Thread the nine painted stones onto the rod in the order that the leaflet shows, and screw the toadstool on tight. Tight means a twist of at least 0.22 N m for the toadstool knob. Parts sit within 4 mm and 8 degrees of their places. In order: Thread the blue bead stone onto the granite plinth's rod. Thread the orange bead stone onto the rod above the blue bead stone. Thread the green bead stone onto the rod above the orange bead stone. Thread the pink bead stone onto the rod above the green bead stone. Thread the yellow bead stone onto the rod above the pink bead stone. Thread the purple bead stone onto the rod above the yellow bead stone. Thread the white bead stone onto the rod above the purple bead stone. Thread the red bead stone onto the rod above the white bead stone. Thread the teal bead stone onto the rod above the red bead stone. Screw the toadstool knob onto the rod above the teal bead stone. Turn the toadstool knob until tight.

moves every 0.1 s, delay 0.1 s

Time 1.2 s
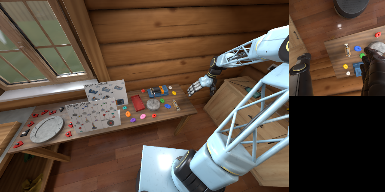C549 R617646391500600501400500509152t500408676i530590678m500590678r470590678e590514297

hold
Ri500503499r500503499
Ri500513494r500513494
Ri500520490r500520490
Ri500528483r500528483
Ri500522485r500522485
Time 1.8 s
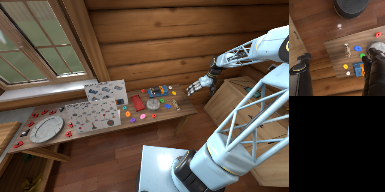C549 R617646391500600501400500509152t500408676i530606671m500590678r470606671e590514297

Ri500512491r500512491
Ri500506495r500506495
Ri500503497r500503497
hold
R498503501500505500500t500504500m500497500
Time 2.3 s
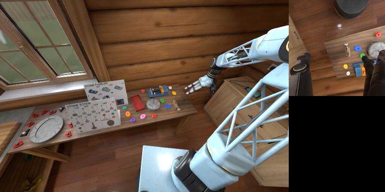C549 R617646391500600501400500509152t500407676i530623659m500590678r470623659e590514297

R495509502500513501500t500507500m500493500
R490515504500518501500t500510500m500490500
R485520506500519500500t500510500m500490500
R481523507500519500500t500510499m500490499
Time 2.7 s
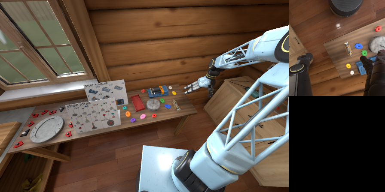C549 R614650392499600501403499525145t500414676i530621660m500583679r470621660e590515300

R478525508500519500500t500508499m500490499
R477526509500519500500t500507500m500489500
R475525510500519500500t500506500m500489500
R474525510500519500500t500507500m500489500
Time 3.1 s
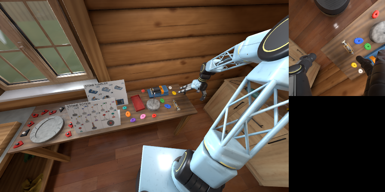C549 R605661395499600501415499553121t500425676i530621660m500570678r470621660e588517308

R475525510501519499500t500507500m500489500
R475525510500518499500t500508500m500489500
R474525510500518500500t500508500m500495500
R474525510501519500500t500509500m500495500
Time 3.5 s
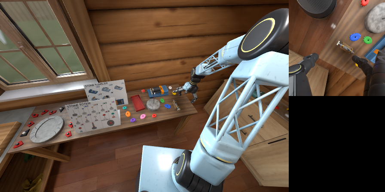C549 R596671399500600501431499573103t500431676i530621660m500558678r470621660e583521318

R475525510501519500500t500509500m500495500
R475525510500519500500t500509499
R475526510500519500500t500509499
R476526509500518500500t500500499i500503497m500495500r500503497
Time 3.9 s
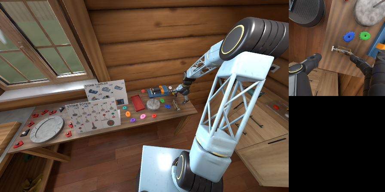C548 R585682404500600501455499589087t500441676i530621660m500551678r470621660e576527328

R477526509501518500500t500497500i500504497m500499500r500504497
R477528509501519500500t500500501
R478529509501519499500t500505500m500502500
R481528508500519499500t500505500i500501499m500496500r500501499
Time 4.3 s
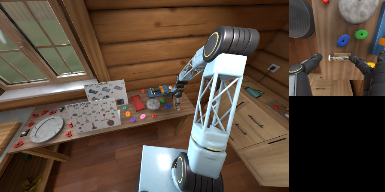C549 R573695408500600501486499599081t500443676i530623659m500548678r470623659e568533339

R485527506500518500500t500507500i500495504m500490499r500495504
R490525504501515500500t500502500i500501499m500501500r500501499
R494521502501510500500
R496514501501505500500
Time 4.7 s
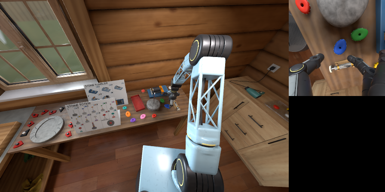C549 R566707411500600500513499599070t500449676i530622659m500543678r470622659e560541347

Ri500501499r500501499
hold
R501499500500500500500
hold
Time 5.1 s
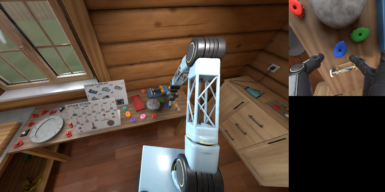C549 R565711411500600501518499598076t500449676i530625657m500549678r470624657e559543350

Rm500499500
R500502504t500504500m500496500
R501506510t500505500m500495500
R501513511t500505500
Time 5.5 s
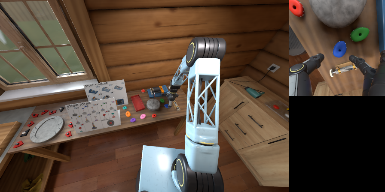C548 R566711412500600501518499598075t500449676i530624657m500548678r470624657e559544350

R501518505t500502500m500497500
R500521501t500505499i500496504m500491499r500496504
R500522500t500501500i500501500m500498500r500501500
R500517500t500501500m500501500
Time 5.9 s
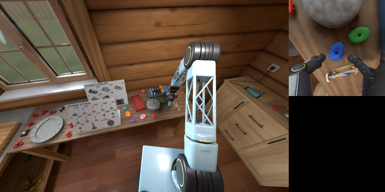C549 R566718415500600501518499598065t500453676i530624657m500542678r470624657e560550355

hold
hold
hold
R500500500
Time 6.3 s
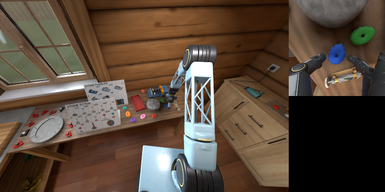C549 R566723415500600501518499598065t500454676i530624658m500543678r470624658e560553357

R500501500
R499503500
R499504500
R499504500
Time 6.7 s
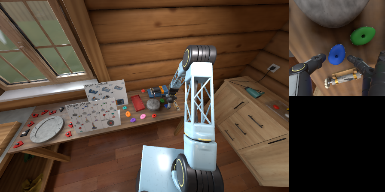C549 R565723415500600501518499598065t500454676i530624658m500543678r470624658e560553357

R500504500
R500505500
R500506500
R500506499
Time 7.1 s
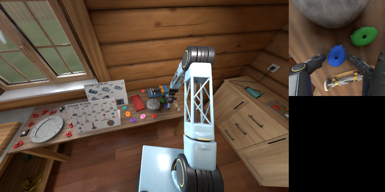C549 R565725415500600501518499598065t500454676i530624658m500543678r470624658e560555358

R500505499
R500500500
hold
hold
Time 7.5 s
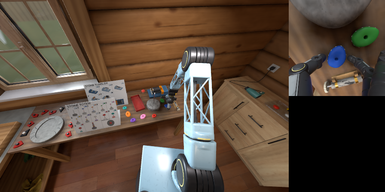C548 R565726415500600501518499598065t500454676i530624658m500543678r470624658e560556359

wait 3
Ri500501499m500500501r500501499
R501501499t500504500m500497500
R502502499t500507500m500493500
Rt500510500m500490500
Rt500501500m500499500
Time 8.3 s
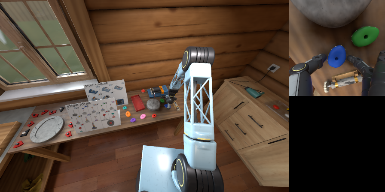C549 R566726415500600501518499598059t500457676i530623658m500540678r470623658e560556359

Rt500505499i500499500m500494499r500499500
Rt500508499i500496503m500489498r500496503
R500500500t500510498i500492506m500485497r500492506
R500497500i500493505m500487497r500493505
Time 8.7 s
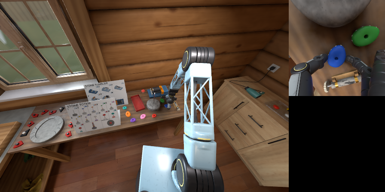C549 R566726415500600501518499598052t500461675i530619662m500536677r470619662e560556359

R499488500500501500500t500511498i500495503m500486497r500495503
R498477500500503500500i500499501r500499501
R494465500501507500500i500501499r500501499
R491457501500511500500
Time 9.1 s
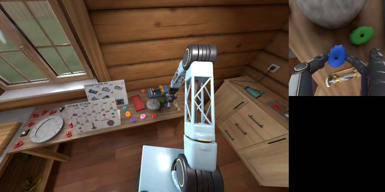C549 R565720415500600501521499598050t500462675i530606671m500535678r470606671e560552356

R486453501500513500500
R484452501500513500500t500509498i500497502m500485497r500497502
R481452501499513500500i500494503r500494503
R480453502499513500500
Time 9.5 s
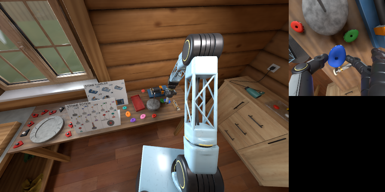C549 R559700415500600502540498592050t500462675i530607671m500536678r470607671e553539346

R478454502499513500500
R477454502499513500500i500496502r500496502
R475455502500513500500i500495502r500495502
R474457502500513500500
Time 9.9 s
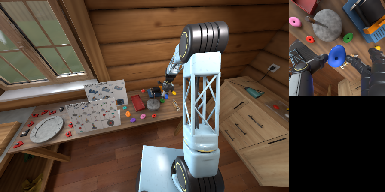C549 R549679416500600501557499582050t500462675i530600674m500535678r470600674e544529335

R473461501499513500500i500496502r500496502
R474466501499513500500
R479480502499511499500
R485493501500509500500
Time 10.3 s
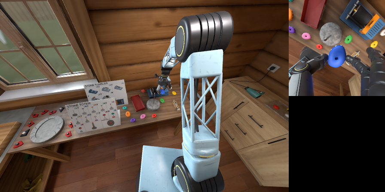C549 R538664416500600501572499569050t500462675i530596676m500535678r470596676e537523326

R492500501500505500500
R498499500500502500500
hold
R500500500
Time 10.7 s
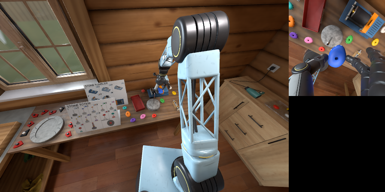C549 R535663416501600501577499564050t500462675i530595676m500535678r470595676e533522325

R499500500
R493500501
R486500501
R479502502
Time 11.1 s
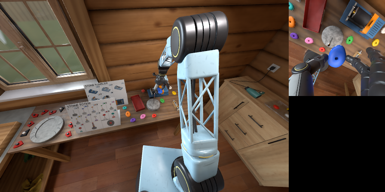C549 R533663417501600501577499564050t500462675i530595676m500536678r470595676e533523325

R477503502
R481505502
R488506501
R495504500
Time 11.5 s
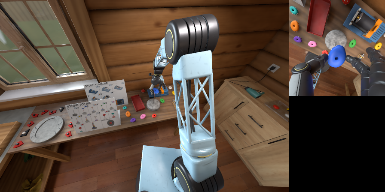C549 R525665417501600501577499564050t500462675i530595676m500535678r470595676e529524326

R498501500
hold
hold
hold
R501500500
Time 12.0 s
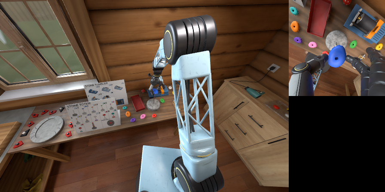C549 R523666417501600501577499564050t500462675i530595676m500535678r470595676e528525327

R501501500
R501503500
R501505500
R500505500
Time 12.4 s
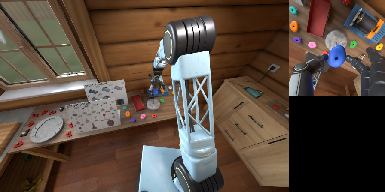C549 R524667418501600501577499564050t500462675i530595676m500535678r470595676e528525327

R500505500
R500505500
R500505500
R500505500
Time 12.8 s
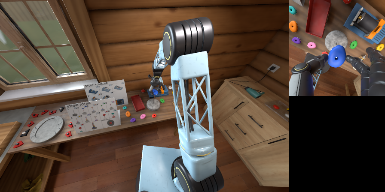C549 R524670418501600501577499564050t500462675i530595676m500535678r470595676e528526328

R501505499
R501505499
R500504500
R500502500
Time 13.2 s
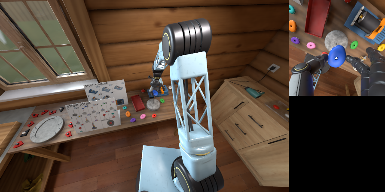C549 R524672417501600501577499564050t500462675i530595676m500535678r470595676e528527329

R500500500
hold
hold
R499507501495500496500
R498515502490500492500
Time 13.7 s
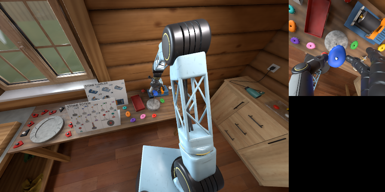C549 R524673417501600501577499564050t500462675i530595676m500535678r470595676e528527330

R497522503488500490500
R498523502488500490500
R499523502489500490500
R499525502489500490500
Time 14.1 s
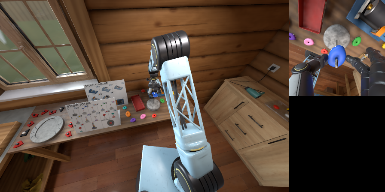C549 R523681418513598485577499564049t500462675i530595676m500535678r470595676e519539340

R498526502489499490500
R499526502489499491500
R500527501493500494500
R500528500
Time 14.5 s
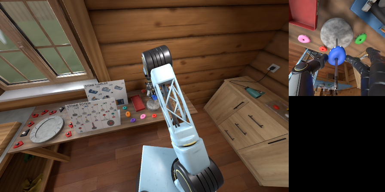C549 R523690418526592471576499564049t500462675i530595676m500535678r470595676e510555351

R500526499
R500526500
R500527500
R500525500
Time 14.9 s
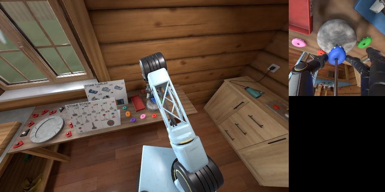C549 R523704419529590467577499564049t500462675i530595676m500535678r470595676e508564355

R500519499
R500512500
R500505500
hold
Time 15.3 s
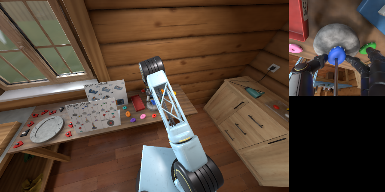C549 R523712419529590467577499564049t500462675i530595676m500535678r470595676e507570358

hold
R500500499t500507499i500499500m500489497r500499500
R500501500t500502499i500499500m500496499r500499500
R501501500t500499500i500501500m500501500r500501500
R501501500i500501500r500501500
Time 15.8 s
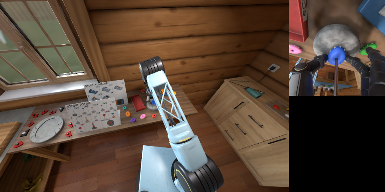C549 R523713418529590467577499564049t500462675i530595676m500535678r470595676e507570358

Rt500499500m500501500
R500499500t500499500m500501500
R500498500t500497500m500503500
R500496500t500493500i500509495m500507500r500509495
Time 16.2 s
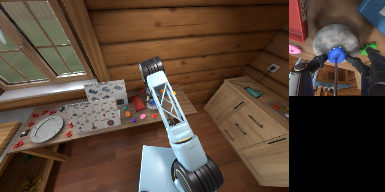C549 R523713419529590467577499564052t500461675i530596676m500537678r470596676e507570358

R498487501t500490500i500517490m500510500r500517491
R495476504t500490500i500517490m500510500r500517490
R490464505i500516489r500514490
R486456505i500514490r500507494
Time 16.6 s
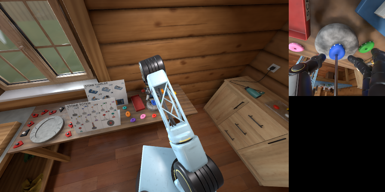C549 R522707419529590467577499564069t500453675i530610668m500546678r470611668e507567357

R479452504i500510492r500508493
R473454500i500506495m500501500
R466463494501500502500i500503497
R460472488503500504500
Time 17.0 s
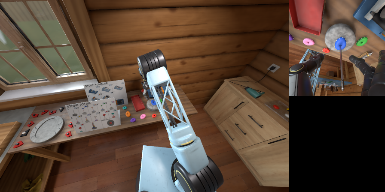C549 R513688421529590468577499564076t500449675i530623658m500549678r470613667e506557350

R456484483505500504500
R453496479506501505500
R455507477506507505500
R461512478506514505500
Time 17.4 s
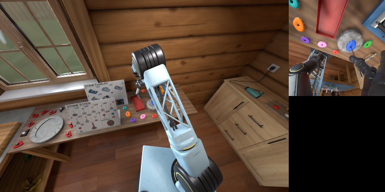C549 R497680415524593473577499564076t500449675i530624657m500549678r470614666e501548340

R465517479506517505500
R466520479507517504500
R467524479507517504500
R468526479507517504500
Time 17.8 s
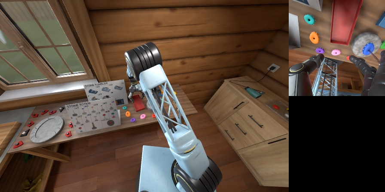C549 R479686406513597479588499547076t500449675i530624657m500549678r470614666e495546334

R470528480508517503500
R472529480508517502500
R473531480508517501500
R475533482508517501500
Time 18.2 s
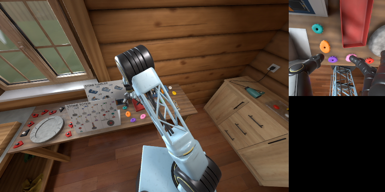C549 R464700396504599488598499520077t500449675i530625657m500549678r470614666e487547329

R478534483508517501500
R482533486507517501500
R488528491504515500500
R494522495502512500500
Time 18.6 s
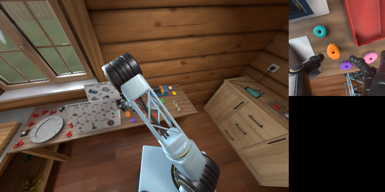C549 R455713390501600497600499497077t500449675i530625657m500549678r470614666e476553325

R498512498501507500500
hold
hold
hold
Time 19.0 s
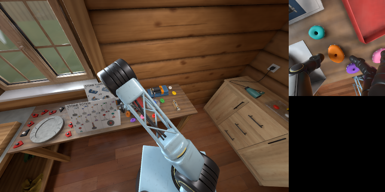C549 R452721388501600500598499482077t500449675i530625657m500549678r470614666e472557324

Rt500502500m500498500r500511491
R500502500t500505500m500495500
R499504501t500503500i500499501
R498504501t500501500i500501500m500499500
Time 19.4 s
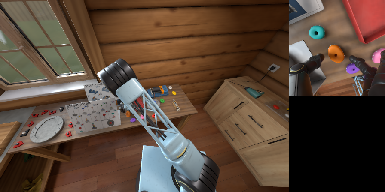C549 R452721388501600500598499482074t500450675i530625657m500547678r470620661e472557325

R498504500m500499500
R500505499t500504500i500498502m500494499r500499500
R501505500t500501500i500499500m500499500r500500499
R500505500t500503500i500499501m500496500r500501499
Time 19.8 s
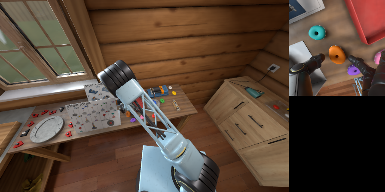C549 R452723388501600500598499482068t500452675i530625657m500544678r470624658e471559325

R500505500t500501500i500501499m500502500
R500505499m500501500
R500504500
R500504500
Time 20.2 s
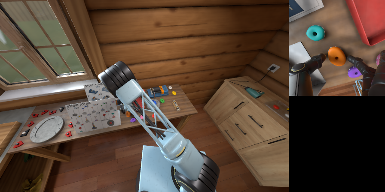C549 R452725388501600500598499482065t500454676i530624657m500543678r470625657e471560326

R500505500
R501505500
R500500500
R501499500t500499501
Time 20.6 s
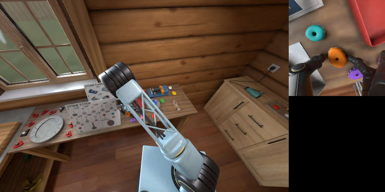C549 R451727388501600500598499482065t500454675i530624657m500543678r470625657e471561327

hold
hold
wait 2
R500501500t500501500
R500502500t500504500m500496501
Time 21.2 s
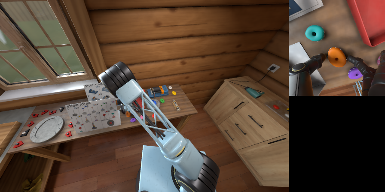C549 R452726388501600500598499482066t500453676i530624657m500543678r470625657e471561327

Rt500508500m500493501
R501502500t500511500m500490500
Rt500512500m500489500
Rt500501499m500497499
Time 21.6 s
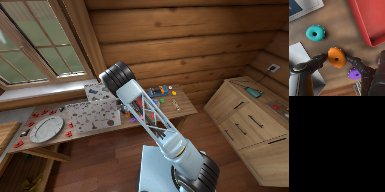C549 R451726388500600500598500482057t500457676i530624657m500538679r470625657e471561327

R502501500t500505499i500496504m500491498r500496504
R502498500t500509498i500493506m500486496r500493506
R502488501t500511498i500493506m500485496r500493506
R503477501t500512498i500492506m500486497r500492506
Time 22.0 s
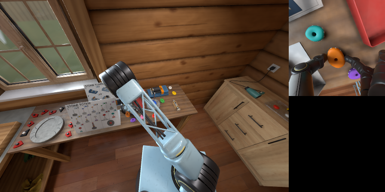C549 R452726388501600500598499482049t500461676i530620661m500533678r470620661e471561327

R508465503500496500500i500492506r500492506
R514457506500491500500i500492506m500486497r500492506
R520454509500489500500i500492505m500485496r500492505
R524454509499488500500i500492505r500492505
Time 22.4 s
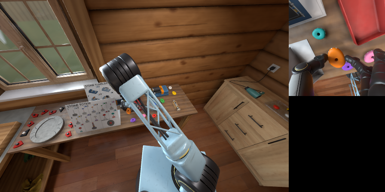C549 R456710390501600500600500491048t500462676i530611668m500534678r470611668e476551323

R526456511499488500500i500493504r500493504
R529458512499488499500i500492504r500493504
R531460512500488499500
R532461513500488500500i500494503r500495503
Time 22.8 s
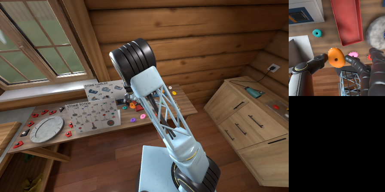C549 R468691395501600500600499509048t500462676i530601673m500534678r470602673e489538320

R534463514499488500500i500494502r500496502
R535465515499488500500
R537468516500488500500
R539469516500488500500
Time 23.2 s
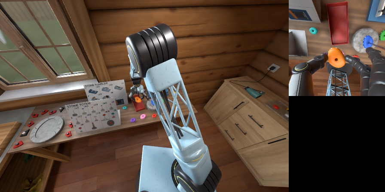C549 R483676401500600500596500527048t500462676i530594676m500534678r470598676e502529318

R541472517499489500500r500499500
R542476517499489499500
R544482518500488499500
R545488518500488500500r500498501
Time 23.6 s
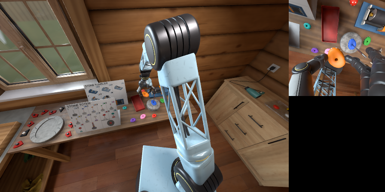C549 R498665408501600500591499542048t500462676i530594676m500534678r470596676e514524319

R545497518500488500500
R541505517500489500500
R531509513500490500500
R521510509500492500500
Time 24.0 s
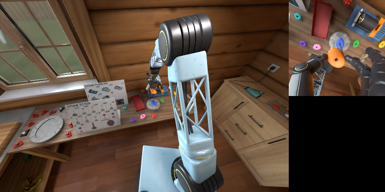C549 R517664415501600501582499558048t500462676i530594676m500534678r470595677e524524324

R510506504
R503501501500499500500
R500499499
hold
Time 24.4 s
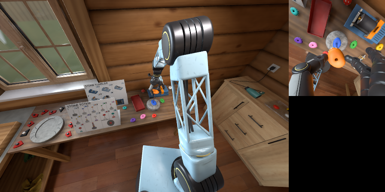C549 R523666418500600500577500564048t500462676i530594676m500534678r470594677e527525327

R500500500
R500500501
R500501502
R500503501
R500505500
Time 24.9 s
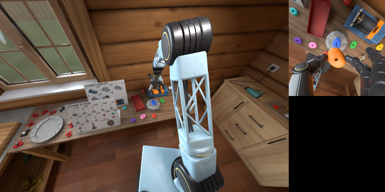C549 R523667418500600500577499564048t500462676i530594676m500534678r470594677e527526327

R500505500
R500505500
R500505500
R500505500
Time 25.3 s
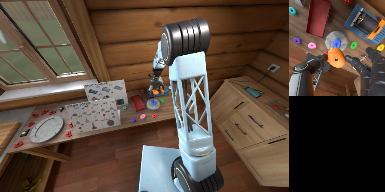C549 R523669418500600500577500564048t500462676i530594676m500534678r470594677e526527329

R500504500
R500504500
R500504499
R500505499
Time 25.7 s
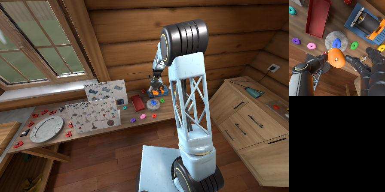C549 R523671418500600500577499564048t500462676i530594676m500534678r470594677e526528330

hold
hold
hold
R500507501496499495500
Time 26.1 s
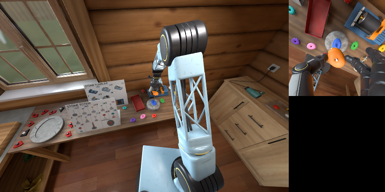C549 R523673418500600500577500564048t500462676i530594676m500534678r470594677e526528330

R500515502491499491500
R498522503488500490500
R499523503488500490500
R499523502489500490500
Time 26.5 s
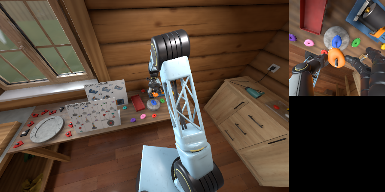C549 R523680419512598487577499564048t500462676i530594676m500534678r470594677e519536337

R499525502489500490500
R499526502489500490500
R500528501489500491500t500512498
R500530501493500495500
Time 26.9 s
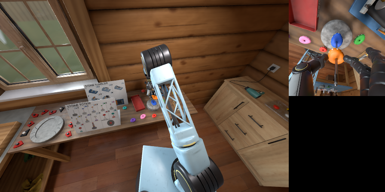C549 R522689419524593473577499564043t500463676i530594676m500529677r470594677e510552348

R501531500
R502530499
R502529499
R502523500
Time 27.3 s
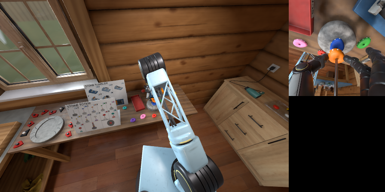C548 R522703420529590467577499564042t500464676i530594676m500530677r470594677e507564355

R502514500
R502506499
hold
hold
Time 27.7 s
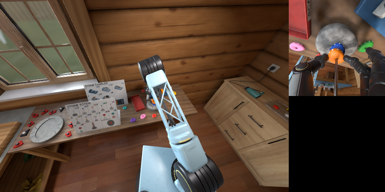C549 R522708420529590467577499564043t500464676i530594676m500530677r470594677e506568357

R502503500t500505499m500494499
R502504500t500499500m500499500
Rm500501500
R502504499
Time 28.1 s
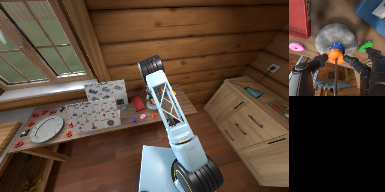C548 R522708420529590467577499564044t500462676i530594676m500530676r470594677e506568357

Rt500501500m500501500
R501500499t500501500i500502499m500501500r500502499
Rt500497499i500506498m500505500r500506497
R500498500500501500500t500493499i500517491m500511501r500517491
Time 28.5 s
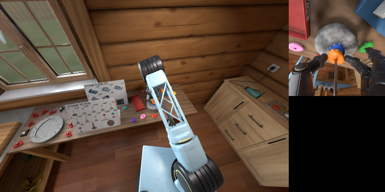C549 R522708419529590467577499564049t500460676i530595675m500533677r470595676e506568357

R500495500500507500500t500488499i500520489m500515501r500522487
R501491501500514500500t500488500i500519488m500513501r500519487
R503488501502517501500t500489500i500513490m500511500
R504486502505517503500t500494500i500509493r500505496
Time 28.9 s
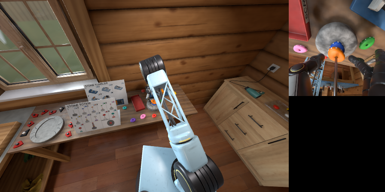C549 R523706419524590464585499553075t500449676i530617663m500548678r470617664e507568357

R507485502506517503500m500504500
R510485503507517503500i500503497r500504496
R510487505507517503500i500501499r500505496
R512488506507516503500i500502498r500505496
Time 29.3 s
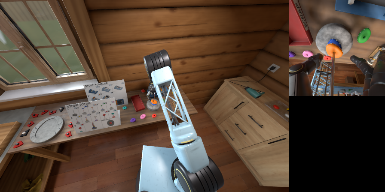C549 R525700421511594469596498529084t500445676i530622659m500553678r470620661e513560355

R515490507508516502500i500503497
R517492507508516501500i500504497
R518494509508516500500r500501499
R520498510508516500500i500502498
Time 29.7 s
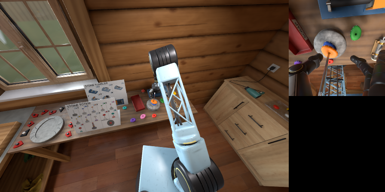C549 R532696424502597478600499505084t500445676i530623658m500553678r470623659e518554353

R521501510508516500500
R521503510508517499500
R520505510508517498500
R518508509507516498500
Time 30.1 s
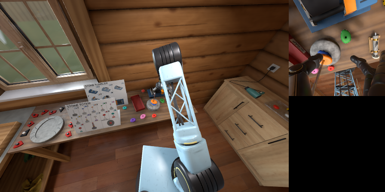C549 R540697429499599489598499479084t500445676i530625657m500553678r470623659e522551352

R518510508507516498500
R517513509507516497500
R514515508505517498500
R512517506502517499500
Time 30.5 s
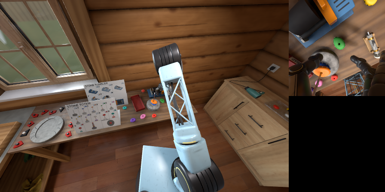C549 R548702433500600499590499456084t500445676i530625657m500553678r470623659e522553353

R510517505500518499500
R507516504500517499500
R503514502501514500500
R502512500501511500500
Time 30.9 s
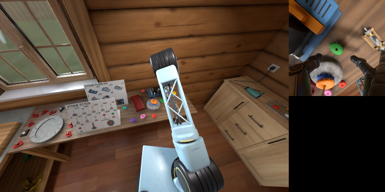C549 R552708435501600499577498436084t500445676i530625657m500553678r470623659e521560357

R501507500
hold
R500500500500500500500
hold
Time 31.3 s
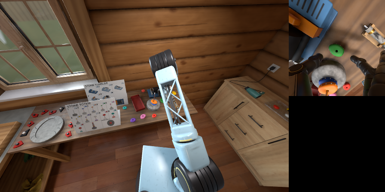C549 R552711435501600499570499429084t500445676i530625657m500553678r470623659e520562359

Rt500502500m500498500
R500503500t500505500m500495500
R500508501t500503500i500499501r500501499
R500516501t500501500i500500499m500499500r500502498
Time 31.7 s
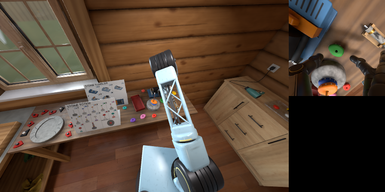C549 R552712435501600499570499429079t500447676i530625657m500550678r470623659e520562359

R500522500t500501500i500500499m500499500
R500525499t500505500i500499501m500493500r500501499
R500523500t500501500i500501500m500499500r500502498
R500514500t500503500m500496500
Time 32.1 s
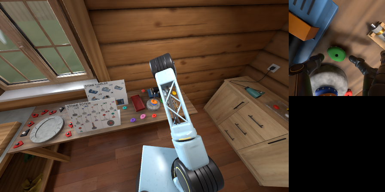C549 R552722435501600499570499429073t500450676i530624657m500546678r470622659e521568362

R500504500t500500501m500502500r500504496
Rt500500501
Rt500499500
hold
R500502500
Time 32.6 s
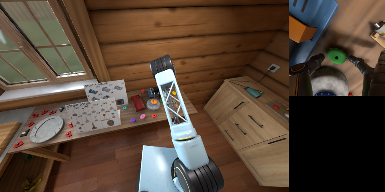C549 R552724436501600499570499429073t500450676i530625657m500547678r470622659e521570363

R500504500
R500505500
R500504500
R501503500
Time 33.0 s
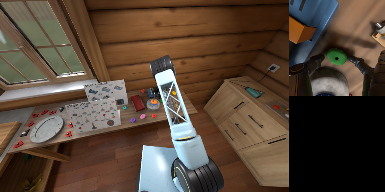C549 R552726436501600499570499429074t500450676i530625657m500547678r470622659e521571364

R501504500
R500504500
R500500500
hold
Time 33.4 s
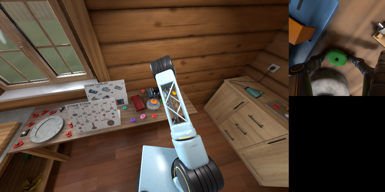C548 R552727436500600500570500429073t500450676i530625657m500547678r470622659e522572365

hold
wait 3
R500501499t500504500m500497500r500503497
Rt500507500m500493500
Rt500511500m500490500
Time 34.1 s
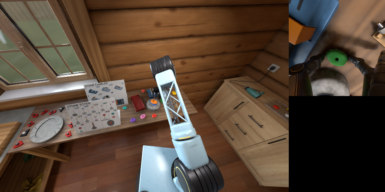C549 R552726436501600499570499429073t500450676i530625657m500547678r470622659e522572364

R500502499t500512500m500488500r500503497
Rt500503500m500499500
Rt500502499i500499501m500497499r500502498
R501500499t500505499i500495504m500491498r500499501
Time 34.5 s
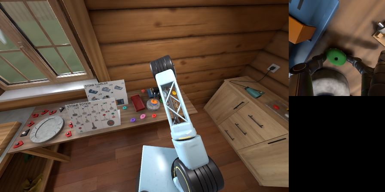C549 R552726436500600500570500429059t500457676i530625657m500539678r470621660e522572364

R500497499t500508499i500491507m500486497r500495504
R500488500500499500500t500508499i500492507r500493506
R500477500500497500500t500511498i500492506m500486497r500492506
R500471500500491500500t500512498i500492506m500489498r500493505
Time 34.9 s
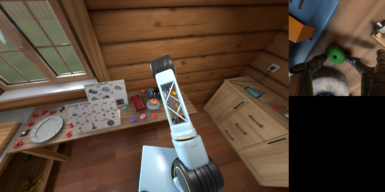C549 R552724435500600500571500429049t500460675i530617663m500532677r470616664e522570363

R498469499499485500500t500510499i500492505m500491499
R498467498499482500500t500499502i500512491m500508503r500516487
R498472499500485500500i500513490
R499485500i500512490
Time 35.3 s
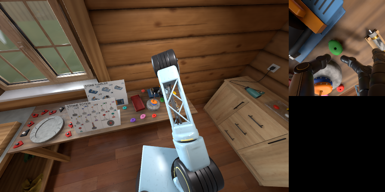C549 R551711435501600500583499444029t500470674i530612667m500522675r470610669e523560358

R500497500i500505496r500505495
Ri500505496r500501499
R500501501500498500500t500498500i500503497m500503500r500501499
R501506504500492500500t500494500i500503497m500506500r500504496
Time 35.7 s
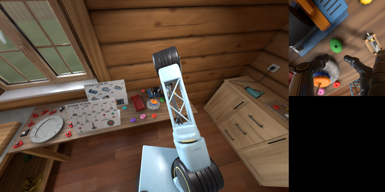C549 R551707435501600500586499450042t500466676i530622660m500532678r470622659e524558357

R502515506500486500500t500491500m500509500r500503497
R503523507500484500500t500489500m500511500r500503497
R503525507500484500500t500489500m500510500
R501523506500486500500
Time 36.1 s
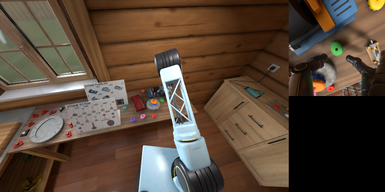C549 R552713437501600500594499466058t500458676i530624657m500540678r470622659e526562360

R501516503500489500500
R500508501500494500500
R501501500501498500500t500499500
hold
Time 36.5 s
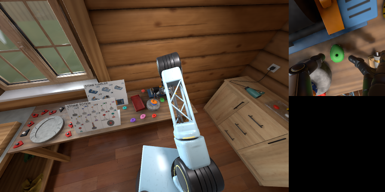C549 R552720439501600499598499481071t500451676i530624657m500546678r470622659e529567363

hold
hold
Rt500501500m500499500r500503497
R500501500t500504500m500496500
R500503501t500505500m500495500
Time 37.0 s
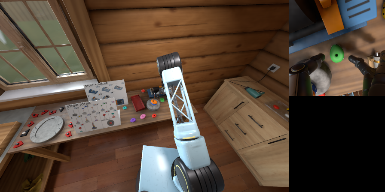C549 R552720439501600500598499482071t500451676i530624657m500546678r470622660e529566363

R500504501t500505500m500495500r500503497
R500504500i500499501m500495500r500502498
R500505500t500501500i500501500m500500501r500503497
R500505500t500501500m500500501r500505496
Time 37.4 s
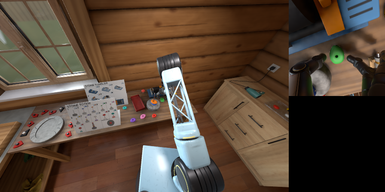C549 R552722439501600500598499482061t500456676i530624657m500541678r470621661e529568364

R500505500m500501500
R500505499r500504496
R500505499r500501499
R500505500
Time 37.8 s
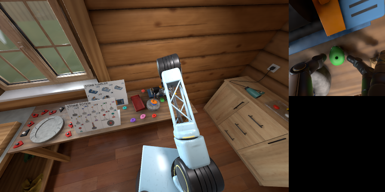C549 R552725439501600500598499482061t500456676i530624657m500541678r470625657e530569365

R500505500
R500505500
R500505500
R500500500
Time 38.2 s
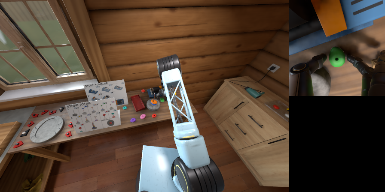C549 R552726439501600500598499482061t500457676i530624658m500541678r470625657e530571366

hold
hold
hold
hold
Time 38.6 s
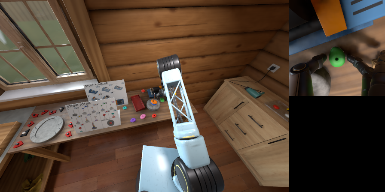C549 R552726439501600500598499482061t500457676i530624658m500541678r470625657e530570366

hold
R500501500t500502500m500498500
R500502501t500505500m500495500
Rt500509500m500491500
Rt500511500m500489500
Rt500503499i500500499m500497499r500499501
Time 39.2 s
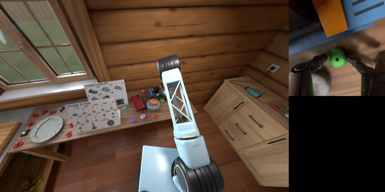C549 R552726440501600500598499482052t500460676i530624658m500536678r470625657e530571366

Rt500504499i500498502m500494498r500496504
R501500500t500506498i500494505m500490497r500493506
R501496500t500508498i500492506m500488497r500492507
R500486500500499500500t500511498i500491507m500487497r500490508
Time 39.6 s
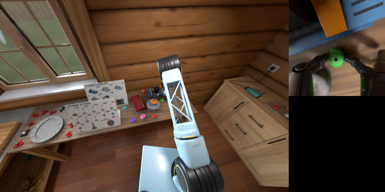C549 R552726439501600500598499482046t500463675i530619662m500532677r470619662e530571366

R499473499500496500500i500492506m500487497r500493505
R499459498500491500500i500492505r500494504
R498450498499486500500i500494504m500486497r500496503
R496445497499484500500i500495503r500495503
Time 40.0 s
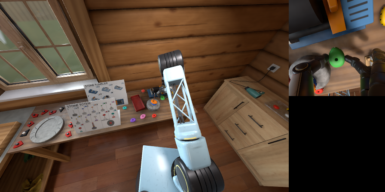C549 R552713439501600501600499491045t500464675i530608670m500533678r470610669e531563361

R494444495499484500500i500494503
R491444494500483500500i500495503m500485496r500498501
R489445492500483500500i500495502r500497501
R485448488499484500500i500496502r500496502
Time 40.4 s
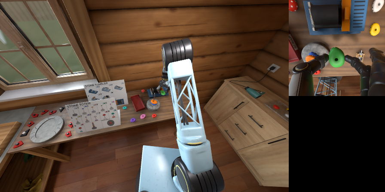C549 R548689437501600501599499517045t500464675i530602673m500533678r470606671e532547351

R480450486499484500500
R474456481499483500500i500496502r500495503
R469463477499483500500
R464478474499483500500
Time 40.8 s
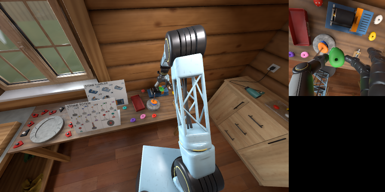C549 R539669429501600501591499540045t500464675i530598675m500533678r470600674e531533337

R462491473499484500500
R469501478499485500500
R479504484499488500500
R490504492499493500500i500498500
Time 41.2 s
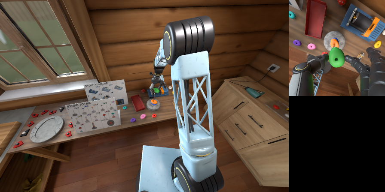C548 R525665419501600501580498561045t500464675i530596676m500533678r470598675e528525328

R496501498
hold
hold
hold
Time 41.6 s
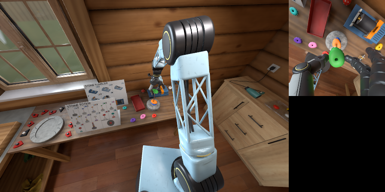C549 R523666418501600501577499564045t500464675i530594676m500533678r470598675e527525327

R500500500
R500501501
R501503501
R501505501
R500505500
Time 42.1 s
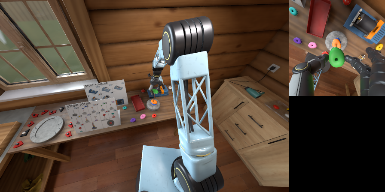C549 R523667418501600501577499564045t500464675i530594676m500533678r470598675e527526327

R500505500
R500505500
R500505500
R500505499
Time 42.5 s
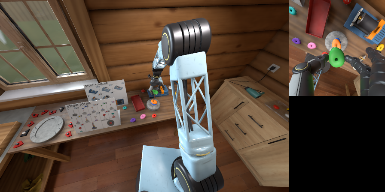C549 R523669418501600501577499564045t500464675i530594676m500533678r470598675e527527329

R501505499
R501504500
R500504500
hold
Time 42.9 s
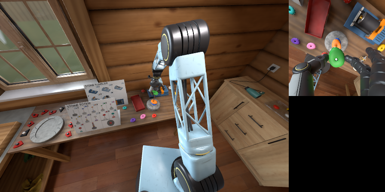C549 R523672418501600501577499564045t500464675i530594676m500533678r470598675e527528330

hold
hold
R500507501496500496500
R499515502491500493500
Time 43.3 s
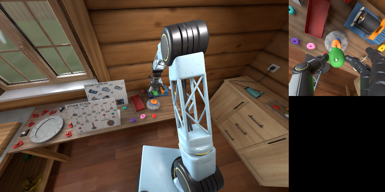C549 R523672418501600501577499564045t500464675i530594676m500533678r470598675e527528330

R497522503489500491500
R498523502489500491500
R499523501489500491500
R499525502489500491500
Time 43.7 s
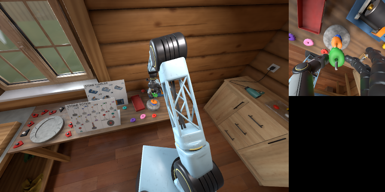C548 R523682419514598484577499564045t500464676i530594676m500533678r470598675e518539340

R498527502489499490500
R499527502490499491500
R499531501494500495500
R500534500498500498500
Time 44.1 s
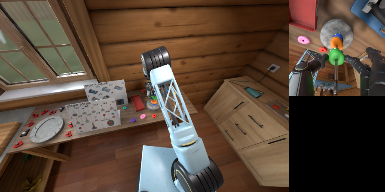C549 R523692419526592471577499564045t500464676i530594676m500532678r470598675e510555350

R500526500
R500515500
hold
hold
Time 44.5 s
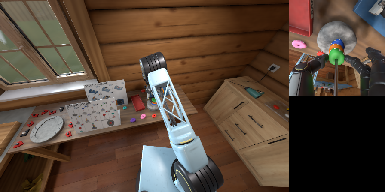C549 R522703419527591469577499564045t500464676i530594676m500532678r470598675e508563355

hold
R500501500t500505499m500493498
Rt500499500m500499500
R500501500m500501500
Rt500499500
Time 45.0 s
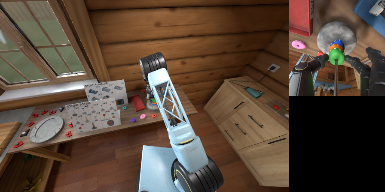C549 R522704419527591469577499564046t500464676i530594676m500533678r470598675e508563355

Rt500499500m500501500
Ri500502499m500501500r500502499
R501499500t500495500i500504498m500506500r500503498
R501497500500501500500t500491500i500517491m500509500r500514491
R502491497500508500500t500489500i500520489m500510500r500515490
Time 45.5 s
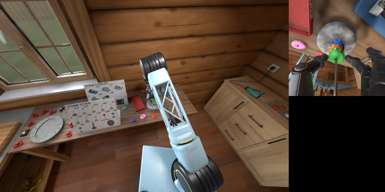C549 R522703419527591469577499564053t500460676i530597675m500537678r470600674e508563355

R504485494501514501500t500493500i500516490m500507500r500516489
R506479490503517502500t500496500i500514490m500504500r500514490
R506475486505517503500i500510492r500510492
R502474482506516503500i500508494r500506495
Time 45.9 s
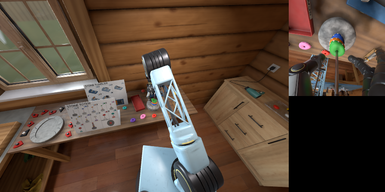C549 R524696416519593467588499547069t500452676i530619662m500545678r470621661e511558352

R499477479507516503500r500502498
R494483478507516503500i500502498r500505496
R490489476507516502500
R484497475508516502500r500503497
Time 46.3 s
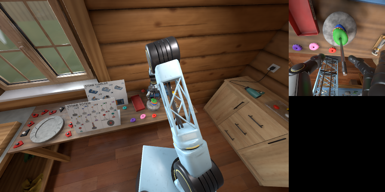C549 R522688407508596474597499524070t500452676i530624658m500546678r470623658e515543342

R479504474508516501500
R478510474508516500500
R477515476508516500500
R477518478508516500500
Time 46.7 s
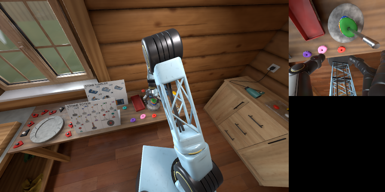C549 R513691396501599485600498500070t500452676i530624657m500546678r470625657e512535332

R477520479508516499500
R477523481508516499500
R478525482507515498500
R479528484505516499500
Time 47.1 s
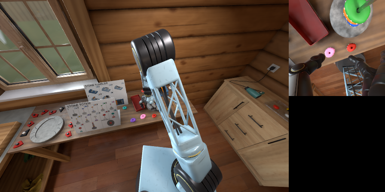C549 R503700388500600497597499475070t500452676i530625657m500546678r470625657e504534327

R479531485502517499500
R483532488501518500500
R486530491500517500500
R491525494500512500500
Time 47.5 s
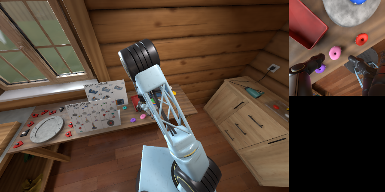C549 R495713382501600499587499450070t500452676i530625657m500546678r470625657e494541328

R495520497500507500500
R498511499500504501500
hold
R501499500
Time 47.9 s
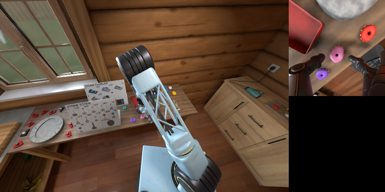C549 R493721381501600499581499441070t500452676i530625657m500546678r470625657e489547331

hold
Rt500502500m500498500
R500503500t500505500m500495500
R501508500t500509500m500491500
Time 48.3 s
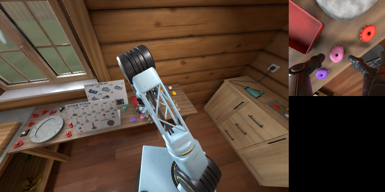C549 R493720381500600499581499442070t500452676i530625657m500546678r470625657e490547331

R501511500t500511500m500489500
R501512500t500512500m500489500
R500509500t500504500m500498500
R500506500t500504499i500498502m500494499r500498502
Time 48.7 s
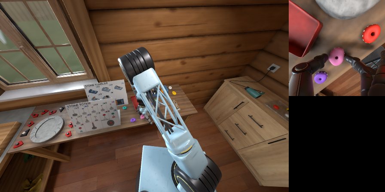C549 R493725381500600499581499442049t500462676i530625657m500535678r470625657e490550334

Rt500506498i500495504m500489497r500493506
Rt500510498i500493506m500484496r500493506
Ri500492506r500492506
Rt500510498i500492506r500492506
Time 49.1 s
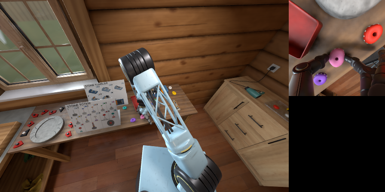C549 R493726381500600499581499442043t500465675i530619661m500532677r470619662e490551335

Ri500492506r500492506
R500497500i500492505r500492505
R500487500500498499500i500492505r500492505
R501476501500496499500i500492505r500492505
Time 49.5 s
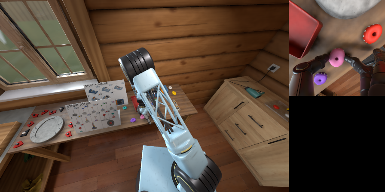C549 R493725381501600499581499442043t500465675i530609668m500532678r470609669e490551335

R502466503500490500500i500492505r500492505
R505461505500484500500i500492504r500492505
R507458508500481500500i500491504r500494503
R507457509500481500500
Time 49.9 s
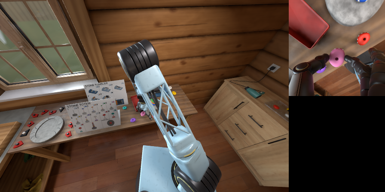C549 R494713382501600500589499454043t500465675i530601673m500532678r470601674e492542327

R510458512500481500500
R512459514499481500500i500498501r500498501
R514461516499481500500
R515462519500481500500
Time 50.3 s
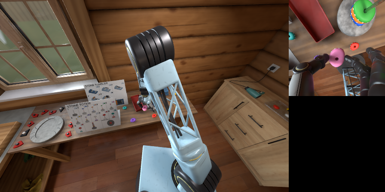C549 R499692388501600500599499486043t500465675i530595676m500532678r470597676e501531320

R516464520500481500500
R518465522499481500500
R519468524499481500500
R521470526500481500500
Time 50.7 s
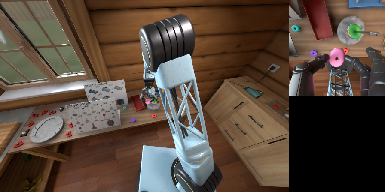C549 R506676397501600500599499515043t500465675i530594676m500532678r470596676e511524317

R522473527500481500500
R523477529500481500500
R524485530500481500500
R523492528500481500500
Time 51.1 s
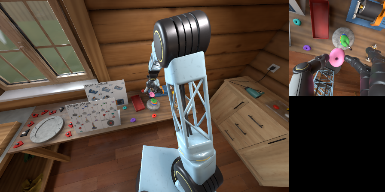C549 R516666409501600501590499543043t500465675i530594676m500532678r470596676e520522320

R518500522500483500500
R512505514500486500500
R506505507500492500500
hold
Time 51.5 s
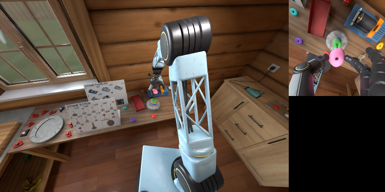C549 R523666418501600500578499563043t500465675i530594676m500532678r470596676e526525326

hold
hold
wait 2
R500501499
R500502499
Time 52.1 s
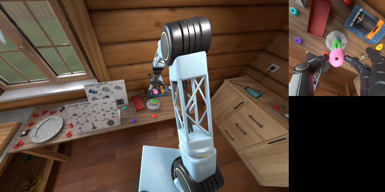C549 R523666418501600500577499564043t500465675i530594676m500532678r470596676e526525327

R500504500
R501505500
R501505500
R500505500
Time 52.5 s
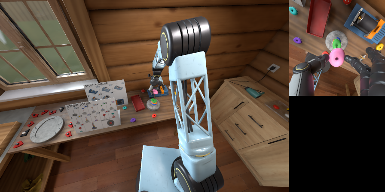C549 R523668418501600500577499564043t500465675i530594676m500532678r470596676e526526327

R500505500
R500505500
R500505499
R500504499
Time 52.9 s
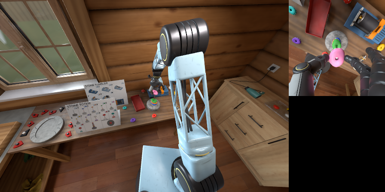C549 R523670418501600500577499564043t500465675i530594676m500532678r470596676e526527329

R501504500
R501503500
R500502500
R500500500
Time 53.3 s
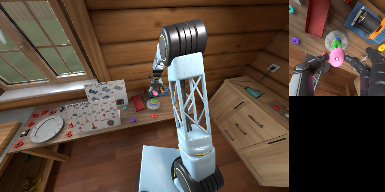C549 R523672418501600500577499564043t500465675i530594676m500532678r470596676e525528330

hold
hold
R500510500
R500521500
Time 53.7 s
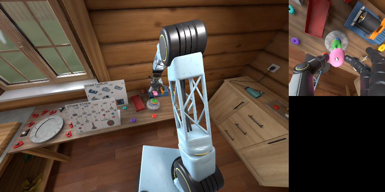C549 R523673418501600501577499564043t500465675i530594676m500532678r470596676e525528330

R501526500
R501525500
R500524499
R500525500
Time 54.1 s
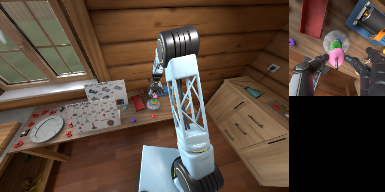C548 R523684418501600500577499564043t500465675i530594676m500532677r470596676e524533335

R500525500
R500523500
R500516499
R500509499
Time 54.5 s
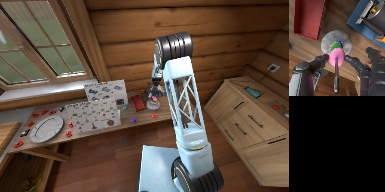C549 R523695418501600500577499564043t500465675i530594676m500532678r470596676e523538341

hold
hold
hold
R500501500t500505499m500493499
Rt500499500m500499500
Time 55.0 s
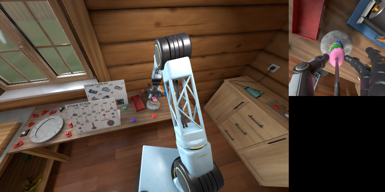C549 R523696418501600500577499564043t500465675i530594676m500532678r470596676e523539342

R500501500500499500500m500501500
R501501500t500499500
R501500500t500498500i500504498m500502500r500504498
R500499500t500495500i500517491m500506500r500516491
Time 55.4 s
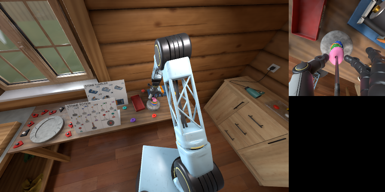C549 R523697418501600501577499564045t500464676i530594676m500533678r470596676e523540342

Rt500491500i500520489m500509500r500517490
R501497499t500490500i500516490m500511500r500516490
R508493496500501500500i500513491r500514490
R517488494i500510492r500512491
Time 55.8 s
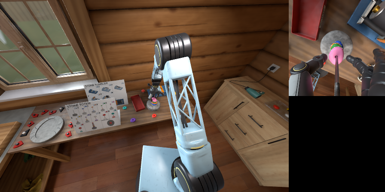C549 R523696418501600501577499564060t500457676i530613666m500541678r470612667e524539342

R529488500500501501500i500508494
R539491509500502501500i500505496r500504496
R544497519r500503497
R545501525500501500500r500504497
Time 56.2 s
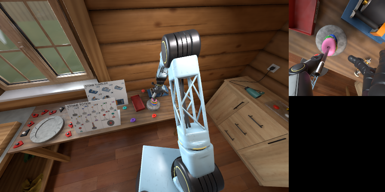C548 R533692417500600501578499563068t500453676i530623659m500545678r470622660e530536341

R544506529500501500500r500505496
R543508531500502500500r500503497
R541510532
R540512533
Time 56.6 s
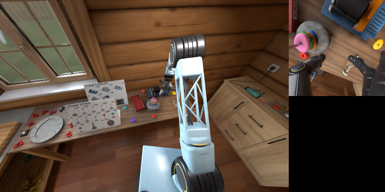C549 R554693430500600500579500561068t500453676i530624657m500545678r470625657e540543349

R539514533501501499500r500503498
R538516534501502499500
R537517534r500502498
R537519534501501500500
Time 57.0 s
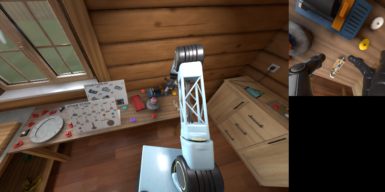C549 R569698443501600500580499560068t500453676i530624657m500545678r470624658e549555359

R535521534501502500500
R533523533
R530527530501501500500
R526529525501501500500
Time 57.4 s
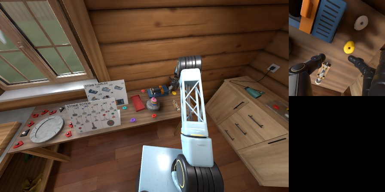C549 R587708459501600500582500558068t500453676i530624657m500545678r470625657e559573368

R517527517
R508521510
R502511504
R500503501
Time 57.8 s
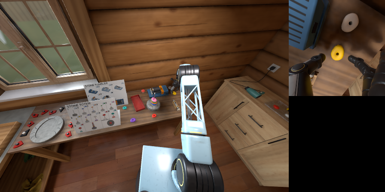C549 R595720467500600499582500557068t500453676i530624657m500545678r470625657e565589374

hold
hold
R500504500t500502500m500498500
R500508500t500505500m500495500
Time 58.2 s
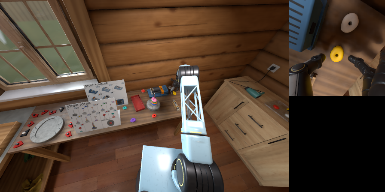C549 R595720468501600500582499557068t500453676i530624657m500545678r470625657e566590374

R500511500500501500500t500509500m500492500
R500512500t500511500m500489500
R500509499t500512500m500488500
R500505500t500507500m500493500
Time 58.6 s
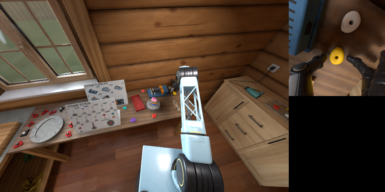C549 R595724468501600500582499557058t500458676i530624657m500540678r470625657e566593375

R500502500i500499501m500495499r500498502
Rt500505499i500494505m500491498r500494505
Rt500508498i500493506m500486496r500493506
Ri500492506r500493506
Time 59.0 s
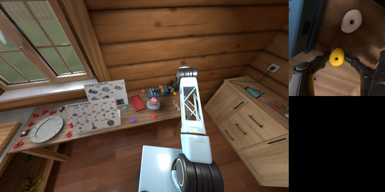C549 R595726468501600500583499556043t500466676i530623659m500532678r470623658e566594375

Rt500510497i500492506m500485496r500492506
R499497500t500510498i500492506r500492506
R499487499i500492505r500492506
R498475498i500492505r500492505
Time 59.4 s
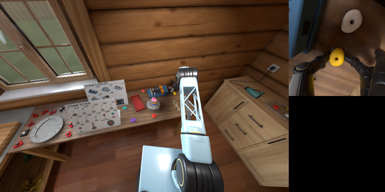C549 R595726468501600500583499556042t500466675i530613666m500531677r470613666e566593375

R494461496500499500500i500492505r500493504
R489453493i500492505r500497502
R483450488500499500500i500492505r500495503
R478451484500499500500
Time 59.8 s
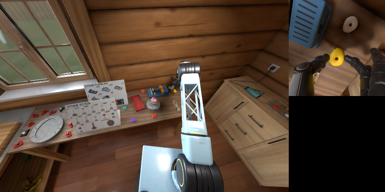C549 R592711466501600501582499557042t500466676i530603672m500531677r470605671e563581371

R474454482499498500500i500497501r500497501
R471457480r500499500
R468461478499499500500r500498501
R465463476i500497501r500496502
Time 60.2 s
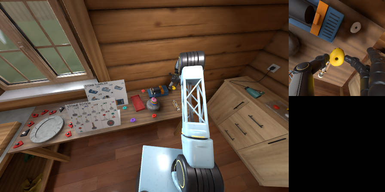C549 R583694460501600501581499559042t500466676i530598675m500531677r470601674e556561362

R463466474499499500500
R463469473499498500500
R461473473r500498501
R459475472499499500500
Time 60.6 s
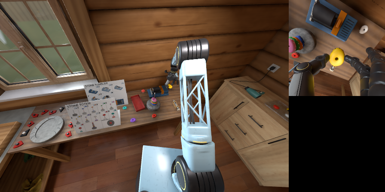C549 R566677447501600502580498560042t500466676i530595676m500531677r470598675e547545351

R458478471499499500500
R458481470499499500500
R457486470499498500500
R456490470
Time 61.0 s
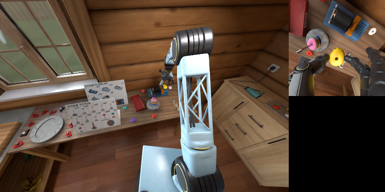C549 R548667435501600502579498561042t500466676i530595676m500531677r470597676e538533339

R456495470499499500500
R459499472499499500500
R468503478
R479505485499499501500
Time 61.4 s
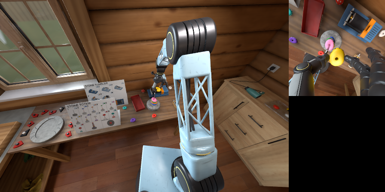C549 R529665422501600502578498563042t500466676i530595676m500531677r470597676e530526329

R490503492
R497500498
hold
hold
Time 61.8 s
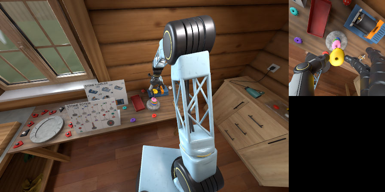C549 R523666418501600501577499564042t500466676i530595676m500531677r470597676e528525327

hold
R501501500
R501502500
R501503500
R500504499
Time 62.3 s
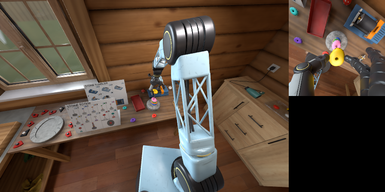C549 R523667418500600501577499564042t500466676i530595676m500531677r470597676e528525327

R500505499
R500505500
R501505500
R501505500
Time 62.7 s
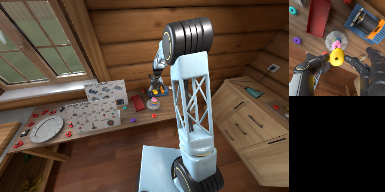C549 R523669418500600501577499564042t500466676i530595676m500531677r470597676e528526328

R500505500
R500505500
R500505500
R500504500
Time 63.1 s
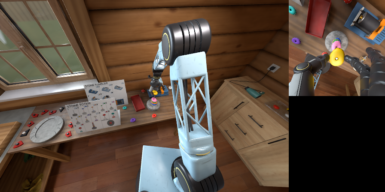C549 R523671418500600501577499564042t500466676i530595676m500531677r470597676e528527329

R500502500
hold
hold
R501512499
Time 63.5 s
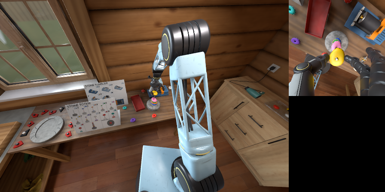C549 R523673418500600501577499564042t500466676i530595676m500531677r470597676e527528330

R501525499
R500531500
R500530500
R500529499
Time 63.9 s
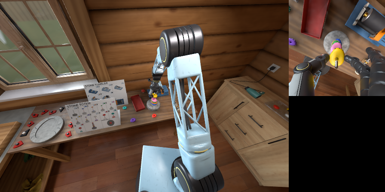C549 R523683418500600500577499564042t500466676i530595676m500531677r470597676e527531334

R500527500
R500520500
R500510500
R500503499
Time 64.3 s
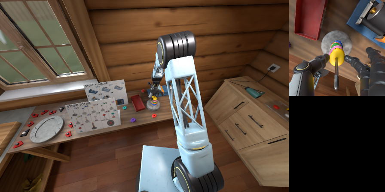C549 R523693418500600500577500564042t500466676i530595676m500531677r470597676e526537340

hold
hold
R501500500t500507498m500489498r500499500
R501501500t500503499m500496499
R500501500t500499500m500501500r500501500
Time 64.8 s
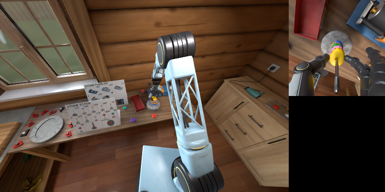C549 R523694418500600501577499564042t500466676i530595676m500531677r470597676e526538341

Rr500501500
Rt500499500
Rt500499500m500501500
R500499500t500497500m500503500
R501498498t500492500i500510495m500507500r500509495
R506494491500501499500t500489500i500517491m500510500r500515491
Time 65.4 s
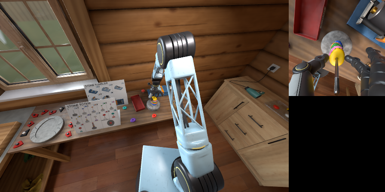C549 R523694418500600501577499564048t500464676i530595676m500535678r470597676e526538341

R510490481500503499500t500488500i500519488m500511500r500520487
R509487470500504500500t500488500i500516489m500511500r500518487
R503486463500504500500i500514490m500508500r500513490
R490489460500504500500i500509493r500508494
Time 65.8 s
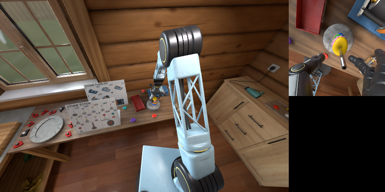C549 R527690408501600501580499560073t500451676i530616664m500548678r470619662e526532335

R476492459500504500500i500505495
R466498462499503500500r500501499
R460502467499503500500i500503497r500501499
R456507472499504500500i500503497
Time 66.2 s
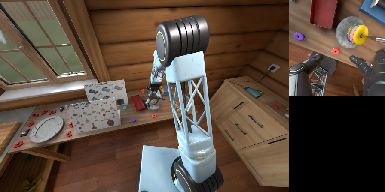C548 R516687391501600501583499556079t500448676i530619662m500551678r470622659e522524324

R454510475499504500500i500503497r500503497
R453514477499503500500i500503497
R453516479500504500500i500503497
R454519481500504500500r500503497
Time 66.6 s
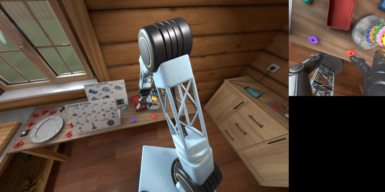C549 R495692380501600500586499551080t500447676i530617664m500551678r470622659e510525319

R455523483500503500500i500505496
R458528486500503500500
R461533488500504501500i500505496
R468537490500504501500i500505496
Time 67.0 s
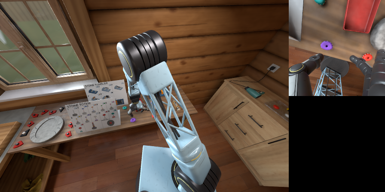C549 R478701374502600500588498547080t500447676i530619662m500551678r470622659e496532318

R477539493500504500500i500504496
R486533496
R494524498501501501500i500504496
R499512500
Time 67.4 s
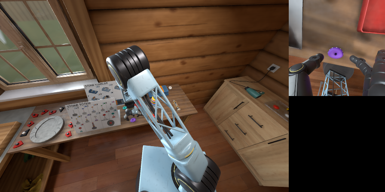C549 R468717370502600500591498542080t500447676i530621660m500551678r470622659e484544323

hold
R500500500
hold
Rt500502500i500504497m500498500r500503497
R500503498t500505500m500495500
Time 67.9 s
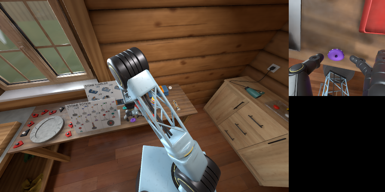C549 R467721371501600501591499542080t500447676i530621660m500551678r470622659e483546325

R500508496t500509500m500491500
R500511497t500511500m500489500r500503497
R500511499t500512500m500488500
R500509500t500512500m500488500
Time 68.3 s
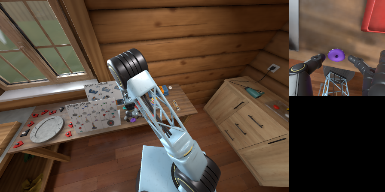C549 R467723370501600500591499542068t500453676i530624657m500545678r470621660e483548326

R501506500t500501500m500498500
Rt500503499i500497502m500494499r500502498
R501502500t500507498i500493506m500488497r500498501
Rt500510498i500493506m500485497r500495504
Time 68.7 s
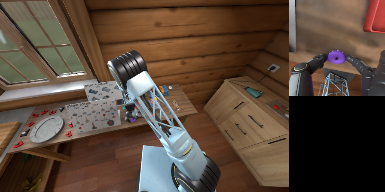C549 R467726370501600501591499542055t500459676i530624658m500538678r470620661e482550328

Ri500492506m500486497r500493505
Rt500510498i500492506m500485497r500495504
R501497500i500492506r500497502
R501488500i500492505
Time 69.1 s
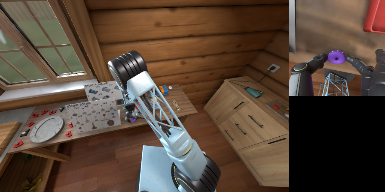C549 R467726370501600501591499542053t500460676i530614665m500536678r470609670e482550328

R501477501i500492505r500500499
R504464503500499500500i500492505r500501499
R507455506500497500500i500492505
R511451509500496500500i500493504
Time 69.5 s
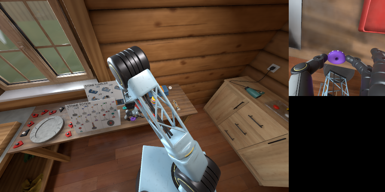C549 R468717370501600501591499542053t500460676i530605671m500536678r470604673e485543323

R514451512499496500500
R517453516499497500500
R520455518499497499500
R523457519500496499500i500498501
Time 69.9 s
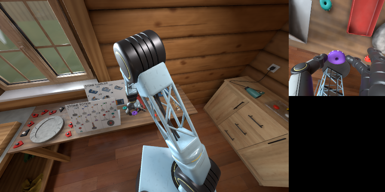C549 R474696375500600501588499547053t500460676i530599675m500536678r470603673e496530315

R525459521500496500500
R528462524499496500500
R529464526499497500500
R531468527500497499500
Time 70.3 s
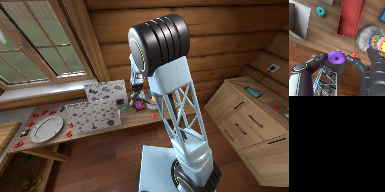C549 R484678384500600501585499552053t500460676i530597676m500536678r470603673e506522311

R533471527500496499500
R535475529500496500500
R536480531500496500500
R538486533500497500500
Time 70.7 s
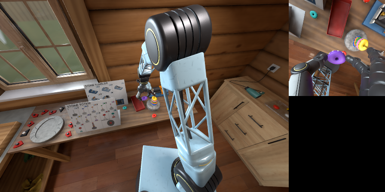C549 R499665397501600501582499557053t500460676i530597676m500536678r470603673e516519312

R538492533500497500500
R537502532500496500500
R534509529500496500500
R526512522500497500500
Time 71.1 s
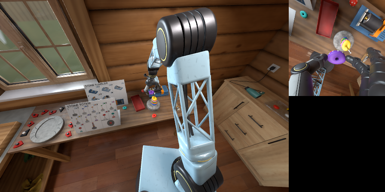C549 R515662411500600501579499561053t500460676i530597676m500536678r470603673e522521320

R517511514501498500500
R509506507
hold
hold
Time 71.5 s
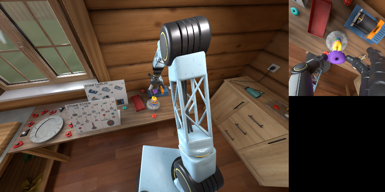C549 R523666418500600501577499564053t500460676i530597676m500536678r470603673e525525326

hold
R500500499
R499501499
R499503499
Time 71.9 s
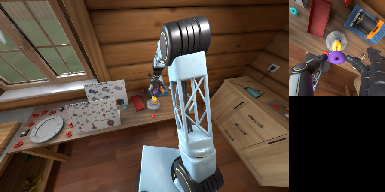C549 R523666418500600501577499564053t500460676i530597676m500536678r470603673e525525326

R500504499
R501505499
R501505500
R500505500
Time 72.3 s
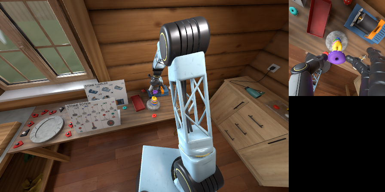C549 R523668417500600501577499564053t500460676i530597676m500536678r470603673e525526327

R500505500
R500505499
R500505500
R500505500
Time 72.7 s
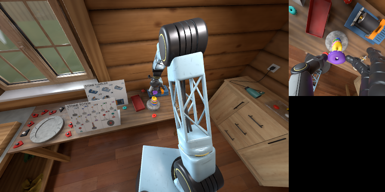C549 R523671417500600501577499564053t500460676i530597676m500536678r470603673e525527328

R500504500
R500503500
hold
hold
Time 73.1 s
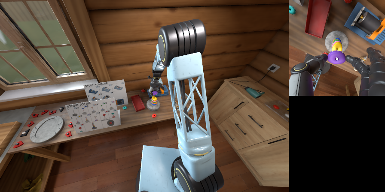C549 R523673417500600501577499564053t500460676i530597676m500536678r470603673e524528329

hold
R500509500
R500519500
R500524500
R500522500
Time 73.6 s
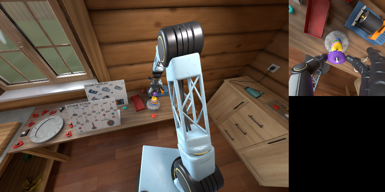C548 R523675418500600501577499564053t500460676i530597676m500536678r470603673e524530332

R501521500
R501521500
R501516500
R500509499
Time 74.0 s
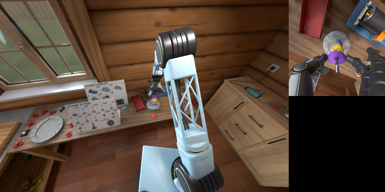C549 R523685418500600501577499564053t500460676i530597676m500536678r470603673e523534337

hold
R500500500
hold
hold
R500500499t500508499m500489498r500504498
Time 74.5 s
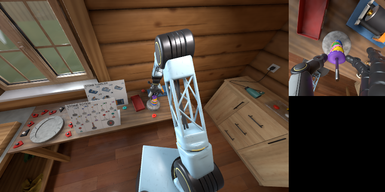C549 R523689418500600501577499564053t500460676i530597676m500536678r470603673e523535338

R500501499t500503500m500496500r500501499
Rt500499500m500501500r500499500
R500501500r500499501
Rt500499500r500496502
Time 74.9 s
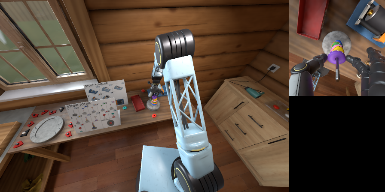C549 R523689418500600501577499564055t500459676i530597676m500538678r470603673e523535338

R500500500t500499500m500501500r500497502
Rt500497500i500503498m500504500r500501500
R500496501500501499500t500492500i500511494m500508500r500510494
R498488504500506500500t500491500i500517490m500509500r500512492
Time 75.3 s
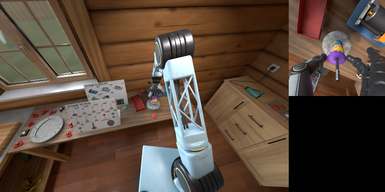C549 R523689418500600501577499564058t500458676i530597676m500539678r470602674e523536338

R497479510500512500500t500494500i500516490r500516488
R501471519501515500500i500514490r500512491
R505467527501515500500i500511491r500508494
R514470535501515501500i500508493r500505496
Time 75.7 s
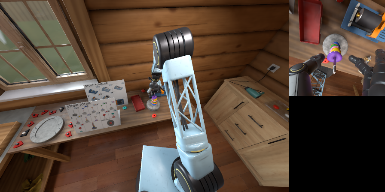C549 R523679424501600502587498549073t500451676i530617663m500548678r470617664e521534336

R522477539501515501500i500505495r500505495
R528485541501515500500r500505495
R531490541501515500500r500505496
R533497540501516500500i500501499r500503497
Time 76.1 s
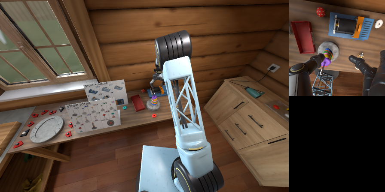C549 R532670440501600503596499528074t500450676i530624657m500548678r470619662e523538340

R536502539501516500500
R537506538502515500500r500505496
R536509537502515500500
R537513536502515500500
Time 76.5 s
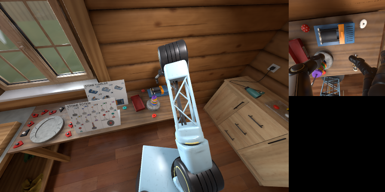C549 R546670455501600503600499507074t500450676i530624657m500548678r470618663e528549351

R536517535502515500500r500505496
R535520533502515500500
R535523532502515500500r500502498
R534526531503515499500
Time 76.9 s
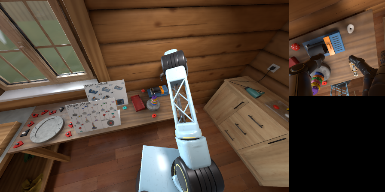C549 R563678472502600504598499481074t500450676i530624657m500548678r470625657e536565363

R533530529503515499500
R530533527502515499500
R529537525502515499500
R525542522502516500500
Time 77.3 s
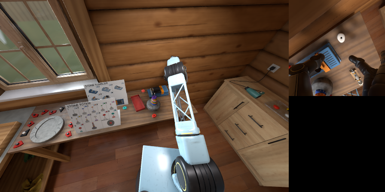C549 R577692485505600505591498459074t500450676i530624657m500548678r470625657e545585373

R521544518502516500500
R516545514502515499500
R511544510503513499500
R506537505503508499500
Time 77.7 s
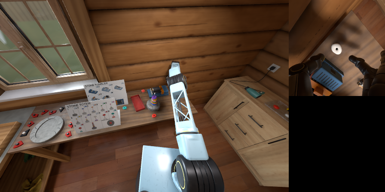C549 R585708491506600505581498441074t500450676i530624657m500548678r470625657e554610379

R503526502
R500513501
hold
hold
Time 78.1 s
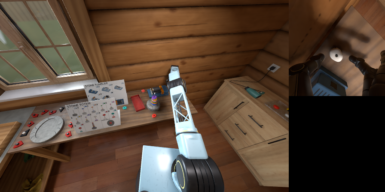C549 R587720493507600507576499435074t500450676i530624657m500548678r470625657e557620380

hold
R500501500t500504500m500497500
R500503500t500505500m500495500
R500504500t500505500
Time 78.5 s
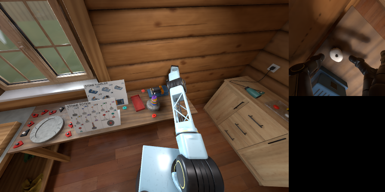C549 R587720493507599507576499435071t500452676i530624657m500547678r470625657e557620380

R499505501t500501500m500499500
R499505500t500504499i500499502m500494499r500497502
R500505500t500501500i500501500m500499500r500499500
R500504500t500502500i500500501m500497500
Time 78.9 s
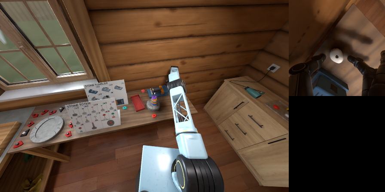C549 R587723493507600507576499435065t500455676i530624657m500543678r470624657e557622380

R501504500m500500501r500502499
R500504500
R500505500
R500506500i500501499
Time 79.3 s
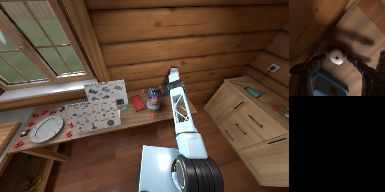C549 R587725493507599507576499435061t500457676i530624658m500541678r470625656e557624380

R500506500
R500505500
R500500500t500499500
hold
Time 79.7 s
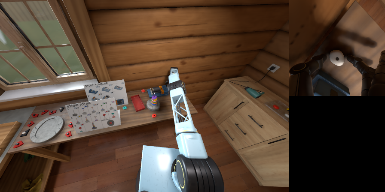C548 R587726493507599507576499435061t500457675i530625657m500541678r470625657e558626380

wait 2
Rt500499501
hold
Rt500501501m500498500
R501500500t500504500m500495500
Rt500508500m500491500
R501500500t500511500m500489500
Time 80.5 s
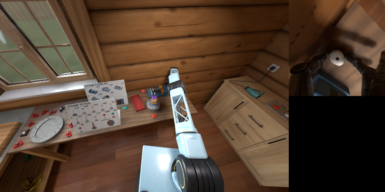C549 R587726493507599507576499435059t500457676i530625657m500540678r470625657e558625380

Rt500512500m500494500
Rt500506500m500494500
Rt500502499i500499501m500495499
Rt500504498i500496504m500489497r500498502
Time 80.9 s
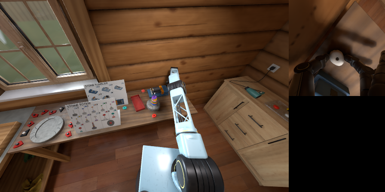C549 R587726493507599507576499435043t500466677i530625657m500532679r470625657e558625380

R500498500t500508497i500493506m500484495r500493506
R499488499t500510497i500493506m500484495r500491508
R498475498t500511497i500492506m500484495r500491507
R495461494i500492506r500492506
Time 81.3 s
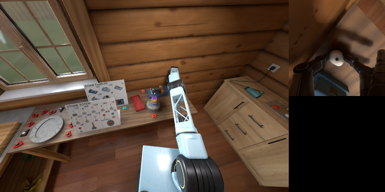C549 R587723493507599507576499435041t500466676i530618662m500530678r470618663e557623379

R491453489i500492506r500493505e475448496
R487449485i500492505
R484450481i500492505
R482454478499494500500i500493504r500501499
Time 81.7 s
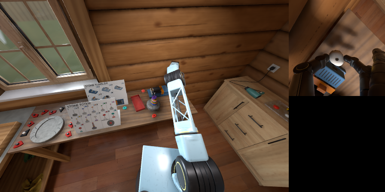C549 R582703488507599508576500435041t500466676i530608670m500530678r470607671e548602378

R480456476499487500500i500493504
R478458474499483499500
R477461472499481499500i500495502
R476463471499480500500
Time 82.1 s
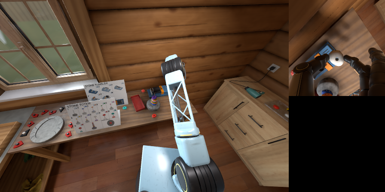C549 R573685477506599509587499451041t500466676i530601674m500530678r470603673e538577370

R475465470499480500500i500496501
R473467468499481500500i500496502
R473469467498481500500
R472472466498481500500
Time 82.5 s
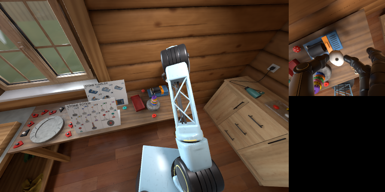C549 R562670464503599511598499479041t500466676i530596676m500530678r470603673e533555357

R472474465499481500500
R469477464499480500500
R469480463499480500500
R468486463499481500500
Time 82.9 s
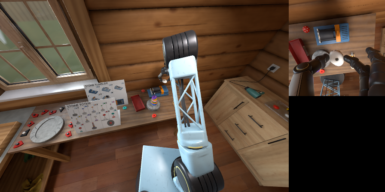C548 R549660449501599511600498509041t500466676i530595676m500530678r470603673e530538343

R467490461499481500500
R467496461499481500500
R467502461498481501500
R470511464498481501500
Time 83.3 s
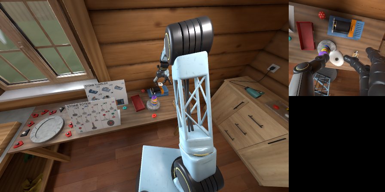C548 R535657432498599511593498537041t500466676i530595676m500530678r470603673e529526329

R473518468499481500500
R479520474499483500500
R486518483499486500500
R494511491500492501500
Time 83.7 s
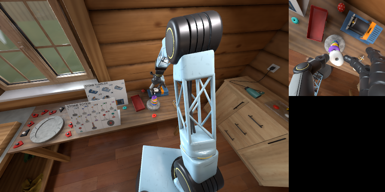C549 R524664419496600509580498560041t500466676i530595677m500530678r470603673e529522323

R498504497
hold
hold
R500500500499500500500
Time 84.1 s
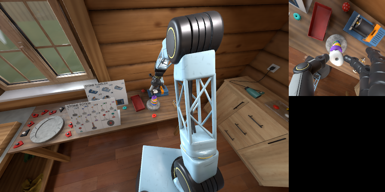C549 R523666418494599509577499564041t500466676i530595677m500530678r470603673e529522324

R500500500
R500501501
R500503501
R500505500
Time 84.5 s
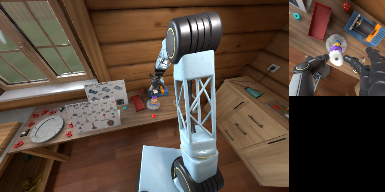C549 R523667418494600508577499564041t500466676i530595677m500530678r470603673e529523324

R500505500
R500505500
R500505500
R500505499
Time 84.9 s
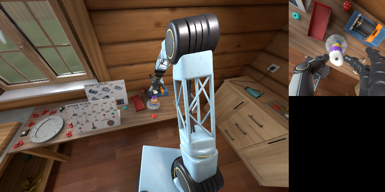C549 R523669418494600508577499564041t500466676i530595677m500530678r470603673e529524325

R501505499
R501505500
R500505500
R500505500
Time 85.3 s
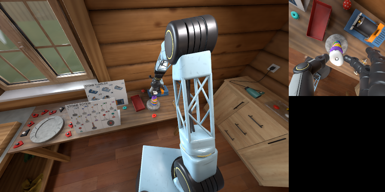C549 R523671418494600508577499564041t500466676i530595677m500530678r470603673e529525327

hold
hold
hold
R500510500499500499500
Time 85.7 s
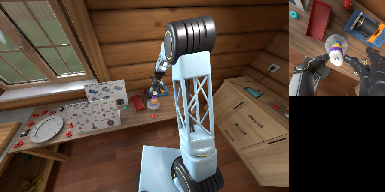C549 R523673418494600508577499564041t500466676i530595677m500530678r470603673e529525327

R500520500498500498500
R500524501498500498500
R500521500498500498500
R500515500498500498500
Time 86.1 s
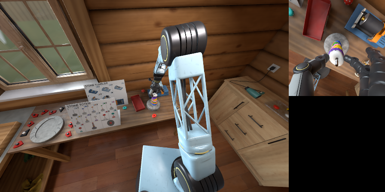C549 R523681418497600505577499564040t500466676i530595677m500530678r470603673e527529332

R500509501498500498500
R500504500
hold
R500500499500500499500
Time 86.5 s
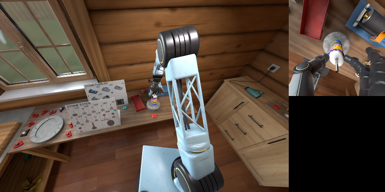C549 R523684418499600503577499564040t500466676i530595677m500530678r470603673e524533335

hold
hold
R501500500t500508498m500488497r500504498
Rt500503499m500496499r500501499
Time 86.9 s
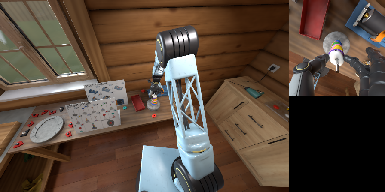C549 R523685418500600503577498564040t500466676i530595677m500530678r470603673e524533335

R501501500t500499500m500501500r500499500
Rr500499501
Rt500499500m500501500r500496502
R500499500t500499500m500501500
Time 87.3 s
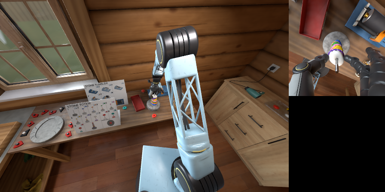C549 R523685418500600503577498564044t500464676i530595677m500531678r470603673e524533335

Rt500497500i500504498m500504500r500501500
R501498499500501501500t500493500i500512494m500508500r500509495
R505493492500503501500t500490500i500519490m500510500r500516489
R509489484499506500500t500488500i500518489m500511500r500511492
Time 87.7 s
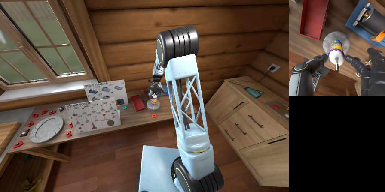C549 R523684418499600503577499564050t500462676i530599675m500535678r470604673e524533335

R511491475499507499500t500492500i500516488m500508500r500513490
R510499468499507499500t500496500i500510492r500513490
R506512463500507500500i500509492r500511491
R502523462500507500500i500509492r500505496
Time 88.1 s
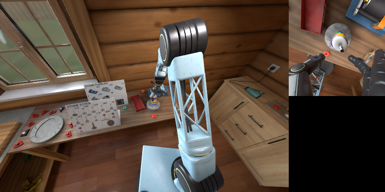C549 R528682406500600502584499555070t500452676i530618663m500546678r470619662e525527329

R498533464499507499500i500505496r500505496
R495539468499507499500
R493543472499507500500i500503497
R493544476499507500500
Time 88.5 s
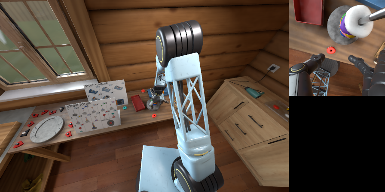C549 R527697391501600502589499545071t500452676i530623658m500546678r470623659e523528329

R494544482500507500500
R494542486500507500500
R497533491500506500500
R499523496500504500500
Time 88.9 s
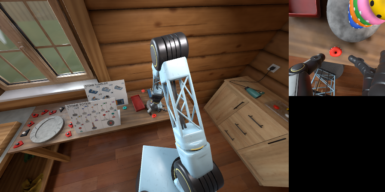C549 R524716383501600500593499536071t500452676i530624657m500546678r470623659e519538339

R500512499
hold
hold
hold
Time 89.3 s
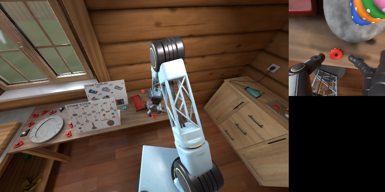C549 R524721383501600500594499533071t500452676i530624657m500546678r470623659e519543344

R499504500t500502500m500498500
R499508500t500505500m500495500
R499511500t500509500m500491500
R500511500t500511500m500489500
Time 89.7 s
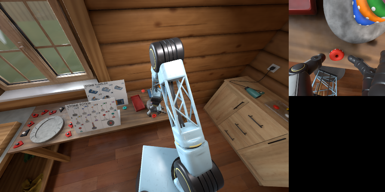C549 R523723383501600500594499533066t500454676i530624657m500543678r470623659e519544345

R501509500t500512500m500488500
R501506500t500512500m500488500
Rt500501500m500498500
Rt500502499i500497503m500494498r500500499
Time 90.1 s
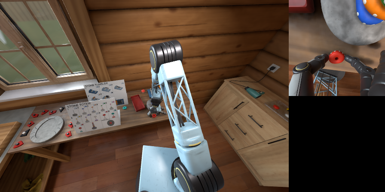C549 R523726383501600500594499533046t500464676i530624657m500533679r470623659e519547348

Rt500506498i500493506m500488496r500496503
Rt500508498m500486496r500492506
Rt500511498i500492506m500485496r500493506
R500497500i500492506r500495503
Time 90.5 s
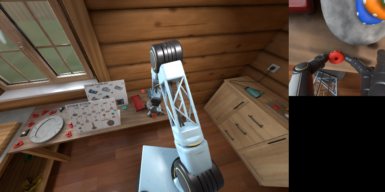C549 R523726383501600501594499533045t500464676i530619662m500532678r470615665e519547348

R500488500i500492506r500498501
R500477501i500492505r500497502
R500464504i500492505r500493504
R500455507i500492505
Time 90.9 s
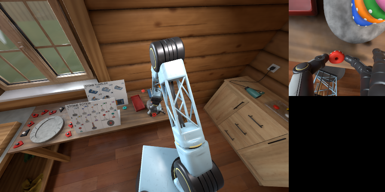C549 R524719383501600501594499533044t500464676i530608669m500532678r470609670e519543344

R500451511499497500500i500492505r500496502
R500450515499493500500i500493504r500496502
R500451519500492500500i500496502r500496502
R500452521500492500500
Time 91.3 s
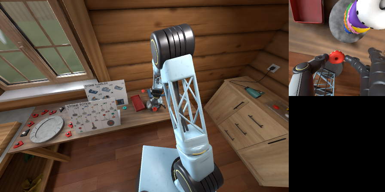C549 R523698389500600501592499539044t500464676i530600675m500532678r470602673e519531331

R500454525499492499500i500499500r500496502
R500456529499492499500
R499459532500492500500i500498501r500497501
R499461533500491500500i500497501
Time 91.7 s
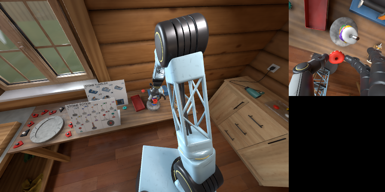C549 R523678400501600501587499550044t500464676i530598675m500532678r470598675e521524322

R500466535500492500500
R500474535500492500500r500498500
R500489527500493500500
R500501518500494500500
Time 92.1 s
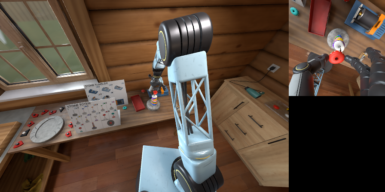C549 R523665414501600501580499561044t500464676i530595676m500532678r470595676e523523323

R500504508
hold
R500500499
hold
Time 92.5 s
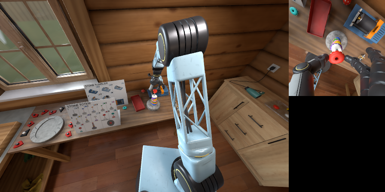C549 R523666418501600501577499564044t500464676i530595676m500532678r470594676e524526326

hold
R501501500
R501501500
R501503500
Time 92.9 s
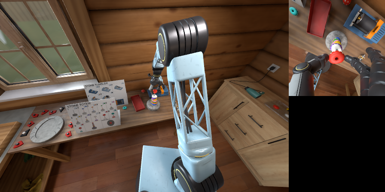C549 R523667418501600501577499564044t500464676i530595676m500532678r470594676e524526326

R500505500
R500505500
R500505500
R500505499
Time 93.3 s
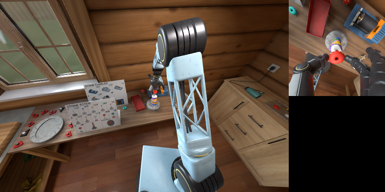C549 R523669418501600501577499564044t500464676i530595676m500532678r470594676e524527327

R500505500
R500505500
R501505500
R501505499
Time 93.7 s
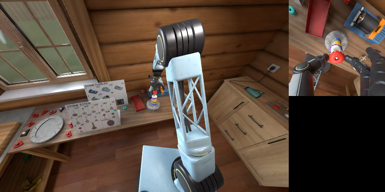C549 R523671418501600501577499564044t500464676i530595676m500532678r470594676e523527328

R500504500
R500502500
hold
hold
R500500500
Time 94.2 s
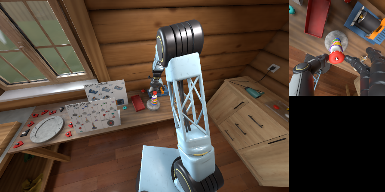C549 R523673418501600501577499564044t500464676i530595676m500532678r470594676e523528329

R500502500
R500510500
R500518499500499500500
R500517500
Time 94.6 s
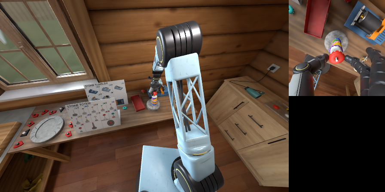C548 R523676418501600501577499564044t500464676i530595676m500532678r470594676e523529330

R500510500
hold
hold
hold
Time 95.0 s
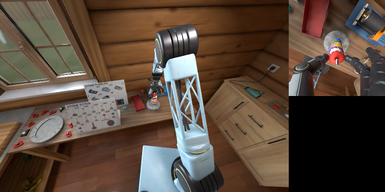C549 R523680418501600501577499564044t500464676i530595676m500532678r470594676e522531333

R501501500t500505499m500493499
Rt500501500m500499500
R500501500t500499500m500501500
Rt500499500
Rt500499500
Rt500498500i500502499m500501500r500502499
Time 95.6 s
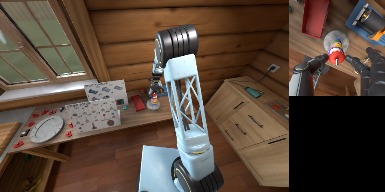C549 R523680418501600501577499564048t500463676i530595676m500535678r470594676e522531333

R500499500t500494500i500505497m500505500r500506498
R499498501500502500500t500491500i500516491m500510500r500518491
R492494507499508500500i500520488r500518490
R483491515499513500500i500519488m500505500r500516490
R470488520499516499500i500514490r500514490
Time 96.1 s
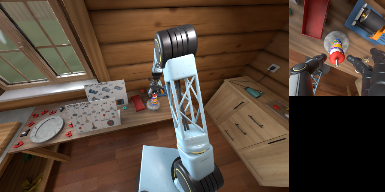C549 R522679419501600500580499560063t500456676i530609669m500542678r470609669e521532333

R460486520499517499500i500509493r500511492
R452488514499517499500i500506495r500507494
R448492508499517499500e466514497
R446497501499517500500r500502498e466513495
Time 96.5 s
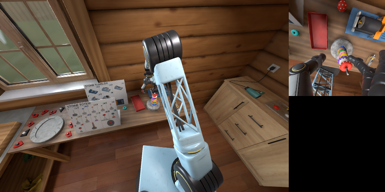C549 R506673426502600498592499538066t500454676i530623658m500544678r470623659e511537334

R446501496499516500500r500504496
R448506491499516500500
R448510489500517500500
R450514485499517500500
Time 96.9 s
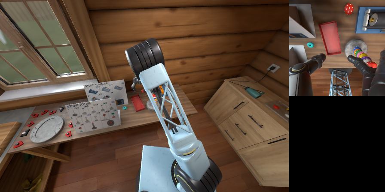C549 R482674425501600496599499513066t500454676i530624657m500544678r470622660e496542332

R452517483499517500500
R455523482499516500500
R457528482499516500500
R461533482499517501500
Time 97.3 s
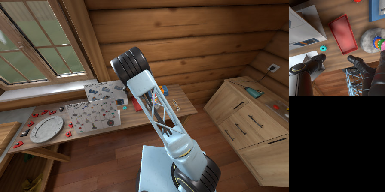C549 R461681418501600494599499487066t500454676i530624657m500544678r470622660e484549328

R466537484499517501500
R472542486500516501500
R476546487500516501500
R483547490499517501500
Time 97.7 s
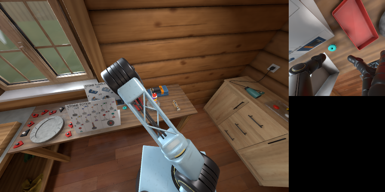C549 R446698411498600492593499462066t500454676i530624657m500544678r470622660e473559327

R489546493499516501500
R495538496500510501500
R498527498500505501500
R501513500
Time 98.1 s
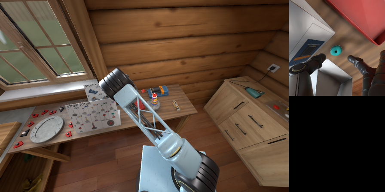C549 R440715407496600491583498444066t500454676i530624657m500544678r470622660e467571330

R501504501500500501500
R500499500
hold
hold
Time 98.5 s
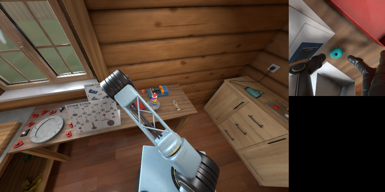C549 R440720408495599491581499442066t500454676i530624657m500544678r470622660e467573332

hold
R500501501t500504500m500496500r500503497
R500503501t500505500m500495500
R500504502t500505500m500495500
R500504502i500499501m500496499r500503497
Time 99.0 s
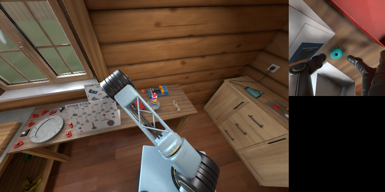C549 R440721408495600491582499442061t500456676i530624657m500541678r470621660e467574332

R501504502i500501500m500499500
R501505501t500503499i500500501m500496499
R500505500t500501500i500500499m500500501r500505496
R500505499
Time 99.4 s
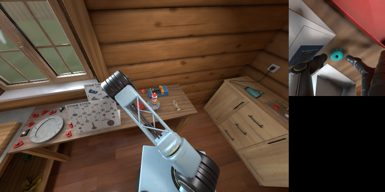C549 R440723409495599491582499442055t500459676i530625657m500538678r470620661e467575333

R500505500i500501499
R501505500
R500504500
R500504500
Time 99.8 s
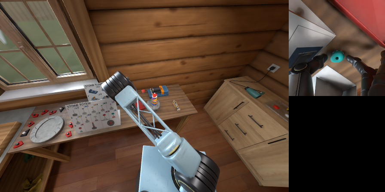C549 R440725409495600491582499442055t500460676i530625656m500538679r470625657e466577334

R500505500
R501505500
R501500499
Rm500500499
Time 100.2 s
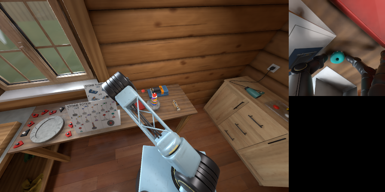C548 R440726409495600492582500442054t500460676i530625657m500538678r470625657e466578334

R500500500
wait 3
R501500500t500504500m500497501
Rt500507500m500494501
R501500501t500510500m500490500
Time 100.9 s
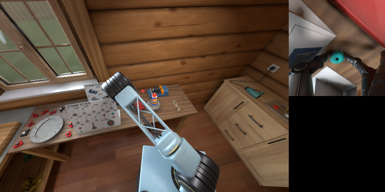C549 R440726409495600491582499442054t500460676i530625657m500538678r470625657e466577334

Rt500512500m500489500
R501500500t500502499m500497499r500499501
Rt500504499i500496503m500492498r500497503
Rt500507497i500493506m500486495r500493506
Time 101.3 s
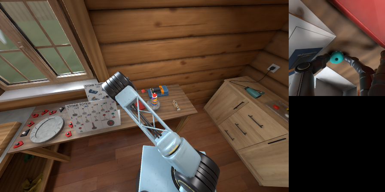C549 R440726409495600492582499442040t500468676i530625657m500531679r470625657e467577334

R500497500t500509497i500492506m500485495r500492507
R501487500t500511497i500492506m500485496r500492507
R503474500500499500500t500508498i500492506m500490498r500492506
R508462501500493500500i500492505m500489497r500492506
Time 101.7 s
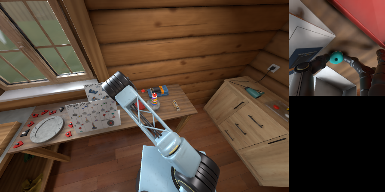C549 R440725409495600491582499442038t500467676i530617663m500529677r470618663e467576333

R515454501500487500500t500509498i500492505m500487497r500493505
R521451503499483500500t500510498i500492505m500485496r500494504
R527452503499482500500i500492504r500498501
R531455503499482500500i500493504r500499501
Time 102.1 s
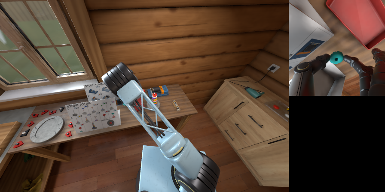C549 R445708409496600491588500453038t500468676i530608669m500529678r470609669e473562330

R534457503499482499500i500493504r500498501
R537459504500482499500
R540462505500482500500i500494503
R542465505499482500500r500497501
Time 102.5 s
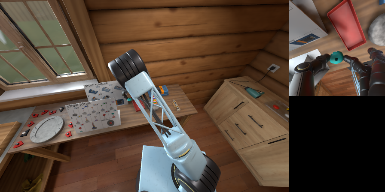C549 R458689411499600490598499479038t500468676i530599674m500529678r470606671e484548328

R544467504499482499500
R545469505499482499500t500510497r500496502
R547472505499482500500r500495503
R549475506499482500500
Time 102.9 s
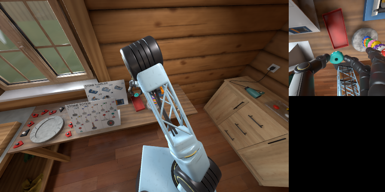C549 R480672413502600491599499510038t500468676i530595676m500529678r470602673e497537327

R549478505500483500500
R550482505500483500500
R552486505500482499500
R551496505499482499500
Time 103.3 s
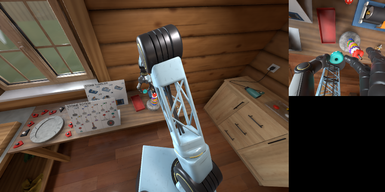C549 R501663416504600492593500536038t500468676i530595676m500530678r470598676e510530326

R546504505500483500500
R534511504500485500500e512502508
R522513502500488499500
R509509500500493499500
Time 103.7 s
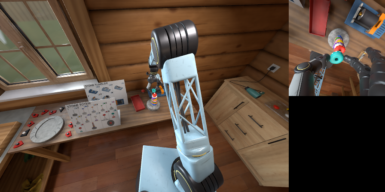C549 R520664418506600493581500559038t500468676i530595676m500530678r470598676e519529328

R502503500
hold
hold
R500500500
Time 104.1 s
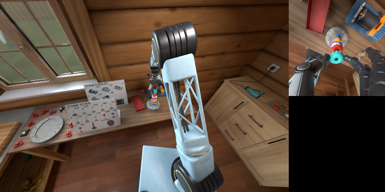C549 R523666418507599493577499564038t500468676i530595676m500530678r470598676e519529329

R500501501
R500502501
R500503501
R500504500
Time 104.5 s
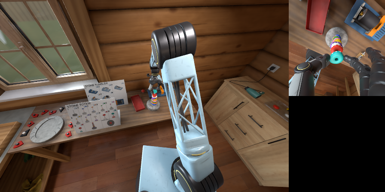C549 R523667418507599493577499564038t500468676i530595676m500530678r470598676e519530330

R500504500
R500505500
R500505500
R500505500
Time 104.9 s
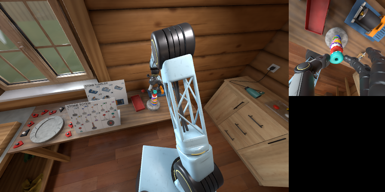C549 R523668418507599493577499564038t500468676i530595676m500530678r470598676e519531331

R500505500
R500505500
R500505500
R500505500
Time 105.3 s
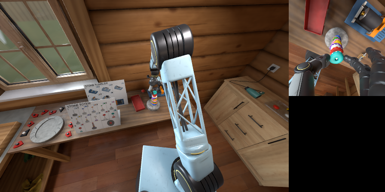C549 R523671418507599493577499564038t500468676i530595676m500530678r470598676e519532332

R500505500
R500505500
R500505499
R500504499
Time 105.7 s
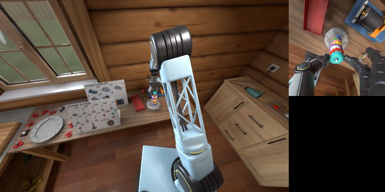C549 R523674418507599493577499564038t500468676i530595676m500530678r470598676e518533333

R500502500
hold
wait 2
Rt500506499m500490497
Rt500491505i500499501m500503502r500498500
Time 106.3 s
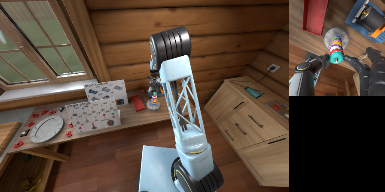C549 R523675418507599493577499564038t500468676i530595676m500530678r470598676e518533333

Rt500465507i500497502m500524506r500495502
Rt500450502i500496502m500543505r500494502
Rt500451497m500551499r500495502
Rt500468494
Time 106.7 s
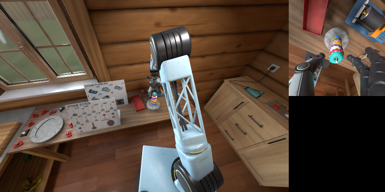C549 R523675418507599493577499564086t500441683i530592677m500551684r470594677e518533333

Rm500522494
Rt500491496
hold
R500500501500496500500t500500498i500496500m500498499r500496500
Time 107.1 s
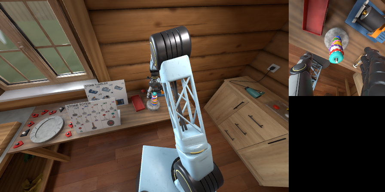C549 R523675418507599493577499564152t500411677i530591678m500588679r470591678e518533333

R498499503500488501500t500505499i500493500m500493500r500493500
R495497505500483501500t500509500i500490500m500490500r500491500
R495495507501481500500t500510500i500490500m500490500r500490500
R493495509501481500500t500510500i500490500m500490500r500490500
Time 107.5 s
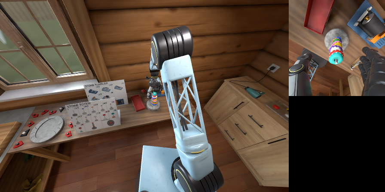C549 R522675419507600494569500572148t500413676i530585678m500584678r470585679e519533334

R492495510500482501500t500508500i500490500m500490500r500490500
R491495512500482501500t500507500i500490500m500490500r500490500
R490494514501481501500t500506500i500489500m500489500r500490500
R489493515500481501500t500507500i500489500m500489500r500489500
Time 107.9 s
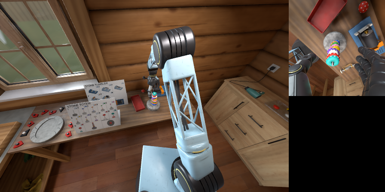C549 R518672424508600497543499591122t500424676i530570678m500570678r470571679e521533334

R489494516500482500500t500507500i500489500m500489500r500490500
R488495517500482501500t500508500i500489500m500489500r500489500
R489495517501482501500t500509500i500489500m500489500r500489500
R490496517501482501500t500509500i500489500m500490500r500489500
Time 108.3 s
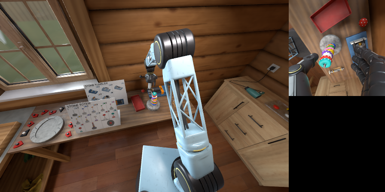C549 R513669431508600499515500599101t500432676i530557678m500557678r470558679e523535337

R489497517500481501500t500510500i500495500m500495500r500496500
R489498518500481501500t500510500i500496500m500496500r500496500
R490498518500482501500t500510500m500498500
R490499517500482501500t500499500i500499500m500499500r500499500
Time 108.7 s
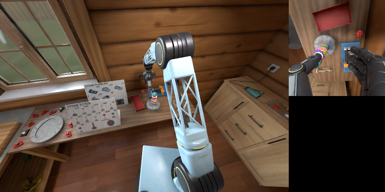C549 R508668439507600502487499599082t500442677i530548678m500548678r470549679e525538341

R490500517500481501500t500501499i500497499m500497499r500496499
R490502519500481501500i500499500m500499500r500499500
R491502519501482501500t500504500r500499500
R491505518500482501500t500505500i500501500m500501500
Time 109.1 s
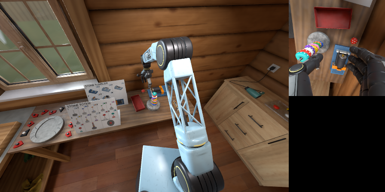C549 R505668446505600503463500593077t500445676i530546678m500546678r470546678e526543347

R491505518500482501500t500505500
R492507518500481501500i500498500m500499500r500498500
R492508517500481501500t500501500i500501500m500501500r500500499
R493510516500482500500t500501500i500501500r500501500
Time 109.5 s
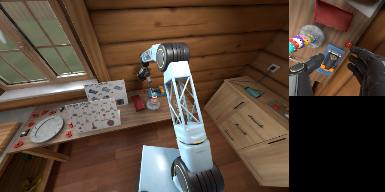C549 R500670455503600504435499576073t500450676i530546678m500546678r470546678e528550353

R493512516501482501500i500501500m500501500r500501500
R493513515500482501500
R495514514500482501500
R495516514500481501500
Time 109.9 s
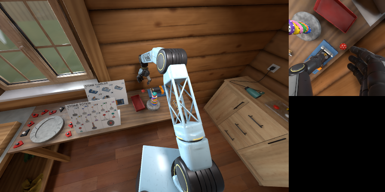C549 R497675462502600504417499556073t500451676i530547678m500547678r470547678e530559359

R496516512500481500500
R496517511500482500500
R496518510500482501500
R497519509500481501500
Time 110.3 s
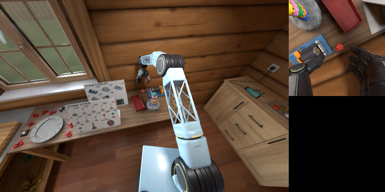C549 R495682467501600503405500530072t500451676i530547678m500547678r470547678e531568364

R498520508500481500500
R497520507500482500500
R498520506500482501500
R499520505500481501500
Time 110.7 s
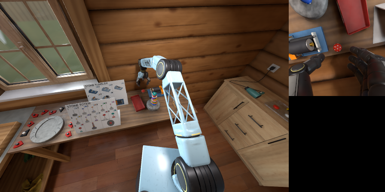C549 R493691471499600502400499502072t500451676i530547678m500547678r470547678e532577369

R499520505500481500500
R498520504500482500500
R498521503500482500500
R500520503500482500500
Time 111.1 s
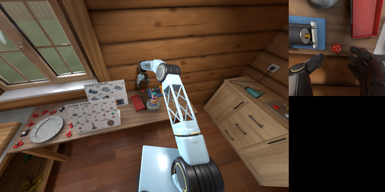C549 R493700473499600501404499474072t500451676i530547678m500547678r470547678e533586372

R499520502500482500500
R499519502500481500500
R500517501500481500500
R500517500499485500500
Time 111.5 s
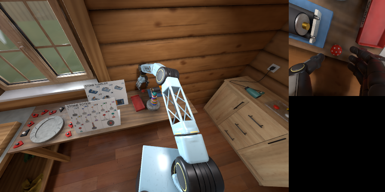C549 R492708474499600501415499448072t500451676i530547678m500547678r470547678e534594375

R500517501499490500500
R500515500500494500500
R500507500
hold
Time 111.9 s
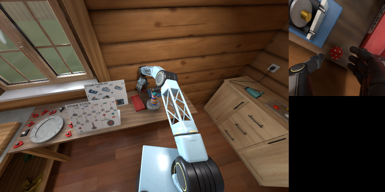C549 R492716474499600499425499434072t500451676i530547678m500547678r470547678e534601376

hold
hold
R503504501500500499500t500503500i500497500m500497500r500496500
R505508503t500507500i500493500m500493500r500493500
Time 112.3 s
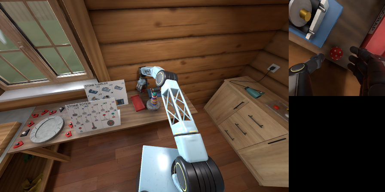C549 R492716474499600500425499433072t500451676i530547678m500547678r470547678e534601376

R503516502t500510500i500490500m500490500r500490500
R501520500t500512500i500488500m500488500r500489500
R500515500t500512500i500488500m500488500r500488500
R500508500t500504500i500499500m500499500r500499500
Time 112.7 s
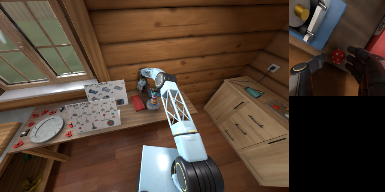C549 R493721475500600499425499433058t500457676i530539678m500539678r470539678e533606377

Rt500500499i500502500m500502500r500502500
Rt500502498i500502499m500500499r500502499
Rt500506498i500498499m500497499r500498499
hold
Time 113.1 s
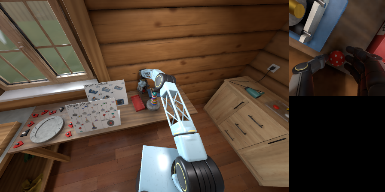C549 R493724475500600499425499433049t500463675i530535678m500535678r470535678e533607377

Rt500508499i500495500m500494500r500495500
Rm500493499
Ri500496500m500492499r500496500
R500497500t500507499i500497500m500490499r500496500
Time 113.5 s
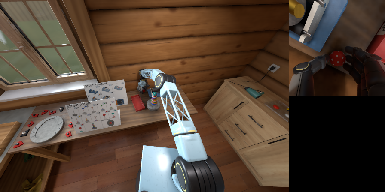C549 R493724475500600500425499433045t500467675i530530677m500536678r470530677e533607377

R501487499500502500500i500497500
R501477498501504500500t500507499m500489498
R502476498501510500500t500508498i500498499m500488497r500498499
R502480497500516500500
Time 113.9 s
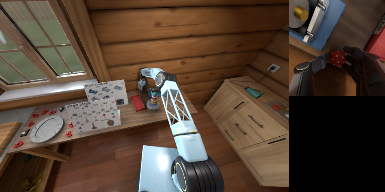C549 R494719474500600500423500436044t500468675i530527677m500536679r470527677e534602377

R502482496499519500500
R503480495499519500500
R503480493499519500500
R504481493500519499500
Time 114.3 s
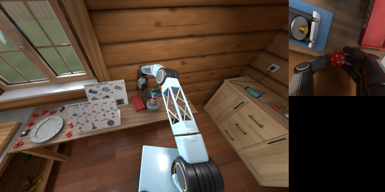C549 R495710473499600500409500458044t500468675i530526676m500536679r470525676e534594375

R504481492500519499500
R504481492500519500500
R505482492500519500500
R505482490499519500500
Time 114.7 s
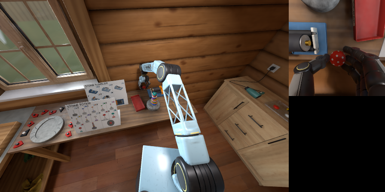C549 R496703470500600501401500486044t500468675i530526676m500535679r470525676e534584372

R505482489499518500500
R505482490500518500500
R506483489500519500500
R506484488499519500500
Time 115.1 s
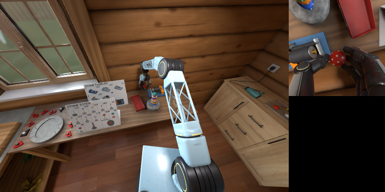C549 R498695465500600500401500514044t500468675i530526676m500535679r470525676e534574368

R507484488499519500500
R507485488500519500500
R507485487500519500500
R507485487499519499500
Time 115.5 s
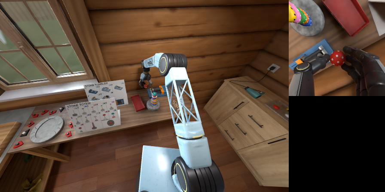C549 R501688460499600500409499542044t500468675i530526676m500535679r470525676e534565363

R507485487499519499500
R507486487500518500500
R506485487500518500500
R508486486499519500500
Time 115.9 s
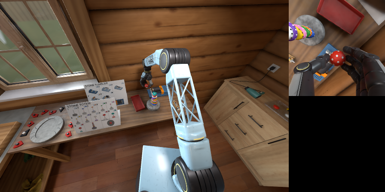C549 R504682454500600500425500566044t500468675i530526676m500535679r470525676e533556358

R507487486499519500500
R508487486500519499500
R507487485500519500500
R507488485500519500500
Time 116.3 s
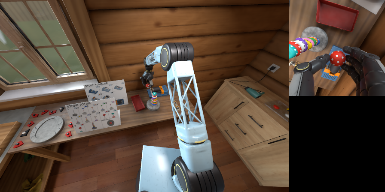C549 R507677449500600500444500583044t500468675i530526676m500535679r470525676e532548352

R508488485499519500500
R509489484499518499500
R508489485500518500500
R508489485500519500500
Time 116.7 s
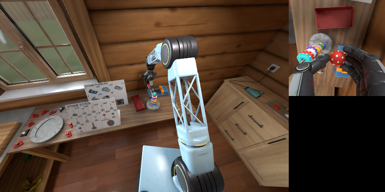C549 R510672443500600500470500595044t500468675i530526676m500535679r470525676e531541346

R508489484499519500500
R508491485499518499500
R505494490500511499500
hold
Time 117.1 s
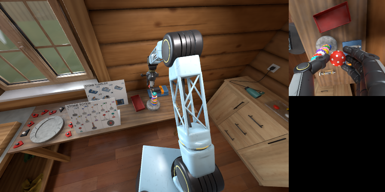C549 R514667435500600500502500600044t500468675i530526676m500535679r470525676e530535340

hold
hold
hold
R504496493500508500500
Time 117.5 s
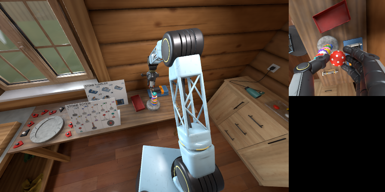C549 R514667434500600500505500600044t500468675i530526676m500535679r470525676e530534339

R507493486500516500500
R509490483500519500500
R508491483500519500500
R508493484500519500500
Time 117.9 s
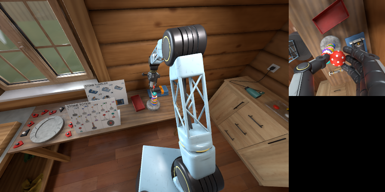C548 R517664430500600500523500597044t500468675i530526676m500536679r470525676e529531335

R508494484500519500500
R508495484499519500500
R507497486499519500500
R506500489500519500500
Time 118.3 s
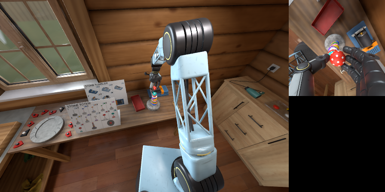C549 R520662424500600500547500588044t500468675i530526676m500536679r470525676e528526328

R505501491500518499500
R504503493500516499500
R503505495499514500500
R501504497499508500500
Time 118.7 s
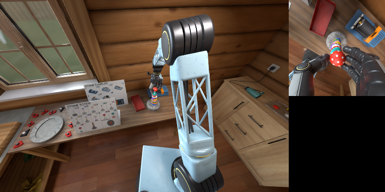C549 R523663419500600500572500570044t500468675i530526676m500536679r470525676e526525326

Rt500507499i500499501m500487497
hold
hold
hold
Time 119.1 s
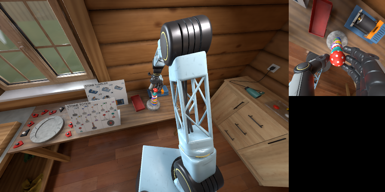C549 R523664418500600499577500564044t500467676i530525677m500535679r470525676e525525326

R501501499
R501502498501500500500
R500503499
R500503500
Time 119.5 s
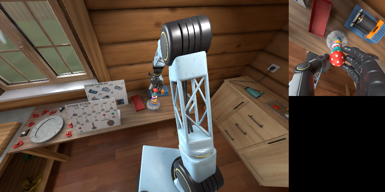C549 R523664417500600500577500564044t500467676i530525677m500535679r470525676e525525326

R500505500
R500505500
R500505499
R500505499
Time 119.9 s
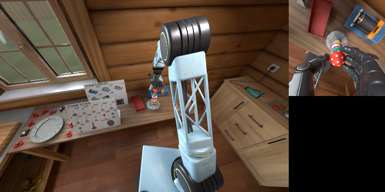C549 R523666418500600500577500564044t500467676i530525677m500535679r470525676e525525327

R501505500
R500499500t500509498r500499501
R500499500
hold
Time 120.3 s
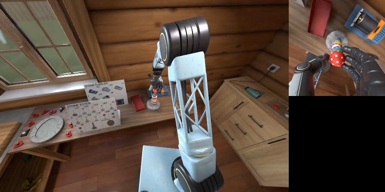C549 R523667418500600500577500564044t500467676i530525677m500534678r470525677e525526327

hold
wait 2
R501500500500508500500
R502500500500518500500t500508498m500489498
R502500500499531500500t500507498i500501500m500490498r500501500
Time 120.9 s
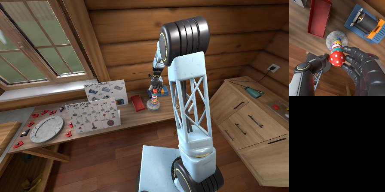C549 R523667417500600500579500561044t500467676i530525677m500534678r470524677e524526327

R501500500499541500500t500506499m500491498
R501500499500546500500r500502500
R501500499500548500500i500501500
R501500499500548500500
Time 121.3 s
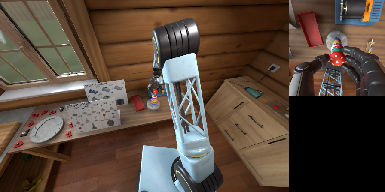C549 R523667417500600500600500509045t500466676i530525677m500534678r470525677e518527326

R500500499500547499500i500501500
R500500499500547499500
R500500499500547499500
R500500499500547500500
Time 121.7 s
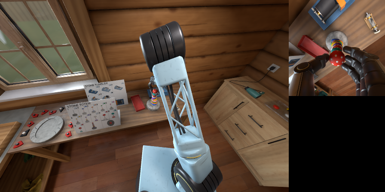C549 R523667418500600500581500441045t500466676i530526677m500534678r470526677e510530325

R500500499500546500500m500492499
R500500499499543500500
R499500499499527499500
R499500499500510499500
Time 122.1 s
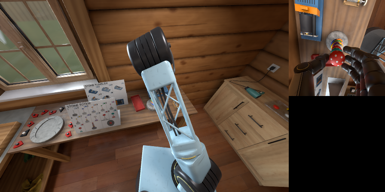C549 R523667418499600500525500403045t500466677i530527677m500534679r470526677e501533324

R499500499500501500500
hold
Rt500505499m500494499
R499500499500501500500t500502500m500498500
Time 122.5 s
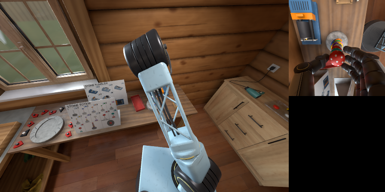C549 R523667418500600500516500401045t500466677i530527677m500534679r470526677e499534324

R500500499500502500500t500499500m500501500
R500501500500499500500i500501500r500501500
R500501500500493500500t500499500i500502500m500501500r500502500
R500500500500477500500t500499500m500501500
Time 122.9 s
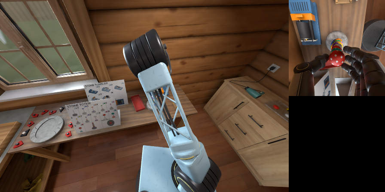C549 R523667418500600500514500401047t500464677i530527677m500535679r470526677e499534324

R500500499500461500500t500497500i500504500m500503500r500504500
R501499500500454500500t500493499i500509500m500506499r500509500
R500500500500453501500t500493499i500511500m500507499r500511500
R500500500500453501500t500496499m500503499
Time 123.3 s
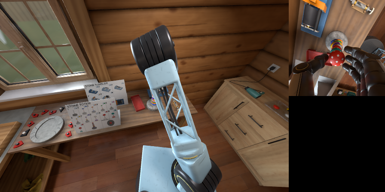C549 R523668418500600500560500420053t500461677i530531678m500538679r470531678e506531325

R501500500500453500500
R500499500500453500500m500499500
R500499500500454501500m500499500
R501500500500454501500
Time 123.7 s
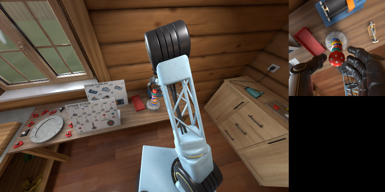C549 R523667418500600500598500480060t500457676i530539678m500541678r470539678e515528326

R501500500500453501500e516496502
R500500500500453500500
R499500499500454500500
R500500499500454501500
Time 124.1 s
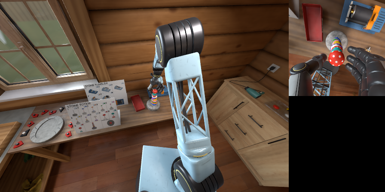C549 R523668418500600500587500548060t500457676i530540678m500541678r470540678e523526327

R501500500500453501500
R501500500500453500500
R500499500500454500500
R500499500499454501500
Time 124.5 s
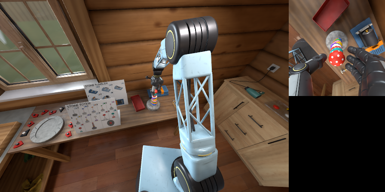C549 R523668418500600500535500594060t500457676i530540678m500541678r470540678e531525328

R500500500499453501500
R500500500500453501500
R500500500500454501500
R501500500500454500500
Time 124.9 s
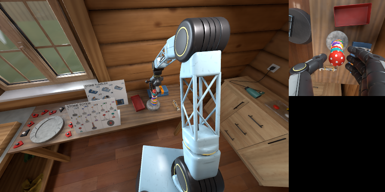C549 R523668417500600500473500596060t500457676i530540678m500541678r470540678e539525329

R501500500500453500500
R500500500500453501500
R500500500500454501500
R500500500500454500500
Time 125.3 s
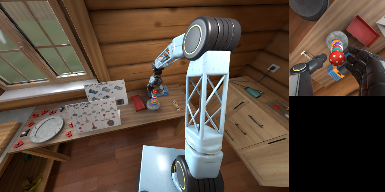C549 R523667418500600500417500556060t500457676i530540678m500541678r470540678e548525331

R500500499500453500500
R500500499500453501500
R501500500500454501500
R500500500500454500500
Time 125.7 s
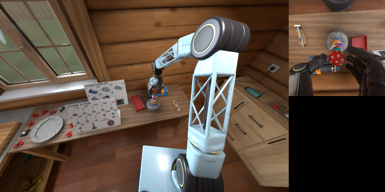C549 R523667417500600500402500479060t500457676i530540678m500541678r470540678e556527332

R500500500500453500500
R500500500500459500500
R500500500500477500500
hold
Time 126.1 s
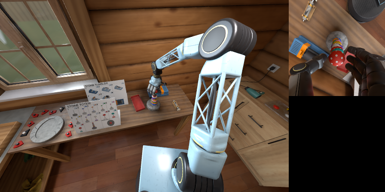C549 R523667418500600500437500423060t500457676i530540678m500541678r470540678e564529334

hold
R501500500
hold
Rt500501500
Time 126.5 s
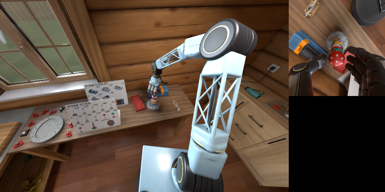C549 R523667418500600500442501419060t500457676i530540678m500541678r470540678e565529334

Rt500504500i500497500m500496500r500497500
R500500500500502500500t500508500i500493500m500493500r500493500
R500500500500504500500t500510500i500490500m500490500r500490500
R500500500500505500500t500502500i500500501m500499500r500500501
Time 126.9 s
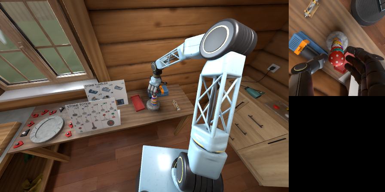C549 R523668418500600500440500420051t500462676i530536678m500536678r470535678e565529334

R501500500500508500500t500504499i500499500m500499500r500499500
R501500500500513500500t500504499m500498500
R500500500500525500500t500505499i500497500m500496500r500497500
R499500500500538500500i500498500r500498500
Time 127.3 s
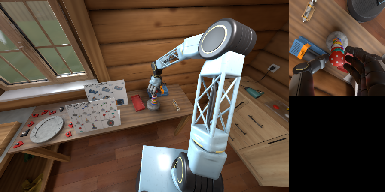C549 R524668418500600500427500431047t500465676i530534678m500535678r470533678e563529334

R500500500500545500500t500504499i500498500m500496499r500498500
R500499500500546500500t500505499m500495499
R500499500500547500500
R500499500500547499500i500499500r500499500
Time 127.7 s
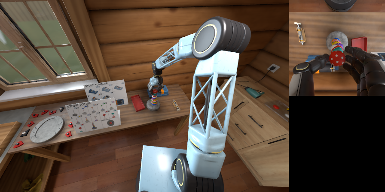C549 R524668418500600500400500491046t500466675i530532678m500535678r470531678e556527332

R499499500500547499500
R499500500500547500500
R500499500500546500500
R500499500500546499500
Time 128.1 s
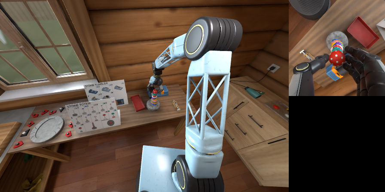C549 R523668417499600500419500559045t500466676i530531678m500534678r470531678e548526331

R500500501500547499500i500499500r500499500
R500499501500547499500
R500499501500547500500
R500499500501546500500
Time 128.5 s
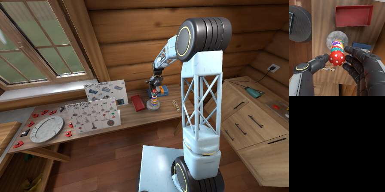C549 R523668417500600500468500595045t500465676i530530678m500534678r470530678e540525330

R501499500501546499500
R501499501500547499500e477502497
R500499501500547500500
R500499500500547500500
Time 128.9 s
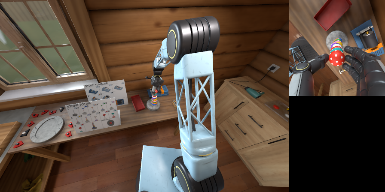C549 R523668418500600500546500589045t500465676i530530678m500534678r470530678e531525328

R501499500500547499500
R500500501500546499500t500506499
R500499500500546500500
R501499500500547500500
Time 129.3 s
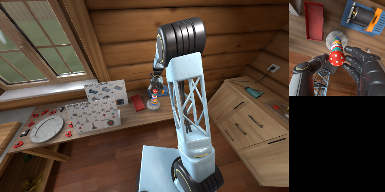C549 R523668418500600500593500538045t500465676i530530678m500534678r470530678e523526327

R501500500500547499500
R501499500500547499500
R501499500500547500500
R501500500500546500500
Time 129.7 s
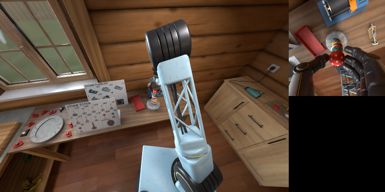C549 R523667417500600500595500468045t500465676i530530678m500534678r470530678e515528326

R501499500500546500500
R501499500500547499500
R501500500499547499500
R501499500499545500500
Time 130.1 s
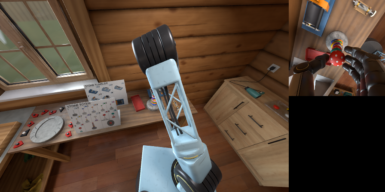C549 R523668418500600500558501419045t500465676i530530678m500534678r470530678e506531325

R501499500500531500500
hold
hold
hold
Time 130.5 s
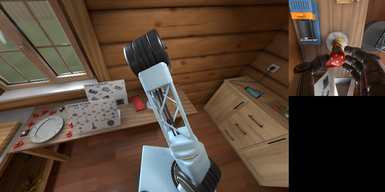C549 R523668418500600500517500401045t500466676i530530678m500535679r470530678e500534324

R501500499500502500500t500503499m500497499
R501500499500503500500t500501500m500499500
R501500499500500500500t500499500i500501500m500501500r500501500
R500500499500493500500
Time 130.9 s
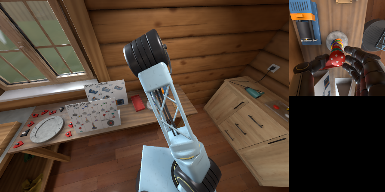C549 R524668418500600500514500401046t500465676i530530678m500535679r470530678e500534324

R500500499500477500500t500499500i500502500m500501500r500502500
R500500499500462500500t500499500i500502500m500502500r500502500
R501500500500455500500t500496500i500505500m500505500r500505500
R500500500500453500500t500493500i500508500m500506500r500508500
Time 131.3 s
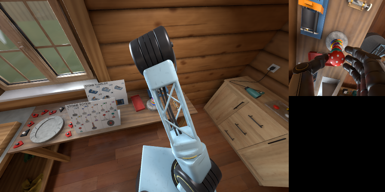C549 R523668417500600500553500415050t500463676i530532678m500537679r470532678e504532325

R500500500500453500500t500492499m500504499
R500499500500453501500t500496499m500501499r500505500
R500500499500453501500t500499500i500502500e518494502
R501500500500453501500m500499500
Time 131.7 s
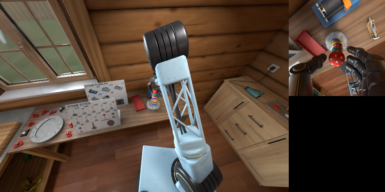C549 R523668418500600500596500471061t500457675i530539678m500541678r470539678e513529326

R500500500500454500500
R501499500500454500500t500501500
R500499499500453501500
R500500499500453501500
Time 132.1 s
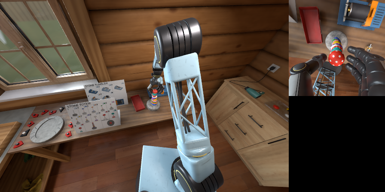C549 R524668418500600500592500540059t500457676i530540678m500540678r470540678e521527327

R501500500500454500500
R500500500500454500500
R500500500500453501500
R500500500499453501500
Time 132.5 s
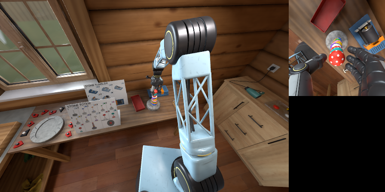C549 R523668417500600500543500590059t500457676i530540678m500540678r470540678e529525328

R501500500499454500500
R500500500500454500500
R500499500500453501500
R501499500500453501500
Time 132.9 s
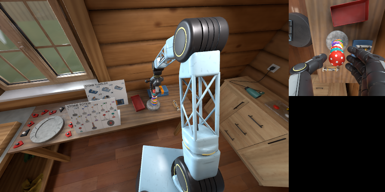C549 R524668417500600500474500597059t500457676i530540678m500540678r470540678e538525329

R501500500500454501500
R500500500500454500500
R500500500500453500500
R500500500500453501500
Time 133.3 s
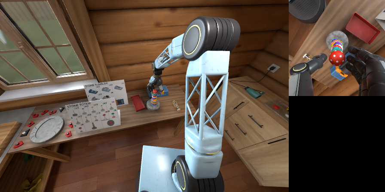C549 R523668418500600500417500556059t500457676i530540678m500540678r470540678e546525331

R500500500499454501500
R500500500500454500500
R500501500500453500500
R500500499500453500500
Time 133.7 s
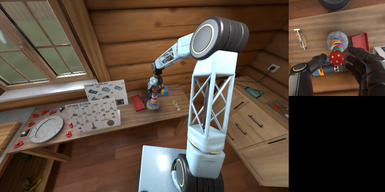C549 R523668418500600500401500488059t500457676i530540678m500540678r470540678e554526332

R501500500500454501500
R500500500500454501500
R500500500500459500500
R500500500500477500500
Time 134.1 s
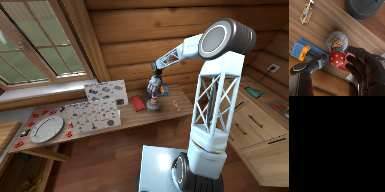C549 R524668418500600500426500433059t500457676i530540678m500540678r470540678e563529334

R500500499500493500500
hold
R500500500
Rt500502500i500498500m500498500r500498500
R500500500499502500500t500506500i500494500m500494500r500494500
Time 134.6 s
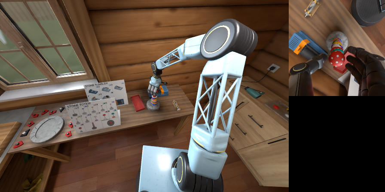C549 R524668417500600500442500419059t500457676i530540678m500540678r470540678e565529334

R500500500499503500500t500509500i500491500m500491500r500491500
R500500500500504500500t500507500i500495500m500494500r500494500
R500500500501506500500t500504499i500499500m500499500r500499500
R500499500500511500500t500503499i500500499m500498500r500500499
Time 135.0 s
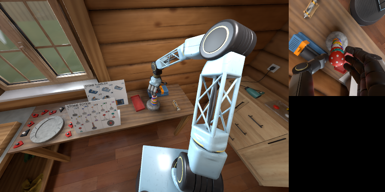C549 R523668417500600500438500421047t500464676i530533678m500534678r470533678e565529335

R500499500500518500500
R499500500500531500500t500505499i500497500m500496499r500498500
R499500499500542500500m500495499
R500500500500547500500m500496499
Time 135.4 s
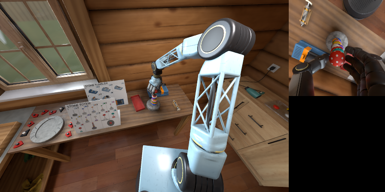C549 R523668418500600500418500442046t500465675i530532677m500534678r470532677e561528334

R500499500500547499500
R500499500500547499500r500499500
R500500500500547499500m500495499
R500499500500546500500e477497495
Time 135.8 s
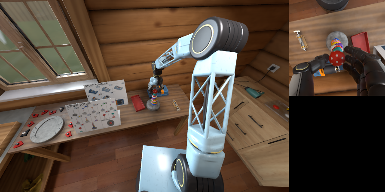C549 R523668418500600500400500501046t500465675i530530678m500534678r470531678e553526332

R500499500500546500500
R499499500500547499500
R500499500500547499500
R500499500500546499500
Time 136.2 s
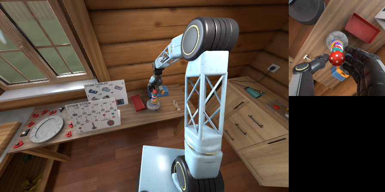C549 R524668417499600500425500566046t500465676i530530678m500534678r470530678e544525330

R500499500500546499500
R500499500500547499500
R500499500501547499500
R500499500501547499500
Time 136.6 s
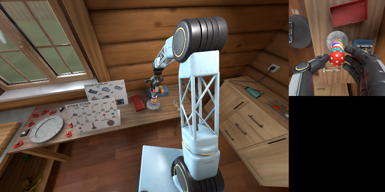C549 R523668417500600500485500599046t500465676i530530678m500534678r470530678e536525329

R501499500500547500500
R501499500500546500500
R500499500500546500500
R500499500500547499500
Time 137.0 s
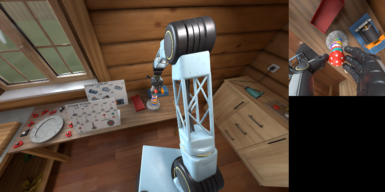C549 R523668417500600500561500579046t500465676i530530678m500534678r470530678e528526327

R501500500500547499500
R500500500500547500500
R501499500500546500500
R501499500500546499500
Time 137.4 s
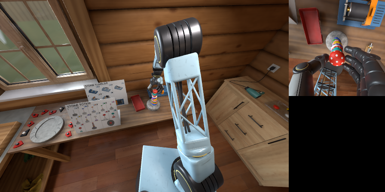C549 R523668418499600500598500520046t500465676i530530678m500534678r470530678e520527327

R500499500500547499500r500499500
R500499500500547500500
R501499500500547500500
R500499500500547499500
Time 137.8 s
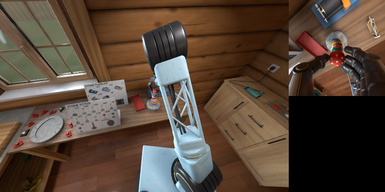C549 R523668418500600500591500459046t500465676i530530678m500534678r470530678e511529325

R500499500500546499500t500505499
R500499500500546500500
R500499500500539500500
R500499500500521500500
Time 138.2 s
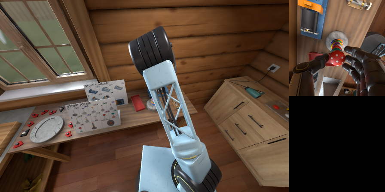C549 R523668418500600500535500406046t500465676i530530678m500534678r470530678e502533324

R500499499500506500500
hold
hold
R500500499500501500500t500503500m500496500
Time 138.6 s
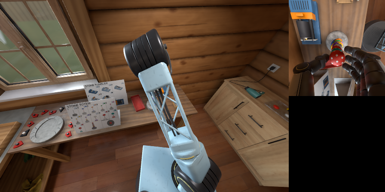C549 R523668418500600500516500401046t500465676i530530678m500534678r470530678e499534324

R501500499500503500500t500501500m500499500
R500500499500500500500t500499500i500501500m500501500r500501500
R500501499500494500500
R501501500500478500500t500499500i500502500m500502500r500502500
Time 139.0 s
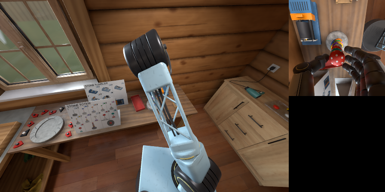C549 R523668418500600500515500401047t500464676i530530678m500535679r470530678e500534324

R501500500500461500500t500499500i500502500r500502500
R500499500500454500500t500496500i500505500m500505500r500505500
R500499499500453500500t500493500i500508500m500506500r500508500
R500500500500453500500m500504500
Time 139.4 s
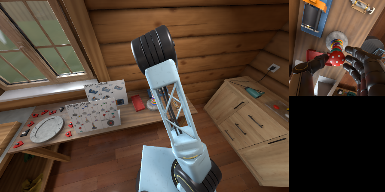C549 R523668417500600500560500420051t500463676i530533678m500537678r470532678e506531325

R501500500500453501500t500497500m500501500r500505500
R500500500500454501500
R500499500500454500500e517495502
R500499500500453500500
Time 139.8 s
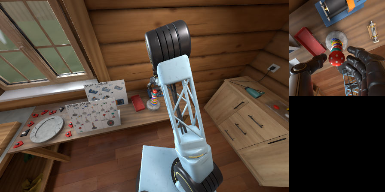C549 R523668417500600500598500479059t500458676i530539678m500541678r470539678e515528326

R500500500500453501500
R501500500500454501500
R501500499500454500500
R500500499500453500500
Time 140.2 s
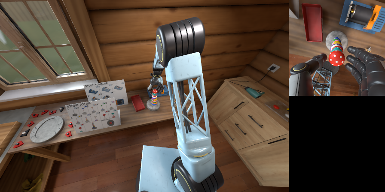C549 R523668418500600500588500548059t500458676i530539678m500540678r470540678e523526327

R500500500499453501500
R501500500499454501500
R500500500500454501500
R500499500500453501500
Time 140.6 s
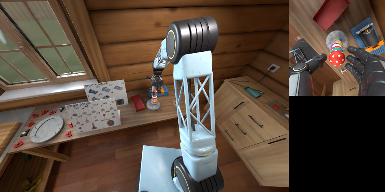C549 R523668417500600500543500590059t500458676i530539678m500540678r470540678e532525329

R501499500500453500500
R501500500500454500500
R499500500500454501500
R500500500500453501500
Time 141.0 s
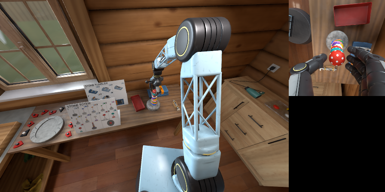C549 R523668417500600500474500596059t500458676i530539678m500540678r470540678e540525330

R501500500500453500500
R500500500500453500500
R500500500500454501500
R500500500500454501500
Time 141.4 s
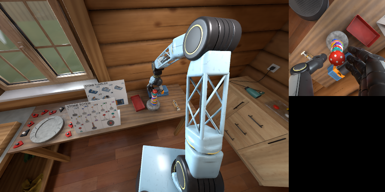C549 R523668418500600500412500548059t500458676i530539678m500540678r470540678e548526331

R500500499500453500500e515503503
R500500499499453500500
R500500500499454500500
R501500501500454501500
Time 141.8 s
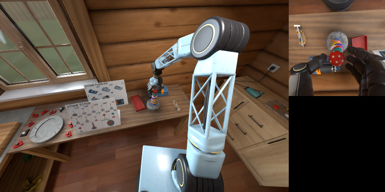C549 R523668417500600500402500479059t500458676i530540678m500540678r470540678e556527333

R500500500500453501500
R500500499500459501500
R500500500500477500500
R500500500
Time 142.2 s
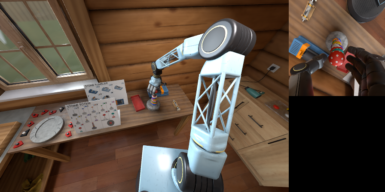C549 R523668417500600500437500423059t500458676i530540678m500540678r470540678e564529334

hold
hold
R501500500500501500500t500503500i500498500m500497500r500498500
R500500500500503500500t500506500i500495500m500494500r500495500
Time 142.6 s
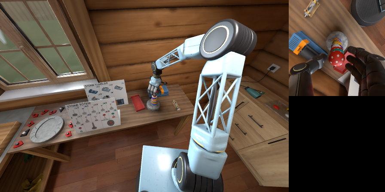C549 R523668417500600500441500419059t500458676i530540678m500540678r470540678e565529334

R500500500500504500500t500509500i500491500m500491500r500491500
R500500500500506500500t500506500i500490500m500494500r500490500
R500499500500510500500t500505500i500495501m500494500r500496501
R500499500500516500500t500501499i500501500m500499499r500501500
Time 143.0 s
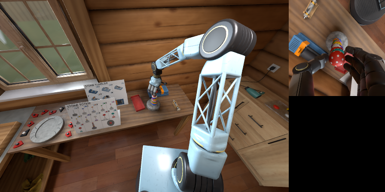C549 R523668417500600500437500423047t500464676i530532678m500534679r470532678e564529334

R500500500500528500500t500504499i500501500m500497499r500501500
R500500500500540500500t500506498i500499499m500496498r500499499
R500500500500546500500m500496499
R500499500500547499500t500505499
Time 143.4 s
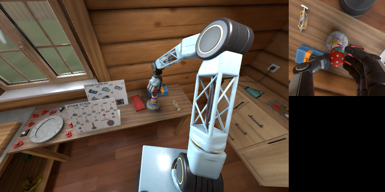C549 R523668418500600500411500454046t500465676i530531678m500534678r470531678e559528333

R500499500500547499500m500495499
R499499500500547499500
R500499500500547500500
R500499500501547500500
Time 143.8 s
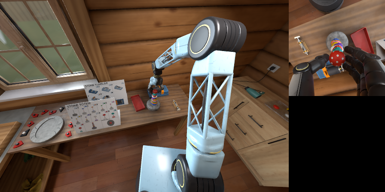C549 R524668417500600500401500515045t500465676i530530677m500534678r470530677e551526332

R500499500500546499500
R500499500500546499500
R500499501500547499500
R500499500500547499500
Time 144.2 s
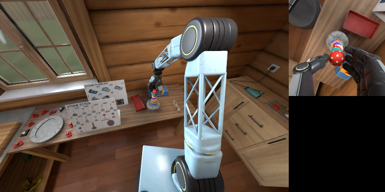C549 R523668417500600500442500581045t500465676i530530677m500534678r470530677e543525330

R500499500500547500500
R500499500500547500500
R500499500500546499500
R500499500500546499500
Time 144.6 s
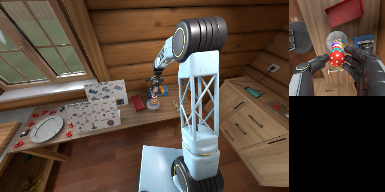C549 R523668417499600500509500600045t500465676i530530677m500534678r470530677e535525329

R501499500500547499500
R501499500500547499500e477502497
R500499500500546500500
R500499500500546500500
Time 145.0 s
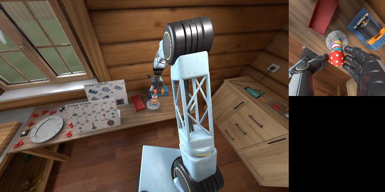C549 R523668417500600500572500570045t500465676i530530677m500534678r470530677e526526328

R501499500500547499500
R500499500500547499500
R500499500500547499500
R501499500500547499500
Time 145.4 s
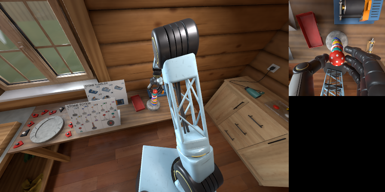C549 R523668417500600500600500506046t500465676i530530677m500534678r470530677e518528327

R501500500500546500500
R501499500500546500500
R501499500500547499500
R500499500500547499500
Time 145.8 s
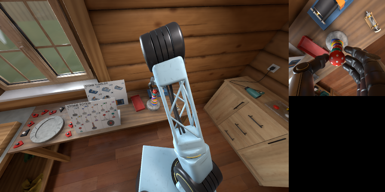C549 R523668418499600500580501440046t500465676i530530677m500534678r470530677e510530326

R500499500500546499500
R501499500500542500500
R500499500500525500500
R500499499500508500500
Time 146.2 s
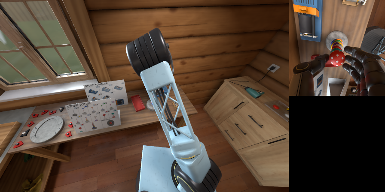C549 R523668418500600500524500403046t500465676i530530677m500534678r470530677e501534325

hold
hold
R500500500500501500500t500503499m500497499
R500500500500503500500t500501500m500499500
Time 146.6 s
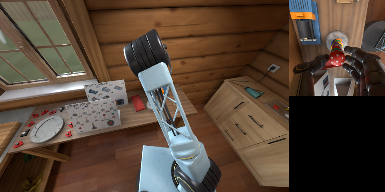C549 R523668418500600500516500401046t500465676i530530677m500534678r470530677e500534324

R500500499500500500500t500499500m500501500
R500500499500493500500i500501500r500501500
R500500499500477500500t500499500i500502500m500501500r500502500
R500500500500462500500t500499500m500501500
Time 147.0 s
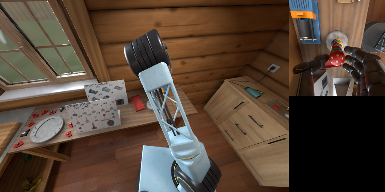C549 R523668418500600500523500403048t500464676i530530677m500535678r470531677e500534325

R501500500500455500500t500496500i500504500m500504500r500504500
R501500500500453500500t500493500i500508500m500506500r500507500
R500500499500453501500t500494500m500504500r500507501e519493502
R500499500500453501500t500497500
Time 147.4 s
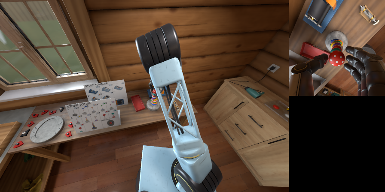C549 R523668418500600500579500439056t500460676i530536678m500540678r470536677e508531326

R500500500500453500500i500503501
R500500500500454500500
R500499500500454501500i500501500r500501500
R501499500500453501500
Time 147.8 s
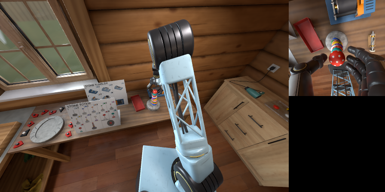C549 R523668417500600500600500505059t500458676i530540678m500540678r470539678e516528326

R501500500500453501500
R500500499500454500500
R500500499500454500500
R500500500500453501500
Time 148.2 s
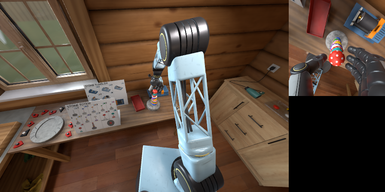C549 R523668417500600500572500569059t500458676i530540678m500540678r470540678e525526327

R501500500500453501500
R501500500500454501500
R500499499499454500500
R500499500500453500500
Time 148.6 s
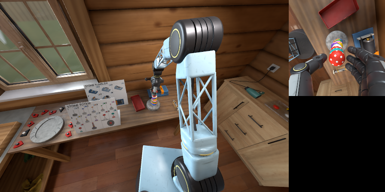C549 R523668417500600500518500598059t500458676i530540678m500540678r470540678e534525329

R500500500500453501500
R501500500500454501500
R500500500500454500500
R500500500500453500500
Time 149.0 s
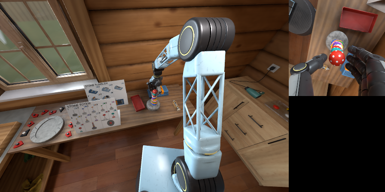C549 R523668418500600500442500582059t500458676i530540678m500540678r470540678e542525330

R500500500499453500500
R501500500499454501500
R500500500500454501500
R500500500500453501500
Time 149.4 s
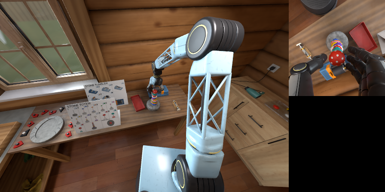C549 R523668417500600500403500524059t500458676i530540678m500540678r470540678e550526332

R500500500500453500500
R500501500500454500500
R500500499500454501500
R500500500500453501500
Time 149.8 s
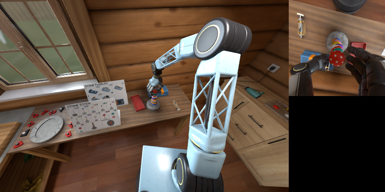C549 R523668417500600500407500463059t500458676i530540678m500540678r470540678e558528333

R500500500500459500500
R500500500500477500500
hold
hold
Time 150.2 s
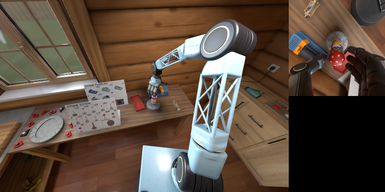C549 R523668417500600500442500419059t500458676i530540678m500540678r470540678e566530335

hold
R500500500500501500500t500502500i500498500m500497500r500497500
R500500500500502500500t500506500i500494500m500494500r500494500
R500500500500504500500t500509500i500491500m500491500r500491500
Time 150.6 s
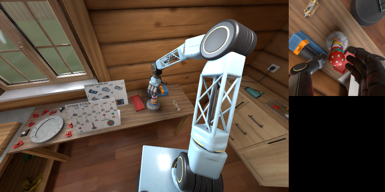C549 R523668418500600500441500420057t500459676i530539678m500539678r470539678e566530335

R501500500500506500500t500510500i500490500m500495500r500494500
R501500500500510500500t500505500i500495500m500495500r500494500
R500500500500516500500t500501500i500500501m500499500r500499500
R500500499500529500500t500503499i500501500m500496499r500499499
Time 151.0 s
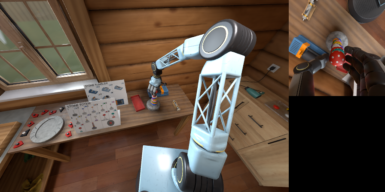C549 R523668418500600500431500428046t500465676i530530678m500535679r470531678e564529335

R500500499500540500500t500505498i500500499r500499499
R500500500500546500500i500499499e477494495
R500499500500547499500t500506499i500498500m500495499r500498500
R499499500500547499500
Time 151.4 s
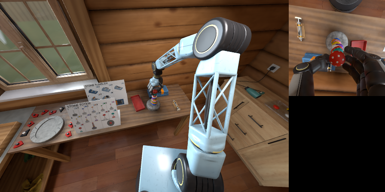C549 R523668418499600500402499480045t500466676i530530677m500535678r470530677e557527333

R500499500500547499500
R500499500500546500500
R499499500500546500500
R500499500500547499500
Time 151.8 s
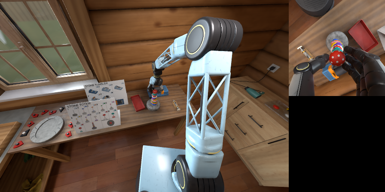C549 R524668417499600500412499548045t500466676i530529678m500535678r470528678e549526331

R500499500500547499500
R500499500500547499500
R500499501500547499500
R500499501500546499500
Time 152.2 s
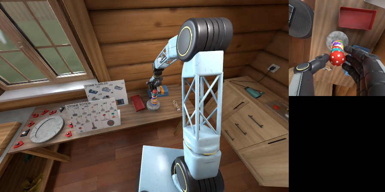C549 R523668417500600500466500594045t500466676i530529678m500535678r470528678e541525330

R500499500500546500500
R500499500500547500500
R500499500500547499500
R500499500500547499500
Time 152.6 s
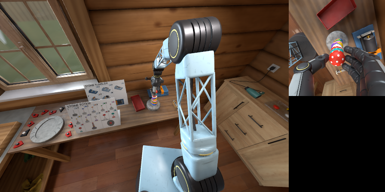C549 R523668417499600500535501594045t500465676i530529678m500534678r470528678e533526329

R501499500500547499500
R501499500500546499500
R500499500500546500500
R501499500500547500500
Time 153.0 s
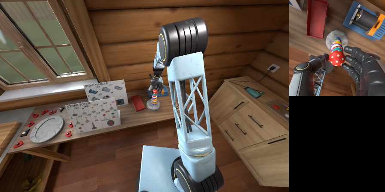C549 R523668417500600500583500556045t500465676i530529678m500534678r470528678e524526328

R501499500500547499500
R500499500500546499500
R501499500500546499500
R501499500500547500500
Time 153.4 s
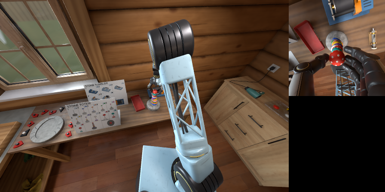C549 R523668417500600500599500489045t500465676i530529678m500534679r470528678e516528326

R501499500500547500500
R501499500500547499500e475509497
R501499500500547499500
R500499500500546499500
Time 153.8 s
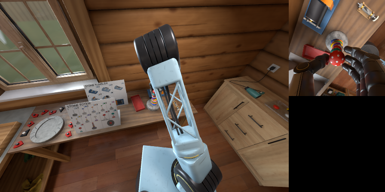C549 R523668418500600500561500421045t500465676i530529678m500534679r470528678e507531325

R501499499500542500500
R501499499500525500500
R501499499500508500500
hold
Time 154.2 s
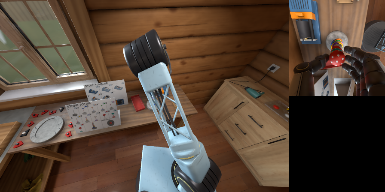C549 R524668418500600500516500401045t500465676i530529678m500534679r470528678e499535325

hold
R500499499500501500500t500504499m500496499
R500500499500502500500t500501500m500499500
R500500499500500500500t500499500m500501500
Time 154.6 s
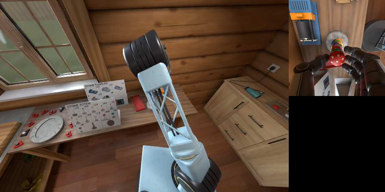C549 R523668417500600500515500401045t500465676i530529678m500534679r470528678e499535324

R501500500500493500500i500501500r500501500
R501500500500477500500t500499500i500502500m500501500r500502500
R500500499500461500500t500499500m500501500
R500500499500454500500t500496500i500504500m500504500r500504500
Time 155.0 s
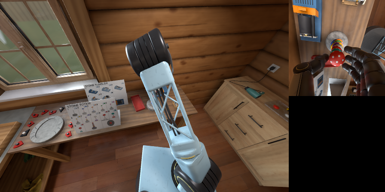C549 R524669418500600500537500407048t500464677i530530678m500536679r470529678e501534325

R500500500500453500500t500493499i500509500m500507499r500509500
R500500500500453500500t500492499i500509500m500505499r500509500
R500499500500453501500t500496499
R500499499500454501500t500499500m500499500
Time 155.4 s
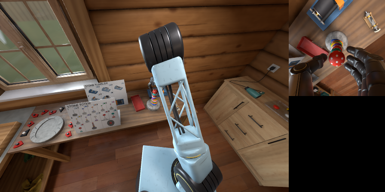C549 R523669417500600500584500446059t500458676i530537678m500541678r470536678e510530326

R501499500500454500500t500501500r500502500
R501500500500453500500
R500500500500453501500
R500500500500454501500
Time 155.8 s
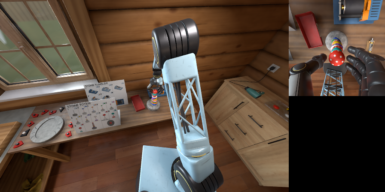C549 R524669418500600500597500523059t500457676i530540678m500540678r470540678e519527327

R500499500500454501500
R500500500500453500500
R501500500500453500500
R500500499500454501500
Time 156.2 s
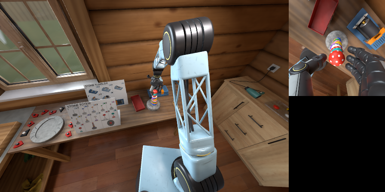C549 R523668418500600500566500576059t500457676i530540678m500540678r470540678e528526328

R500500500499454501500
R501500500500453500500
R501500500500453500500e515500502
R500499499500454501500
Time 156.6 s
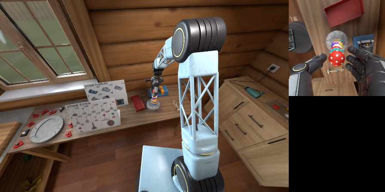C549 R523669417500600500491500600059t500457676i530540678m500540678r470540678e536525329

R500500500500454501500
R501500500500453500500
R500500500500453500500
R500500500499454500500
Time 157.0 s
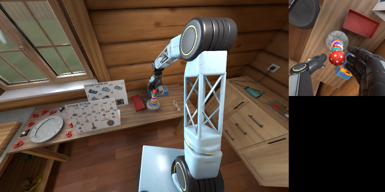C549 R523668417500600500428500570059t500457676i530540678m500540678r470540678e544525330

R500500500499454500500
R500500500500453501500
R500500500500453501500
R501500500500454501500
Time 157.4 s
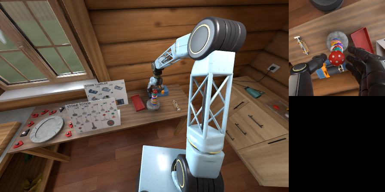C549 R523668418500600500400500506059t500457676i530540678m500540678r470540678e552526332

R500500500500454501500
R500500499500453500500
R500500500500453500500
R500500500500459501500
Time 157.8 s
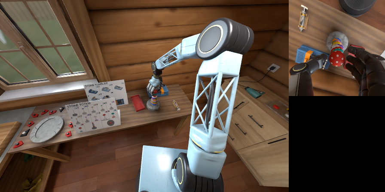C549 R523668417500600500420500440059t500457676i530540678m500540678r470540678e560528334

R500500500500477501500
hold
hold
hold
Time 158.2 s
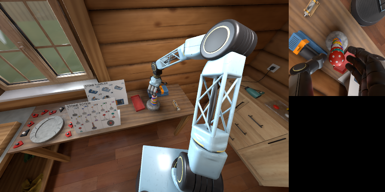C549 R523668418499600500441500419059t500457676i530540678m500540678r470540678e566530335

R501500500500501500500t500502500i500498500m500498500r500498500
R500500500500503500500t500506500i500494500m500494500r500495500
R500500500500504500500t500509500i500491500m500491500r500491500
R501500500500506500500t500511500i500490500m500490500r500490500
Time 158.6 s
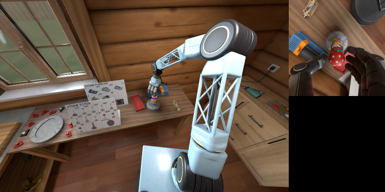C549 R523668418499600500440500420056t500459676i530538678m500538678r470538678e565530335

R501500500500510500500t500503499i500499500m500499500r500499500
R500500500500516499500t500503499i500501500m500498499r500501500
R500500500500529499500t500502499
R499499500500541500500t500505499i500497500m500494499r500497500
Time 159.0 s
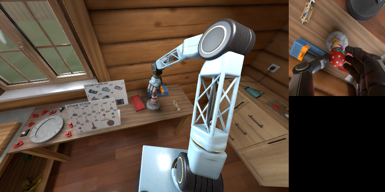C549 R523668417500600500424500435046t500465676i530533678m500535678r470533678e563529334

R500499500500547500500
R500500500500548500500
R500499500500548499500
R500499500500548499500
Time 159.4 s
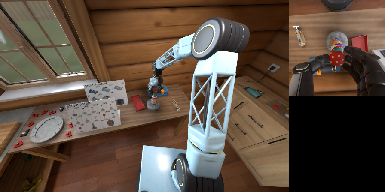C549 R524668418499600500400499499045t500465676i530530678m500534678r470530678e556527333

R500500500500548499500m500494499
R500499500500548499500t500505499
R500499500500548500500
R500499500500548500500
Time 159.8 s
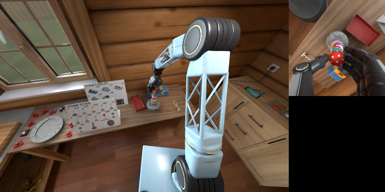C549 R523668417500600500419500559045t500465676i530529678m500534678r470530678e547526331

R501499500500548499500
R500500500500548499500
R500499500500548499500
R500499500500548499500
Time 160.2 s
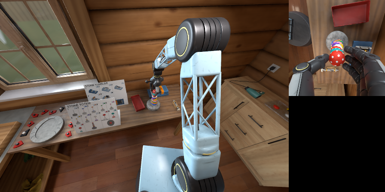C549 R523668417500600500488500599045t500465676i530529678m500534678r470530678e539525330

R500499500500548499500e477501496
R500499500500535500500
R500499500500516500500
hold
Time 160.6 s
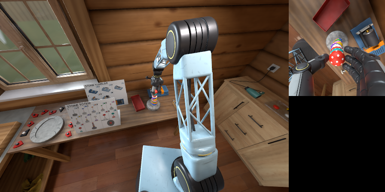C549 R523668417500600500543500590046t500465676i530529678m500534678r470530678e531526329

R501500500
hold
R501500500500503500500t500509498i500498499m500492498r500498499
R500500500500509500500t500512497i500496499m500490498r500496499
R500500501500514500500
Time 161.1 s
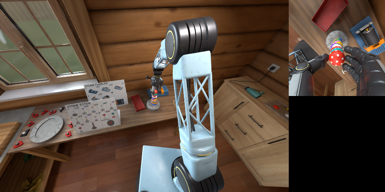C549 R523668417500600500548500588045t500465676i530529678m500534678r470530678e530526328

R500500501500517500500t500512497
R500500501500519500500
R500500501500521500500m500490498
R500500501500522499500
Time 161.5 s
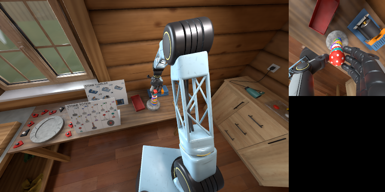C549 R523668417500600500564500577045t500466676i530526677m500534678r470526677e527526328

R500500501500522499500
R500500501500522500500
R501500501500522500500
R501500501500522500500
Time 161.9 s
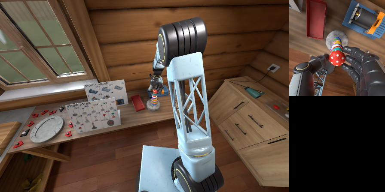C549 R523668417500600500587500549044t500466676i530526677m500534678r470526677e524527328

R501499501500522500500
R501499500500522500500
R501500500500522500500
R501500500500522500500
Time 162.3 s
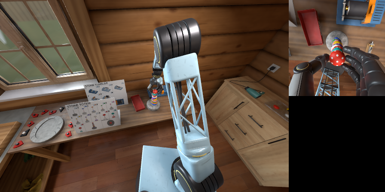C549 R523668417500600500597500523044t500466675i530526677m500534678r470526677e520527327

R501499501500522499500
R501500501500518499500
R501500501500513500500
R502500500500509500500
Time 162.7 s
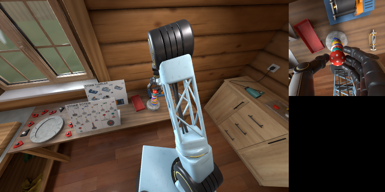C549 R523668418500600500599500490044t500467675i530526677m500534679r470526677e516528327

R502500500500508500500
R502500500500508500500
R502500500500508500500
R502499500500508500500
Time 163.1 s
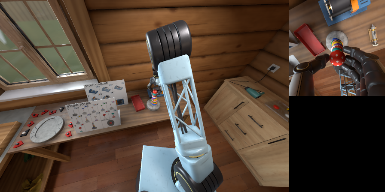C549 R523668418500600500598500478044t500467675i530526677m500534679r470526677e515529326

R501500500500498500500
hold
hold
R501500500500500500500
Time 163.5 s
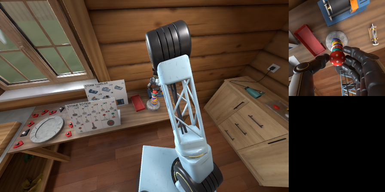C549 R523668418500600500597500477044t500467675i530526677m500534679r470526677e515529326

hold
Rt500506499m500493499
R501499500t500501500m500499500
Rt500499500i500501500m500501500r500501500
hold
R500499500t500500499i500502500m500501500r500502500
R500498500t500500499i500502500m500502500r500502500
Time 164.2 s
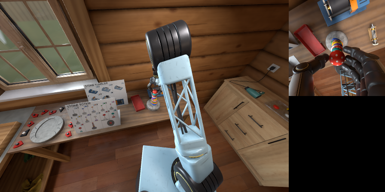C549 R523668418500600500597500478048t500464676i530526677m500536679r470527677e515529326

R500497500t500496500i500505500m500505500r500505500
R500496500t500491500i500512501m500507500r500511501
R500492499t500488500i500514501m500508499r500514501
R500485499t500492500i500511501m500505499
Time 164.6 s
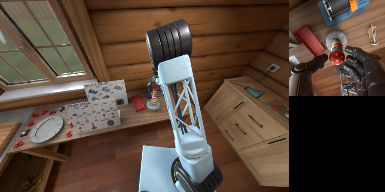C549 R523667418500600500597500478055t500461676i530532677m500540679r470532677e515528326

R500477500t500497500i500506500m500502499
R500469501i500503500r500503500
R501465500m500499500
R500465500
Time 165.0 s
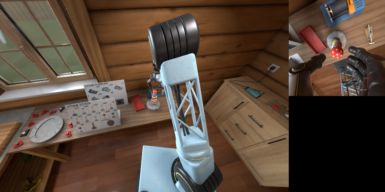C549 R523658418500600500597500478066t500454675i530542678m500544678r470542678e516525321

R500470500
R500478500
R500487500
hold
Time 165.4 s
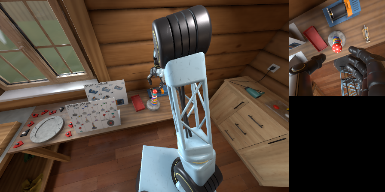C549 R523644417500600500597500478065t500454675i530543678m500543678r470543678e518520316

hold
hold
hold
hold
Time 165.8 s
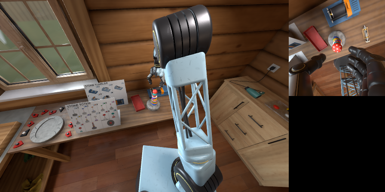C549 R523643418500600500597500478065t500454675i530543678m500543678r470543678e518520315

hold
hold
hold
hold
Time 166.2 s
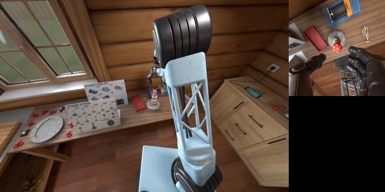C549 R523643418500600500597500478065t500454675i530543678m500543678r470543678e518520315

hold
hold
hold
hold
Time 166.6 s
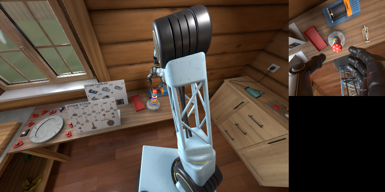C549 R523643418500600500597500478065t500454675i530543678m500543678r470543678e518520315

done
